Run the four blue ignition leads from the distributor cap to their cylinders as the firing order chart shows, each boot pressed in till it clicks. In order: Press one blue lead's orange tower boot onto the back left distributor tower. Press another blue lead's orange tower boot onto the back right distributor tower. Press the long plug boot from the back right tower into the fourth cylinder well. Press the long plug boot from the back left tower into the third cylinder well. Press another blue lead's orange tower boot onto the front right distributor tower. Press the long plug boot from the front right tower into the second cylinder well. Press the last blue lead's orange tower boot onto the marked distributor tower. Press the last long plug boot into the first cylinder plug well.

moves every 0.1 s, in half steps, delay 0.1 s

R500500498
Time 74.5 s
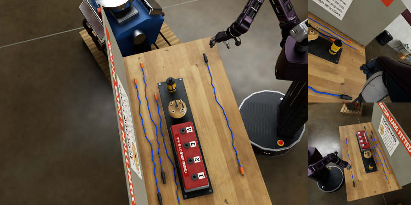C563 R544863509500600500402500520081t513490603i518589604m503590605r489590602l476588586e609799554

hold
Ri501500500r500491501l500498501
Rm501500500r500464495l502480506
Ri502500500m502500500r502446473l505455497
Rr502455456l506448474
Rl504465460
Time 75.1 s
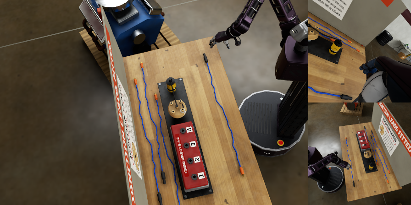C563 R544863509500600500402500520081t513490603i519589604m504590605r489555597l478568591e609799554

hold
Rl500499486
Rr500500498l501500498
R502496496r500500498l501500498
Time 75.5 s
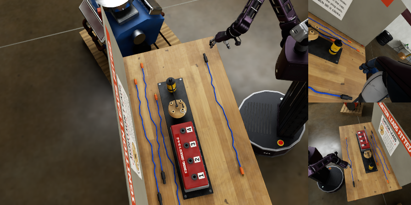C563 R544863509500600500402500520081t513489603i520589604m505590605r491533559l482532552e609799554

R502486496e500488500
R500474498r500500498e500474500
R500462498l500500499e500460500
R500452496e500456500
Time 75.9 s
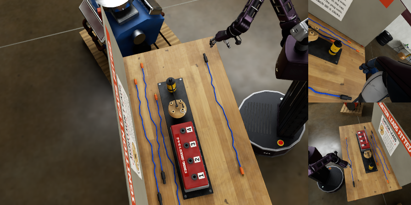C563 R544860509500600500402500520081t513489603i520589604m505590605r491533557l483532551e609797554

R502444496r500500499e502454500
R500448498e502454500
R500454498r500501499e500454500
R500454498e500454500
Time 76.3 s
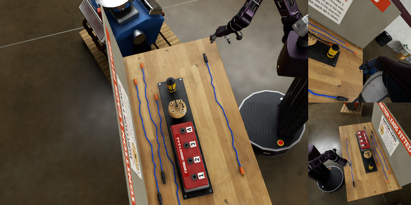C563 R544849508500600500402500520081t513489603i520589604m505590605r491533556l482532550e610788555

R502452496e500454500
R502452496e500454500
R500456498e500454500
R500456498e500454500
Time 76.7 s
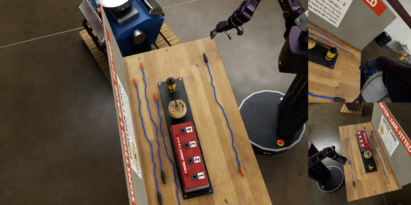C563 R544840508500600500402500520081t513489603i520589604m505590605r492534556l482532550e610778555

R500454498e500454500
R500452496e500454500
R500454496e500456500
R502458496e500458500
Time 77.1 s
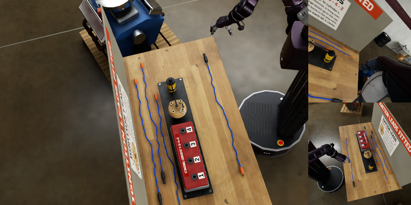C563 R544830509500600500402500520081t513489603i520589604m505590605r492534556l482532550e610769554

R502460498e500458500
R500462498e498458500
R500468498e496458498
R500480496e496470498
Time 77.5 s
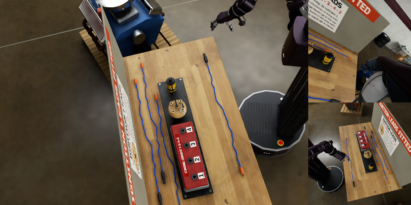C563 R544822509500600500402500520081t513489603i520589604m505590605r492534556l482532550e610760554

hold
hold
hold
hold
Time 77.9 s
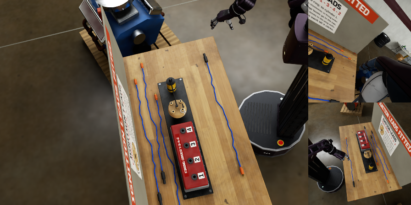C563 R544820508500600500402500520081t513489603i520589604m505590605r492534556l482532550e609756554

hold
B503503503
B510510510
B518520520
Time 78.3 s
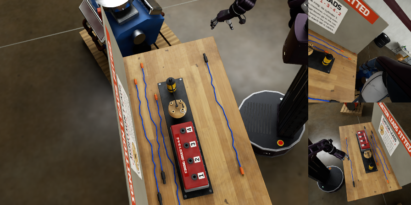C563 R544820508500600500402500519081t513489603i520589604m505590605r492534556l482532550e609756554

B525529528
B532536535
B537542540
B541546545
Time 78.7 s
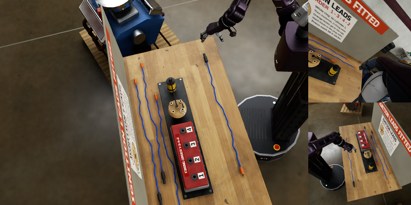C563 R527820486500600500401500511081t513489603i520589604m505590605r492534556l482532550e590756540

B543550548
B543551549
B542549547
B541546545
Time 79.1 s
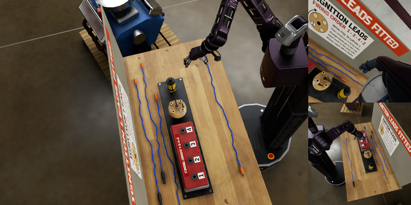C563 R505820451500600500400500497081t513489603i520589604m505590605r492534556l482532550e561756514

B537542541
B532537536
B525529528
B519521520
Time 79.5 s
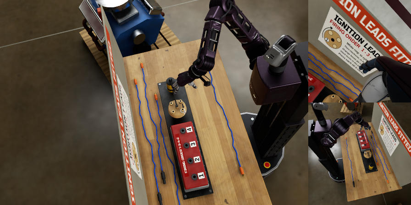C563 R491820419500600500401500485081t513489603i520589604m505590605r492534556l482532550e539756488

B511511511
hold
hold
hold
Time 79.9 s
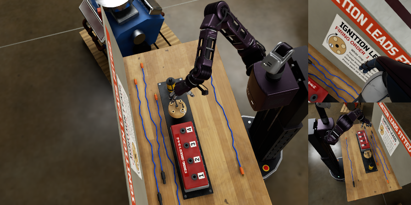C563 R489820411500600500402500482081t513489603i520589604m505590605r492534556l482532550e532756479

hold
hold
hold
hold
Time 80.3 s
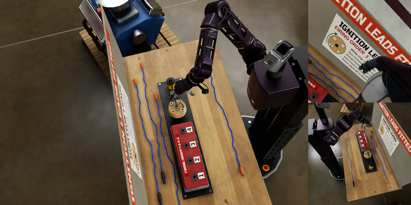C563 R489820412500600500402500482081t513489603i520589604m505590605r492534556l482532550e532756479

hold
hold
hold
hold
R500500496
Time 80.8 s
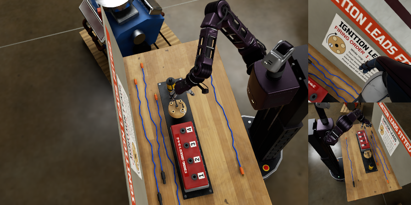C563 R489820412500600500402500482081t513489603i520589604m505590605r492534556l482532550e532756479

R496502492498496500500
R488506484496492500500e478518505
R479510479494488500500e466530507
R471514475492486498500e456540507
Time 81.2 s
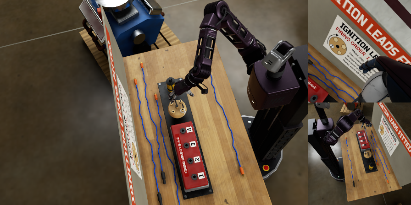C563 R488820411500600498402500479081t513489603i520589604m505590605r492534556l482532550e530758479

R463518471490484498500e450550509
R453524471488482500500e444564511
R443530473486482502500e442578516
R435536482486484504500e442590518
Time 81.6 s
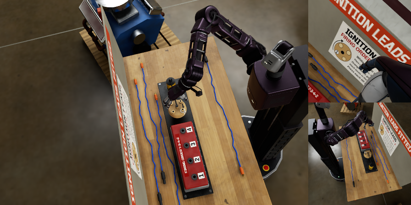C563 R480824405502600492405499469081t513489603i520589604m505590605r492534556l482532550e520768481

R426544492484488504500e447598521
R418556506486494504500e453610525
R413570524488498506500e463616527
R409586544490502508500e475618533
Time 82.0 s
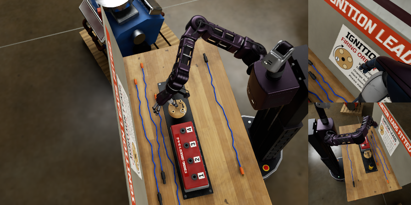C563 R465833403501598483408494461081t513489603i520589604m505590605r492534556l482532550e509787484

R414598562494506508500e485622532
R420612582502512506500e497622534
R431624600508514504500
R443632614512516504500e521606537
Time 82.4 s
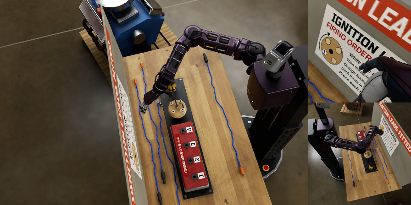C563 R446853415496598479407489465081t513489603i520589604m505590605r492534556l482532550e506812490

R459634623516516504500e527606535
R475634631520516501500e535598535
R489626630522514499500e535574531
R503616624524512497500e537564529
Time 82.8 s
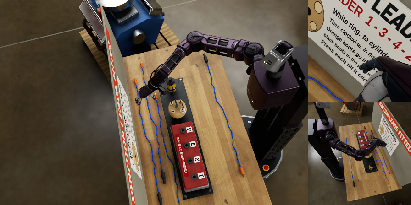C563 R436880440494599490404491474081t513489603i520589604m505590605r492534556l482532550e510832497

R513598612522510495500e535552525
R519582596520510495500e533542521
R520564578518508498500e526530517
R515544554514504498500e518520512
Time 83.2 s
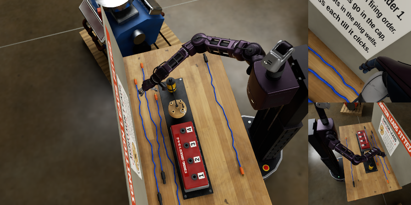C563 R438901464497600506402498480081t513489603i520589604m505590605r492534556l482532550e517843503

R511524532e512512508
hold
R504500500
hold
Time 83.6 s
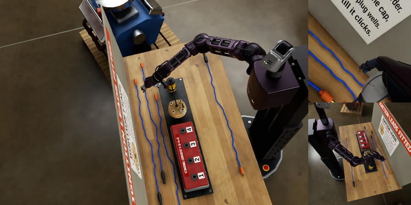C563 R439907473498599512402500482081t513489603i520589604m505590605r492534556l482532550e520846504

R502498498
hold
R500508498t500511501i500485501m500488500
R496528494t500512501
R494542494t500512501i500487500m500488500
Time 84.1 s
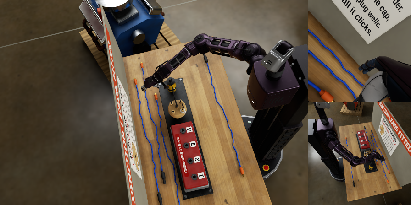C563 R439909473498599511402500482076t513495604i520581606m505584605r492534556l482532550e520846504

R494548494502498500500t500511500i500490500m500488500
R496542494t500513500i500488500m500488500
R496532494t500512500i500489500m500488500
R498520496t500510500i500495500m500495500
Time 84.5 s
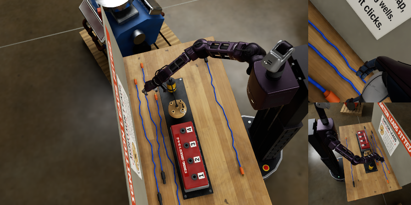C563 R438918472498599512402500481046t513509605i520566606m505569605r492534556l482532550e519850499

Rt500503500i500497500m500495500
Rt500503500i500499500m500497500
Rt500503499i500496499m500497499
Rt501514497i499493498m500493498r500500498l500501498
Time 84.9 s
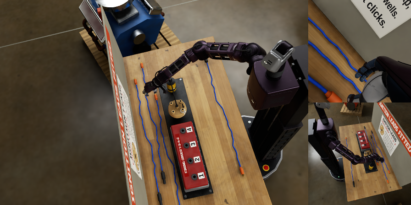C563 R437920471498599512402500481034t513516605i520562605m505563605r492534556l482532550e518852497

Rt500501500i500501500m500499500r500500499l500501500
Ri500503501r501500500
Rr500500501l500500501
R502496498
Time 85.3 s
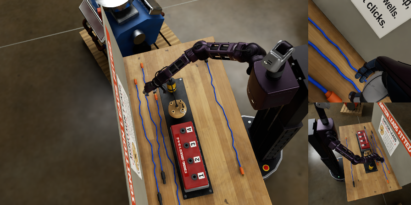C563 R437920471498599512402500481030t513519604i520561605m505561605r492534555l482533550e518852497

hold
hold
hold
R510510496
R518524494
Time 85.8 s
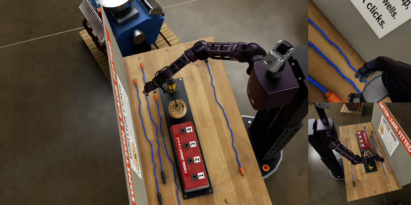C563 R437920471498599512402500481032t513517605i520562606m505561605r492534555l482533550e518852497

R524538493498502500500
R524542493
R518540496500502500500
R510534496
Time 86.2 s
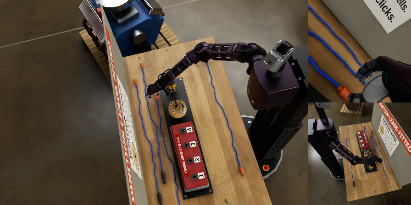C563 R442928470498599511402500482032t513517605i520562606m505561605r492534555l482533550e520855497

R504524498
R504518498
hold
R502502500
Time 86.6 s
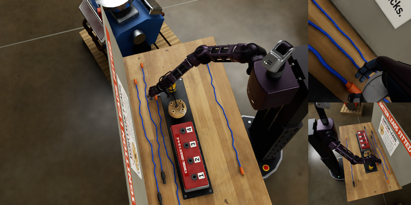C563 R442933470498599512402500482032t513517605i520562606m505561605r492534555l482533550e521858494

hold
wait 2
R502500498
R502504498
R502506498
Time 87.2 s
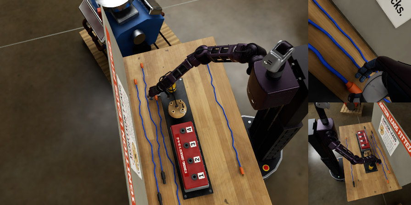C563 R442933470498599512402500482032t513517605i520562606m505561605r492534555l482533550e521858494

R502508498
R502508498
R502510498
R502498498
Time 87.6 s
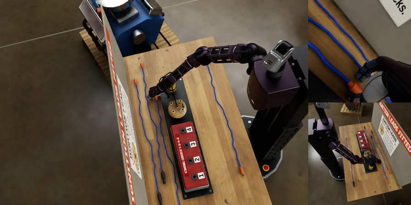C563 R442934470498599512402500482031t513517605i519561605m505561605r492534555l482533550e521859493

hold
Ri501500500
hold
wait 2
R502500500t500505500i500495500m500495500
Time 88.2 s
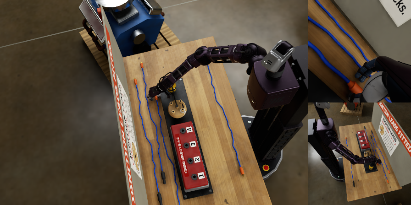C563 R442934470498599512402500482032t513517605i520562605m505561605r492534555l482533550e521859493

hold
Rt500505500i500494500m500495500
Rt500505500i500494500m500495500
Rt500504500i500494500m500495500
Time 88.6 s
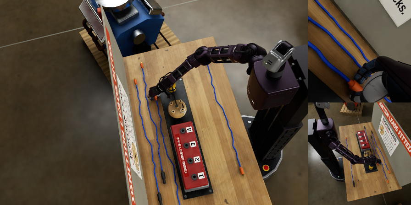C563 R442934470498599512402500482022t513522605i520557606m505556605r492534555l482533550e521859493

Rt500504500i500494500m500495500
R502502498t500505500i500493500m500495500
Rt500500499i500493500m500500499
R502502498500500500500t500505499i499497499m500498499
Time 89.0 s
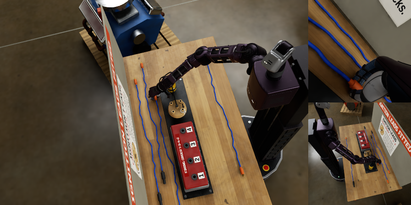C563 R442934470498599512402500482015t513524605i521551606m505552606r492534555l482533550e521859493

Rt501514495i498494497m500494497r500500498l500500499
Rt502523492i498491496m500490496l501500498
Rt503524491i498489496m499489496r500500497
Ri498489496l501500498
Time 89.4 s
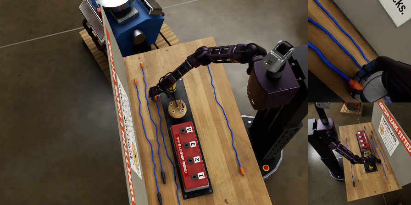C563 R442934470498599511402500482013t512526604i520551606m506551605r492534554l482533549e521859493

Rt503522492r500500498l500500498
Rm500489495r500500498
Rr500500498l500500498
hold
R502486500498502502500t503525489i498487495m499488494r500500498l500501498
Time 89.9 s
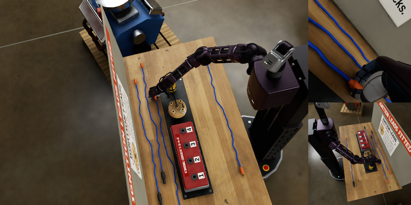C563 R442934470498599511402500482012t512526604i520551606m506551605r492534551l482533546e521859493

R504460500492504504500t503526489r500500498
R504432500484508508500i498486494l500501498
R508416498476514513500m499487494r500501498
R510414496470516513500
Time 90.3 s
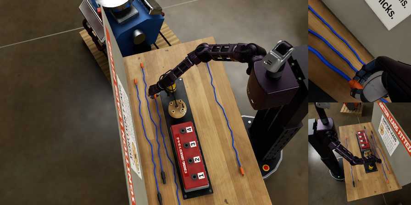C563 R442927470495600506401496485012t512526604i520550605m506551605r492534549l482534544e523857498

R510418494468518513500t504527488i497487495l500501499
R514426492468520513500
R516430486468520515500
R520430481470520515500r500501499
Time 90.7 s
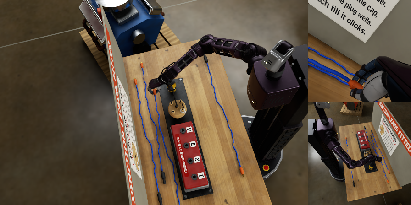C563 R444911469486598486401485500012t512526604i521550605m506551605r492534548l482535543e529854509

R521428477470522515500e529494527
R523426475472524515500
R525428473472524515500
R525432477472524515500
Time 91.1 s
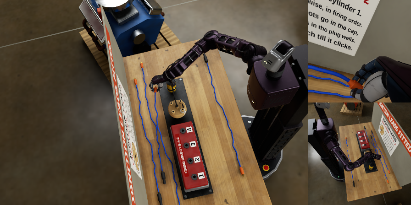C563 R447896464472591470405477520012t512527604i521550605m506551605r492535547l482535543e535853515

R522436483472524515500
R516444494474524515500
R510450506474524515500
R507460520474524517500t505526489m499487493r499501500
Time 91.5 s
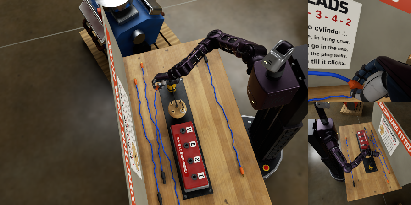C563 R451882461457581459412474540012t512527604i521550605m506551605r492535547l482535543e540855516

R501468534474526517500
R495478546476526515500e524506511
R492484558476526515500e524504511
R488490562478526515500e524506509
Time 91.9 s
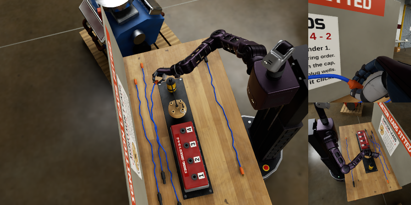C563 R451875468442568455424474560012t512526604i521550605m507551605r491536547l482535543e545857518

R487494556482522512500
R489498544486516508500t506527488m497486493
R493500534490512506500
R495502522494508504500
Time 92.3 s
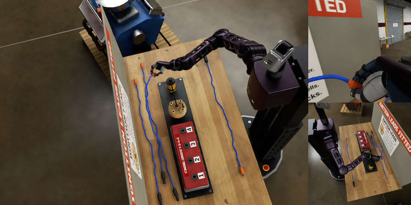C563 R448873479430556456436477573012t513526604i521550605m506551605r491536547l482535543e549858520

Rm500488494
R500500500500502502500
R502498498
hold
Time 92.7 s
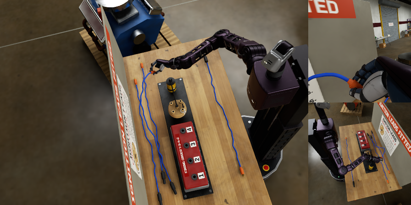C563 R447874483427554457439478576012t514526604i521550606m505550604r491536547l482535543e550859519

hold
hold
Rt503527488
hold
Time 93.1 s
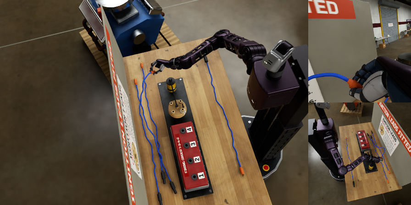C563 R447874483427554458439478576012t515526604i521550606m506550604r491536547l482535543e550860519

B499505500
B497514500
B494526500
B492538501
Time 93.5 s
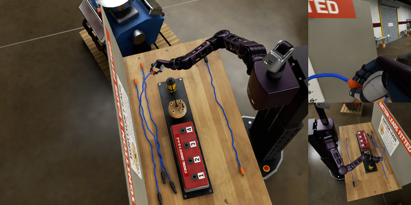C563 R447874481427554458439478577012t514526604i521550606m506550604r491536547l482535543e551860517

B490549501
B488556501
Rt502527488m499489495 B487560500
B486563500
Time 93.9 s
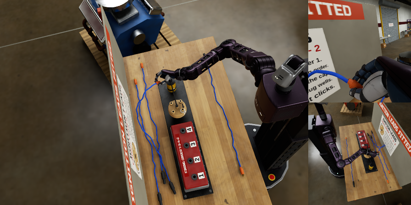C563 R455873461427554458439478576012t514526604i521550606m506550604r491536547l482535543e558860498

B486565501
B487563501
B488557501
B489551500
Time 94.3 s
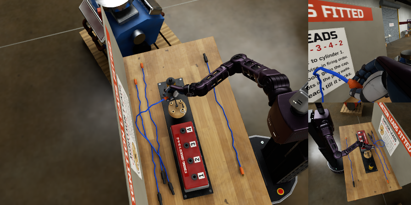C563 R466873436427553457439478576012t514526604i521550606m506550604r491536547l482535543e568860473

B491541500
B493531500
B496519501
hold
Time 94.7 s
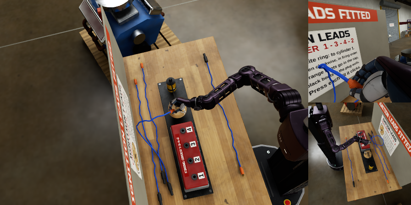C563 R473873418427554458439478576012t514526604i521550606m506550604r491536547l482535543e576859456

hold
hold
hold
hold
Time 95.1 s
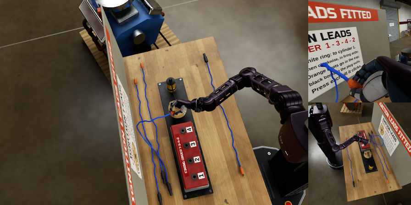C563 R473874417427554457439478576012t514526604i521550606m506550604r491536547l482535543e576859454

hold
hold
hold
hold
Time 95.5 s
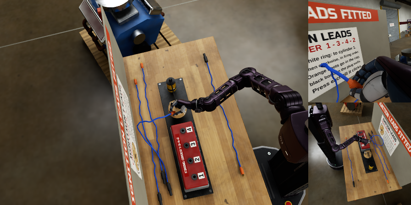C563 R474873416427554457439478576012t514526604i521550606m506550604r491536547l482535543e576860454

Rt501527488
hold
hold
hold
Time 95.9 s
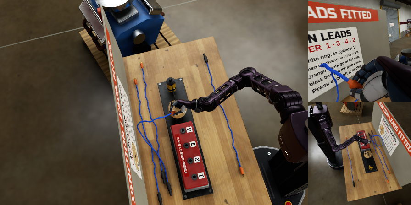C563 R474874416427554457439478576012t513526604i521550606m506550604r491536547l482535543e576860454

hold
R494504518494506504500
R487510542488514508500
R482516565482522512500
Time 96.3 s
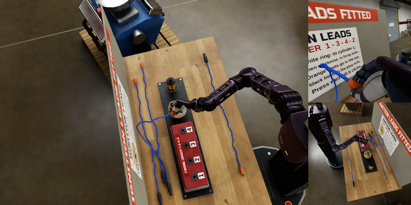C563 R473874418426552458440478577012t513526604i521550606m506551604r491536547l482535543e577860454

R480522575478528515500
R484530566476530515500e509542468
R491538552476530515500
R501542528478528515500
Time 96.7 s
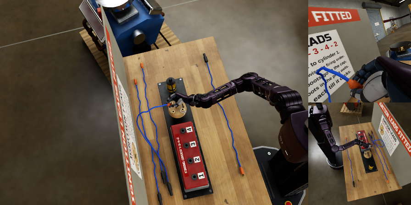C563 R469878432415540465456486589012t513526604i521550606m506551605r491536547l482535543e579867449

R508546510482524512500
R514544494486520510500
R516542486488518508500e516554428
R516534482490514508500e514546432
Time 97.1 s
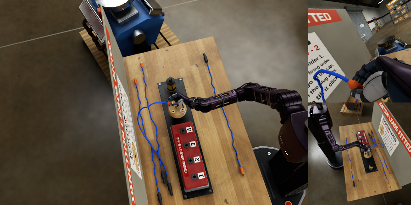C563 R469887436407528475473495596012t513526604i521550606m506551605r491536547l482535543e582877438

R514528482492510506500e512536440
R510520486494506504500e509526454
R508512490496504502500e507518464
R504504494500504502500e503510480
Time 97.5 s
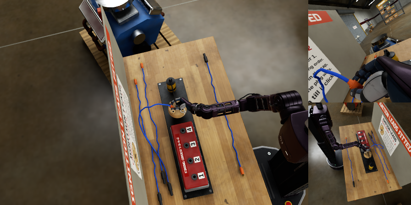C563 R472893433405523480480500598012t512526604i521550606m506551605r491536547l482535543e585885426

hold
hold
hold
hold
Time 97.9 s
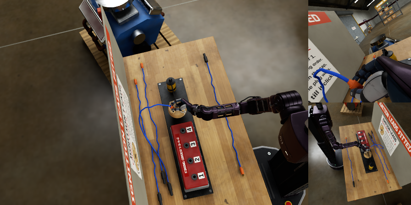C563 R472893433404523482482500598012t512526604i521550606m506551605r491536547l482535543e585887424

hold
Rt504527488
hold
hold
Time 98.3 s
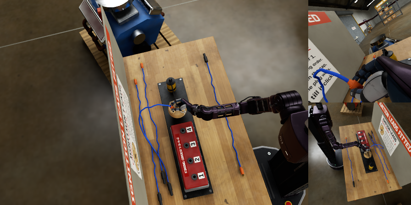C563 R472893433404523482482500598012t512526604i521550606m506551605r491536547l482535543e585887424

hold
hold
hold
hold
hold
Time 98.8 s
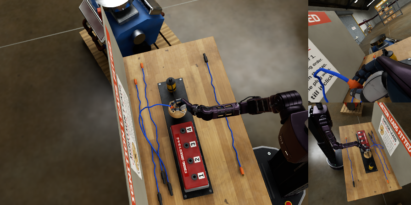C563 R472893433404523482482500598012t513526604i521550606m506551605r491536547l482535543e585887424

hold
hold
hold
hold
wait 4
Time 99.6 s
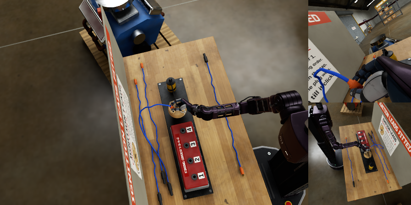C563 R472893433404523482482500598012t513526604i521550606m506551605r491536547l482535543e585887424

hold
hold
hold
hold
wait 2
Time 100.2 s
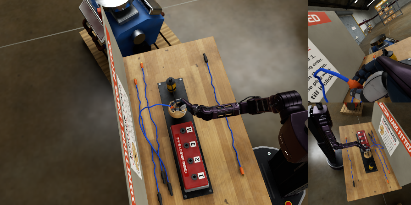C563 R472893433404523482482500598012t513526604i521550606m506551605r491536547l482535543e585887424

hold
hold
hold
hold
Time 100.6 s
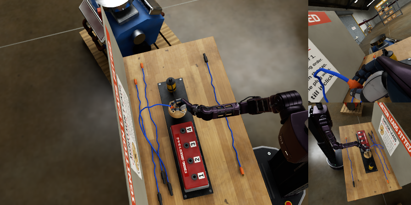C563 R472893433404523482482500598012t513526604i521550606m506551605r491536547l482535543e585887424

hold
hold
hold
hold
hold
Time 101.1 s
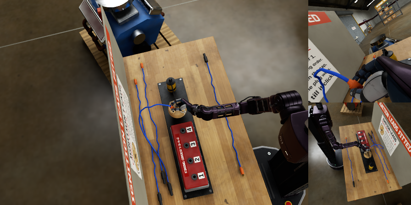C563 R472893433404523482482500598012t513526604i521550606m506551605r491536547l482535543e585887424

hold
hold
hold
hold
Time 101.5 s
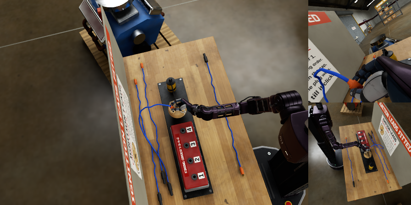C563 R472893433404523482482500598012t513526604i521550606m506551605r491536547l482535543e585887424

hold
hold
hold
hold
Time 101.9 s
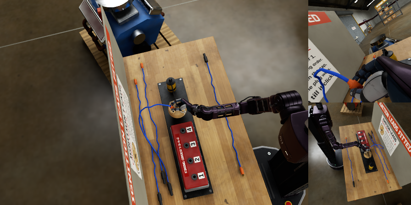C563 R472893433404523482482500598012t513526604i521550606m506551605r491536547l482535543e585887424

hold
hold
hold
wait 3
Rt505527488i497486494m499489495
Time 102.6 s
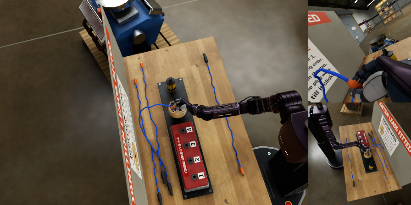C563 R472893433404523482482500598012t513526604i521550606m506551605r491536547l482535543e585887424

hold
hold
hold
hold
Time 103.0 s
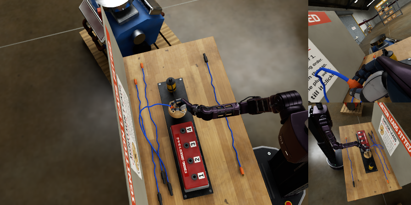C563 R472893433404523482482500598012t514526604i521550605m506551605r491536547l482535543e585887424

hold
hold
hold
hold
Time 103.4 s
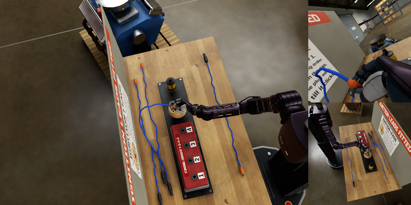C563 R472893433404523482482500598012t514526604i521550605m506551605r491536547l482535543e585887424

hold
R502500498
hold
hold
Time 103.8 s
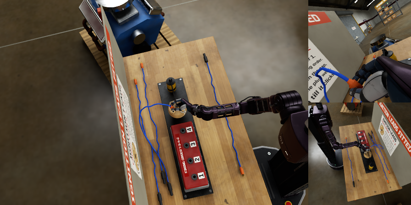C563 R472894433404523482482500598012t514526604i521550605m506551605r491536547l482535543e585887424

hold
hold
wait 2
Rt502527488m498489496
hold
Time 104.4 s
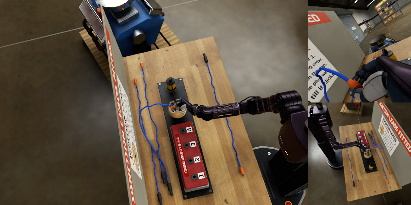C563 R472894433404523482482500598012t514526604i521551605m506551605r491536547l482535543e585887424

hold
hold
hold
hold
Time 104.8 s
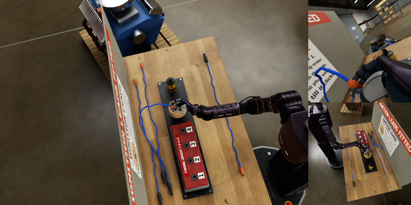C563 R472894433404523482482500598012t513526604i521550605m504551605r491536547l482535543e585887424

R498504498500502498500
R496508496500504496500
R494512496500506494500
R494514496502508492500
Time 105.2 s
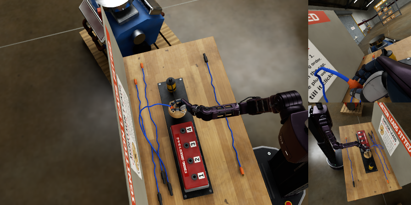C563 R472894433404524483483501599012t513526604i521550605m504551605r491536547l482535543e584887423

R494514496502510492500
R494514496502508494500
R496516496502506494500
R498516498502504496500
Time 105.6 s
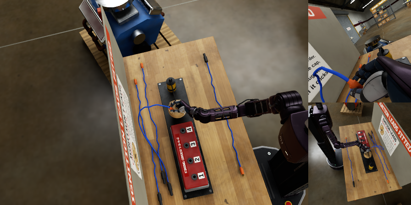C563 R471898433405529489489501599012t513526604i521550605m504551605r491536547l482535543e581887419

R500514498500504498500
R502512500500502500500
R502510498
R502508498
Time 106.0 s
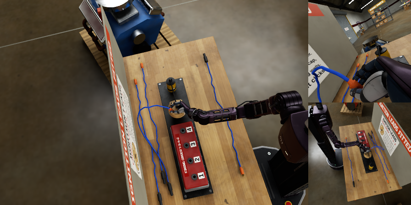C563 R470901433405531492491500600012t513526604i521550605m504551605r491536547l482535543e580887417

hold
hold
hold
hold
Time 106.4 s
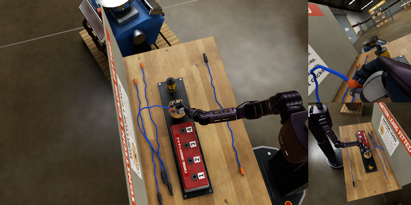C563 R470902433405531492491500600012t514527604i521551605m504551605r491536547l482535543e580888417

Rt502526489m500488494
hold
R506504500500500494500
R512504500500500488500
R516504500501500476500
R516504500503500466500
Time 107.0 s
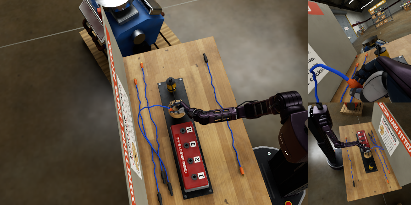C563 R471902433406534492491500600012t514527604i521551605m505551605r491536547l482535543e581887418

R512504500503500460500e485486526
R506506498503500462500t499526489e479484523
R502504498501500476500
hold
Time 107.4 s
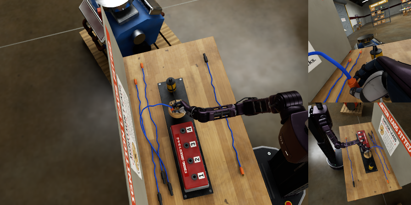C563 R473903433417555493492500600009t514529604i521550605m505550605r491536547l482535543e578885422

hold
hold
R500508496t502527487i495483493m499487494
R500516494t503532483i495480491m499485492
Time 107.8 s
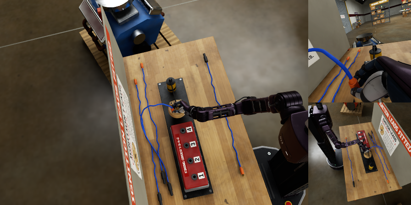C563 R473903433419558493492500600009t513529604i521551605m505550605r491536547l482535543e577884423

R500524494t504533481i496479490m499484491
R500530492m501483491
R500534492t502532482i497477489
R498534494
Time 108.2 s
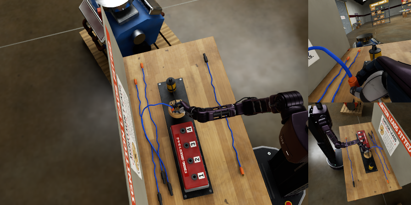C563 R474904433418558494492500600010t516529604i518552606m507551605r491536547l482535543e577885422

R496534494t502533481i498478490m499482489
R496532494
hold
R494528496
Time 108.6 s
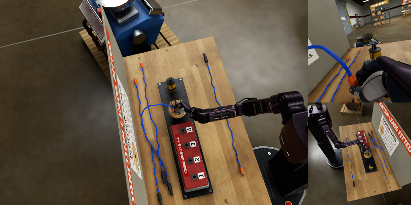C563 R474905433418557494492499600010t517530603i519553606m506552605r491536547l482535543e577885421

R494514498
R494500500
R494498500
R496500500
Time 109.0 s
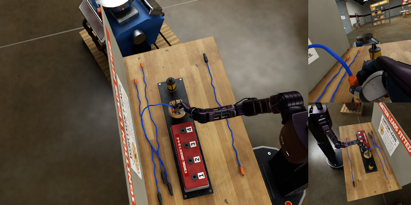C563 R474905433419558494492499600010t517530603i518553606m506552605r491536547l482535543e577885421

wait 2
R498500500t501518493i500488496m499490496
R500498500500500500500t501500500i500499500m500499500
Rt500498500i500502500m500502500
Rt500496500i499504500m500505500
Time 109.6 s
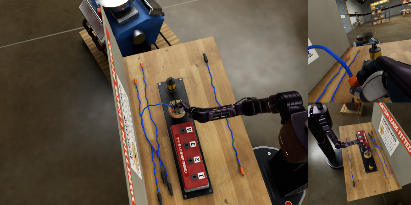C563 R474905433419559493492500600012t516529604i518554606m505552605r491536547l481535543e578885422

R500498498t499490500i499510499m500511500r500500501l500500501
R502498498t498489500i501508499m500511500r501497503l501498504
R514492498t497491501i502505500m500510500r500498505l500499503
R528484499t498497501i502500500m500504500r500499503l501498504
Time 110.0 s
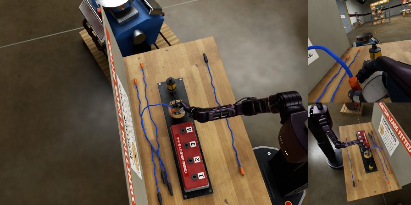C563 R473905433419559493492500600029t515520604i517561605m505561605r491535548l482535544e578885422

R544472503m499500500r500500502l500500503e535502523
R554462503t499501500i501499500m500498500r500500502e545500529
R566450502m500497500l500500501e551498533
R572440508502498500500r500500502l500500501e555494537
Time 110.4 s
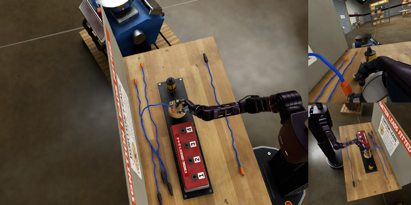C563 R481900434419559493492500600034t513517605i519562605m505564605r492534552l482534548e584886426

R569442528504494496500r500500502e553482553
R559454550508490490500e550468569
R540474561512484482500r500500502l501500501e536454577
R522488561515480478500e524446577
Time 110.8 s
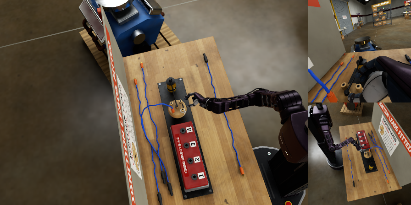C563 R495889439421561492488498599032t513517605i520562606m505562605r492534554l482534549e595882436

R511494554515478476500
R509496546515478476500l500499500
R509496540517478476500
R507496538517478476500
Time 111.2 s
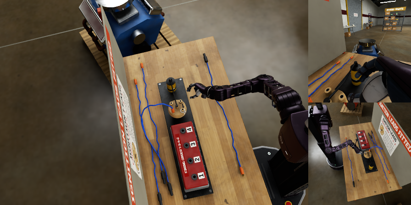C563 R499888451434574488472491596032t513517605i520562606m505562605r492534555l482533550e599871450

R507498536515478476500
R505498532515478476500
R505496526513480480500e497444536
R502496518512484484500
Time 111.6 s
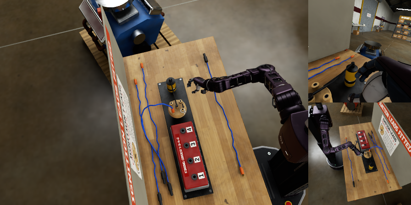C563 R501888459450586488456486589032t513517605i520562606m505562605r492534555l482533550e599860459

R502498512508490488500
R502498508506492492500
hold
R500500500502498498500
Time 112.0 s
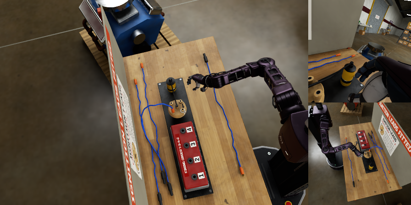C563 R501888462458590490447485583032t513517605i520562606m505562605r492534555l482533550e598853463

hold
R500498498
hold
hold
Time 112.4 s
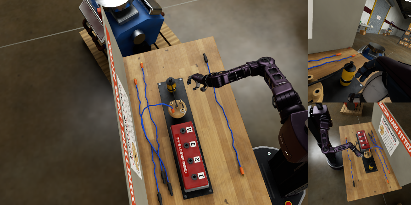C563 R501888462459591490446485583032t513517605i520562606m505562605r492534555l482533550e598853464

B500499501
R500500498 B499495503
B497489507
B496483512
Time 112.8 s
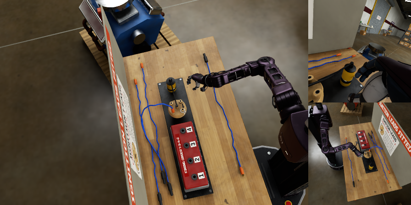C563 R501887463459591490445485582032t513517605i520562606m505562605r492534555l482533550e598853464

B495477515
B494472519
B493467522
B492462526
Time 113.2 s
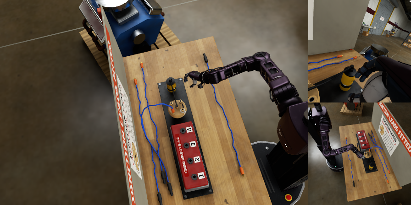C563 R496888467460591488441485580032t513517604i520562606m505562605r492534555l482533550e594853472

B491457529
B490453531
B489449534
B489446536
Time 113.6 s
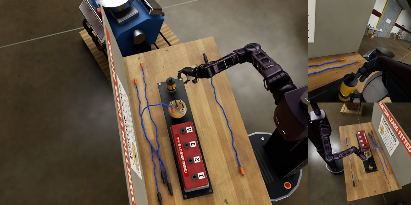C563 R487888474461591484435485574032t513517605i520562606m505562605r492534555l482533550e585853487

B489444538
B488442539
B488440541
B488438541
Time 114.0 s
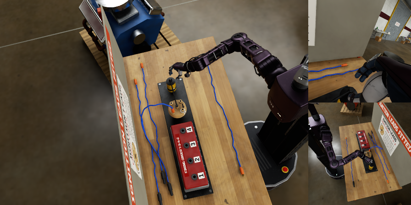C563 R475888482463591480427485566032t513517605i520562606m505562605r492534555l482533550e570853506

B488437542
B488438542
B488438542
B488439541
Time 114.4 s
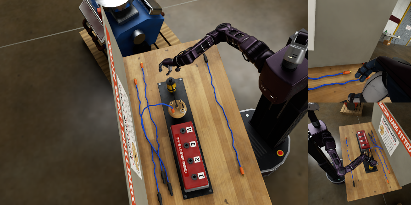C563 R460888490466591475419485557032t513517605i520562606m505562605r492534555l482533550e552853525

B488440540
B488442538
B488444537
B489449535
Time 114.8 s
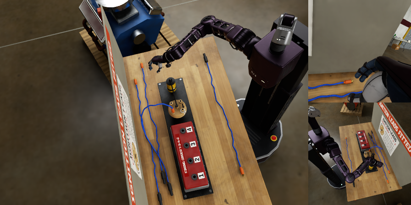C563 R445888495469591472413485547032t513517604i520562606m505562605r492534555l482533550e532853541

B490452532
B491456529
B492460527
B493465524
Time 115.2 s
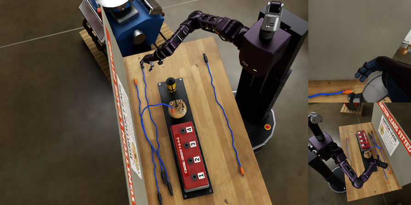C563 R434888497472591469409485538032t513517605i520562606m505562605r492534555l482533550e515853552

B493470520
B494475517
B496481513
B497488508
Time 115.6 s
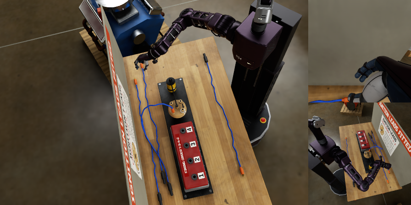C563 R426888499474591467407485533032t513517604i520562606m505562605r492534555l482533550e503853558

B498493504
hold
hold
hold
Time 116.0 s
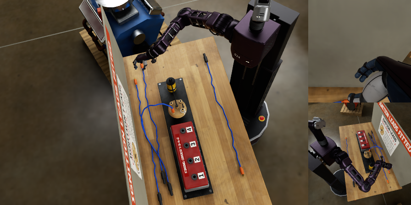C563 R425888499474591467406485532032t513517604i520562606m505562605r492534555l482533550e500853560

R492512500506494498500
R482528502514488496500
R472542507520480493500
R468550511524476491500
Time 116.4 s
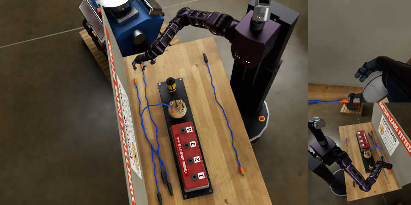C563 R422891499478593471405485526032t513517605i520562606m505562605r492534555l482533550e499851559

R468554517526476491500
R471554525528476491500
R475556533528476493500
R477556539528476493500
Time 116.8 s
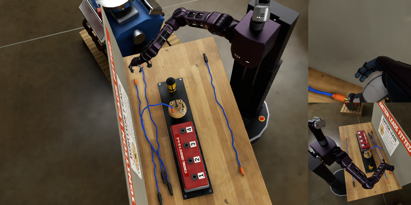C563 R416903504487598486401488506032t513517604i520562606m505562605r492534555l482533550e493848556

R477558543528478491500
R479556543528478491500
R483548534524480493500
R487538526520484495500
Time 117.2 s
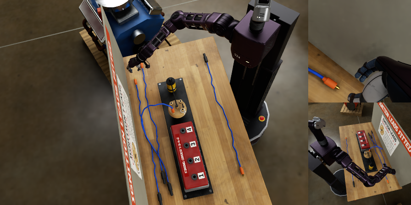C563 R411915513494600504401494488032t513517604i520562606m505562605r492534555l482533550e490849551

R491528520514490496500
R494520514510492498500
hold
R502502500
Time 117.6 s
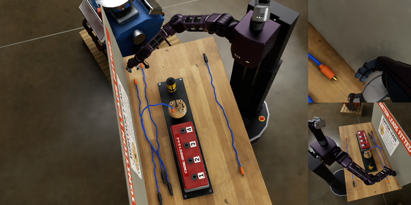C563 R409921517496599513402498480032t513517604i520562606m505562605r492534555l482533550e488851547

hold
hold
R502506482
R501512466
R503516448502502500500
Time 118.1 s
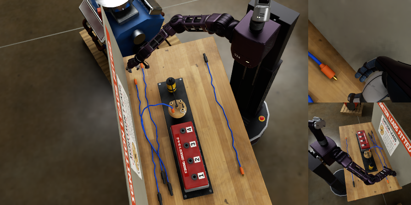C563 R409921517495599513402498480032t513517604i520562606m505562605r492534555l482533550e488852546

R502520442
R503528444
R503534454
R503538470
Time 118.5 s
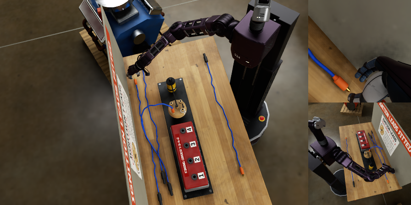C563 R409926506496599514402499481032t513517604i520562606m505562605r492534555l482533550e488858538

R504536486
R502530496
R502520500
R502510500
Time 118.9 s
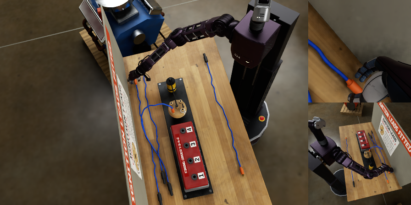C563 R409933502496599514402499481032t513517604i520562606m505562605r492534555l482533550e488863531

hold
hold
Rt500505500i500494500m500495500
hold
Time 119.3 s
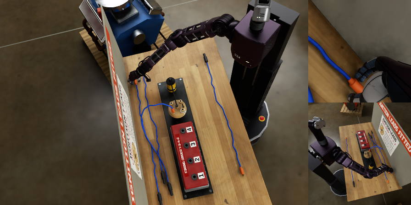C563 R409934502495599514402498481032t513517605i520561606m505562605r492534555l482533550e488864530

Rt500505500i500494500m500495500
Rt500504500i500494500m500495500
Rt500504500i500494500m500495500
Rt500504500i500493500m500495500
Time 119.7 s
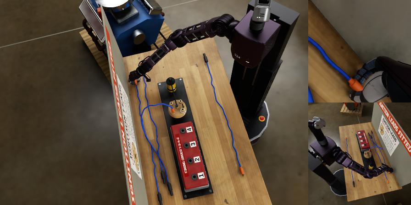C563 R409934502495599514402498481020t513523605i520555606m505555605r492534555l482533550e488864530

Rt500504500i500493499m500495500
Rt500499500i500498499m500495500
R504502500t500505499i499496499m500498499
Rt501515495i498493497m500496497r500500498l500501499
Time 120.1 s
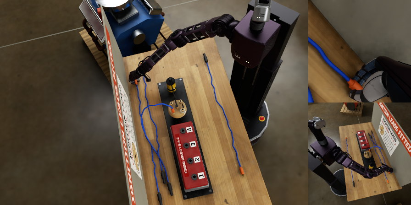C563 R409934502495599514402498481015t513523605i520551606m505551606r492534555l482533550e488863530

Rt502523492i498489497m500493496l501500498
Rt503524491i498488496m499491496r500500497
Rt503522492m499490496l501500498
Ri498487495r500500498l501500498
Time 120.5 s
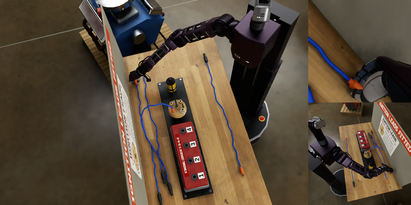C563 R409934502495599514402498481012t513526604i520551606m505551605r492534553l483533548e489864530

Rr500500498
Rr500500498l500500498
hold
Rt503522491r500500498l500500498
R502494500498500504500t503526489i497486495m500489495r500500498
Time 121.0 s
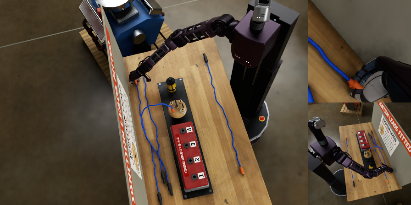C563 R409934502495599514402498481012t513526604i521550606m505551605r492533551l482533545e489864530

R504482500496500512500i497486494m500488494l500501498
R504468502493502522500m499488494r500501498
R506456502491502530500i497485494
R508450500487502534500t504527488i497486494l500501499
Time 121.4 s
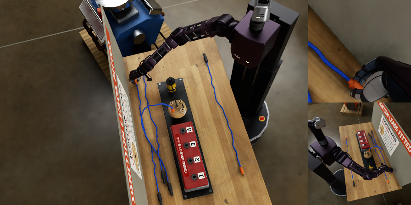C563 R409932502488599511402490481012t512526604i521550606m506551605r492534549l482534543e491864535

R508448498483502534500r500501499e535508543
R508450498479504533500e539514535
R510454498477506531500e543524525
R512458498475508529500
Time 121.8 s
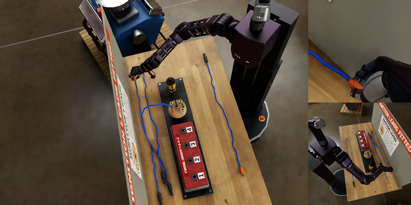C563 R410921502466594500407466486012t512526604i520550606m505551605r492535547l482535543e498865544

R510458498475508529500r499501500
R510456498473508527500
R512456498473510527500
R512456500471510525500
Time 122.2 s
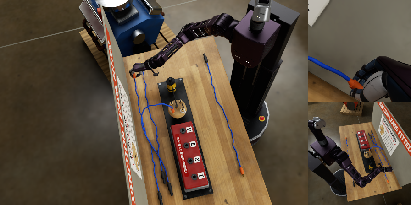C563 R411912501448585486415448499012t512526604i520550606m505551605r491535547l482535543e508872546

R514456500469512521500
R514454500466514515500
R516454500464514511500e532524483
R516454500464514509500
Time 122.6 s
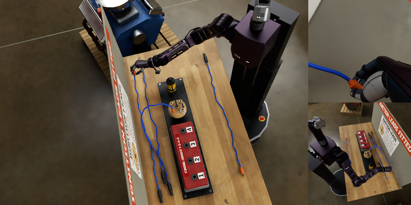C563 R414903501436572474423438518012t512526604i520550606m505551605r491536547l482535543e518880543

R516454500466514507500
R516454500466514507500
R516452500464514507500
R516454500464514507500
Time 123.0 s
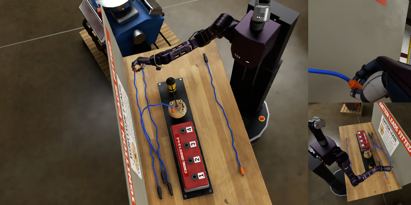C563 R417893501430561464429442540012t512526604i520550605m505551605r491536547l482535543e523884539

R516454498464514507500
R516454498466514507500e517516470
R516454498464514507500e515514468
R514458498468512507500
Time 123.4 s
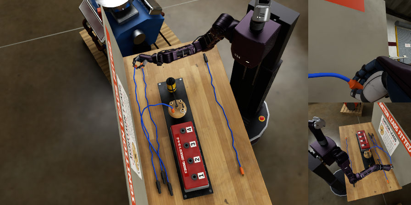C563 R419883501424548457436452560012t511526604i520550605m505551605r491536547l482535543e528888533

R512466498472510505500t506527488
R510474498480508503500
R508478498484506502500
R506486498490504502500
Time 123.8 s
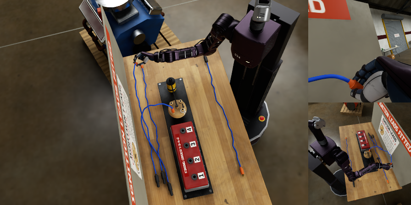C563 R422876501419537455442463573012t512526604i520550605m505551605r491536547l482535543e530890527

hold
R502498498
hold
hold
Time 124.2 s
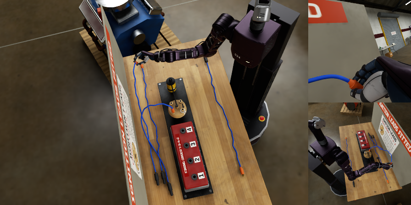C563 R422874501418535455444466576012t512526604i520550605m505551605r491536547l482535543e530891526

hold
hold
R500500498
hold
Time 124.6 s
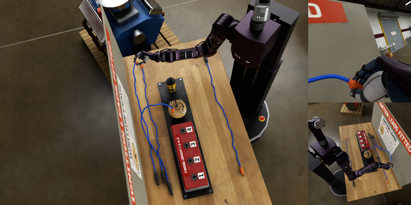C563 R422874501418535455444466576012t512526604i520550605m505551605r491536547l482535543e531891526

hold
hold
Rt507527488i497485494
hold
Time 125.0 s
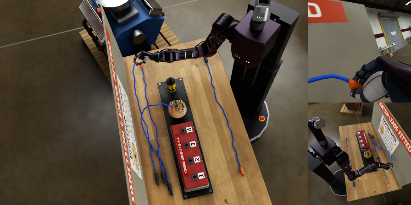C563 R422874501418535455444466576012t512526604i520550605m505551605r491536547l482535543e530891525

hold
B501501499
B503507497
B506515494
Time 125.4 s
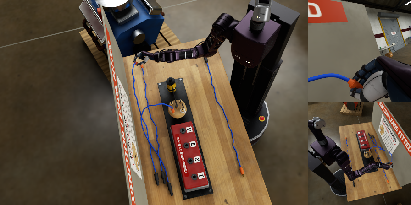C563 R422874501418535455444466576012t514526604i521550606m505551605r491536547l482535543e530891525

B510524490
B514532486
Rt503527488 B517540482
B519546480
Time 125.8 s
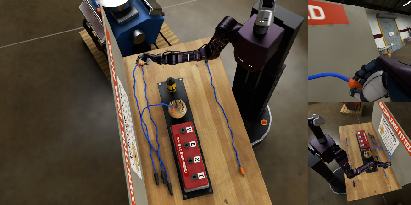C563 R427874497417535457446466577012t514526604i521550606m505551605r491536547l482535543e536891518

R500500498 B522552477
B525556475
B527560474
B528564473
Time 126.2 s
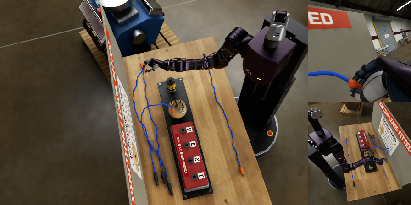C563 R437874486414535463451466581012t514526604i521550606m505551605r491536547l482535543e547891500

B528565471
B528564471
B528564472
B527562473
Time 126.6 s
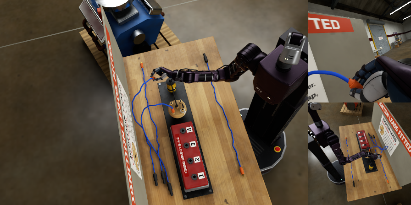C563 R449874471411535470458466584012t514526604i521550606m505551605r491536547l482535543e560891476

B526558474
B524554476
R500500500 B521549479
B518543481
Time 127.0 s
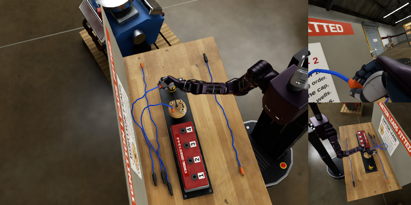C563 R458874456409535477465466587012t514526604i521550606m505551605r491536547l482535543e569891453

B515536484
B512528488
B509521491
B505512495
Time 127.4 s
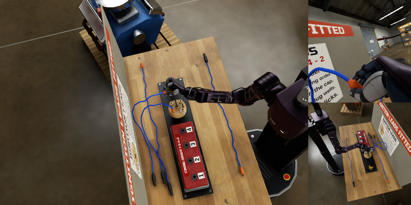C563 R464874447408535481469466589012t514526604i521550606m505551605r491536547l482535543e575891439

hold
hold
hold
hold
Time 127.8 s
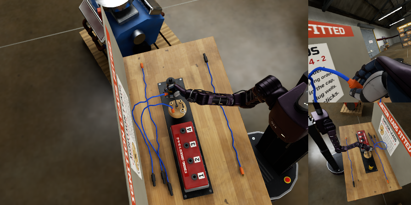C563 R465874445408535482470466589012t514526604i521550606m505551605r491536547l482535543e576891436

Rt502527488i496484493m500489495
hold
hold
hold
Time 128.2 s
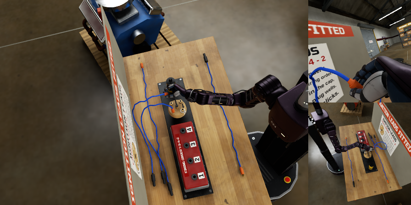C563 R465874445408535482470466589012t513526604i519550606m505551605r491536547l482535543e576891436

hold
hold
hold
hold
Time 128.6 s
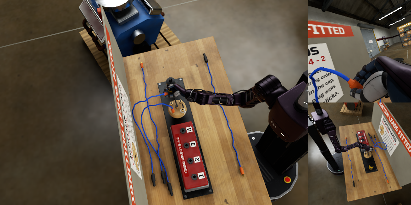C563 R465874446408535482470466589012t513526604i519550606m505551605r491536547l482535543e576891436

hold
hold
R504514500492500500500
R506530504484498500500
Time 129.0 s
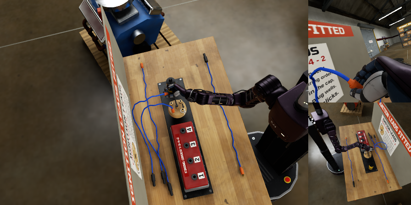C563 R465874446408535482470466589012t513526604i519550606m505551605r491536547l482535543e576891436

R510546506474496499500
R512552508470496499500
R512552510470498499500t501527488i499485494m500490496
R510546508472498501500
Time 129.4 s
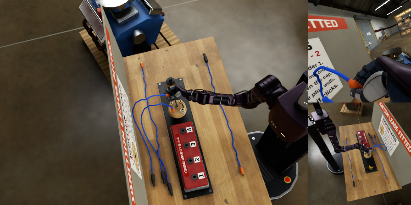C563 R467882447409532475468481593012t513526604i519550606m505551604r491536547l482535543e579891435

R508538506478498501500
R506534504482498498500
R506526502486498498500
R504518502490498500500
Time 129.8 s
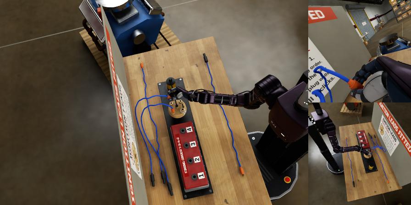C563 R468891448409528469467497594012t511527604i521550606m506552605r491536547l482535543e582892434

R504512500492498500500t504526488m499488494e504498510
R502508500e502498510
R500504498498500500500e500498506
R500500498
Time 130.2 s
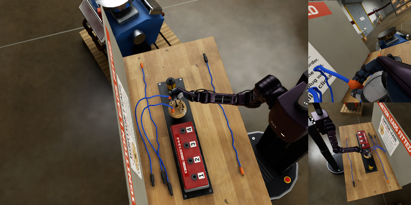C563 R469894449410526466466503594012t511527604i521550606m507552605r491536547l482535543e583892436

Rt505526489
hold
hold
hold
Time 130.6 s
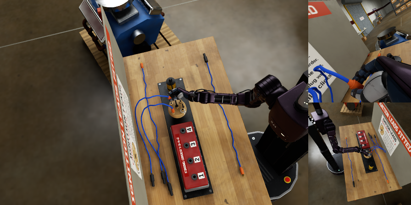C563 R469894449410526466466503594012t512527604i521550606m507552605r491536547l482535543e583891436

Rt505526489
hold
hold
hold
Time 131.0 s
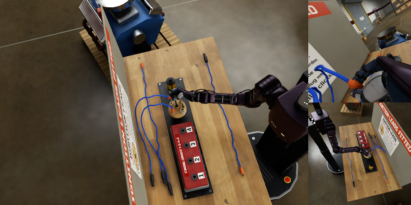C563 R469894449410526466466503594012t512527604i521550606m507552605r491536547l482535543e583891436

Rt505526488i496485494
hold
hold
hold
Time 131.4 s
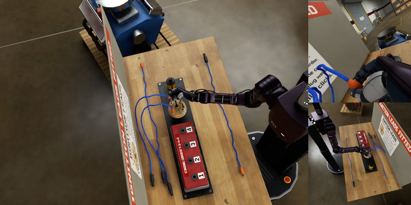C563 R469894449410526466466503594012t513527604i519551606m507551605r491536547l482535543e583891436

hold
hold
hold
hold
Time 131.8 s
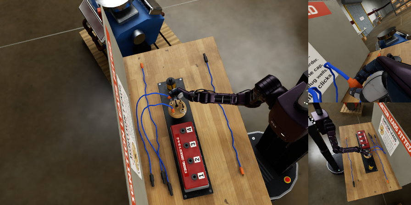C563 R469894449410526466466503594012t515527604i519551606m507551604r491536547l482535543e583891436

hold
hold
hold
Rt501526489m498490496
hold
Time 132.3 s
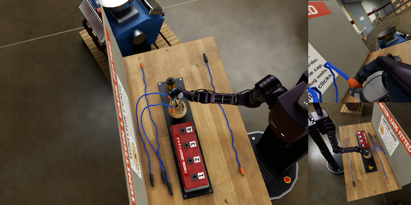C563 R469894449410526466466503594012t515527604i519551606m507550604r491536547l482535543e583891436

hold
hold
hold
Rt500526489
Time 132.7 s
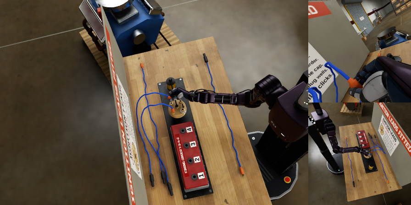C563 R469894449410526466466503594012t515527604i518551606m505550604r491536547l482535543e583891436

hold
hold
hold
hold
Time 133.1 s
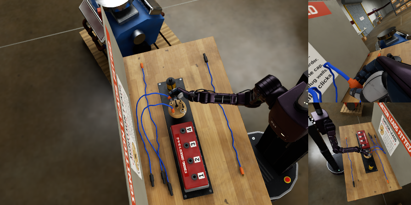C563 R469894449410526466466503594012t514527604i518551606m505550605r491536547l482535543e583891436

hold
hold
hold
Rt500526489
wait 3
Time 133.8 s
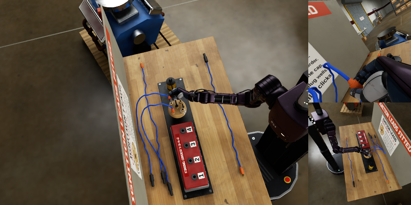C563 R469894449410526466466503594012t513526604i518551606m505551605r491536547l482535543e583891436

hold
hold
hold
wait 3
R500504496502500500500
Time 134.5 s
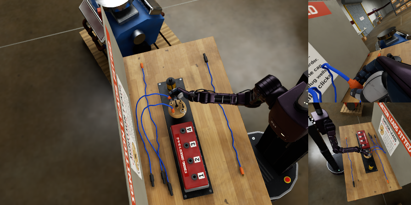C563 R469894449410526466466503594012t513526604i518551606m505551605r491536547l482535543e583891436

R498510494
R498514492504500498500t500526489i499485494
R498514492504498498500
R498514492504498498500
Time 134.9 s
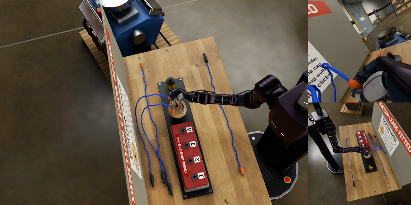C563 R469896448410527466466502594012t512526604i519551606m505551605r491536547l482535543e583892435

R496514492504500498500
R498516492
R500516494
R502514498t504526489i498487495m499487494
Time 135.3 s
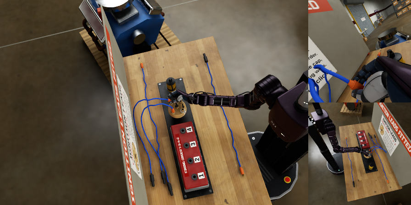C563 R468899447410529467465500594012t510527604i520550606m505552605r491536547l482535543e582892433

R502510500
R502510500
R502510498
R502510498500500498500
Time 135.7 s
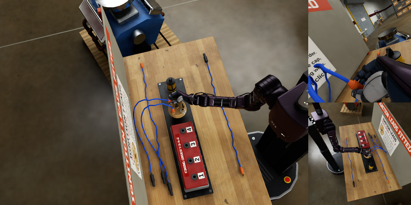C563 R468901447410528467465500594012t511527604i520550606m505552605r491536547l482535543e582892432

hold
hold
R502498498500500498500t504526489
R502490498
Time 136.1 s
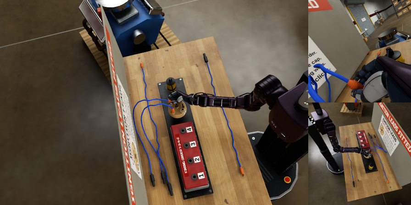C563 R468901447410528466465500594012t511527604i520550606m505552605r491536547l482535543e582892432

R502490498
R500492498
hold
hold
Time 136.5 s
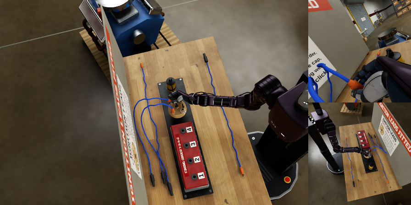C563 R468900447410529466465500594012t511527604i520550606m504552605r491536547l482535543e582892433

hold
hold
hold
hold
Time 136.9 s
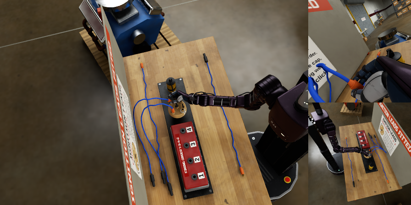C563 R468899447410529466465500594012t511527604i520550606m504552605r491536547l482535543e582892433

hold
Rt505526489i498486494
hold
hold
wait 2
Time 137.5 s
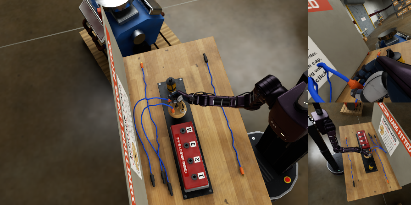C563 R468899447410529466465500594012t512526604i521550606m504551605r491536547l482535543e582892433

hold
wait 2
R502500496500506500500
R502500494502514500500
R502502492502516500500
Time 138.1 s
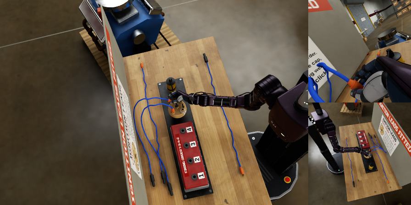C563 R468899447410529468466500594012t512526604i521550606m504551605r491536547l482535543e582892431

R500506492500516498500
R500508494
R502508498500504500500
R502506500t505526489m500488495
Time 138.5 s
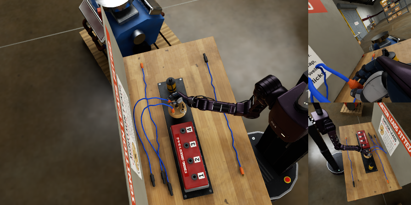C563 R468901446408530477476500597012t512526604i521550606m504551605r491536547l482535543e580894421

R502504500
R502502498
hold
hold
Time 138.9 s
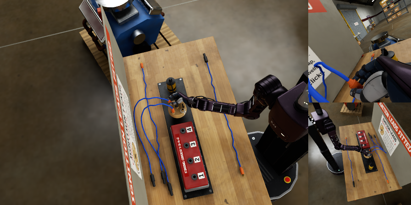C563 R468902446407530477476500597012t513526604i521550606m505551605r491536547l482535543e580894420

hold
R504502500502500496500
R508502502504500488500
R510502502505502478500e503496538
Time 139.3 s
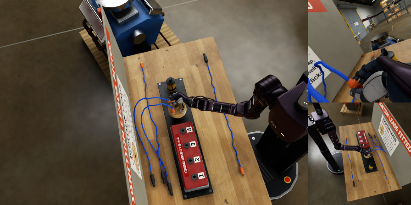C563 R469902446408532477476499597012t514527604i521550606m505551605r491536547l482535543e580894421

R510502502507502468500e497494548
R508502502507500462500e487490556
R506502500507498464500e479488557
R504504498505498476500
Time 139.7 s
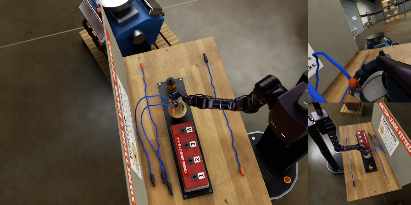C563 R470902447417551480477500597011t516528604i521551606m505551605r491536547l482535543e579893429

Rt500523489i496484493m499489494
R502502496500500496500
hold
Rt499523490
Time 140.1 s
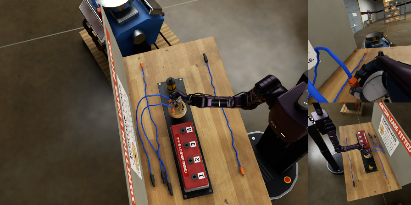C563 R470902447420557481476500597010t516528604i521552606m504550605r491536547l482535543e577892433

R502504498
hold
R502508496t500531484i495479491m500485492
R502514494t501533482i495478490m500484491
R504522494
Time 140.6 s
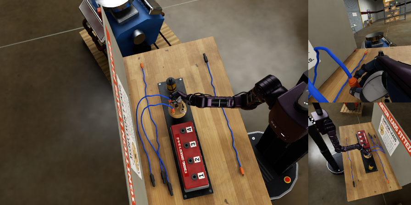C563 R470902447421557481476500597010t515528604i524551606m501550605r491536547l482535543e577892433

R502524494t501534481
R500530494t500533482i493477490m503484491e504500502
R498532494e502498508
R498534494t502532482i494477490e502498506
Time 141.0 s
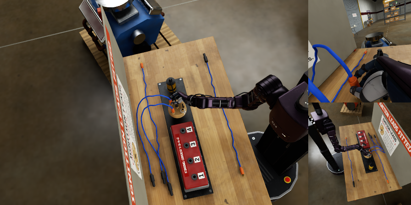C563 R471905447420557481476499597010t516530603i522552606m502551605r491536547l482535543e578892433

R498530492
hold
R496530494
R496522496
R496506498
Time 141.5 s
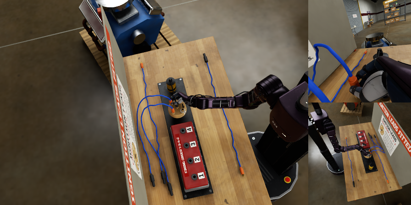C563 R471905447419556481476498597010t517530603i519553606m502551604r491536547l482535543e578891434

R496500498
R496500498
hold
hold
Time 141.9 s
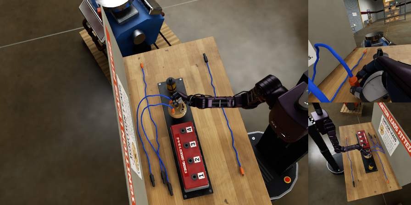C563 R471905447421558481476500597010t516530603i518553606m502551605r491536547l482535543e578891434

R498500498t501518493i499487496m502491496
R500500498500500500500t501500500i500499500m500499500
R500498498t500498500i500502500m500502500
Rt500496500i499504500m499505500
Rt499490500i499511499m499512500r500500501l500500501
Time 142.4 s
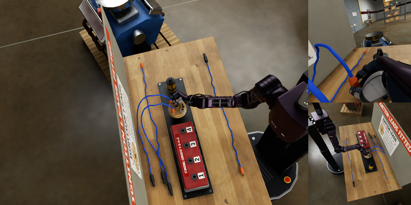C563 R471905447421558481476500597013t516528604i519555607m502551605r491536547l482535543e578891434

R502496498t498486500i500511498m501513500r500499504l500499504
R514490502t497489501i501507499m502507501r500499503
R528484505t498495501i502501500m503502501r500499505
R542474507i502499500m503500500r500499504l501498503e537496521
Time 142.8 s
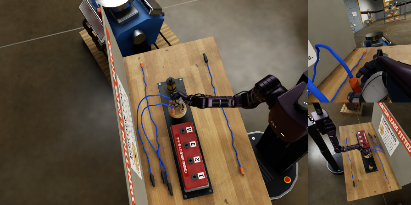C563 R472904447421558481476500597036t514516604i518565605m502564605r491535550l482534546e579891435

R554464509r500499504l501499503e545494527
R566448512e553490533
R568438514502498498500t499500500
R552438507508488494500r500500501l500500501
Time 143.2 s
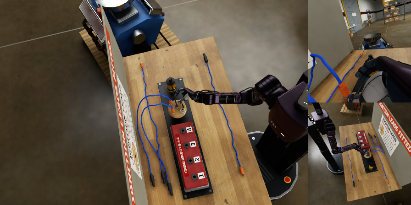C563 R482897450421558481476500597036t513515605i520564605m505564605r491534555l482532549e588890440

R526448497512476490500
R502464490516470488500
R486478484518468486500
R477484481518468486500e468462565
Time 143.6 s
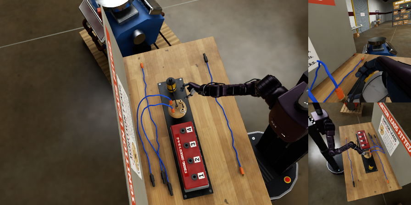C563 R489886450427564475463495593036t512515605i520564605m505564605r491534555l482532550e592885451

R473484481516470486500e462460561
R473484481516470486500e457458557
R473484479516468486500
R471482477516468486500
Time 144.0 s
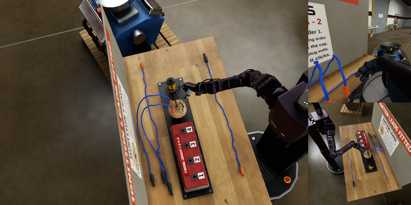C563 R485883446440574469444489582036t512515605i520564605m505564605r491534555l482532550e584878463

R467480475516470486500
R465480471518468486500
R463478469518468486500
R459476465516468486500
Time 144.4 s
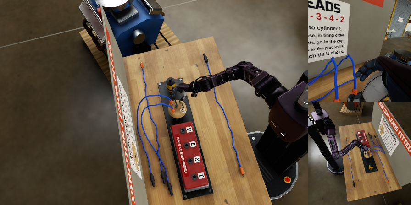C563 R479880441456583466426487566036t512515605i520564605m505564605r491534555l482532550e573868471

R455472463516470488500e425436522
R455474463514474490500
R459476467512480492500
R467480473508486492500
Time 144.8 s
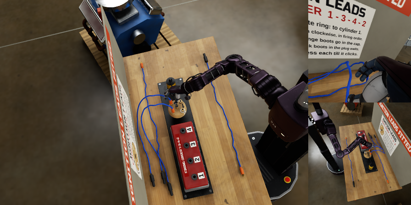C563 R470876434470590469413488547036t512515605i520564605m505564605r491534555l482532550e558856475

R475482479504490494500
R488490486502494498500
hold
hold
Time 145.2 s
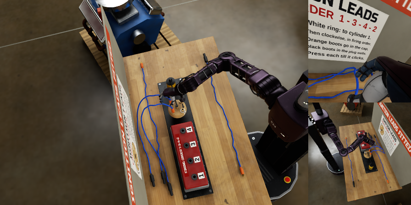C563 R465873430477593470409490540036t512515605i520564605m505564605r491534555l482532550e550850475

B501500501
B505501510
B512502525
B520504542
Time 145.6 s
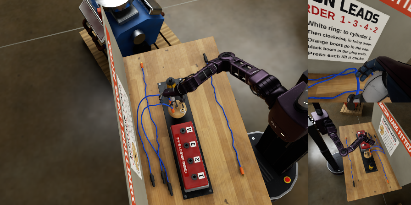C563 R465872428477592470408490539036t512515605i520564605m505564605r491534555l482532550e548850473

R494502492 B527505556
B531506564
B532506566
B529506561
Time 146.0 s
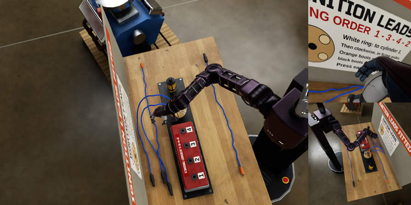C563 R452873396482593467404490524036t512515605i520564605m505564605r491534555l482532550e528850454

B525505551
B517504536
B509502519
hold
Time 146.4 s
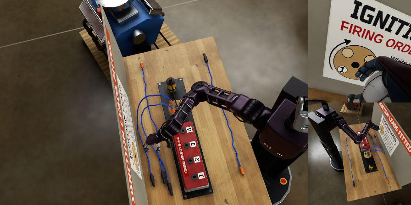C563 R445873362487593465401490509036t512515605i520564605m505564605r491534555l482532550e512850432

hold
hold
hold
hold
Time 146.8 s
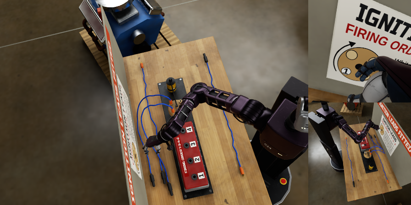C563 R445872362487592464401490509036t512515605i520564605m505564605r491534555l482532550e511850430

hold
hold
R500522494502496500500
R496550484506490498500
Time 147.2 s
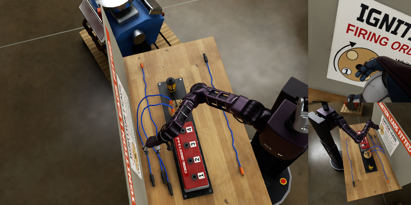C563 R445872361487593464401490509036t512515605i520564605m505564605r491534555l482532550e511850430

R489578476510484496500
R487594474512482496500
R487600474512482496500
R487602474512482496500
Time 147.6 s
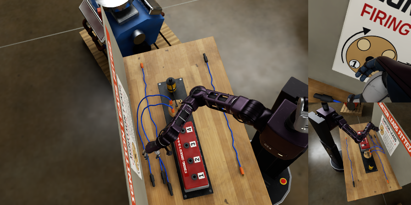C563 R443887358493595469400492499036t512515605i520564605m505564605r491534555l482532550e510853426

R487602476510482496500
R489600476510482496500
R491588480510484498500
R494570484508488498500
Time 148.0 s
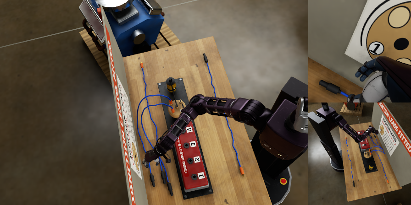C563 R441908353500597476401496485036t512515605i520564605m505564605r491534555l482532550e510861417

R496550488506492498500
R498534492504494500500
R500518494
R500506498
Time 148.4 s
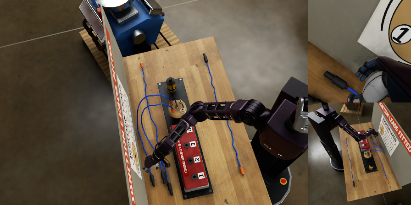C563 R439919351503598481402498478036t512515605i520564605m505564605r491534555l482532550e509865411

hold
hold
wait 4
R504498500
hold
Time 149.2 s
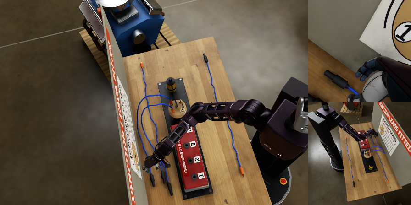C563 R439920350502598481403498478036t512515605i520564605m505564605r491534555l482532550e509865410

R502498500
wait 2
R498510486
R493522472
R491536464
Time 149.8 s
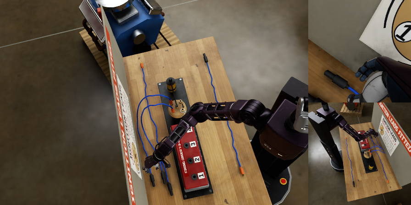C563 R439921350502598481403498478036t512515605i520564605m505564605r491534555l482532550e509865409

R489544464502502500500
R493544476
R500538490
R500528498
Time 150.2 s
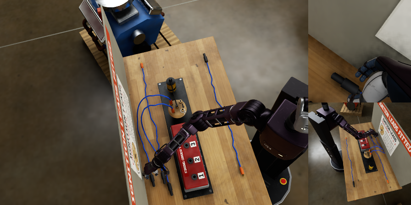C563 R437929343503598481402499479035t512515605i520564605m505562605r491534555l482532550e509869399

R500522500
hold
R500504500m501503501
hold
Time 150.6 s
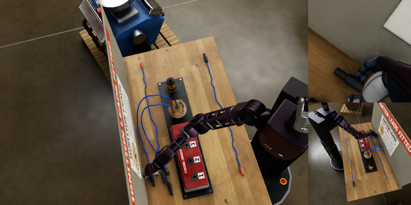C563 R437934343502598481402498479036t512515605i520564605m505562605r491534555l482532550e510870396

hold
Rm500502500
Rt500505500i500495500m500494500
hold
Rt500505500i500495500m500494500
Rt500505500i500495500m500494499
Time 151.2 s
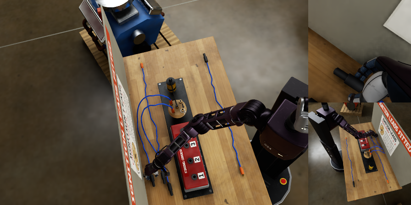C563 R437934343502598481402498479030t512518605i520561605m506560606r491534555l482532550e510870396

Rt500504500i500495500m500494499
Rt500504500i500495500m500494500
Rt500500499i500495500m499500500
Ri500495500
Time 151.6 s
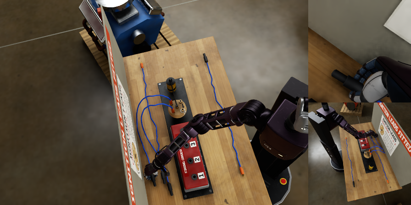C563 R437934343502598481402498479020t513522605i520555605m506554606r491534555l482532550e510870396

Ri500494500
Rt501510498i499497499m500494498r500500499
Rt502519496i498494498m500490497r500500498l501501498
Rt503525492i498492496m500488495
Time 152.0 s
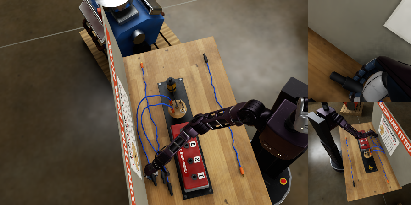C563 R437934343502598481402498479020t512521604i521551606m505554605r491534555l482532550e510870396

Ri498490496r500500497
Ri498488495m499488495l500500498
Rr500500498l500500498
Rt502521493r500500498
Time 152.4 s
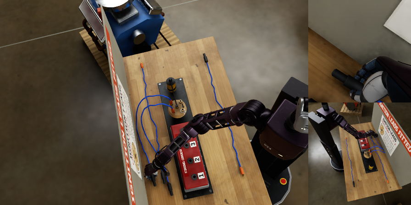C563 R437934343502598481402498479016t513524604i519553605m505553605r491534553l482533548e510870396

hold
R502496498t502524491i499487496m500487495r500500498l500500498
R502484500498500508500t502526490i499487495m500487494r500500498
R504470500498500518500t502527489m500486494
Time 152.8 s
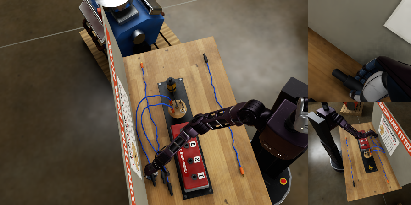C563 R437934343502598481402498479016t513524604i519552605m505552605r492534551l482533546e510870396

R508456500497500528500i498487495r500501498l500501498
R508446500497502534500
R510444500501500538500
R510446500507498538500r500501499l500501499e531516525
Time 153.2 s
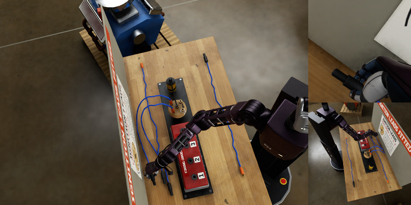C563 R437926343486597479404481479016t513524604i520552605m506552605r492534548l482534543e514873403

R512450500513498536500e527514519
R510452502515498536500
R512454502515496536500
R512456502517496536500
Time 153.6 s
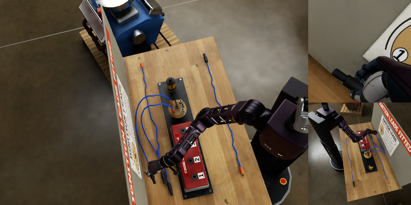C563 R438915344461591486412459476016t513524604i520552605m506552605r492535547l481535542e520876407

R512454502519496534500
R512454502521494531500
R510454504525490529500
R510456506527490525500
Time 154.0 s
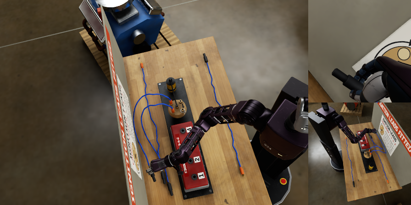C563 R439905345441581495425443466016t513524604i520552605m506552605r492535547l481535542e524878409

R510456506529488523500
R510456506529488521500e485474528
R508456504529488521500e481472529
R508456506529488521500
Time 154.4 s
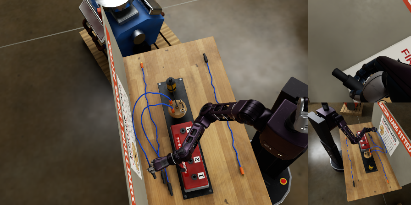C563 R441896346428570504439439449016t513524604i520552605m506552605r492535547l481535542e523875414

R510456506531488521500t503527490m498485493r500501499
R510454506531488523500
R510458506529490521500
R510458508529490521500
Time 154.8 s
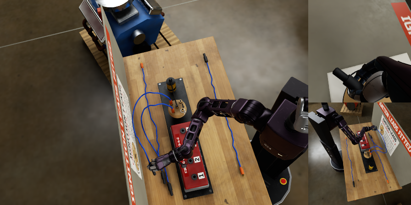C563 R442887348418556510453443433016t514523604i520552605m504552605r492536547l481535542e519869420

R508456508531488521500
R508458506531488521500t501528489m501488494
R508464506525490519500
R508470504520492515500
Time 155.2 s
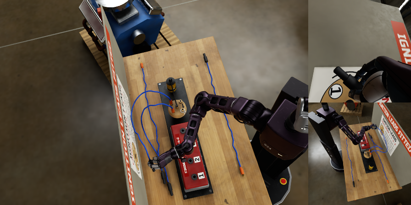C563 R443878350409540513467452419016t514523605i520552605m503551605r492536547l481535542e516862425

R504478502514494510500e488470514
R504484502510496508500t499528489e490476510
hold
hold
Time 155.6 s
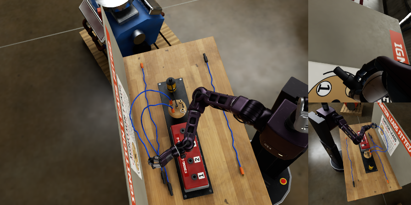C563 R444873351406531513475459412016t514523605i520552605m504551605r492536547l481535542e514857428

hold
hold
hold
B492500500
B479499501
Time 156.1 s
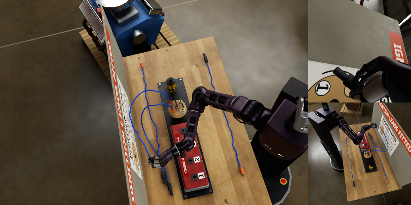C563 R444872351406530513475459412016t513523605i520552605m504551605r492536547l481535542e514856428

B465499502
R510492510500500502500 B454498503
Rt500527489i498488496m501487493 B445498503
B441498503
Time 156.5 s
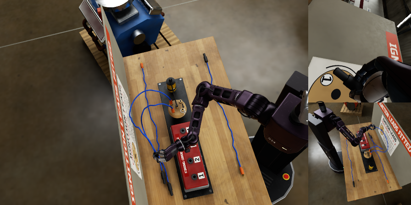C563 R452872360405530512476460412016t513523605i520552605m504551605r492536547l481535542e522856438

B442498503
B446498503
B453498502
B464498502
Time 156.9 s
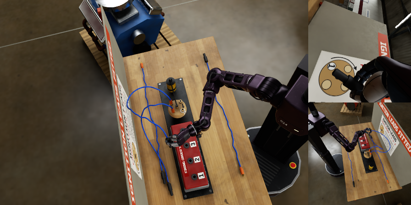C563 R468872378405530511477460412016t512524604i520551605m506552605r492536547l481535542e537856456

B478499501
hold
hold
hold
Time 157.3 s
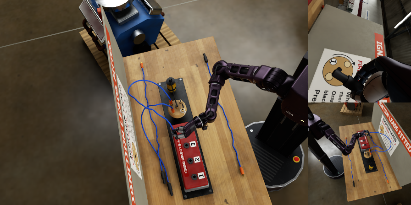C563 R475872387405530511477459412016t511524604i520551605m506552605r492536547l481535542e543857464

hold
hold
hold
hold
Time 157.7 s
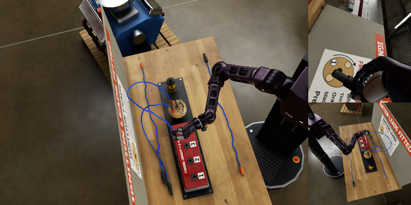C563 R474872386405530511477460411016t511524604i520551605m506552605r492536547l481535542e543856464

hold
hold
Rt503527489m499485492
hold
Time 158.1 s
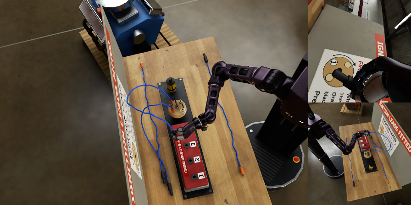C563 R474872386405530511477460411016t511524604i520551605m506552605r492536547l481535542e543856464

hold
hold
hold
R504500500502500500500
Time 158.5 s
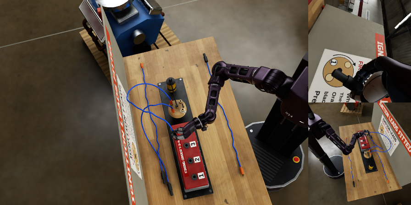C563 R474872386405530511477460411016t512524604i520551605m507552605r492536547l481535542e543856464

R510508510508500504500
R519518524518498506500
R527530535526498507500
R531534543532498509500
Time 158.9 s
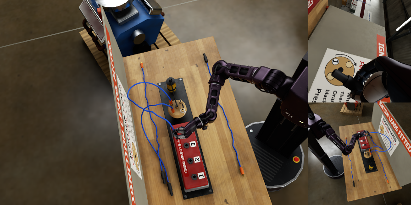C563 R476874388405527512478464409016t512524604i520551605m507552605r492536547l481535542e543855467

R531534541530498509500
R529530537528498509500
R523526531524498507500
R519522526520498505500t504527489i498489496m498484492e500480512
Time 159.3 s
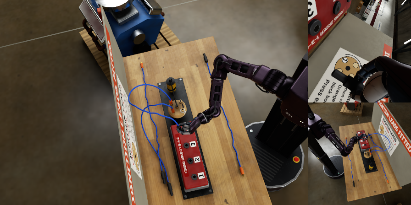C563 R481881397403518515481483403016t512524604i520551605m507552605r492536547l481535542e546850472

R515516520516500504500
R512512514512500504500
R510508508508500504500
R506504506
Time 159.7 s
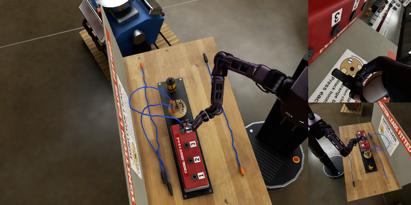C563 R484884401402513516483494402016t513523604i520551605m508552605r492536547l481535542e546847475

R504502502
R502500500502500500500
hold
hold
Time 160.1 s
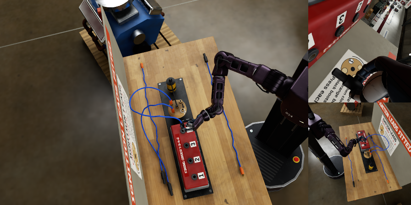C563 R485885402402512516483496402016t513523604i520551605m508552605r492536547l481535542e546847475

hold
hold
hold
R500500496
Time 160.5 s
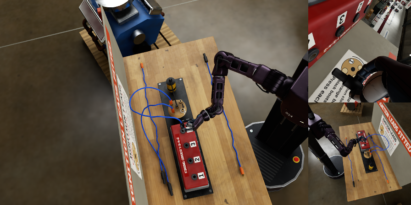C563 R485885402402512516483496402016t513523604i520551605m508552605r492536547l481535542e546847475

hold
hold
hold
R502508498i499490496m497484491
R500516498502500502500
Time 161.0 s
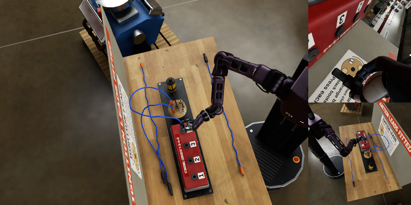C563 R485885402402512516483496402016t513523604i520551605m508552605r492536547l481535542e546847475

R500524498
R500526498502500504500i498492497m495483491
R500526498
R500526498502500504500
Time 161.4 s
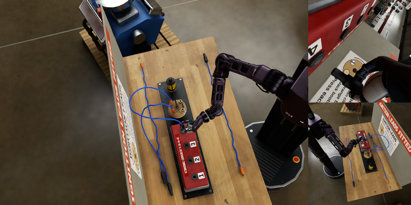C563 R485889402402510517483497402015t514523605i521551605m509551604r492536547l481535542e548851474

R500526498t503527489i498491497m498485492
R502526496502500502500
R502522498
R502518498t501527489i499489496m500486493
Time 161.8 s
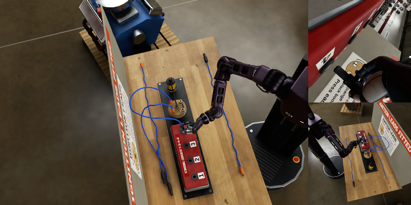C563 R484895402402508517483498401015t515524604i520552605m505551604r492536547l481535542e551857472

R502514498
R500512498
R502512500
Rt501527489i498490497m498485493
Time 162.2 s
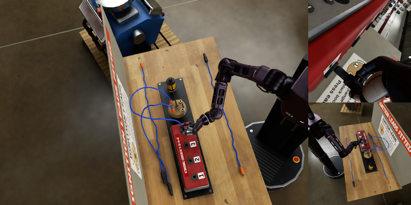C563 R484897402402507517483497402015t514524604i521552605m506551604r492536547l481535542e552859471

hold
hold
hold
hold
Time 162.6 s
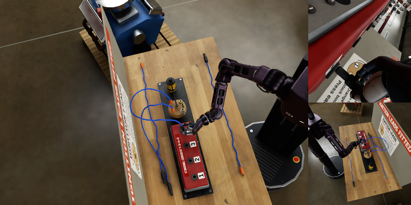C563 R484898402402507517483497401015t512524604i520552605m505552605r492536547l481535542e552859471

hold
hold
hold
hold
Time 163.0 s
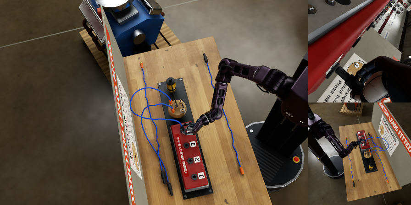C563 R484898402402508517483497401015t512524604i520552605m504552605r492536547l481535542e552859471

hold
hold
R502500500
R502494500
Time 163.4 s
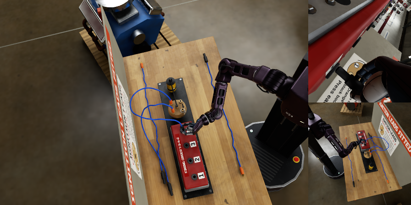C563 R484898402402508517483497401015t512524604i520552605m504552605r492536547l481535542e552859471

R502488498
R502484498
R502488498
hold
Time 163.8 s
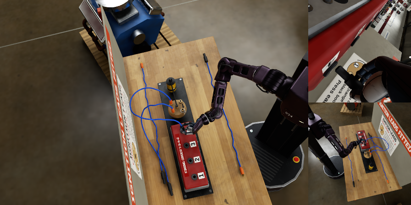C563 R484896402402508517483498401015t513524604i520552605m505552605r492536547l481535542e551858472

hold
hold
hold
hold
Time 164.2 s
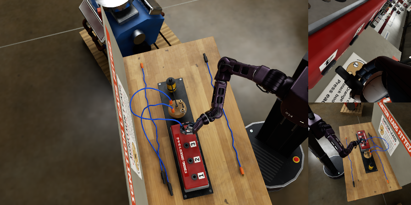C563 R484895402402508517483498401015t513524604i520552605m505552605r492536547l481535542e551857472

hold
hold
hold
R502500500502504504500
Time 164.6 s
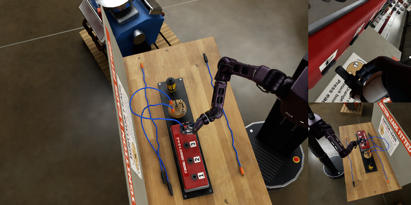C563 R484895402402508517483498401015t513524604i520552605m505552605r492536547l481535542e551857472

R500502504506506510500
R500504504506504510500
R500508502504502508500
R502510500
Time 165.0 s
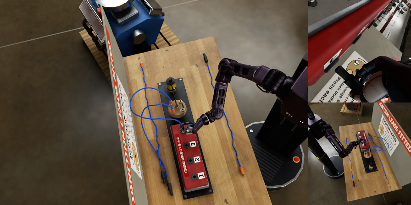C563 R484896403402503520480500402015t513524604i520552605m505552605r492536547l481535542e552859471

R502510500e498504496
R502508500
R500508498
R500506498
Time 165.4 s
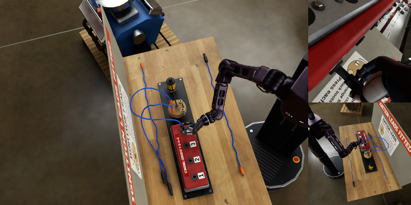C563 R484898403402502520480500402015t513524604i520552605m505552605r492536547l481535542e552860471

R502506498
hold
hold
hold
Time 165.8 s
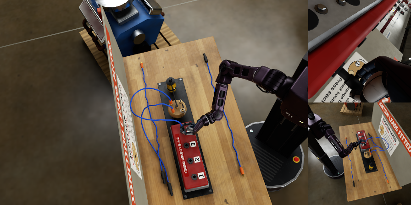C563 R484899403402502520480500402015t513524604i520552605m505552605r492536547l481535542e553861470

R502502498t504534484i497484494m499482490
R504506496t505535482i497483493m499481489
R504512496t505537481i497482493m498478488
R504518496m496477487
R504522498
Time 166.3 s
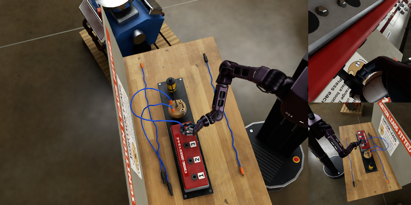C563 R485900403402501520480500402014t513524604i520551605m507551605r492536547l481535542e553863470

R504522500i497484493m498479488
R504522500
R506526502t507538480m500481489
R506530502
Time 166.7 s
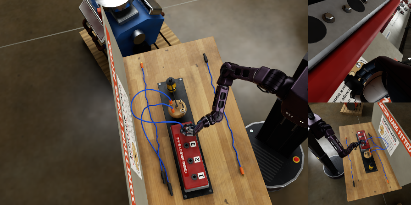C563 R485903402402500520480499402014t511524604i521550605m505550605r492536547l481535542e554865468

R504530502
R504530502
R506528502
R506526502t508538480i495481491m502481490
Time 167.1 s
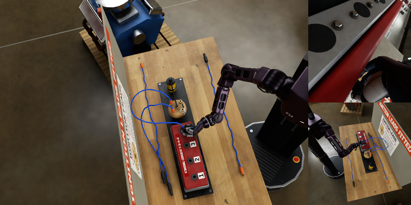C563 R485906403402500520480499402014t509525604i521551605m502551605r492536547l481535542e555867467

hold
hold
R506518502
R506506500
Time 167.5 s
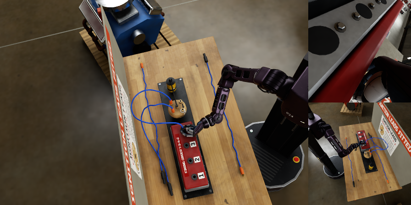C563 R485907403402500520480498402014t506525604i523551605m503551605r492536547l481535542e556867466

R506494498
R504494498
hold
R506496498
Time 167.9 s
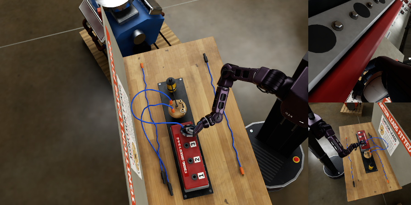C563 R485906403402502520480499402014t508525604i524551605m503551605r492536547l481535542e555866467

hold
hold
R502498498t503521493i496491497m501490496
R500500496500500500500t499500500i499500500m500499500
Rt500498500i500502500m500502500
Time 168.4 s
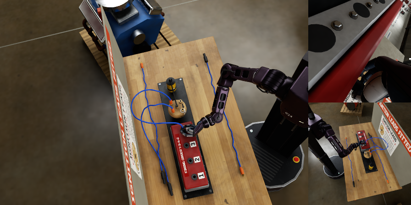C563 R485906403402501520480500402014t509525604i524551605m504551605r492536547l481535542e555866468

R500498498t500496500i501504500m499504500
Rt502492499i501511499m499511499r500500501l500500501
R504498498t504490500i499512500m500512500r500498505l501498504
R516496496t504493500i498508500m501508500r500499504l500499503
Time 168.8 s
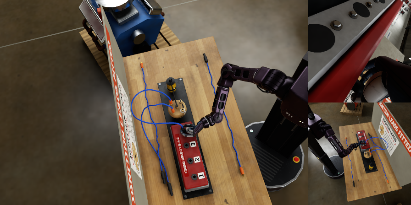C563 R484906402402502520480500402023t508520604i524556605m503556605r492536547l481535542e555866467

R530494491t503498500i497503500m502503500r500498504l501498505
R544490489t501501500i497500500r500499504
R556482487r500499504l501499503
R566462484r500501503
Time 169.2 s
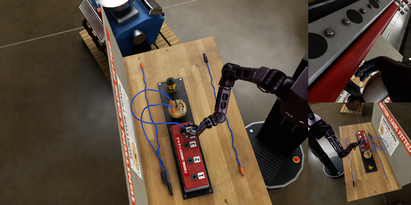C563 R490905401402502520480500402037t512514604i521564605m505564605r492534552l482533548e557867469

R570446480498502498500r500500502l500500501e510488518
R555446471494504492500l500500501
R533460459490506484500
R509476452483508478500
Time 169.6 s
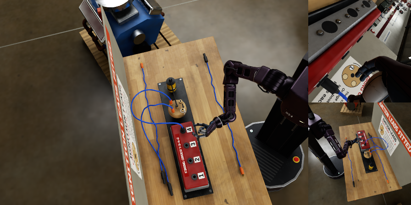C563 R502896398402505521479498402037t512514604i520564605m505564605r492534555l482533549e559865471

R491488452481510474500
R483494452481510472500
R485494454481510472500
R489496460483508476500
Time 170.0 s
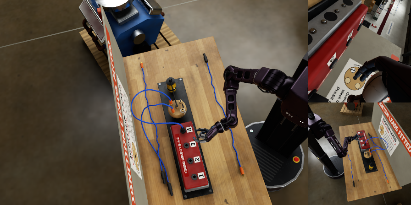C563 R502893389407524526471491405037t512514604i520564605m505564605r492533555l482532550e559871465

R491496468488506482500
R493498476490504486500
R496498482494504490500
R498498490496502494500
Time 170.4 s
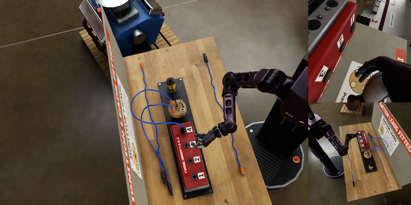C563 R500893382412540527465487407037t512514604i520564605m505564605r492533555l482532550e557875458

hold
hold
R502500500
hold
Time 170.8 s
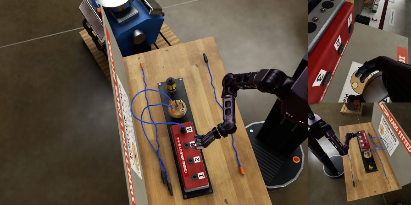C563 R500893381414543527464486408037t512514604i520564605m505564605r492533555l482532550e556875456

hold
B501501499
B506505493
B515512482
B526520469
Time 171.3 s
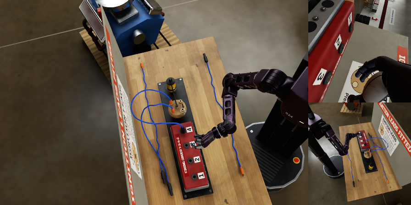C563 R500893381414543528463486408037t512514604i520564605m505564605r492533555l482532550e557875456

B535528457
B542534449
B548537443
B550538440
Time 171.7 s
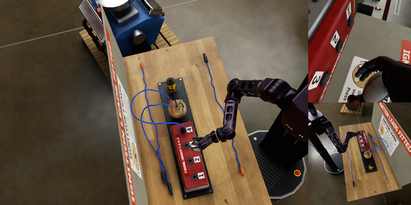C563 R496893379419542540451486414037t512514604i520564605m505564605r492533555l482532550e562875447

B549537441
B546535445
B540531452
B530524463
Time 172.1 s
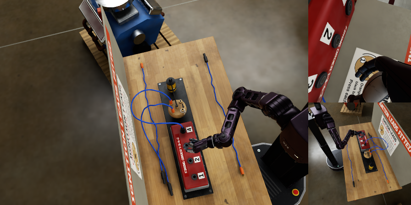C563 R491893377427542553437486424037t512514604i520564605m505564605r492533555l482532550e568875434

B520516475
B510508488
hold
hold
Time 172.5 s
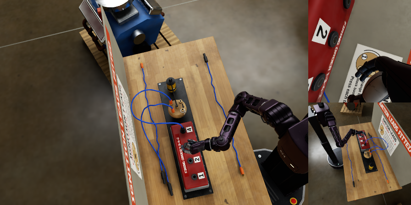C563 R489893377430542558432486428037t512514604i520564605m505564605r492533555l482532550e570875427

hold
hold
hold
hold
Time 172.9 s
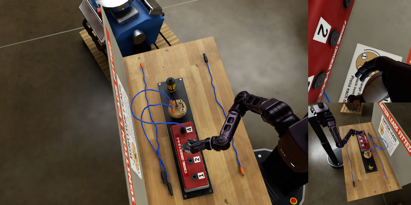C563 R489893378430542557432486428037t512514604i520564605m505564605r492533555l482532550e569875427

hold
R488502490494502496500
R476506483486504490500
R461510473478508485500
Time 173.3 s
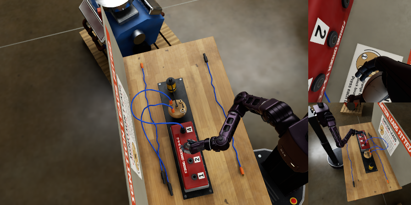C563 R487893376431545557431485429037t512514604i520564605m505564605r492533555l482532550e569876426

R453512469473508481500
R447512465469508479500
R447512467469508481500
R449514467469510481500
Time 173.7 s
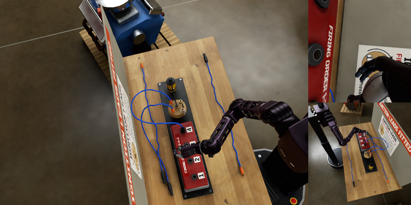C563 R478897370442564550425482436037t512515604i520564605m505564605r492533555l482532550e562878418

R451516465469510479500
R453516465469510479500
R453516465471510481500
R455518463471510481500
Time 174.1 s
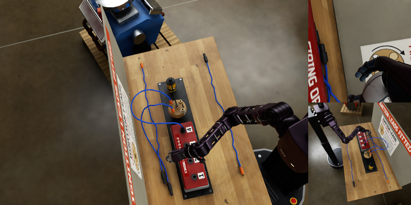C563 R468901363456581539418482446037t512515604i520564605m505564605r492533555l482532550e554879407

R457518461469510481500
R459520463469510481500
R461522461469510481500
R467526459471510481500
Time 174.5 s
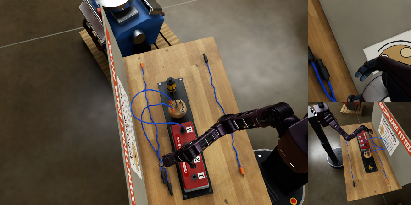C563 R459906355471593523412484456037t512515604i520564605m505564605r492533555l482532550e546878397

R473528459471510481500
R479528461471510481500
R487528458471510481500
R495530458469510481500
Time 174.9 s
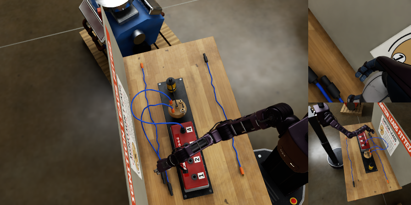C563 R454912346487599505407489465037t512515604i520564605m505564605r492533555l482532550e541875387

R501530460472510483500
R505528464476510485500
R509522470482508486500
R509516480486506490500
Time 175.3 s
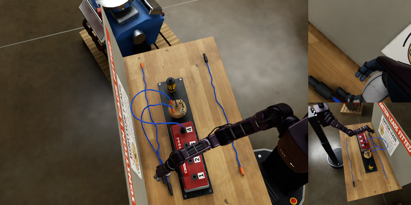C563 R455918338499599487404496473037t512515604i520564605m505564605r492533555l482532550e538873379

R508510486490504494500
R506506492
hold
R502498500500500500500
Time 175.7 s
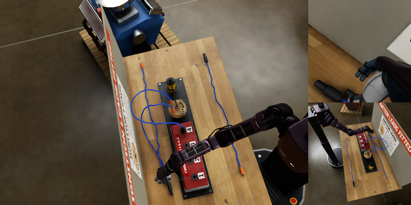C563 R456920335503598481403498476037t512515604i520564605m505564605r492533555l482532550e538873377

R502498500
hold
R508504494
R516516486
R523528479
R527538475
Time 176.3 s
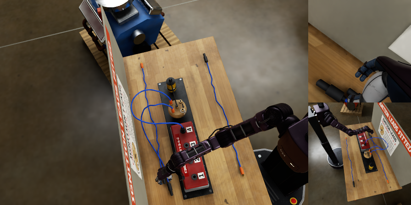C563 R457922334503598481403498476037t512515604i520564605m505564605r492533555l482532550e539873376

R523544479
R514540490
R506532496
R502524498
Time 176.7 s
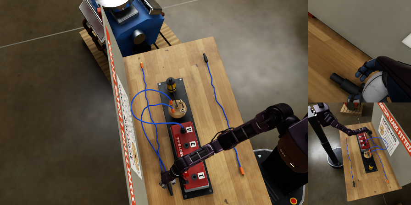C563 R461930330503598481403499476037t512515604i520564605m505564605r492533555l482532550e542875374

R502514500
R502506500
hold
hold
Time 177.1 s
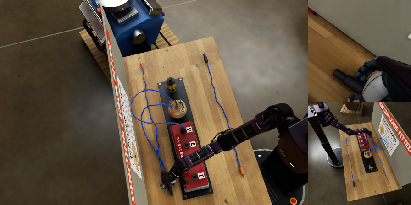C563 R461934330503598481403499476037t512515604i520564605m505564605r492533555l482532550e541875372

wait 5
R502498500t500505500i500495500m500495500
hold
Ri500495500m500495500
Rt500503500i500495500m500495500
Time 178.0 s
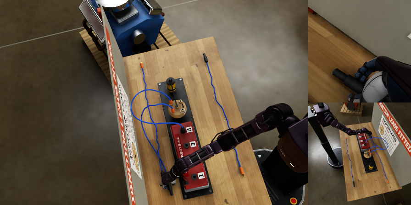C563 R461934330503598481403498476030t512518604i520560605m505560605r492533555l482532550e541875372

Rt500503500i500495500m500495500
Rt500503500i500495500m500495500
Rt500503500i500495500m500495500
Rt500503500i500495500m500495500
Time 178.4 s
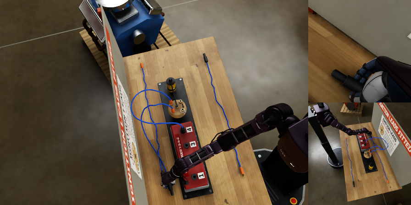C563 R461934330503598481403498476021t512521604i520554605m505555605r492533555l482532550e541875372

Rt500499500i500495500m500500499
Rt500504499i499498499m500498499
R504498500t501513497i499495498m500495498r500501498l500501499
Rt502522493i498492496m500490496r500500497l500500498
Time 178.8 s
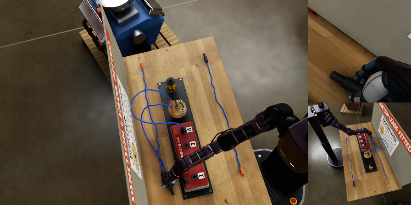C563 R461934330503598481403498476020t512520604i521551606m505553605r492533555l482532550e541875372

R502498500t503523493i498490497m499490496l501500498
Ri498489496m499489495r500500498l501500498
Rr500500498l501501498
Rr500500498l500500498
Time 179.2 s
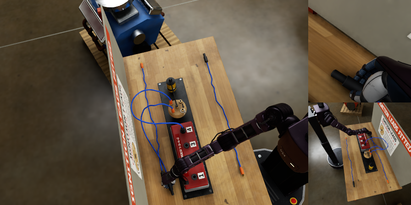C563 R461934330503598481403498476016t513523604i520551605m505552605r492534553l483533548e541875373

Rr500500498l500500498
hold
Rr500500498l500500498
R502496500498500502500t502524491i498488496m500488495r500500498
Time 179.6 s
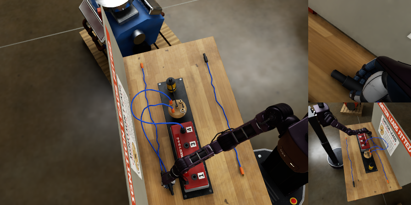C563 R461934330503598481403498476016t513523604i520551605m505552605r492534550l482533545e541875373

R504484500498502510500t503526490i498487495m499487494l500501499
R506468500498502518500m499487494r499501499l500501499
R506452500497500528500t503526490
R506442500497500536500r500501499l500501499
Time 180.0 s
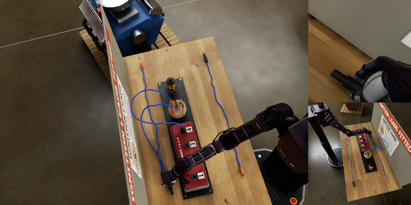C563 R461930330495598480403490477016t513523604i521551605m504552605r492534548l482534544e544878375

R508442500501498538500r500501499
R508444498507496538500
R506448498513496538500
R506450500515496538500
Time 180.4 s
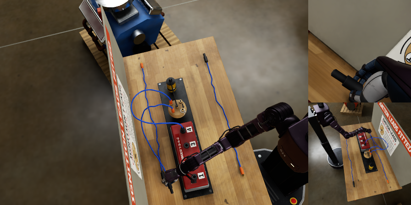C563 R461918331470593481410466474016t513523604i521551605m505552605r492535547l482535543e553884379

R506450500515496536500
R506450500517494536500
R504448502519494534500
R504446504521492533500
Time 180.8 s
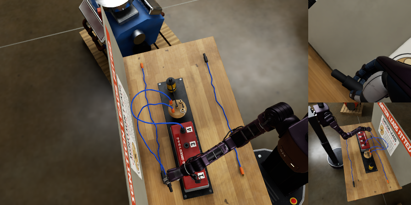C563 R461908331447584490422447466016t513523604i521551605m505552605r492535547l482535543e558887380

R502444504523490531500
R502444506523488529500
R502442506525488527500
R502440508525488527500
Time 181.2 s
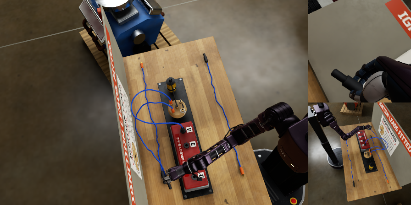C563 R461896333431572497437438452016t513523604i521551605m505552605r492535547l482535543e560887384

R502442510527488527500e481486547
R504446512527488525500e481484551
R506450518529488525500
R509456522529488523500
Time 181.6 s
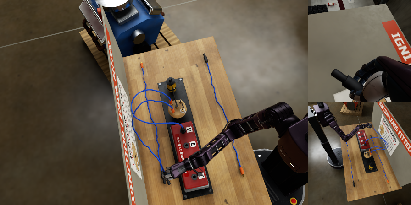C563 R461884335418558503454438436016t513523604i521551605m505551605r492535547l482535543e557885392

R511462528531488523500
R515468534533490521500
R517474540533492519500
R519480544534492515500
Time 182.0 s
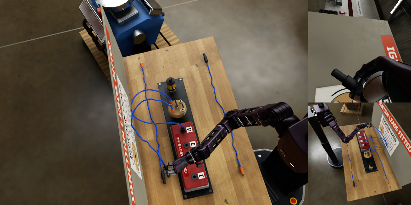C563 R463876342410543508468448421016t513523604i521551605m505551605r492535547l482535543e554881404

R521486547536492515500
R525492553536494513500
R532498559536494513500
R538504565536496513500t502527489r500501499
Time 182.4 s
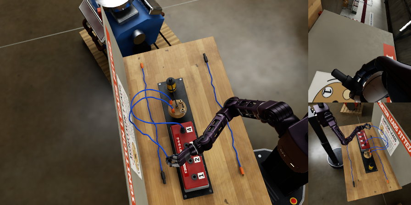C563 R467874353406531512477467408016t513523604i521551605m505551605r492535547l482535543e555874419

R550514571534496511500
R562526574530498509500
R564530568524498507500
R558532559518500506500
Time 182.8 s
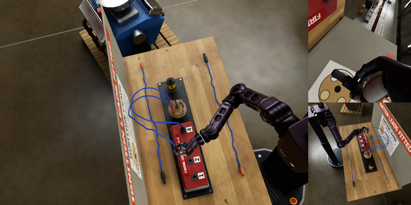C563 R477877368403520515482487402016t512523604i521551605m505552605r492536547l482535543e564866434

R549530547512500504500
R541526537508502504500
R531520527
R525516521504502502500
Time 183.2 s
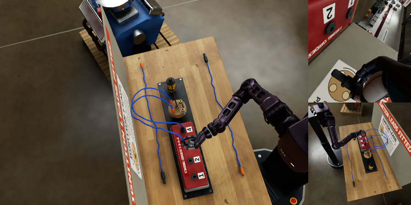C563 R487882377403516516483494402016t512523604i521551605m505552605r492536547l482535543e578865440

R516512514
R510508508
hold
R502500500
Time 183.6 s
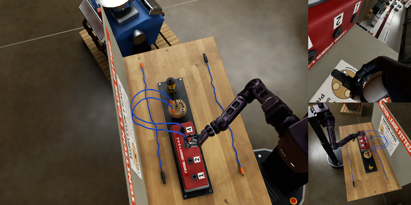C563 R490885380403516517482495402016t512523604i521551605m505552605r492536547l482535543e585867440

R502500498
hold
hold
hold
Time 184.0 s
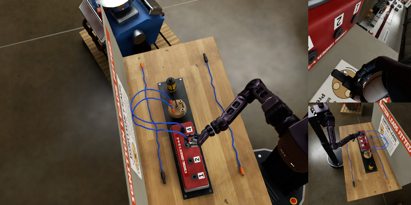C563 R490885380403516517482495402016t512523604i521551605m505552605r492536547l482535543e585867440

hold
R498500496
hold
Rt502526490m500486493
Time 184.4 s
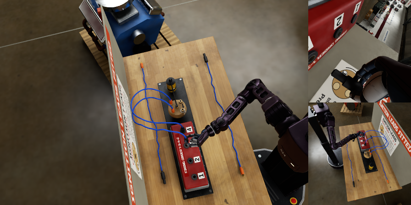C563 R490885380403516517482495402016t512523604i521551605m505552605r492536547l482535543e585867440

hold
hold
hold
hold
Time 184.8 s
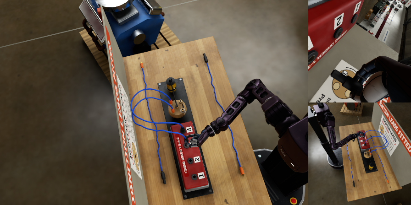C563 R490885380403516517482495402016t512523604i521550605m506552605r492536547l482535543e585867440

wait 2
R500508496502500502500
R498516496
R498522496
R498524496
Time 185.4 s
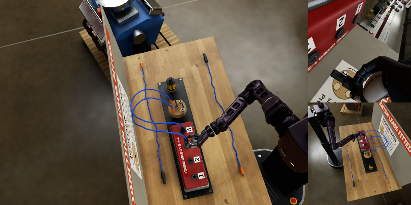C563 R490886380403515517482496402016t512523604i521550605m506552605r492536547l482535543e586869438

R498526496
R498524498502500502500
R500522498t504526490i497488496
R500518496
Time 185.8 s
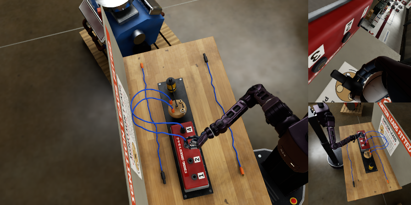C563 R489892380402514517482496402016t512523604i521550605m506552605r492536547l482535543e588873434

R500514496
R498510496
R498506498
R500502498
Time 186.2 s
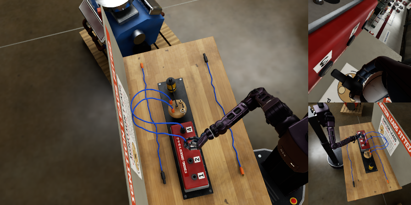C563 R489895379402514517482497402016t513523604i520551605m506552605r492536547l482535543e590876431

hold
hold
hold
hold
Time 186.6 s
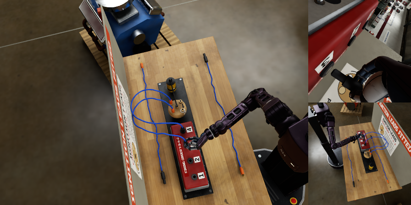C563 R489895379402514517482497402016t513523604i520551605m506552605r492536547l482535543e590876431

hold
R500502498504500498500
R500504498506502496500
R500506498506502498500
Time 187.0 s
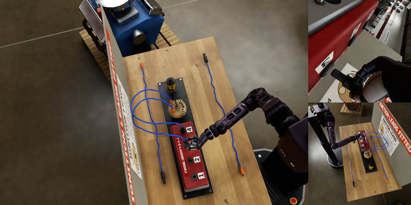C563 R489895379403514517482498402016t513523604i520551605m506552605r492536547l482535543e589876431

R502508498
R502510498
R502510498
R500508498
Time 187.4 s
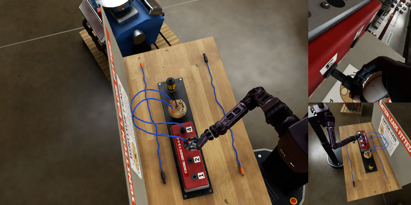C563 R489897379403515518482500402016t513523604i520551605m506552605r492536547l482535543e589875432

R500506498
hold
hold
R500500498
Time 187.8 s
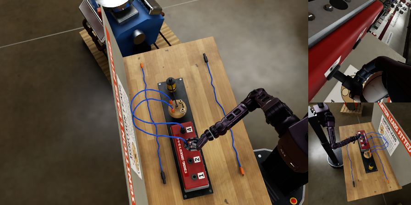C563 R489899379403515518482500402016t513523604i520551605m506552605r492536547l482535543e590876430

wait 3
R502502498t504534483i497484493m498482489
R504506500t504536482i497483493m498481489
R504512500t505538481i497481492m498479488
R504516500
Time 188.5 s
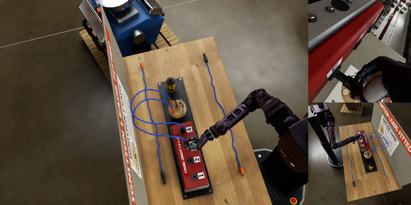C563 R489899380403515518482500402015t512523604i519551605m504551605r492536547l482535543e590877430

R502520500
R500522500
R500520502
R500524502
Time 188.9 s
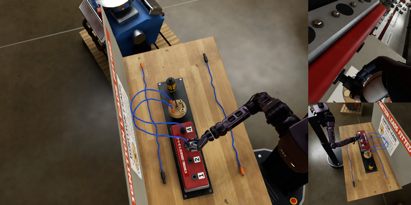C563 R490902380403514518482500402015t511523604i518550605m505551605r492536547l482535543e593880426

R500528502
R500532504
R500530502
R500528502
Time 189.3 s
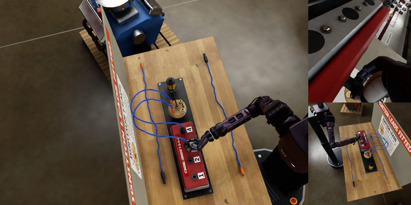C563 R490905380403514518482500402015t511523604i518551605m505551605r492536547l482535543e595882422

R500526502t507538480i498479490m499481490
hold
hold
R500516502
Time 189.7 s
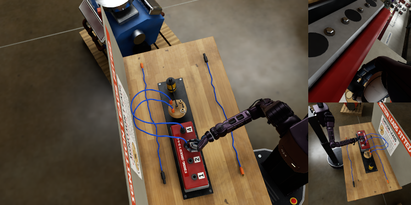C563 R490907380402513518482499402015t506523604i522550605m503551605r492536547l482535543e596884419

R500502502
R498492500i494480491
R498492500
R500494500
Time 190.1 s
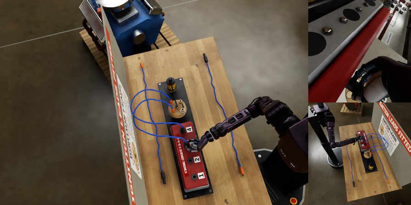C563 R490906380403515518482500402015t508523604i522551606m503551605r492536547l482535543e595883422

R500494498
hold
hold
R500498498500500500500t503521493i497489496m501490496
Rt499500500i500499500m500499500
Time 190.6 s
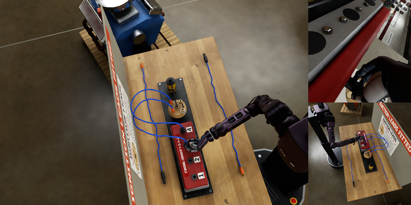C563 R490906380403515518482500402015t509523604i521551606m504551605r492536547l482535543e594882423

Rt500498500i500502500m499502500
Rt500496500i500504500m499504500
Rt501492499i500512499m499510499r500500501l500500501
R504500498t503493500i499511499m501511500r500498505l501498502
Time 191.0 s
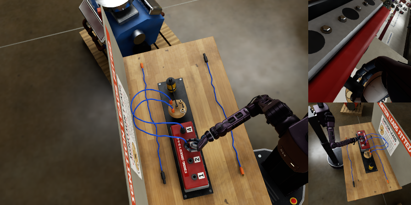C563 R490905380403515518482500402022t508520604i521554606m503554605r492536547l482535543e594882423

R514498496t503497500i499507499m502507500r500499504l500498504
R526494493t503501501i499501500r500498504l500499503
R538488491m501499500r500500504l500500502
R550482489t501502500l500501503
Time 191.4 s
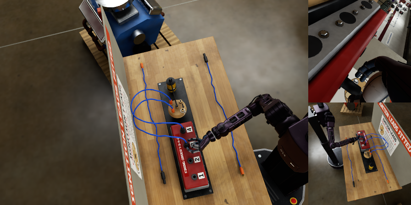C563 R493904380403515518482500402035t512515604i520563605m505563605r492534551l482533546e596881424

R558468486e537474527
R562456484r500500502l500500502e531464539
R554456487
R544462489
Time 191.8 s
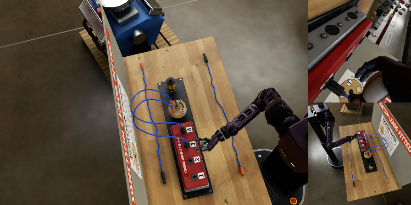C563 R505898377403516518482500402032t512517604i520562605m505562605r492534555l482534549e603876430

R530470491l500500501
R520478491
R510488494
Rl501499500
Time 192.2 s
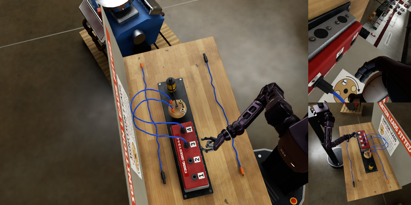C563 R511892376403515518482500402032t512517604i520562605m505562605r492534555l482533550e606871434

R500500498
hold
hold
B499499501
B497494502
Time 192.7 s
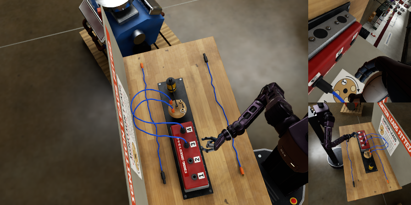C563 R511892376403515518482500402032t512517604i520562605m505562605r492534555l483532550e606871434

B493488505
B490482507
B486476510
B483470512
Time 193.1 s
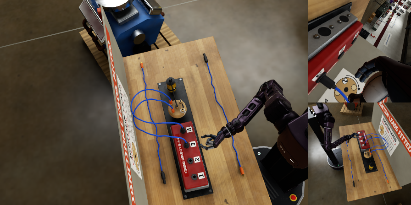C563 R511892381403515517483500401032t512517604i520562605m505562605r492534555l483532550e605871439

B480464515
B477459517
B474454519
B472450520
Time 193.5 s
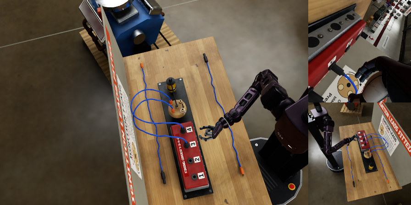C563 R510892394402515512488500401032t512517604i520562605m505562605r492534555l483532550e602871455

B470445522
B469443523
B467440524
B466438525
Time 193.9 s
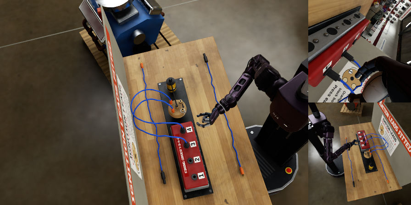C563 R507892413401515506494500400032t512517604i520562605m505562605r492534555l483532550e595871480

B465435526
B465435526
B464435527
B465436527
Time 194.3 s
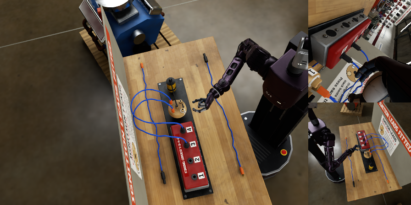C563 R502892435401515498502500400032t512517604i520562605m505562605r492534555l483532550e585871508

B465437526
B467439524
B468442523
B469443523
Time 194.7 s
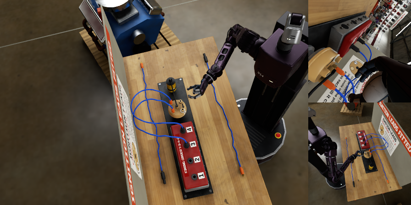C563 R497892456402515491510500400032t512517604i520562605m505562605r492534555l483532550e573871535

B471447522
B473452520
B476456518
B479462516
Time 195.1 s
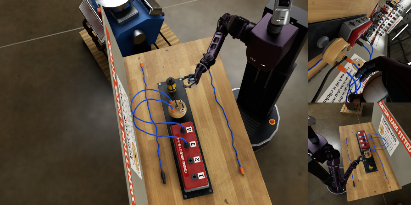C563 R490892473402515484516500401032t512517604i520562605m505562605r492534555l483532550e561871557

B481467513
B484472511
B488478509
B491484507
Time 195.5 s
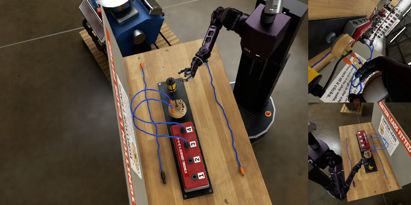C563 R486892483403515481520500402032t512517604i520562605m505562605r492534555l483532550e553871571

B494491504
hold
hold
hold
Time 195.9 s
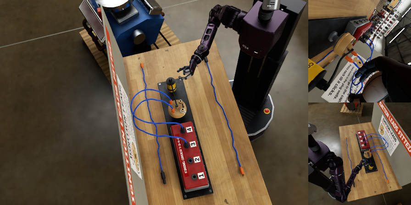C563 R485892485403515480521500402032t512517604i520562605m505562605r492534555l483532550e550871575

hold
hold
hold
hold
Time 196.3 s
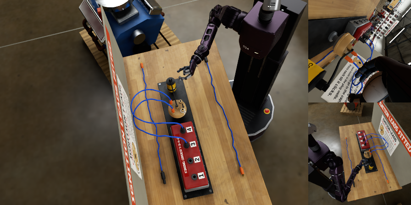C563 R485892485403515480521500402032t512517604i520562605m505562605r492534555l483532550e551871575

hold
R498506510496506494500
R497514526492514488500
R493520540488522482500
R489522546485528480500
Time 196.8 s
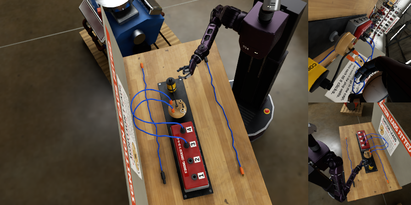C563 R484893488403519483516497401032t512517604i520562605m505562605r492534555l483532550e554871575

R483524548485530478500
R479526549483530476500
R473524547483528476500
R467522545483528476500
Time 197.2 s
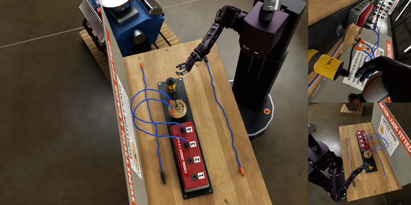C563 R481899498405533500495485401032t512517604i520562605m505562605r492534555l483532550e562873574

R461522543483530476500
R457522541483530476500
R453520539483528476500
R447518537483528476500
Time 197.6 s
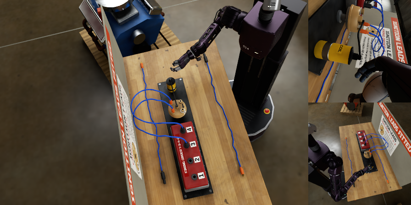C563 R474904508414549513472476407032t512517604i520562605m505562605r492534555l483532550e560873573

R445518535483528476500
R443518536483528476500
R441518534483528476500
R439516532483528476500e438490500
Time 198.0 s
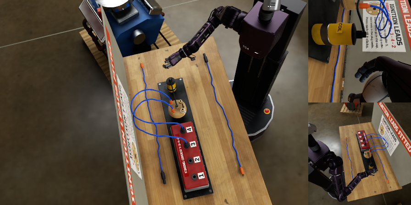C563 R463908517427565522450472418032t512517604i520562605m505562605r492534555l483532550e551873574

R439516530483528476500e434488498
R437514530483528476500
R437514528483528476500
R435512526483528476500
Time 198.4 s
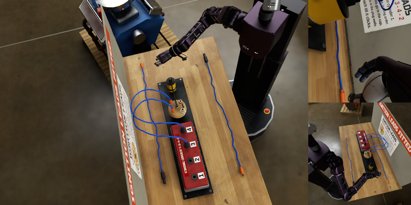C563 R450913523444579526431473433032t512517604i520562605m505562605r492534555l483532550e539871573

R433512524483528476500
R431512522483528476500
R431512522483528476500
R433512522483528476500
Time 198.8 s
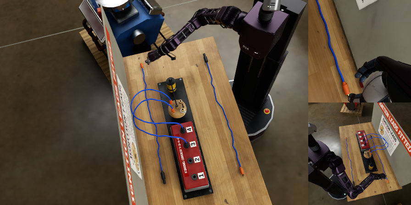C563 R437916529464590525415480451032t512517604i520562605m505562605r492534555l483532550e525868569

R431512522483528476500
R433512522483528478500
R440508520485524480500
R454506515490518484500
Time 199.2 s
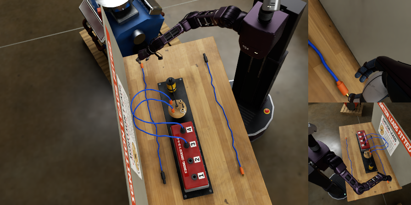C563 R423919533485597519405491471032t512517604i520562605m505562605r492534555l483532550e511864560

R468504511492514490500
R478502507496510494500
R490500504498506496500
hold
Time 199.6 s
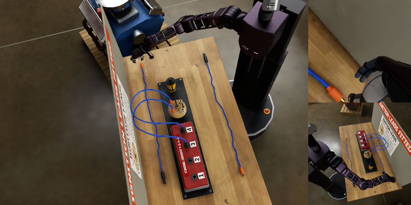C563 R415921535495599514402498482032t512517604i520562605m505562605r492534555l483532550e503861553

hold
R502498498
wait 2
R512512494
R520526489
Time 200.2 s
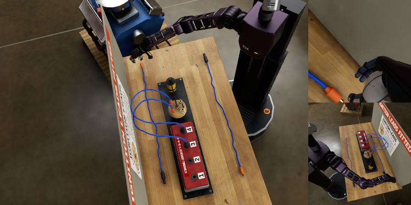C563 R415921536496599514401499483032t512517604i520562605m505562605r492534555l483532550e502861552

R526540485
R524544485500502502500
R516544490
R508538496
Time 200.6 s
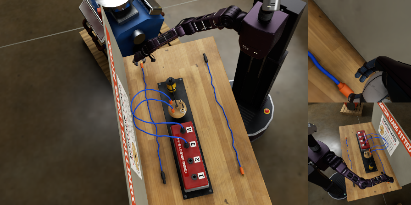C563 R419928533496599514401498484032t512517604i520562605m505562605r492534555l483532550e505865551

R502526498
R504518498
R502508498500500500500
hold
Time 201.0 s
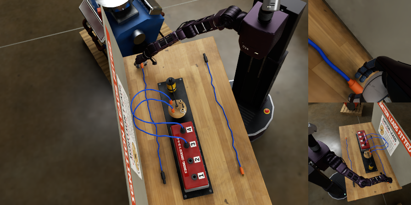C563 R420934533496599514401498484032t512517604i520562605m505562605r492534555l483532550e505867547

hold
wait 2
Rt500504500i500495500m500496500
hold
Rt500504500i500495500m500496500
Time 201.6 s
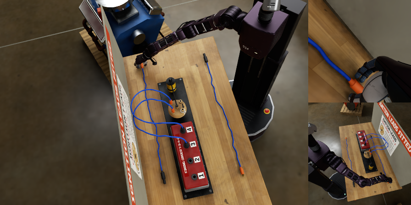C563 R419935533496599513401498484029t512518604i520560605m505560605r492534555l483532550e505867547

Rt500504500i500494500m500496500
Ri500495500m500496500
Rt500503500i500494500m500496500
Rt500504500i500494500m500495500
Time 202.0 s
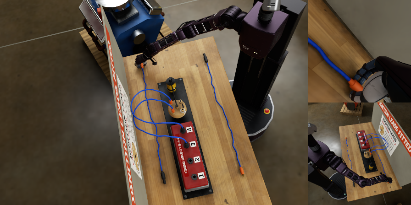C563 R419934533496599513401498484020t512523604i520555606m505555605r492534555l483532550e505867547

Ri500494500m500496500
Rt500504500i500493499m500495500
R504502500t500504499i499496499m500499499
Rt501513496i498494497m500495497r500500498l500501499
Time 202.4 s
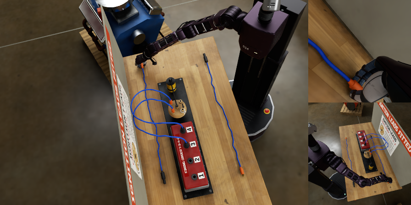C563 R419934533495599513401498484015t512524605i521550606m505551606r492534555l483532550e505867547

Rt502521492i498491496m500492496l500500498
Rt503522492i498489496m500491496r500500497
Ri498488496m499490496l500500498
Rr500500498l501500498
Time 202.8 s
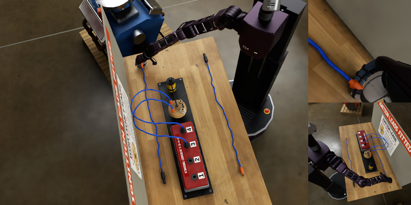C563 R420934533496599513401498484012t512526604i520551605m506551605r492534553l482533548e505867547

Rr500500498
Rr500500498l501501498
R502498500500500500500t503524490i498487495m500489495r500500498l500500498
R504486500498500508500t503525489i498486494r500500498
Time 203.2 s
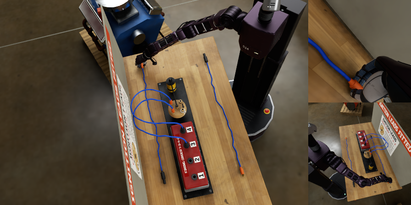C563 R420934533496599513401498484012t512526604i520550606m504551605r492534551l483533546e505867547

R504470500494500518500t503526489m500488494r499500498l500500498
R506452498491500528500
R508440498489502534500r500501498l500501499
R512440494483504534500i496487495r500501499
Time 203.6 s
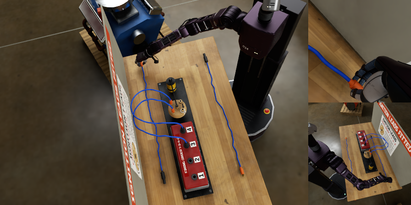C563 R420928533482598509403483485012t512526604i521550605m505551605r492534549l482533544e510869553

R512444490477506533500t504526489
R514446486475508531500
R514448484473510529500
R515448480471508527500
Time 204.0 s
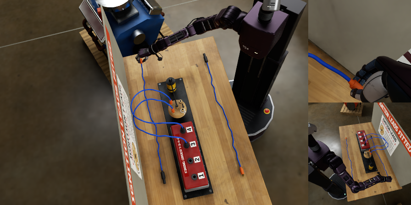C563 R421916531461592495408461494012t512526604i520550605m505551605r492534548l482534543e521874557

R515450476469508525500
R517450468467508521500
R519452455464508515500
R521454445462506509500
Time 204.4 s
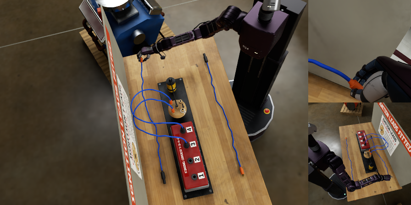C563 R424906525447582478415448510012t512526604i520550605m505551605r492534548l482534543e531881554

R520456441460504505500
R520458439460504501500
R520458439460504501500
R522458437460504501500
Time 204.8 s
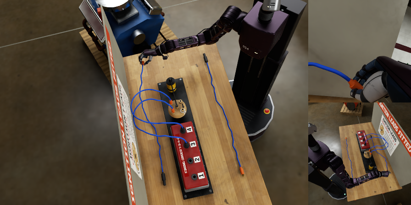C563 R428896513444572459417451527012t512526604i520550605m505551605r492534548l482534543e535887546

R522458437460502503500
R522458437460502503500
R520460439462504501500e515512444
R519466447466504501500e513510448
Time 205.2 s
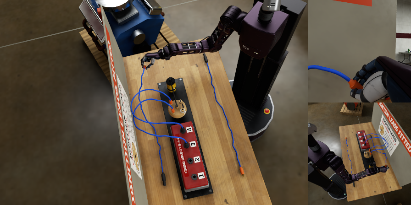C563 R433887500442557442419460542012t512526604i520550605m505551605r492534548l482534543e539891534

R515472458472502501500
R511480468480500503500
R507486478486500502500
R506492488
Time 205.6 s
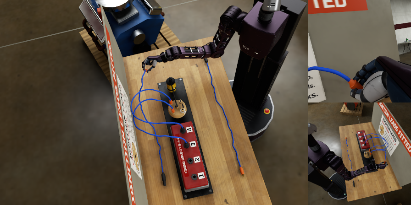C563 R435882492441546434419468549012t512526604i520550605m505551605r492534548l482534543e542893525

hold
hold
hold
hold
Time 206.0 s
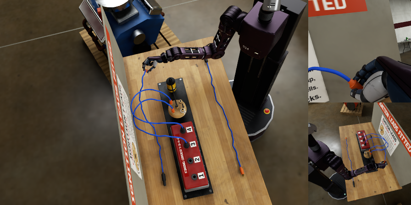C563 R436881491441544433419468550012t512526604i520550605m505551605r492534548l482534543e542893523

hold
hold
B501504497
B504510493
B507517487
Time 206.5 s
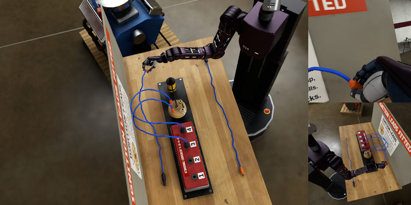C563 R436882491441544433420468550012t512526604i520550605m505551605r492534548l482534543e543893523

B509524482
R502498494 B512531477
B515537472
B517543468
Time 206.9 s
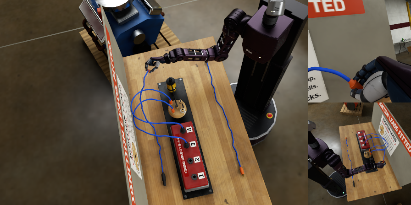C563 R440881490437544436422468554012t512526604i520550605m505551605r492534548l482534543e549893516

B519548464
B521552460
B524557456
B525561454
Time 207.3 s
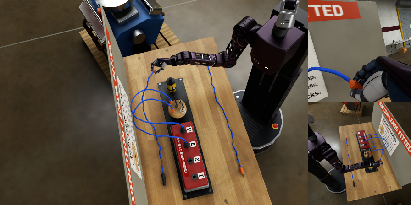C563 R449881488431544443428468562012t512526604i520550605m505551605r492534548l482534543e560893503

B526564452
B527565451
B528566449
B528567449
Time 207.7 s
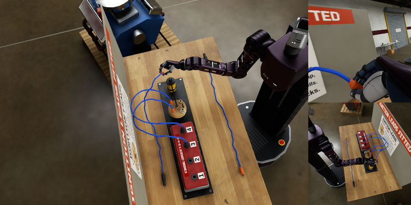C563 R461881484423544453438468572012t512526604i520550605m505551605r492534548l482534543e572893483

B528567449
B529567449
B528565450
Rm500489495r500501499l500501499 B526563452
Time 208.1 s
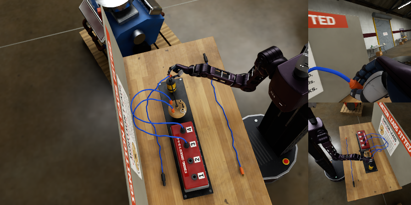C563 R473881477417544465449468580012t512526604i520550605m505551605r492534548l482534543e583893460

B524560454
B523556458
B521553461
B519548464
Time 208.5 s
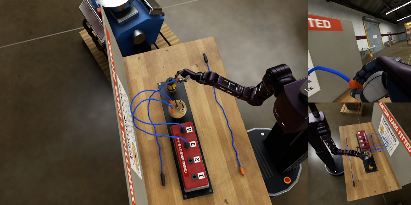C563 R482881470413544477461468586012t512526604i520550605m505551605r492535547l482535543e589893438

B517541468
B515536473
B511529478
B508523483
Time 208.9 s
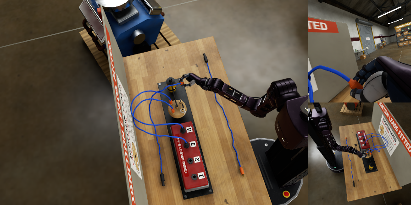C563 R488881464412544486469468590012t512526604i520550606m505551605r492535547l482535543e591893422

B506516488
B504509493
hold
hold
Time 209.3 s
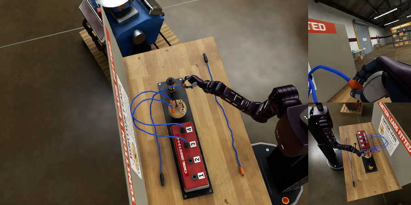C563 R491881461411544489473468591012t512526604i520550606m505551605r492535547l482535543e592893415

hold
hold
R502498494500500500500
hold
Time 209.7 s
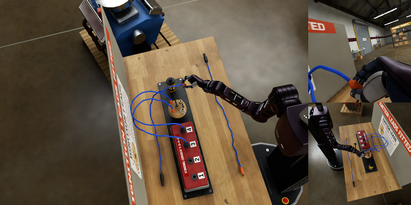C563 R491881462411544489473468591012t512526604i520550606m505551605r492535547l482535543e592893415

hold
hold
R496508492492494502500t502526489r499501500
R490518484484488504500
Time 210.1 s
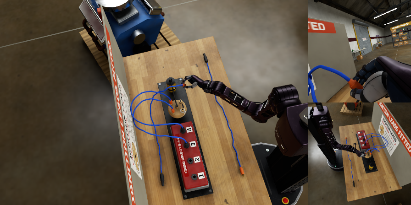C563 R491882462411544489473469591012t512526604i520550606m505551605r492535547l482535543e592893415

R483528478474482505500
R481532474470480507500
R481534474470480507500
R483530478474482507500
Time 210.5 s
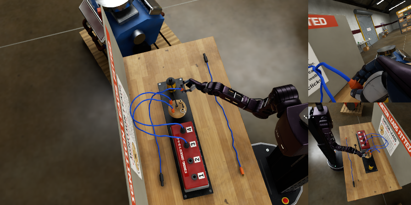C563 R487887457412537470462485591012t512526604i520550605m505551605r491536547l482535542e594892420

R485524480478484505500
R490520484482488502500
R492514488488490502500
R494510488490492502500
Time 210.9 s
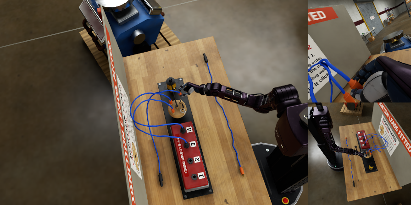C563 R485892453415529457454497589012t512526604i520550605m505551605r491536547l482535542e595890427

R496506492492496502500
R498506494
R498502496498498500500
hold
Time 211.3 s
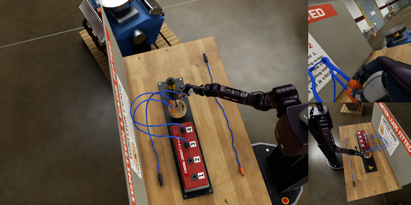C563 R484894452416526453451501587012t512526604i520550605m505551605r491536547l482535542e595889430

hold
hold
hold
R500504496
R500512492500500502500
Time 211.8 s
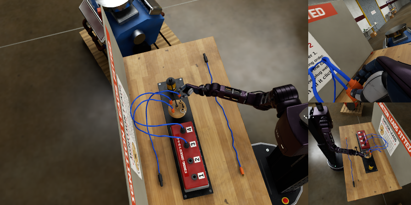C563 R484894452416526452451501587012t512526604i520550605m505551605r491536547l482535542e595889431

R498516490
R498518488502500502500t504526488
R498518490
R500518492
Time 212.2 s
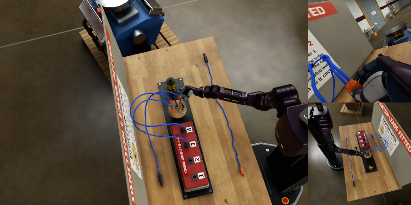C563 R483897450416526452451500587012t512526604i520550606m505551605r491536547l482535542e595889430

R500516496
R500514498
R500512498
R502508498
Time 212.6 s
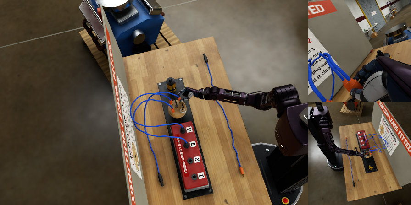C563 R483901450416526452451500587012t513527604i520551606m505551605r491536547l482535542e596889430

R502504498
hold
hold
Rt502525489
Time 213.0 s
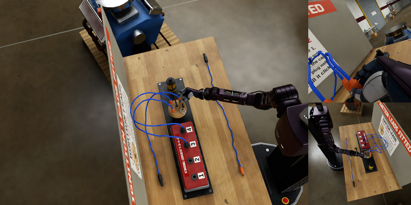C563 R483901450416525452451499587012t513527604i520551606m505551605r491536547l482535542e596889431

hold
hold
hold
hold
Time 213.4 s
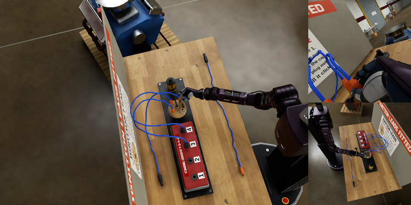C563 R483901450416525452451499587012t513527604i520551606m505551605r491536547l482535542e596889431

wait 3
R502504500t502529486i498484493m499486493
R506508500t503533482i497481491m499483491
R508514500t503534481
R510520498i495482492
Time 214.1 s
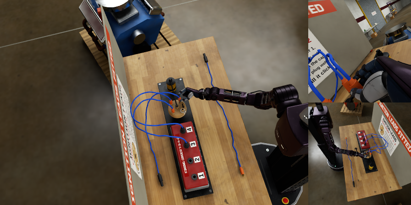C563 R483902450416525452451499587011t513527604i521551606m505551605r491536547l482535542e596889431

R508524498m502484492
R508526496i496480492
R506530494t502532482i500476489m501482490
R504532494t500532483m497480489
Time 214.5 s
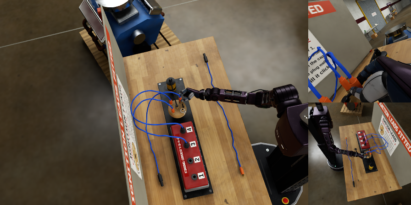C563 R484904450415524453451498587011t516529603i516552606m507552605r491536547l482535542e597888433

R502532494t499532483i499477490
R504526494t498532483i497479491
R504524494t500533482i496478490m500482490
R502520494
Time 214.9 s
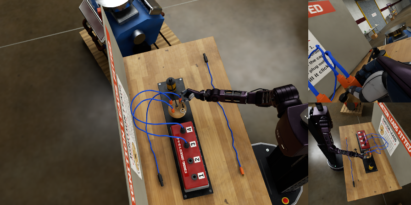C563 R485906450415524453451498587011t518528603i520552606m504552605r491536547l482535542e597887434

R500506496
R498490496
R498488496
Rt499534481i494480491
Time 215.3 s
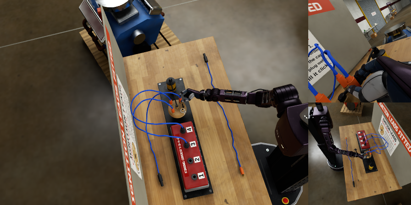C563 R485906450416526453451499587011t520528603i522551606m508551604r491536547l482535542e597888433

hold
hold
hold
Rt501535480m496484492
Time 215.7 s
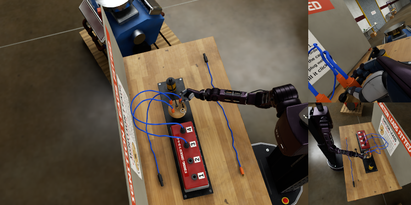C563 R485906450416526452451500587011t518526604i527549605m508550604r491536547l482535542e597888432

hold
hold
R500500498t502519492i494490496m502491496
R502504498500500500500t502500500i501500500m504499499
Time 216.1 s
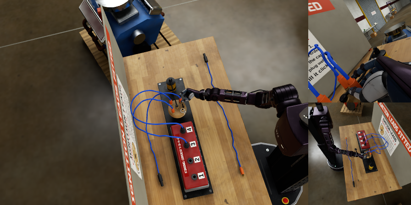C563 R484905450416526453451500587011t516527604i526550606m501550604r491536547l482535542e597888432

Rt501498500i501502500m504502500
Rt500496500i502503499m502504500
R500498498t498491500i500512499m502511500r500500501l500500501
R502496500t496487500i498515499m501515500r500500503l500498504
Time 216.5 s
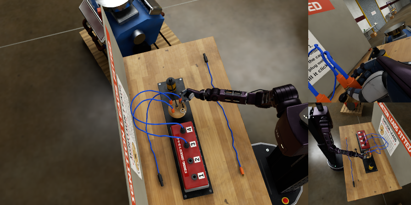C563 R485905450416526452451500587016t518524604i527552606m505553604r491536547l482535542e597888433

R512494506t496492501i496511500m500510501r500499503l500499503
R526490513i495504500m499503500r500498505l501499505
R541480521t498501500i495499500m499499500r500499503
R551470525r500500503l501499503
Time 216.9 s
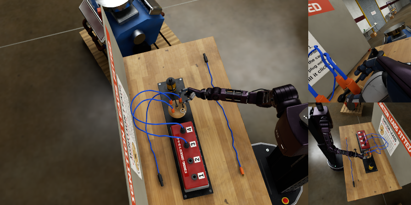C563 R487904452416526453451500587039t514514605i523566605m506565605r491535551l482534546e599888434

R561454530t499501500r500500502l500499502
R561436534502498498500l500500501
R545422533510494492500r500500501l500500501
R521416529516490486500r500500501
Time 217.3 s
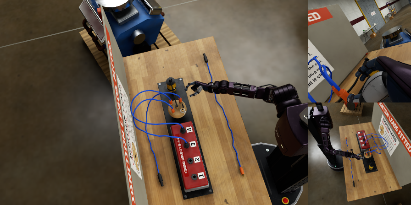C563 R498896458416527452451500587037t513515604i520564605m505564605r491534554l482533549e611885439

R495418524522486481500
R479424523523484477500
R472426519523484477500r500499501
R472428517523486477500
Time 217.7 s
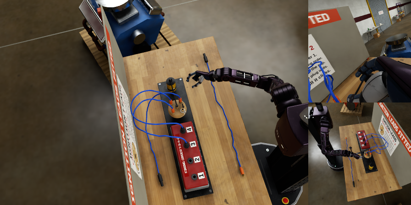C563 R500880464425543450443495582037t513515605i520564605m505564605r491534555l482533550e610877451

R474428517525484477500
R474430517525484477500
R478440515522486481500e464418559
R482452510516490486500
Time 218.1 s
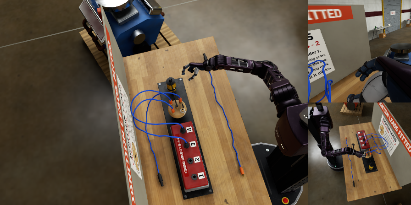C563 R495866468439563452433491574037t513515605i520564605m505564605r491534556l482533550e601862465

R486464506512494488500
R490474504510496492500
R494486502506496496500
R498494500
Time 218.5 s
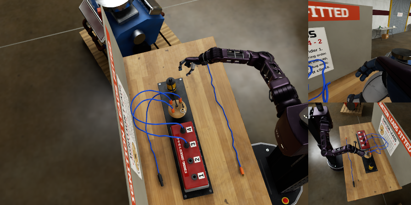C563 R492859470447572455428491569037t513515605i520564605m505564605r491534556l482533550e596851472

hold
hold
B500500503
B500501511
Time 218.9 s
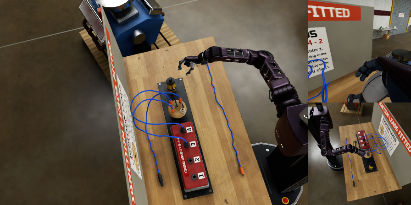C563 R491858470448573455428490568037t513515605i520564605m505564605r491534556l482533550e596850472

B501502523
B502504535
B502505547
B502506557
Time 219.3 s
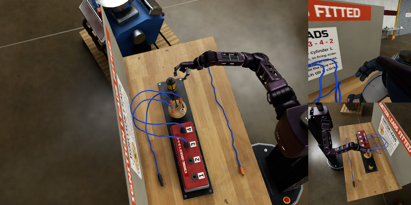C563 R484858459452573451422490562037t513515605i520564605m505564605r491534556l482533550e589850469

B502506565
B502506570
B502507576
B502508578
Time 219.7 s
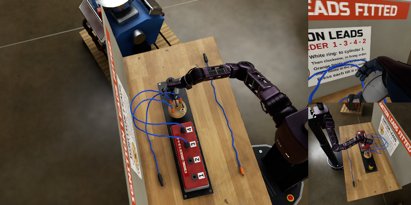C563 R468858426462573443412490546037t513515605i520564605m505564605r491534556l482533550e570850458

B503508579
B503507576
B502507572
B502507568
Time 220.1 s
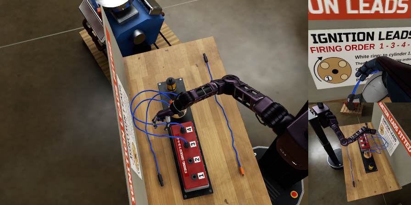C563 R457858385476573436404490524037t513515605i520564605m505564605r491534556l482533550e550850440

B502506560
B502505550
B501504539
B501502528
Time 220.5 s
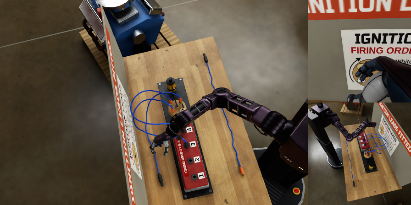C563 R456858354488573433401490508037t513515605i520564605m505564605r491534556l482533550e537850422

B501501516
hold
hold
hold
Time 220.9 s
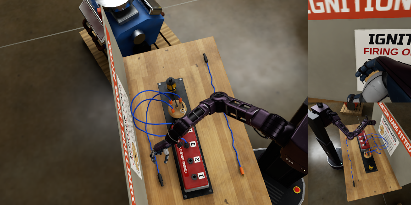C563 R457858346490573432401490504037t513515605i520564605m505564605r491534556l482533550e534850416

hold
hold
R498518500508496500500
R492538502516494500500
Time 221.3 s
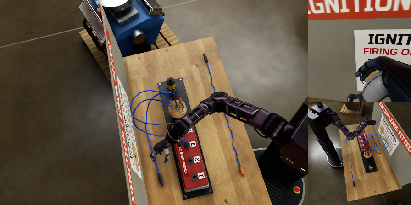C563 R457858347490573432401490504037t513515605i520564605m505564605r491534556l482533550e534850416

R486560502524490499500
R484572502530488499500
R482582502534488497500
R480586503534488499500
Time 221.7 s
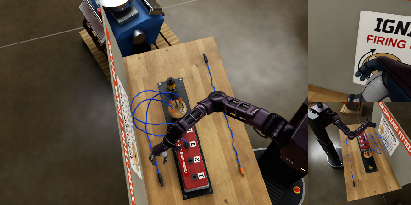C563 R454872348495584446401491494037t513515605i520564605m505564605r491534556l482533550e532848416

R478592501532486499500
R478594499528486499500
R476594499524490499500
R478596497522492499500
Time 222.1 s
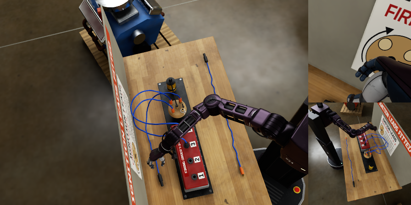C563 R449891349501594465402494483037t513515605i520564605m505564605r491534556l482533550e526845410

R478596495520492499500
R480594495516492500500
R482580496512494500500
R486564496508496502500
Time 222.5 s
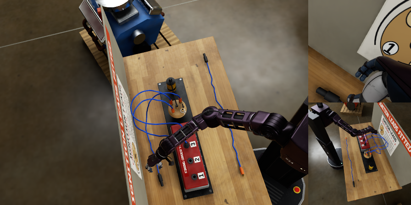C563 R444911349503597477403498477037t513515605i520564605m505564605r491534556l482533550e524854398

R492546496506498502500
R496534496
R498518498504500500500
R500506498502500500500
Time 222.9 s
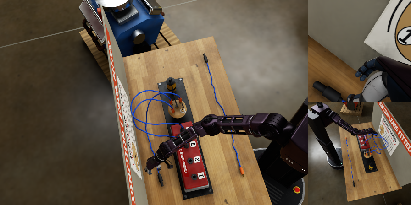C563 R442920348503598481403498476037t513515605i520564605m505564605r491534556l482533550e523859389

R502498500
hold
hold
hold
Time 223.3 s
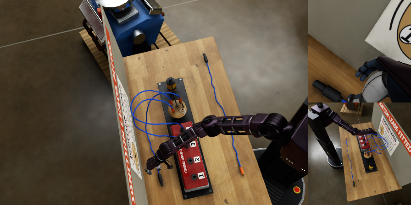C563 R442920348503598481403498476037t513515605i520564605m505564605r491534556l482533550e523859388

hold
R504496500
hold
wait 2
R512510490
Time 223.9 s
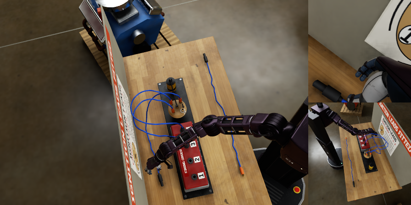C563 R442920349503598481403498476037t513515605i520564605m505564605r491534556l482533550e523859389

R522524481
R527538475
R527542475
R520542481
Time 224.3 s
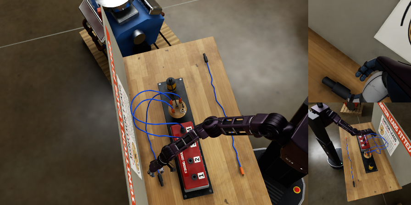C563 R446926345503598481403498476037t513515605i520564605m505564605r491534556l482533550e524862388

R510538492
R504528498
R504522498
hold
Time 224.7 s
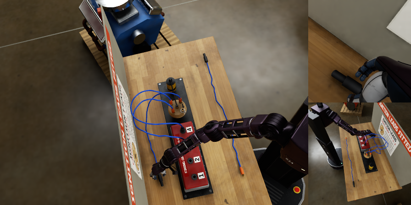C563 R448933344503598481403498476037t513515605i520564605m505564605r491534556l482533550e526865383

R502502500
R502498500
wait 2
Rt500505500i500496501m500496501
hold
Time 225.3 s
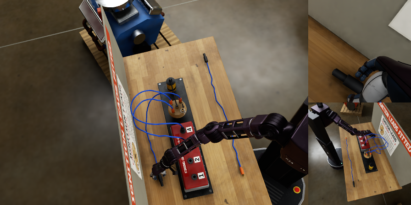C563 R447934343503598481403498476037t513515605i520564605m505564605r491534556l482533550e526865382

Rt500505500i500495500m500496500
Rt500505500i500493500m500494500
Rt500504500i500493500m500494500
Rt500505500i500494500m500495500
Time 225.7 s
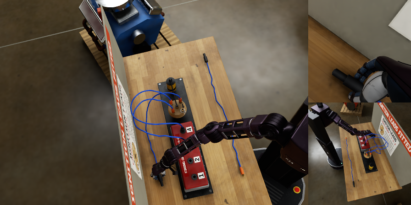C563 R448934343503598481403498476026t513520605i520559606m505559605r491534556l482533550e526865382

Rt500504500i500493500m500494500
Rt499500500i500498500m500494500
Rt500505499i499496499m500497499
Rt501515495i498493497m499495497r500500498l500500498
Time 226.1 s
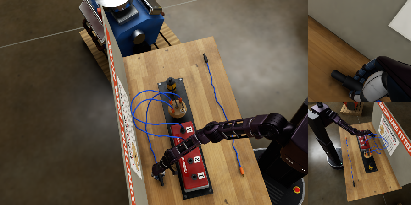C563 R447934343503598481403498476019t513522605i521553606m506554606r491534556l482533550e526865382

Rt502524491i498490496m499492495l501500498
Rt503524491i498489496m499491495r500500497
Ri499488496m500489496l501501498
Rr500500498
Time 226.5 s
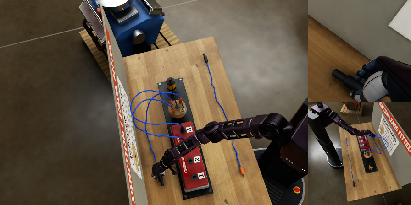C563 R447934343503598481403498476016t513525604i520553606m505554605r491533554l482533548e526865382

Rt502522492i498487496m500489496r500500498l500500498
Rm499489495r500500498l500500498
hold
R502496500500500502500t503524490i498486495m499488494r500500498l500501498
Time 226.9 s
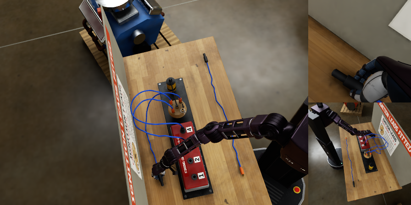C563 R448934343503598481403498476016t513525604i520553606m506554606r491533551l482533546e526865382

R504484500498500510500t503526489i498485494m499487494r500501498
R504468500496502518500t503527489r500501498l500501498
R508450500497500528500r500501498
R510440498497500536500l500501499
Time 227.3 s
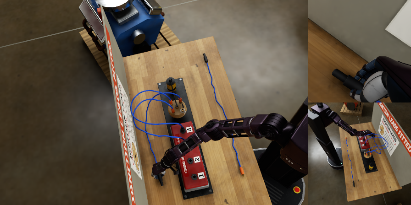C563 R447931343497598480403492476016t513525604i519553606m504553605r492534549l482534544e527866386

R510438496501498540500r500501499
R510444494507496540500r500501499
R510446494513496538500
R510450494515496536500
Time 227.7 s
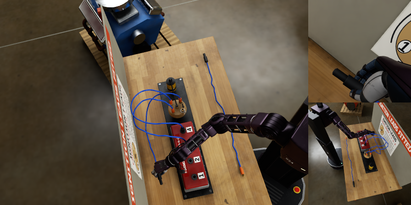C563 R448919343472594481409467474016t513525604i519553606m504553605r492535548l482535543e535870395

R510450494517496538500
R510452492517494538500
R512452488519492536500
R512454486521492531500
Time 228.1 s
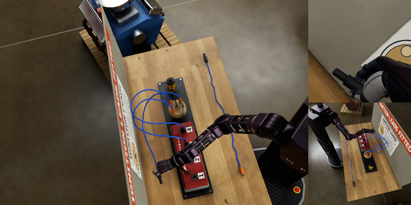C563 R449908342449585489421448467016t513525604i519552606m504553605r492535547l482535543e543876396

R514452484523490531500
R516454484525488529500
R516454484527488529500
R516454482527488527500t502527489r500501500
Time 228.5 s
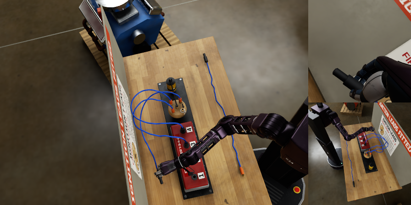C563 R451899340432573497437439453016t513525604i519553606m504553605r492535547l482535543e547879396

R520456483527488527500
R522460485527488527500
R528464489529488525500
R532466493531488523500
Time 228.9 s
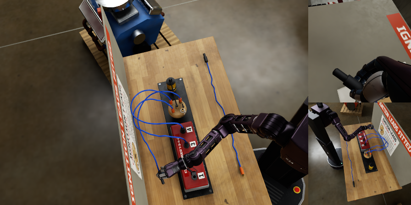C563 R454889337419558503453438437016t513525604i519552606m504553605r492536547l482535543e548879398

R536470497533488521500e501478540
R542474501533490519500e503476542
R548480505535492519500e507474544
R554486509536492517500e509474546
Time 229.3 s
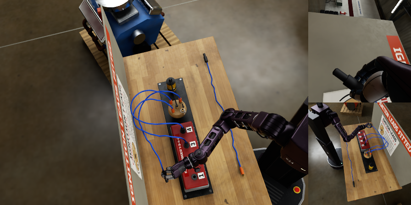C563 R461883336410544507468448421016t513525604i519552606m504553605r492536547l482535543e549875405

R558490512536494515500e511472548
R560492516536494513500t501527489
R565498526536496513500
R569504536538496513500
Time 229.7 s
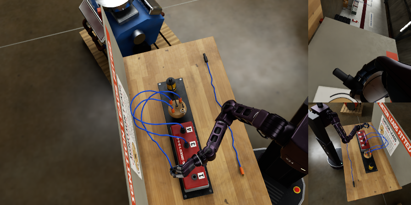C563 R472880340406531512477467409016t513525604i519552606m504553605r492536547l482535543e551870414

R569510546534498511500
R563512550526498509500
R551516549520498507500
R541516543514500506500e549482531
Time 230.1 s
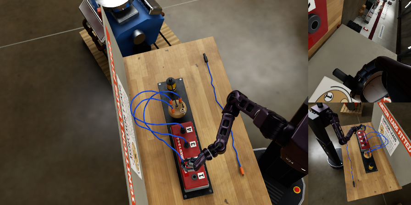C563 R485881349403520515482487403016t512525604i519552605m504553605r492536547l482535543e560864424

R531514533510502504500e539486521
R523510525506502502500e532492515
R514508516504500502500e526496509
R510506510504500502500e518498506
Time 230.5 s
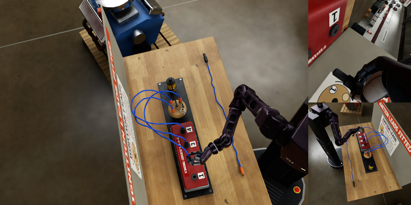C563 R492884357403516517482494402016t512525604i519552605m504553605r492536547l482535543e569861430

hold
R502500500
hold
hold
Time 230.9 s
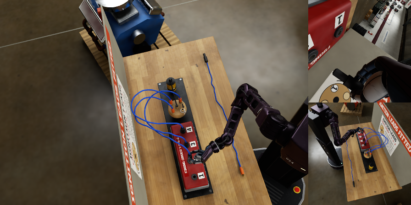C563 R493885358403515517482495402016t512525604i519552605m504553605r492536547l482535543e571861430

hold
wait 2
R500502496
hold
R500500496
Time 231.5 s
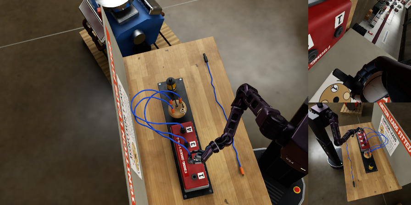C563 R493885358403515517482495402016t512525604i519552605m504553605r492536547l482535543e571861430

hold
hold
R500508498
R500516498502500498500
R500522498
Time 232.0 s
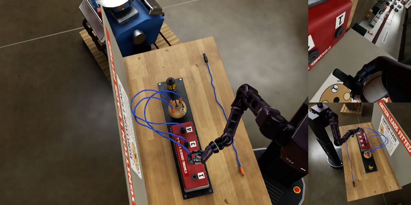C563 R493886358403515517482495402016t512525604i519552605m504553605r492536547l482535543e571861430

R500526498504500498500
R500526498504498498500
R500524498504498498500
R500522498
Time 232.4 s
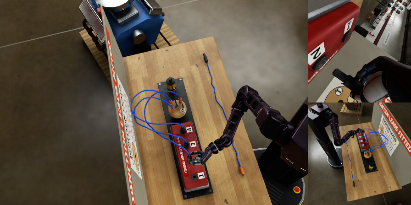C563 R493891358403516517483498401016t512525604i519552605m504553605r492536547l482535543e572863429

R500518498502500498500
R500514496502500498500
R500512498
hold
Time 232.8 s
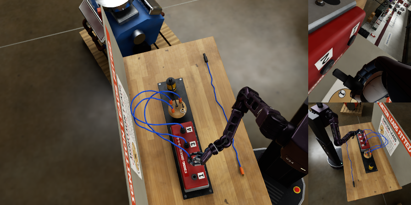C563 R493895358403517517483499401016t512525604i519552605m504553605r492536547l482535543e573865428

hold
hold
R502502496502500500500
R502506496
R502508498
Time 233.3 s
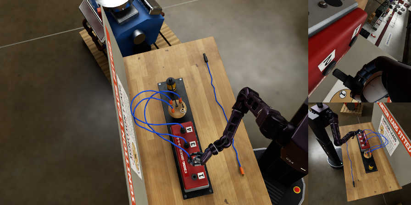C563 R493896358403518517483500401016t512525604i519552605m504553605r492536547l482535543e573865427

R502508498
R500508498
R500510498
R502510498
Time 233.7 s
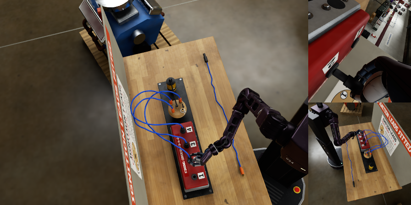C563 R493898358403518517483500401016t512525604i519552605m504553605r492536547l482535543e574866427

R502506498
hold
R500500498
Rt501527489i499486495
hold
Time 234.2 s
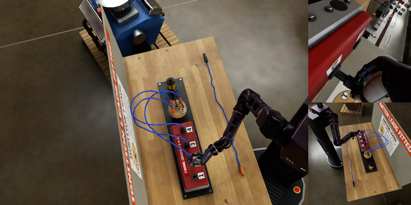C563 R493899358403518517483500401016t512525604i519552605m504553605r492536547l482535543e574867426

hold
R502504498t503534483i498481493m500484492
R504508498t503536481i497480492m500483491
R504512498m500482491e502504496
R504516500t503536481
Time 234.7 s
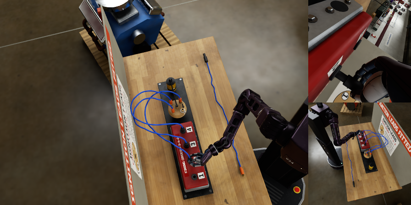C563 R493899358403518517483500401015t512525604i521552606m504553605r492536547l482535543e575868426

R504518500
R502522500t506536481i499479490m504482490
R502522500
R502522500
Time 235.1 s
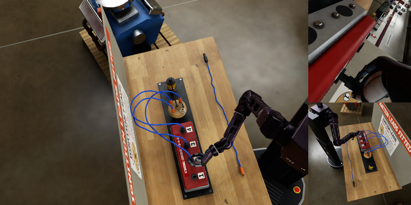C563 R494902358403517517483500401015t509525604i519552606m500553605r492536547l482535543e576869424

R502526504t507536481i491481491
R502532506t510537480i490483492m502483491
R502532506
R500528502t514536482i500479491
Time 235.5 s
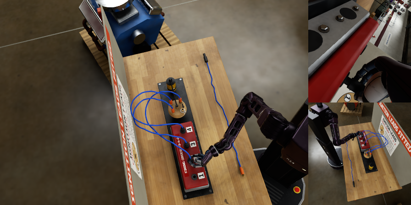C563 R494905358403517517483499401015t503525603i517553605m502553605r492536547l482535543e578871423

R500520500t510535482
hold
Rt510535482i502477490
R500504500
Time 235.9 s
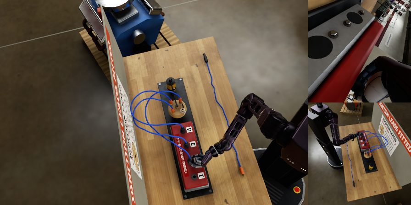C563 R494908359403517517483500401015t505526603i514553605m501553605r492536547l482535543e579872421

R500494498
R498484498t508535483i498479492
R500484498
R500488498t505535482i496481492
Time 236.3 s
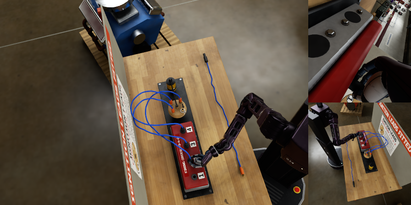C563 R494907358403518517483500401015t508525604i521553605m502553605r492536547l482535543e578872422

hold
Rt502535482i494482493
hold
R500494498t500519493i497491497m502491496
R502498498500500500500t501500500i501500500m500499500
Rt500498500i501502500m499502500
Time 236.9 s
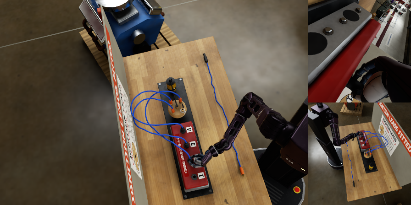C563 R494906358403518517483500401016t510525604i523553606m503553605r492536547l482535543e578871423

Rt500496500i501504500m499504500
Rt500492499i499510499m499510499r500500501l500500501
Rt501492500i498508499m502510500r500500503l500500503
R506500496t501495500i497505499m503504500r500499504l500499503
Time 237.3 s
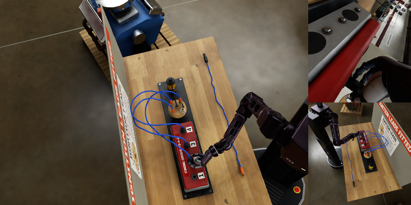C563 R494906358403518517483500401028t511519604i523560606m502560605r492536548l482535543e578871423

R518496494t501499501r500497504l501498505
R532490493i498499500r500498504l501498503
R544486491t501501500r500499504l500499502
R556476487t501501500l500500501
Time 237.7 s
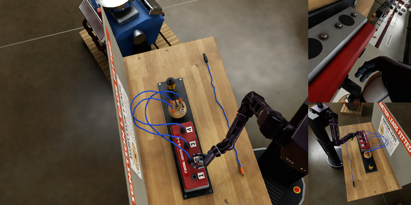C563 R498905358403518517483500401034t512516605i520562605m505562605r492534553l482533548e580871423

R564460484l500500501e528482517
R560452486r500500501l500500501e523478519
R550458489
R536466491l500500501
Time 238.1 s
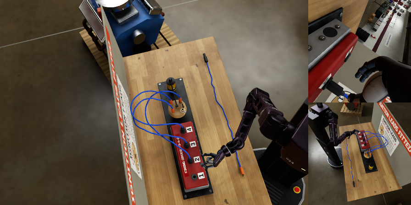C563 R510897356403518517483500401033t513517604i520562605m505562605r492534555l482533549e586867427

R526476491
R516484494
hold
hold
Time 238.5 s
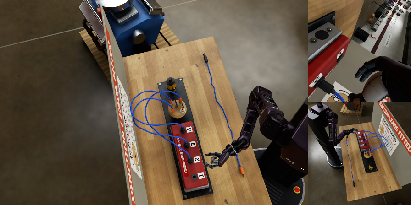C563 R515892355403518517483500401033t513517604i520562605m505562605r492534555l482533550e589865428

hold
R500496498
R500482498e498482500
R500466498e498464500
R500452496e496452502
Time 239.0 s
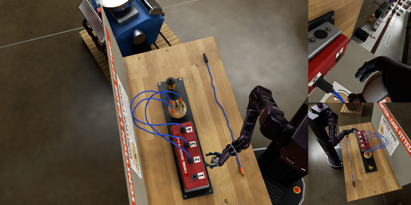C563 R515891355403518517483500401033t513517604i520562605m505562605r492534555l482533550e589864428

R502444496e496450504
R500448498e498452502
R500454498e500454500
R500464496e502458496
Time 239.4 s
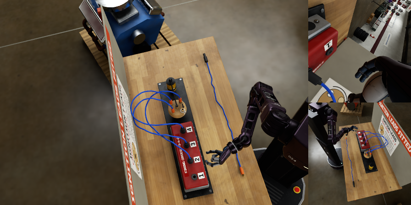C563 R515880355403518517483500401033t513517604i520562605m505562605r492534555l482533550e588854429

R502478496e504470496
hold
R500500498
hold
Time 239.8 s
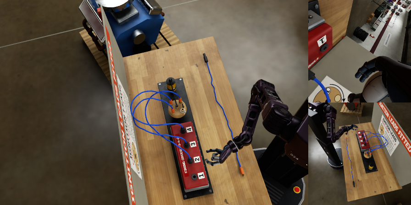C563 R515875355403518517483500401033t513517604i520562605m505562605r492534555l482533550e589848428

hold
hold
B499500499
B492502490
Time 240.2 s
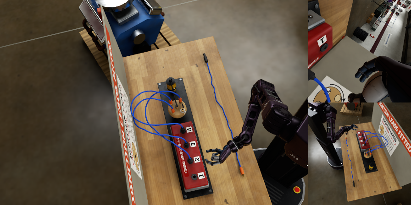C563 R515875355403518517483500401033t513517604i520562605m505562605r492534555l482533550e589848428

B480506474
B467510457
B457513444
B451515436
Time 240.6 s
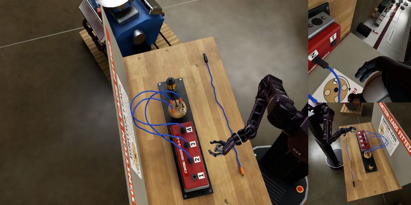C563 R523876370405518526474500403033t513517604i520562605m505562605r492534555l482533550e601848435

B449517432
B451516435
B457514443
R496500494 B466511456
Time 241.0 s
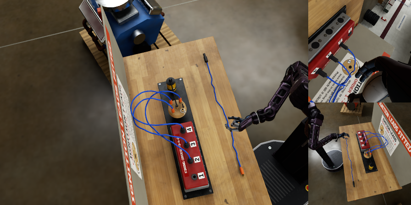C563 R549875402412518543456500410033t513517604i520562605m505562605r492534555l482533550e635848450

B478507471
hold
hold
R494504492 B500500500
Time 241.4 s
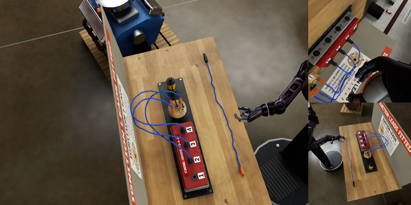C563 R559875411415518549450500414032t513517604i520562605m505562605r492534555l482533550e653849455

R497516476494502496500
R505528458488506492500
R502544436482510486500
R494556420476512483500
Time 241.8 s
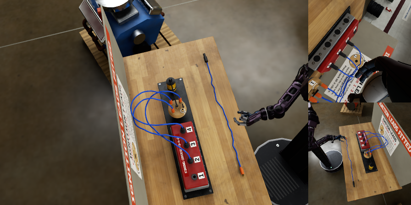C563 R558880406417524551447497415032t513517604i520562605m505562605r492534555l482533550e652852451

R492558416471514481500
R494552424469514479500
R498546434469514479500
R498542440469516479500e482534442
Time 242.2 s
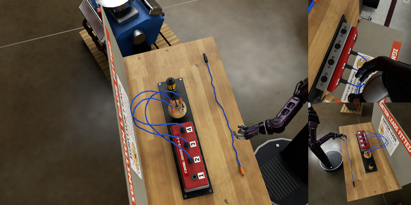C563 R558892390427545552438489422032t513517604i520562605m505562605r492534555l482533550e650865435

R499538446469516479500e475528455
R497534450471514481500e467522469
R497532454469514481500e465518475
R497530456469516481500e463514479
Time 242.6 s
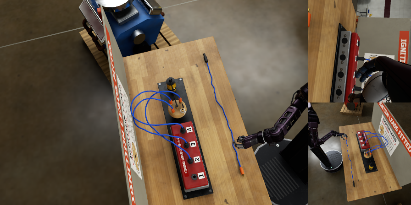C563 R558900380441565548428483433032t513517604i520562605m505562605r492534555l482533550e646871425

R497528458469516479500e463512481
R499526458471514479500e464510483
R499526462471514479500e464510487
R497526464471516481500e468508489
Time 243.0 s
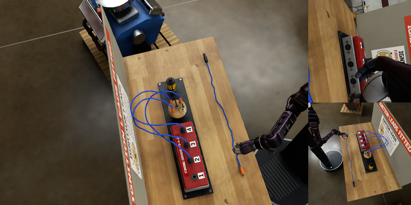C563 R558906371456582538418482445032t513517604i520562605m505562605r492534555l482533550e639874421

R497524466469516481500e476506485
R499522468469514481500e478504487
R499522470469516479500e476504491
R497522472471516481500e478504491
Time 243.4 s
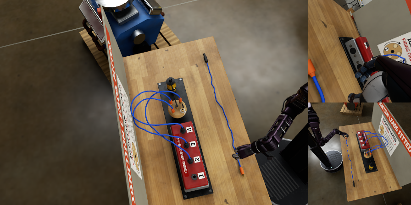C563 R558912364472593523411484458032t513517604i520562605m505562605r492534555l482533550e633875418

R497520472469516481500e478502493
R497520472469514481500e476502499
R497520474469514481500e482502494
R499522474471514481500e490502488
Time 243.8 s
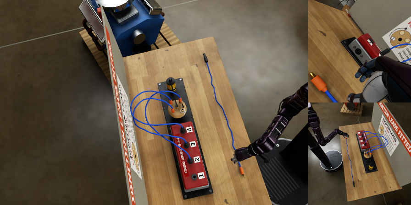C563 R558917358488599505405490471032t513517604i520562605m505562605r492534555l482533550e628876416

R499518476476514483500e486500494
R499514480480510487500e480498505
R500510488486508490500e484498506
R500508492490506492500
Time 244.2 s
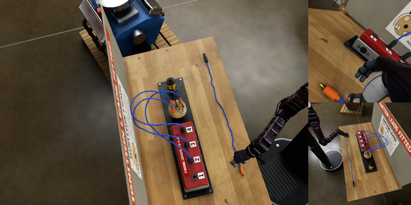C563 R558920354499599489402497481032t513517604i520562605m505562605r492534555l482533550e625876415

R500504494
hold
hold
hold
hold
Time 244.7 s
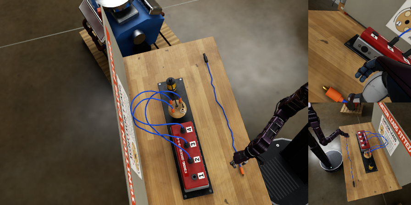C563 R558921353501599486401499483032t513517604i520562605m505562605r492534555l482533550e624876415

hold
R502500500
hold
R502500500
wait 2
R510512490
R517526480
R523538473498500502500e508504488
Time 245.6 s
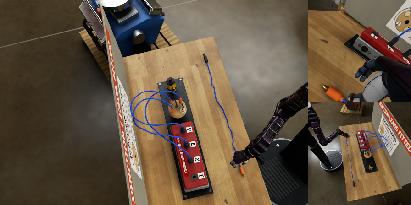C563 R559922353501599486401499483032t513517604i520562605m505562605r492534555l482533550e625876415

R521544475e496502496
R514542486
R506538494
R504530496500498500500e494500496
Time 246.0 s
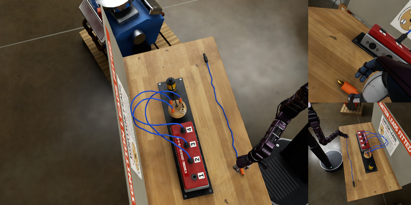C563 R563930348500599486402498483032t513517604i520562605m505562605r492534555l482533550e625877413

R502522496e488498502
R500510498
hold
hold
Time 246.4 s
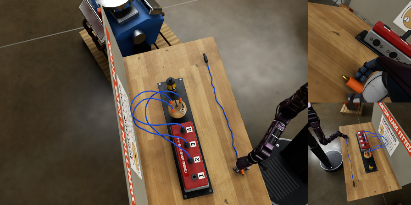C563 R563935348500599486402498482033t513517604i520562605m505561605r492534555l482533550e624876413

hold
Rt500505500i500496500m500496500
hold
Rt500505500i500496500m500496500
Rt500505500i500496500m500496500
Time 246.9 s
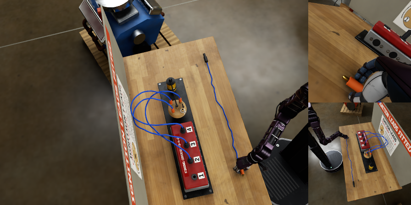C563 R563935348500599486402498482026t513520605i520558605m505558605r492534555l482533550e624876413

Ri500496500m500496500
Rt500504500i500496500m500496500
Rt500504500i500496500m500496500
Rt500504500i500496500m500496500
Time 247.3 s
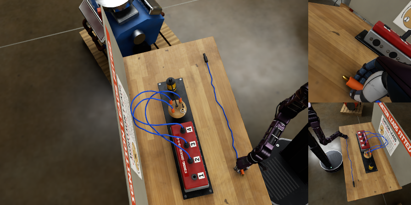C563 R563935348500599486402498482017t513525605i520554605m505554605r492534555l482533550e624876413

Rt499500500i500496500m500496500
Rt500505498i499498499m500499499
Rt501514495i499495498m500496498r500500498l501500498
Rt502523491i498492497m500493496
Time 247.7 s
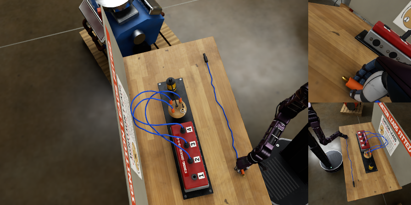C563 R563935348500599486402498482015t513525605i520552605m505552605r492534555l482533550e624876413

Rt502522491m500491496r500500497
Rt502521492i499490496l501500498
Rt502520493r500500498
Rr500500498l500500498
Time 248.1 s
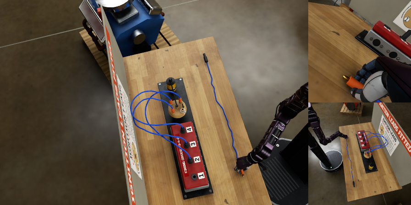C563 R563935348501599486402498482012t513528604i520552605m505553605r492534553l483533547e624876413

Ri498490497r500500498l500500498
R500496498t503522490i498489496m499489495r500500498
R502478498500500508500t503524489i498488496r500500498l500500498
R502456500501500520500r500500498
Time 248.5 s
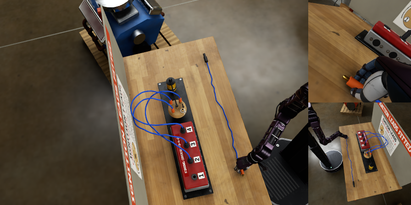C563 R563934348500599486402498482012t513528604i520552605m505553605r492533550l482533545e624876413

R504436500505498530500m499488495l500501498
R504426500509496534500i498487495r500501498
R500428502515494534500
R496436504521494531500m500488494l500501499e512498508
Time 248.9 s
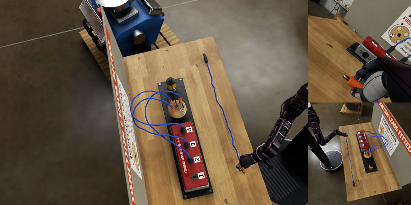C563 R563921349480597489404478480012t513528604i520553605m504553605r492534548l482534543e630876415

R492438506523494531500e502498508
R490438508525492531500r499501499
R488438514527490529500
R484440518527490525500
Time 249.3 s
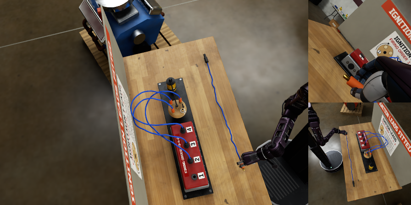C563 R560908351460591503412462470012t513528604i520552605m505552605r492535547l482535543e632876417

R479440523529488523500
R475438527531488523500
R473440531531488521500
R471442535531488521500
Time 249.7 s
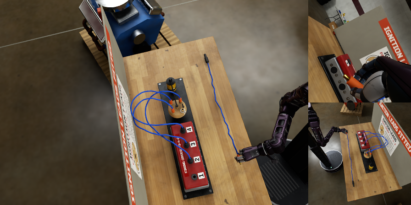C563 R555895357444581516423456455012t514528604i520552605m505552604r491535547l482535542e628875421

R467448545531488519500e455478551
R461454555533488519500
R452462567532488517500
R446470577532490515500
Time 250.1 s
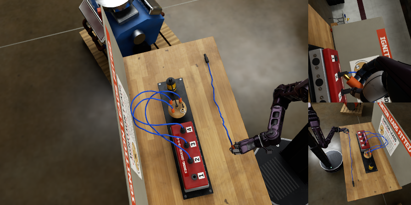C563 R547884367432568527434457439012t514528604i520552605m505552604r491535547l482535542e619870431

R444480583530492513500
R442490588528492509500e460434579
R440498592526494507500e462428575
R440502592524496507500
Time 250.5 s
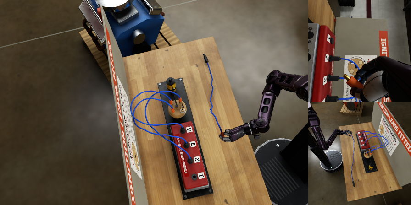C563 R535880385424556535441466427012t514528604i520552605m505552604r491535547l482535542e611859446

R442504592524496505500
R442504592524496505500
R442504590522496505500
R440506590522496505500e481446531
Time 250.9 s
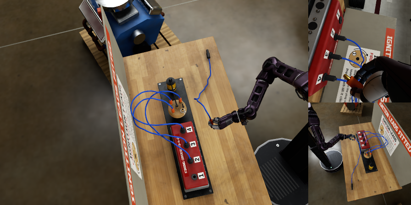C563 R523881405421546541445476420012t514528604i520552605m505552604r491535547l482535542e606846458

R438508588524496505500t501524490m500489495r500501500e479456521
R434514586524496505500e482474508
R428522578522498505500e482500492
R424526568520498503500e479522479
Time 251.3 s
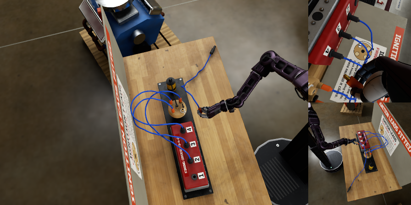C563 R509883423418536545448487415012t513528604i520552605m505552605r491536547l482535542e602837462

R425532552516498504500e479540465
R433534538514498504500
R443532524510498502500
R452528515508500502500
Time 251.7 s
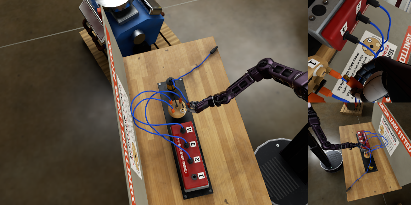C563 R494889433416528547450495414012t513528604i520552605m505552605r491536547l482535542e598844456

R464522509506500500500
R472518505504500500500
R482512502
R488506500502500500500
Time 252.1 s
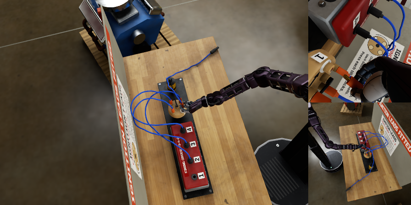C563 R486894436416526548450498413012t513528604i520552605m505552605r491536547l482535542e593850447

hold
hold
hold
R502498498
hold
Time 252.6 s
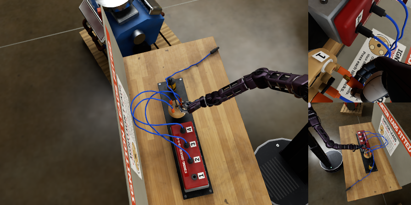C563 R485895436416526548450499413012t513528604i520552605m505552605r491536547l482535542e591850446

hold
hold
hold
hold
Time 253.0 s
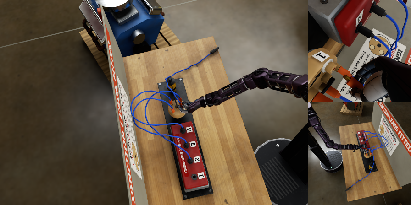C563 R485895436416526548450499413012t513528604i520552605m505552605r491536547l482535542e591850446

hold
hold
hold
hold
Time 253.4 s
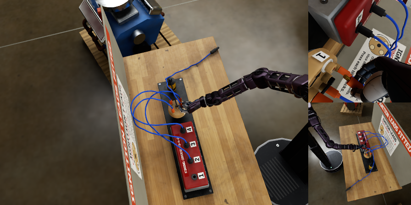C563 R485895436416526548450499413012t513528604i520552605m505552605r491536547l482535542e591850446

hold
hold
hold
hold
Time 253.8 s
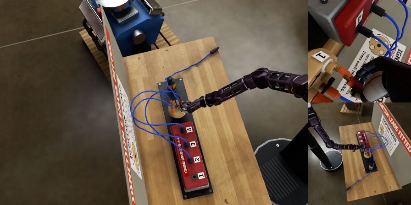C563 R485895436416526548450499413012t513528604i520552605m505552605r491536547l482535542e591850446

hold
R502504496500498502500
R502510496
R502512498502498500500t503524489m499488494
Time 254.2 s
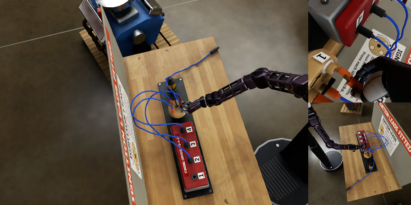C563 R485896436416526547451499413012t513528604i520552605m505552605r491536547l482535542e591850446

R504514498
R504516498
R504516496
R502512498
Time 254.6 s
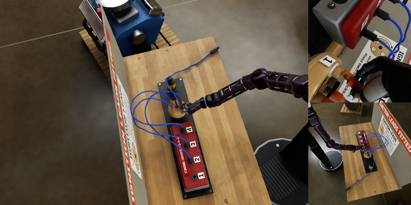C563 R485899436416526547451499413012t513528604i520552605m504552604r491536547l482535542e589850445

R504512498
R502508498
R502506496
hold
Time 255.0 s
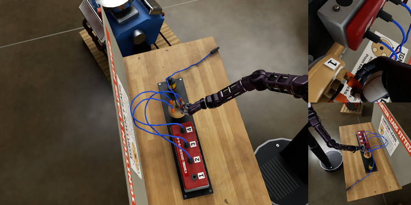C563 R485901436416526547451499413011t513528604i520552605m504552604r491536547l482535542e588850443

R504502496
R504502498t503521491
hold
hold
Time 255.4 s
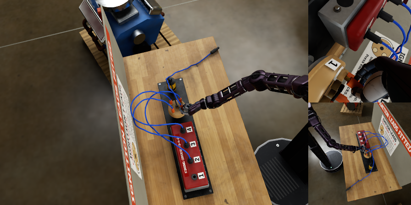C563 R485902436416526547451499413009t513530603i520551604m504551604r491536547l482535542e588850443

hold
hold
hold
hold
hold
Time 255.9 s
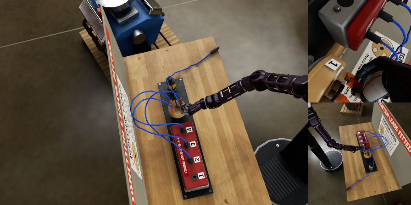C563 R485902436416526547451499413009t513530603i520551604m504551603r491536547l482535542e587850443

hold
R506504496t503526488i498486495m500488495
R508508494t504531484i497484493m500486493
R512514494t504532482i497483492m500485492
R512520494t504534482i497482492m500483492
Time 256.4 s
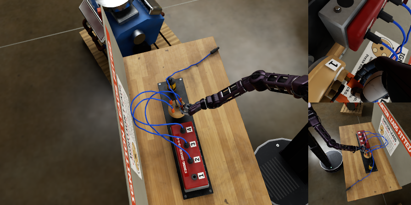C563 R486902436416525547451499413010t513529604i520551605m504551604r491536547l482535542e588850442

R510524496i498481492
R508526498
R508526502
R508532504t510535481m495483491
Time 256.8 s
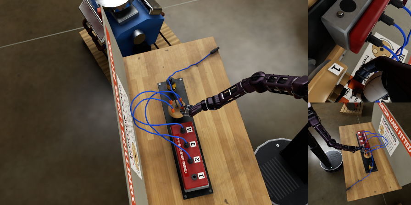C563 R486904435415524547451498413010t509528604i522550605m509551604r491536547l482535542e587851441

R508530504t510536480i494484493m495484492
R506528504
hold
R504518502t514535481i499481492m500482491
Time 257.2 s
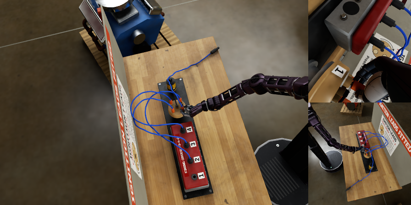C563 R487906435415524547451498413011t503529603i518552605m504553605r491536547l482535542e586852439

R502504502
R498488500
R500484500
hold
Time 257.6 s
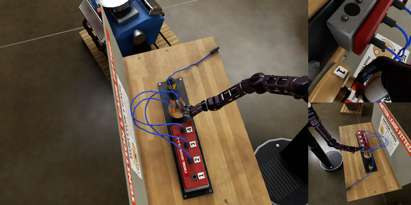C563 R487906435416526547451499413011t504529603i516552605m505553605r491536547l482535542e587852440

hold
hold
Rt509536480
R500496498t504520492i501489496m500491496
R498502498500500500500t499500500i500499500m500499500
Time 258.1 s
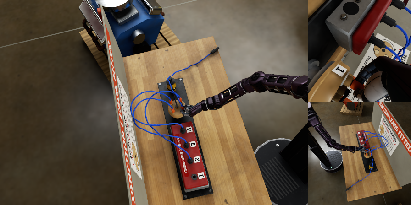C563 R487906435416526547451500413011t506528603i516552605m505552605r491536547l482535542e588851441

R496504498t500498500i499502500m500502500
R498502500500500498500t501496500i498505500m499504500
Rt503489500i499512500m500511500r500500501l500500501
R502502498t505487500i501510500m500510500r500497503l500498504
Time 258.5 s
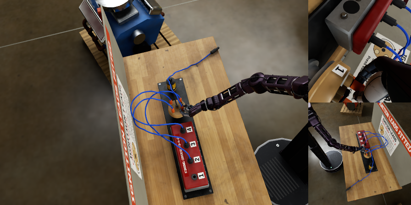C563 R486906435416526547451500413017t505525604i516554605m505554605r491536547l482535542e586851440

R510498492t505491500i503507500r500498505l500499503
R522492485t504497501m500502500r500499503l501499505
R537486479i503500500r500500502
R547478473i502500500r500500502l501499503
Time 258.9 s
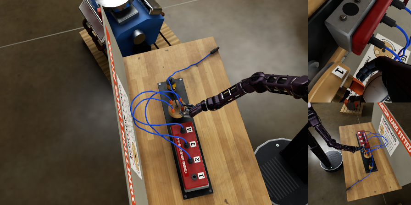C563 R487906434416527547451500413037t511514604i518564605m505564605r492534551l482534546e588852441

R557464466t501501500l500499502
R561444462r500500502l500500502
R563438460502496496500r500500502l500500501
R565446454502490486500
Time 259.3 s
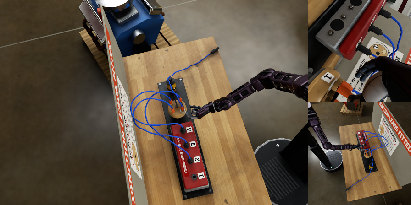C563 R498899428416527547451499413036t512515605i520563605m505564605r492534553l482533549e602854448

R565466450501486476500r500500502
R557484452501482470500r500500501
R551494455503482468500
R545498457503482468500
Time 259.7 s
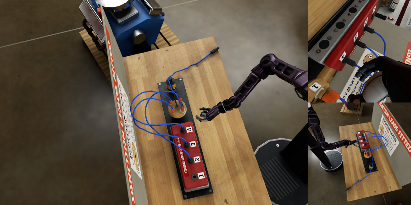C563 R511891419417539540460507409036t512515604i520563605m505564605r492534555l482533550e601839461

R545498459501482466500
R545496461501480466500
R545496461501480466500
R545496461501482466500
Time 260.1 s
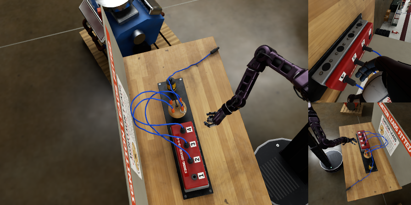C563 R521891410423557530475515405036t512515604i520563605m505564605r492534555l482533550e592824464

R543496461501482468500
R543496459501482468500
R541498461501482468500
R535498467499484472500
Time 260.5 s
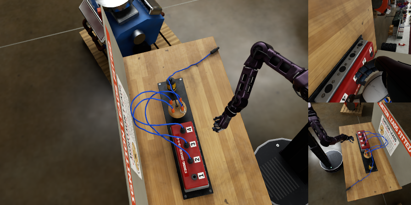C563 R530891402435573521492521403036t512515604i520563605m505564605r492534555l482533550e586816463

R527498475499488478500
R520498481500492484500
R514498486500496490500
R508500492
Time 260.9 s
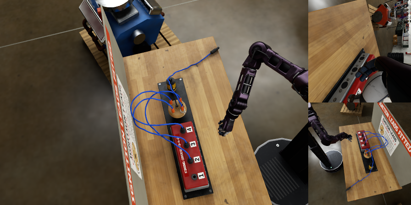C563 R536891397445582516504521402036t512515604i520563605m505564605r492534555l482533550e584814462

hold
hold
hold
hold
B499497500
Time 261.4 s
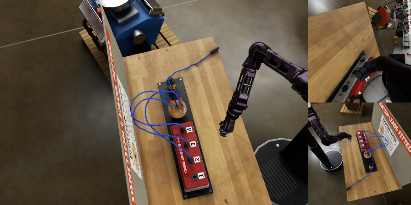C563 R537891396447583515505521402036t512515604i520563605m505564605r492534555l482533550e584815462

B497492500
B495486500
B494482501
R502500502500498500500 B492477501
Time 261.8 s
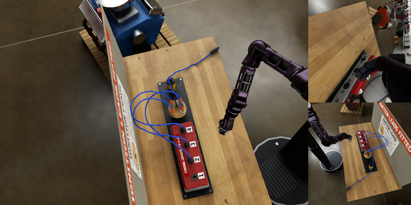C563 R536891400447583516505521402036t512515604i520563605m505564605r492534555l482533550e584815465

B491473501
B489469501
B488464501
B486460501
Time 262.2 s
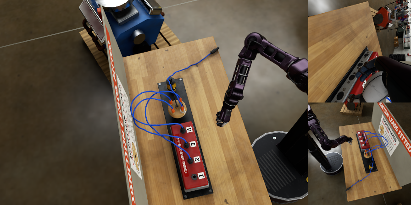C563 R534891412447583515506521402036t512515604i520563605m505564605r492534555l482533550e581815476

B485456501
B484454501
B483450502
B481447502
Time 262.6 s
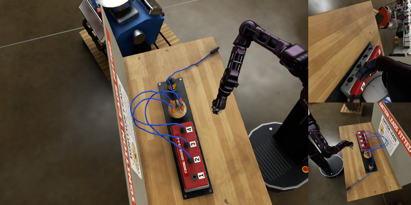C563 R530891431447583515506521402036t512515604i520563605m505564605r492534555l482533550e577815495

B481445502
B480443501
B479440502
B479439502
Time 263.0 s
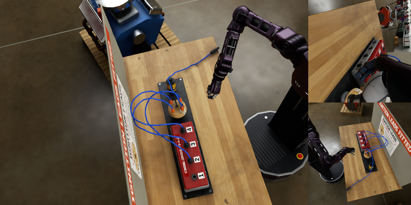C563 R525891456446583514507521403036t512515604i520563605m505564605r492534555l482533550e572815519

B479438502
B478437502
B478437502
B479437502
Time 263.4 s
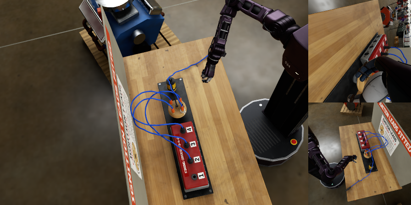C563 R519891482446583514507521403036t512515604i520563605m505564605r492534555l482533550e566815546

B479438502
B479438502
B479439501
B479441501
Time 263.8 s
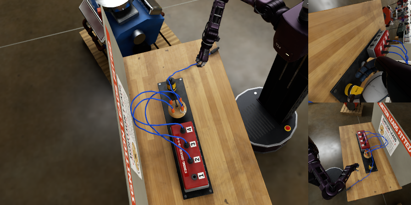C563 R513891509446583514508521403036t512515604i520563605m505564605r492534555l482533550e559815573

B480443502
B482446502
B482449502
B483451501
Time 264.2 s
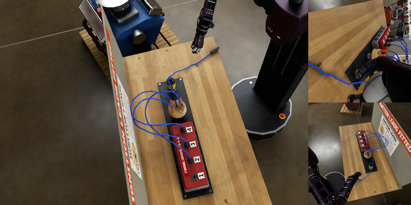C563 R508891534446583513508521403036t512515604i520563605m505564605r492534555l482533550e553815598

B484455501
B485457501
B487462502
B488465501
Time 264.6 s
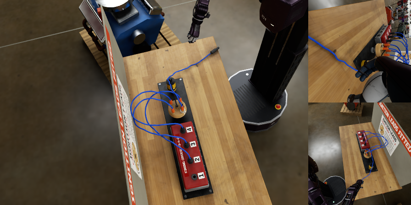C563 R503891553446583513509521403036t512515604i520563605m505564605r492534555l482533550e549815618

B490471501
B491475501
B493479501
B494483500
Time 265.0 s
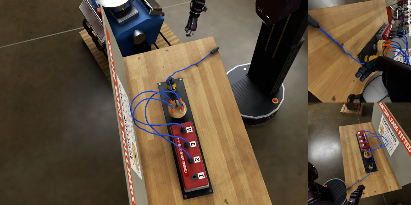C563 R500891565446583513509521403036t512515604i520563605m505564605r492534555l482533550e545815631

B496489500
B498494500
hold
hold
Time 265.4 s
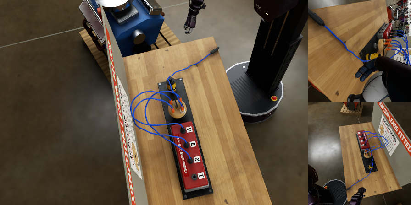C563 R499891569446583513509521403036t512515604i520563605m505564605r492534555l482533550e544815636

hold
R500500500
hold
hold
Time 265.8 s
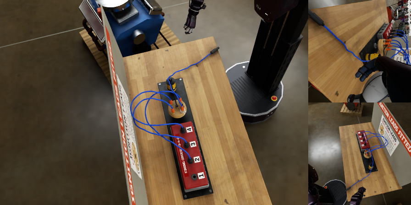C563 R499891569446583513509521403036t512515604i520563605m505564605r492534555l482533550e544815636

hold
R522508491500496492500
R544520485502492482500
R561532476501488474500
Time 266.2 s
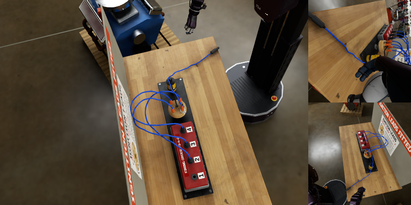C563 R502893568449585512512521403036t512515604i520563605m505564605r492534555l482533550e544815636

R569538470501486470500
R571542466503484466500
R565542464503482466500
R559542460501480466500
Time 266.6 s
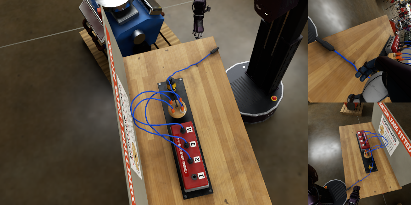C563 R516901563467594510526519405036t512515604i520563605m505564605r492534555l482533550e543821634

R553542459501480466500
R547540457501482466500
R545540455501482466500
R545542455501480466500
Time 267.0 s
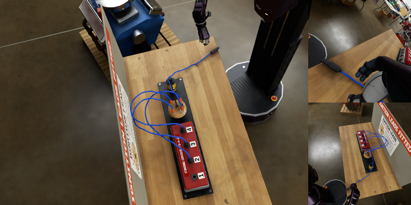C563 R527910555489599508542512410036t512515604i520563605m505564605r492534555l482533550e542832627

R543542457501480468500
R537534461501484472500
R531528469501488478500
R523520477502492484500
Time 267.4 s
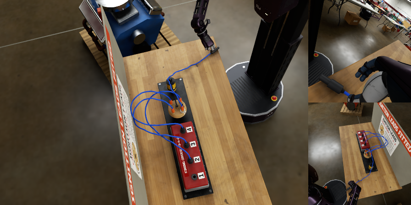C563 R536917547510599509555502416036t512515604i520563605m505564605r492534555l482533550e540844616

R516514484500494488500
R508508492500496494500
hold
R502500498
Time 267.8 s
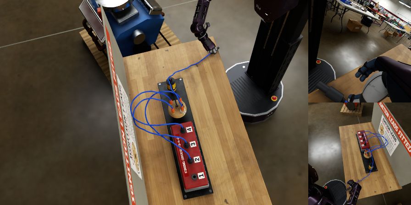C563 R539920544517598509558498419036t512515604i520563605m505564605r492534555l482533550e540849611

hold
hold
R504512510
R507526520
R509538526
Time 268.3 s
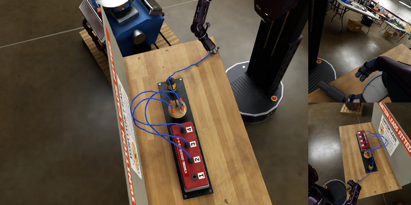C563 R539922545517598510558498419036t512515604i520563605m505564605r492534555l482533550e541849611

R509544524
R506544516
R504536506
R502528500
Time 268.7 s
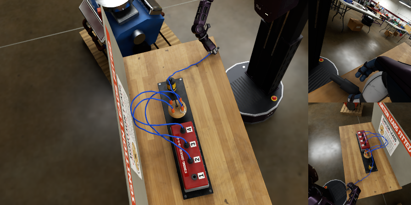C563 R540930550517598509558498419036t512515604i520563605m505564605r492534555l482533550e543851611

R502520498
R500510498
hold
hold
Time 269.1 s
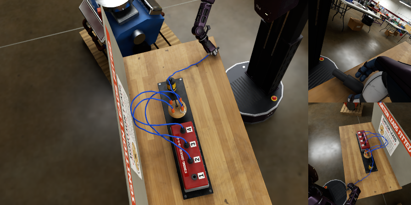C563 R540934550517598509558498419036t512515604i520563605m505564605r492534555l482533550e545854609

hold
Rt500505500i500495500m500495500
hold
Rt500505500i500495500m500495500
Rt500504500i500495500m500495500
Rt500504500i500495500m500495500
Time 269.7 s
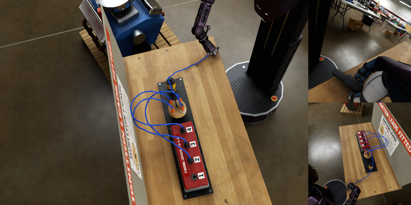C563 R540934550516598509558498419027t512519605i520559605m505559605r492534555l482533550e544854609

Rt500504500i500495500m500495500
Rt500505500i500495500m500495500
Rt500499500i500497500m500495500
Rt501505498i500498499m500498499
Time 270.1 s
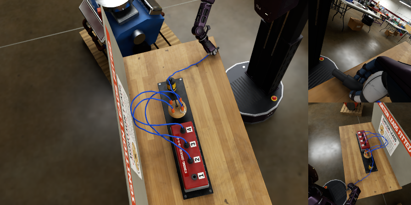C563 R540934550516598509558498419019t512522605i520554606m505554606r492534555l482533550e544854609

R502500500t501515496i499494498m500495497r500500498l500500498
Rt502524492i499491497m500493496l501500498
Rt502523492i498490497m500491496r500500497
Rt502522492i498488496m499489495l501500498
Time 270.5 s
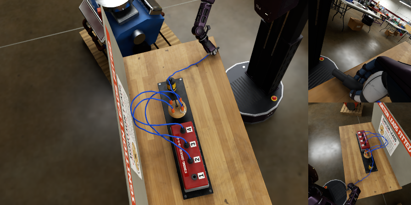C563 R541934550516598509558498419017t513524604i520553605m505553605r492534554l482533549e544854609

Rr500500498
Rr500500498l500500498
Rr500500498l500500498
hold
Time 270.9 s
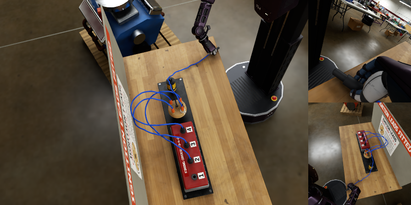C563 R541934550516598510558498419016t513525604i519553605m505553605r492533551l482533546e544854609

R500496498t502524491i499487496m500488495r500500498l500501498
R502474498502500504500t503526490i498486495r500501498
R502446496504500510500t503526489m500487494
R498422488502502518500l500501499
R493410478499502526500r500501499l500501499
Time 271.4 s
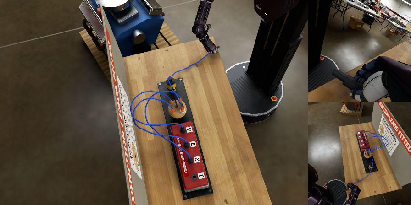C563 R541929550513598511558501419016t513525604i519553605m505553605r492534549l482534544e543851612

R491412468493502532500
R487418460489502534500l500501499
R479420453487502534500
R473420445487502534500r499501499
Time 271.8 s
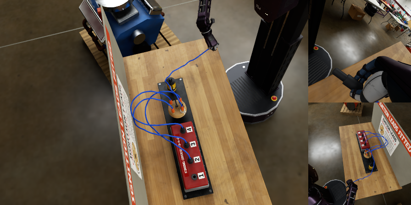C563 R538911544492599507556510417016t513525604i519553605m505553605r492535548l482535543e541842618

R466420439485502532500
R462424437485502530500
R460424435485502528500
R460426435485502528500
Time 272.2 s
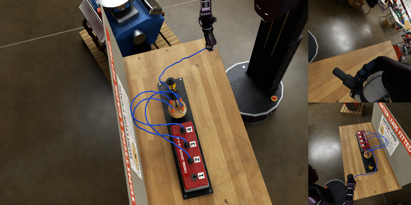C563 R530895532470595497551513415016t513525604i519553605m505553605r491536547l482535543e538841616

R460426437485502528500
R460426435485502528500
R458424435485502528500
R458426435485502528500
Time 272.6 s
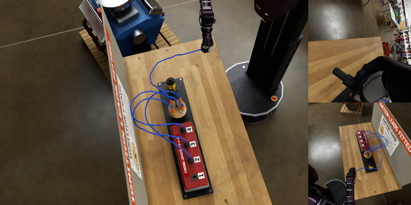C563 R521880519452587488547514413016t513525604i519553605m505553605r491536547l482535543e534842608

R460426435485502528500
R460426435485502528500
R460426435485502528500
R460428437485502528500
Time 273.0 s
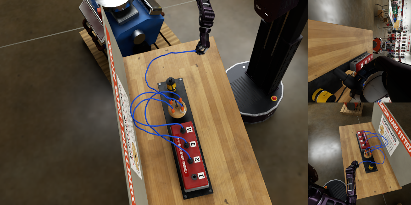C563 R512864505436574480543513411016t513525604i519553605m505553605r491536547l482535543e529843597

R469440447487502524500
R475452457489502520500
R481464468492500514500
R487472476494500510500t501526489
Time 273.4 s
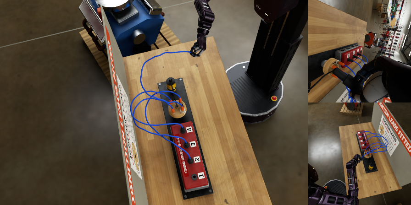C563 R505851494425560474540511409016t513525604i519553605m505553605r491536547l482535543e526842587

R496484486496500506500
hold
hold
hold
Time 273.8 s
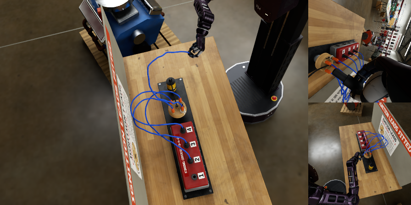C563 R503847490422556473539511409016t512525604i519553605m505553605r491536547l482535543e525842584

hold
hold
R504500500
hold
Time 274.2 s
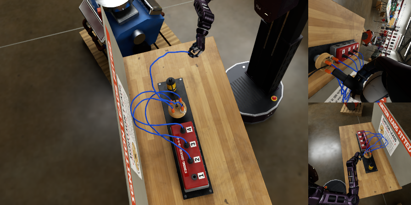C563 R503847491422556473539511409016t512525604i519553605m505553605r491536547l482535543e525842584

hold
hold
hold
hold
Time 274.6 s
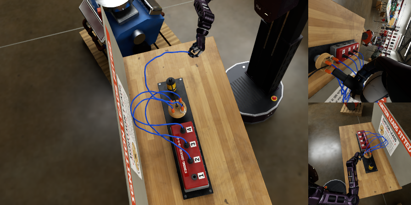C563 R503847491422556473539511409016t512525604i519553605m505553605r491536547l482535543e525842585

hold
B501501500
B503505500
B506512499
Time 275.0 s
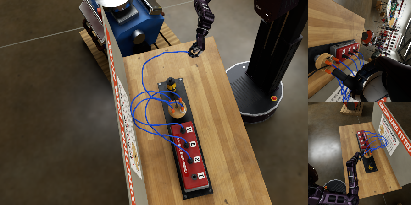C563 R503847491422556473539511409016t512525604i519553605m505553605r491536547l482535543e525842584

B510519499
B513526499
B517532498
B520539497
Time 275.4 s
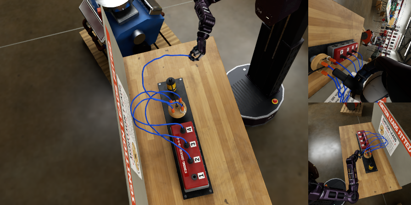C563 R503847483422556473539511409016t512525604i519553605m505553605r491536547l482535543e526842576

B523544497
B526549497
Rt503525490i499486495 B528553497
B530557497
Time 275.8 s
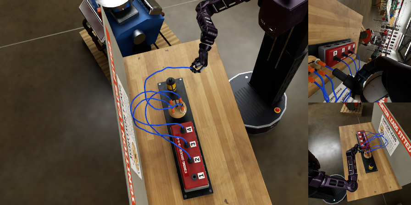C563 R504847463421556474538511408016t512525604i519553605m505553605r491536547l482535543e527842556

B531559497
B533562496
B533564496
B534565496
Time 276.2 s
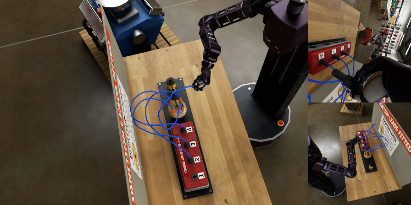C563 R505847436421556474537511408016t512525604i520553605m506553605r491536547l482535543e530842529

B534565497
B534564497
B532562496
B531560496
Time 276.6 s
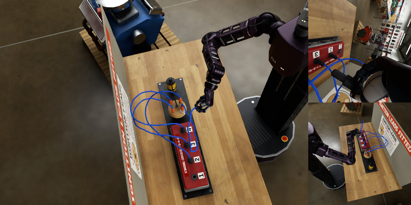C563 R507847406421556475537511408016t512525604i520553605m506553605r491536547l482535543e532842499

B530556497
B528552497
B525548497
B522542497
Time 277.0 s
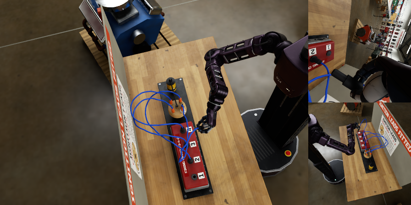C563 R507847380421556476536511407016t512525604i520553605m506553605r491536547l482535543e533842473

Rt504526490m499486494 B519536498
B516531498
B512524499
B509517499
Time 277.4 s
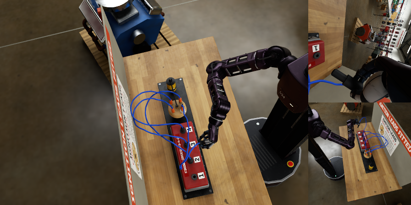C563 R507848362421556477535511407016t512525604i521553605m506553605r491536547l482535543e534842455

B506510500
hold
Rt505526489m498486493
hold
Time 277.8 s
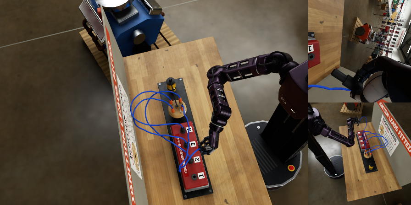C563 R507848357420556477535511407016t512525604i521552605m506553605r491536547l482535543e534842450

hold
hold
Rm500487494
hold
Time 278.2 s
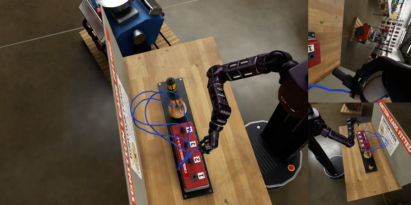C563 R507847357421556477535511407016t513525604i520553605m504553605r491536547l482535543e534842450

R502500500
R498514492498500504500
R493534480494500510500
R489558466490498516500
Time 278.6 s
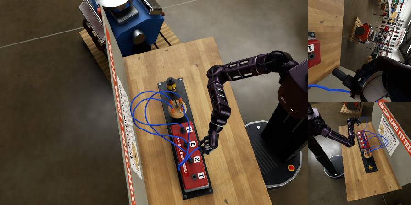C563 R507848357420555477535511407016t513525604i520553605m504553605r491536547l482535543e534842450

R485576458487498520500
R483586454487498522500
R483590452485498524500
R485582456487498524500
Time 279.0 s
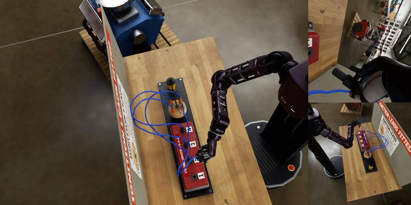C563 R503862349414543472534507406016t513525604i520553605m504553605r491536547l482535543e541852447

R487574460489498520500
R489562466490500516500
R489552472490500514500
R493540478492500512500
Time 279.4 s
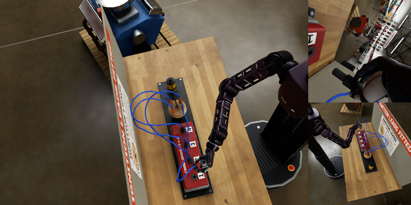C563 R499877341409528468534504406016t513525604i520553605m504553605r491536547l482535543e551862439

R496532482494498510500
R498522488
R500514492498500504500
R502508494
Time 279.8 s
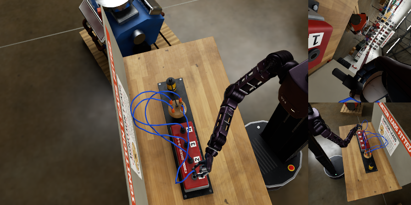C563 R498884337408521466535503406016t513525604i520553605m504553605r491536547l482535543e557866434

R502502496
hold
hold
Rt503526489i497486494
hold
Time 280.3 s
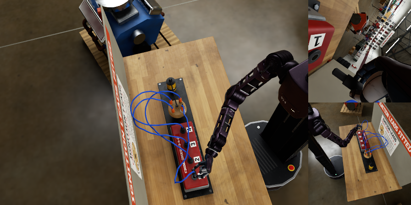C563 R498885337408520467535502406016t513525604i520553605m504553605r491536547l482535543e558866432

hold
R500498498
hold
hold
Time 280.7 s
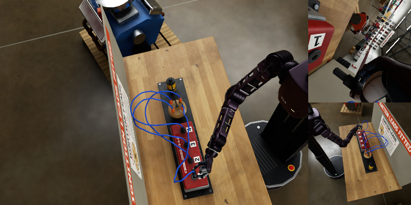C563 R498885337408520467535502406016t513525604i519553605m504552605r491536547l482535543e558866432

hold
R502508500t502525490
R502518500
R502524500498500500500
R502526500
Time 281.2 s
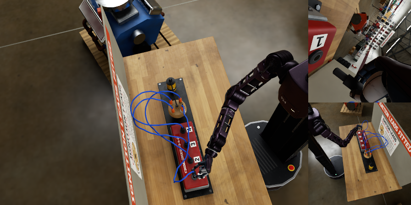C563 R497886337408520467535502406016t512525604i519553605m504552605r491536547l482535543e559867432

R502526502498500500500
R502526500
R500528500498500500500
R502528500
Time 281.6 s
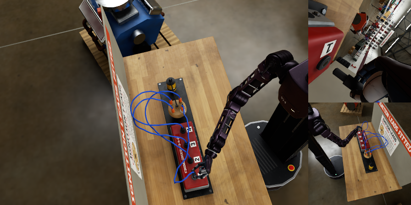C563 R497892337408519466535501406016t512525604i519553605m504552605r491536547l482535543e562868430

R502524500
R502520500
R502514498
R504512498
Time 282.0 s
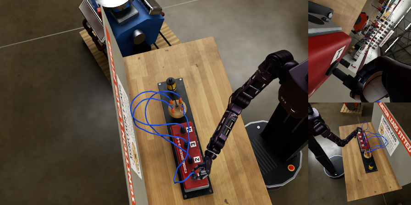C563 R497897337408519466535500406016t512525604i519553605m504552605r491536547l482535543e564869427

R502506500
hold
Rt501525490
hold
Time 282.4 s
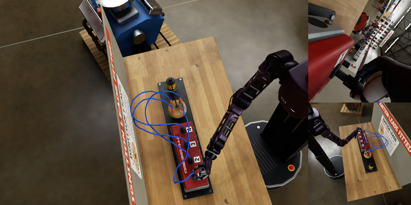C563 R497899337408519466535500406016t512525604i519553605m504552605r491536547l482535543e565869426

hold
R502504498t503533484i498481493m500483492
R504508498t504535482i498480492m500482491
R504512498
R504514496t505536482i499480491
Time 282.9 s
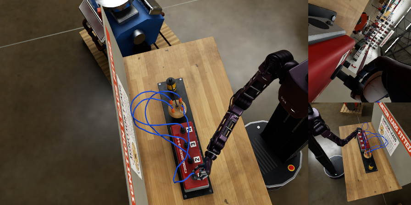C563 R497900337408519466535500406015t511525604i517553605m500552605r491536547l482535543e566870426

R504518498
R502522500
R502524500
R500522500
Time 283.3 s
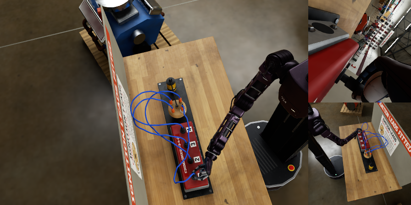C563 R498903337408519466535500406015t508524604i513552605m499552605r491536547l482535543e567870424

R500526504
R500530504
R498534504
R498530502i504479491m505482490
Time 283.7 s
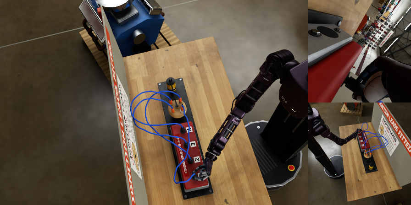C563 R498905337408518466535500406015t507525604i513552605m499552605r491536547l482535543e568870421

R498524504
hold
Rt511536481i503481492m499482491
R498520504
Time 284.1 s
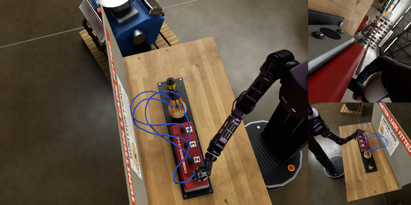C563 R498906337408517465535499406015t506525604i514552605m506552605r491536547l482535543e568869420

R498508502
R500496500
R500494500
hold
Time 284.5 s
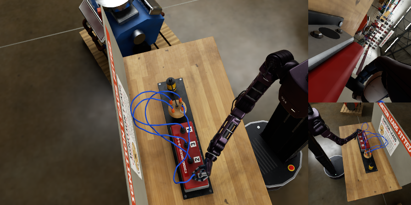C563 R498906337408519466535500406015t508525604i516553605m505553605r491536547l482535543e568870421

hold
R500498498t506528488i501484494m499486493
R502498496t502510497i501495498m500495498
Rt500499500i500501500m500501500
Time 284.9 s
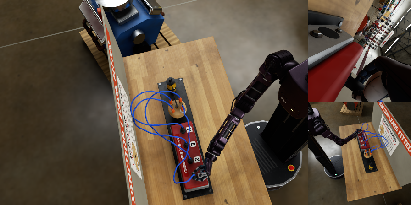C563 R498905337408519466535501406015t508525604i516553605m505553605r491536547l482535543e568870422

Rt500497500i499503500m500503500
R500498498t500496500i498505500m500505500
R502496498t502492500i501510500m500509500r500500503l500498502
R514494504t504493500i501506500m500507500r500499503l500499502
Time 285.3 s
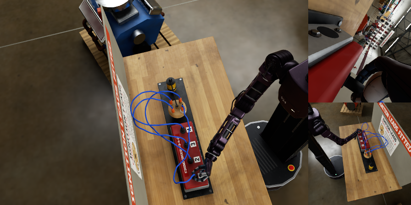C563 R498905337408519466535500406023t508521604i515556605m505556605r491536547l482535543e568870421

R530492509t504496500i503504500m500504500r500498506l500499504
R546484515t502500500i503500500r500500503l501499503
R557474519r500500503l501498503
R567456522r500500502l501499503
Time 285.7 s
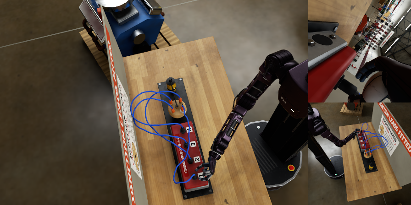C563 R504903339408519466535501406034t512516604i519562605m505562605r491534552l482533547e571872426

R573442524r500500502l500500503
R575432524t501501500l500500502
R575428524r500500501
R573428524
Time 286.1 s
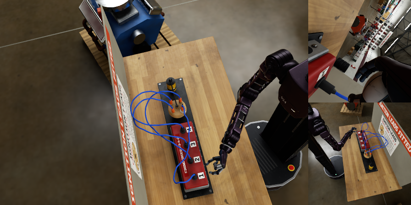C563 R519891344408520466535501406033t512517604i519561605m505562605r491535554l482533550e577875439

R571430522
R561438518r500499501
R548450515
R534466509
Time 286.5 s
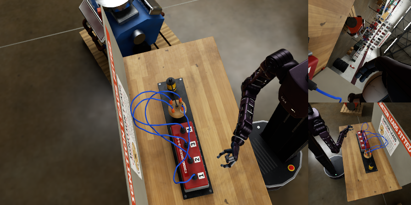C563 R532878349408520466535501406032t513517604i519561605m505562605r491534555l482533550e581875448

R524476505
R514488502
hold
hold
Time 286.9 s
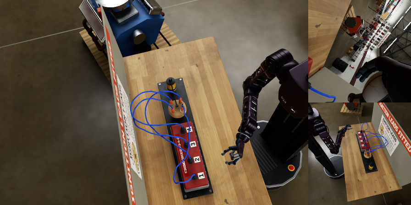C563 R536873351408519466535500406032t513517604i519561605m505562605r491533556l482533550e584875450

R500500498
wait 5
R497504524500506500500
R495506554500514500500
R494506584500520500500
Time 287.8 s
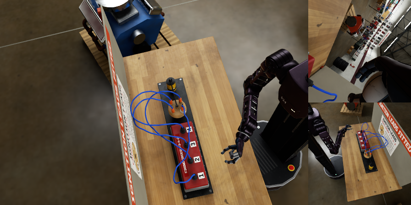C563 R535874354407519469532500405032t513517604i519561605m505562605r491533556l482533550e585875451

R493506602500526500500
R491508608500528500500
R489510610500528500500
R489510610500530502500
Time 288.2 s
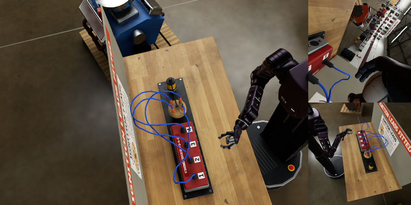C563 R533875375403520485516500401032t513517604i519561605m505562605r491533556l482533550e597874463

R489508610500530502500
R489508610500530500500
R489508608502528500500
R490508594502526500500
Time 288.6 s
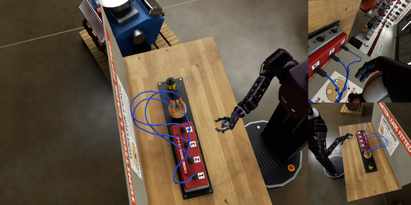C563 R531877399402520504496500400032t513517604i519561605m505562605r491533556l482533550e612868472

R492508574500522502500
R493506552500516502500
R495504534500510500500
R496502518500506500500
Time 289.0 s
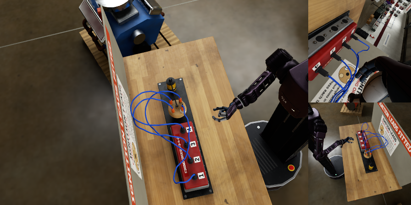C563 R529878414403519516484500401032t513517604i519561605m505562605r491533556l482533550e622864475

hold
R500500500
hold
hold
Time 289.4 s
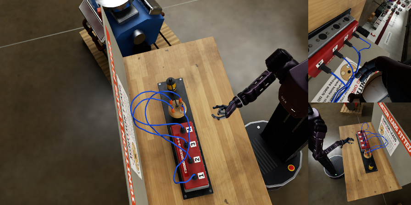C563 R529878416403519518482500402032t513517604i519561605m505562605r491533556l482533550e624863475

hold
hold
hold
hold
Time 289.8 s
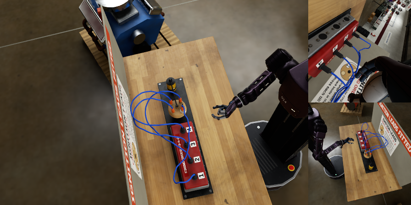C563 R529878416403519518482500402032t513517604i519561605m505562605r491533556l482533550e624863475

hold
hold
hold
hold
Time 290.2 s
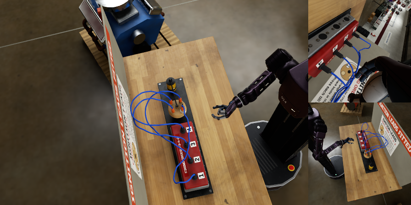C563 R529878416403519518482500402032t513517604i519561605m505562605r491533556l482533550e624863475

done
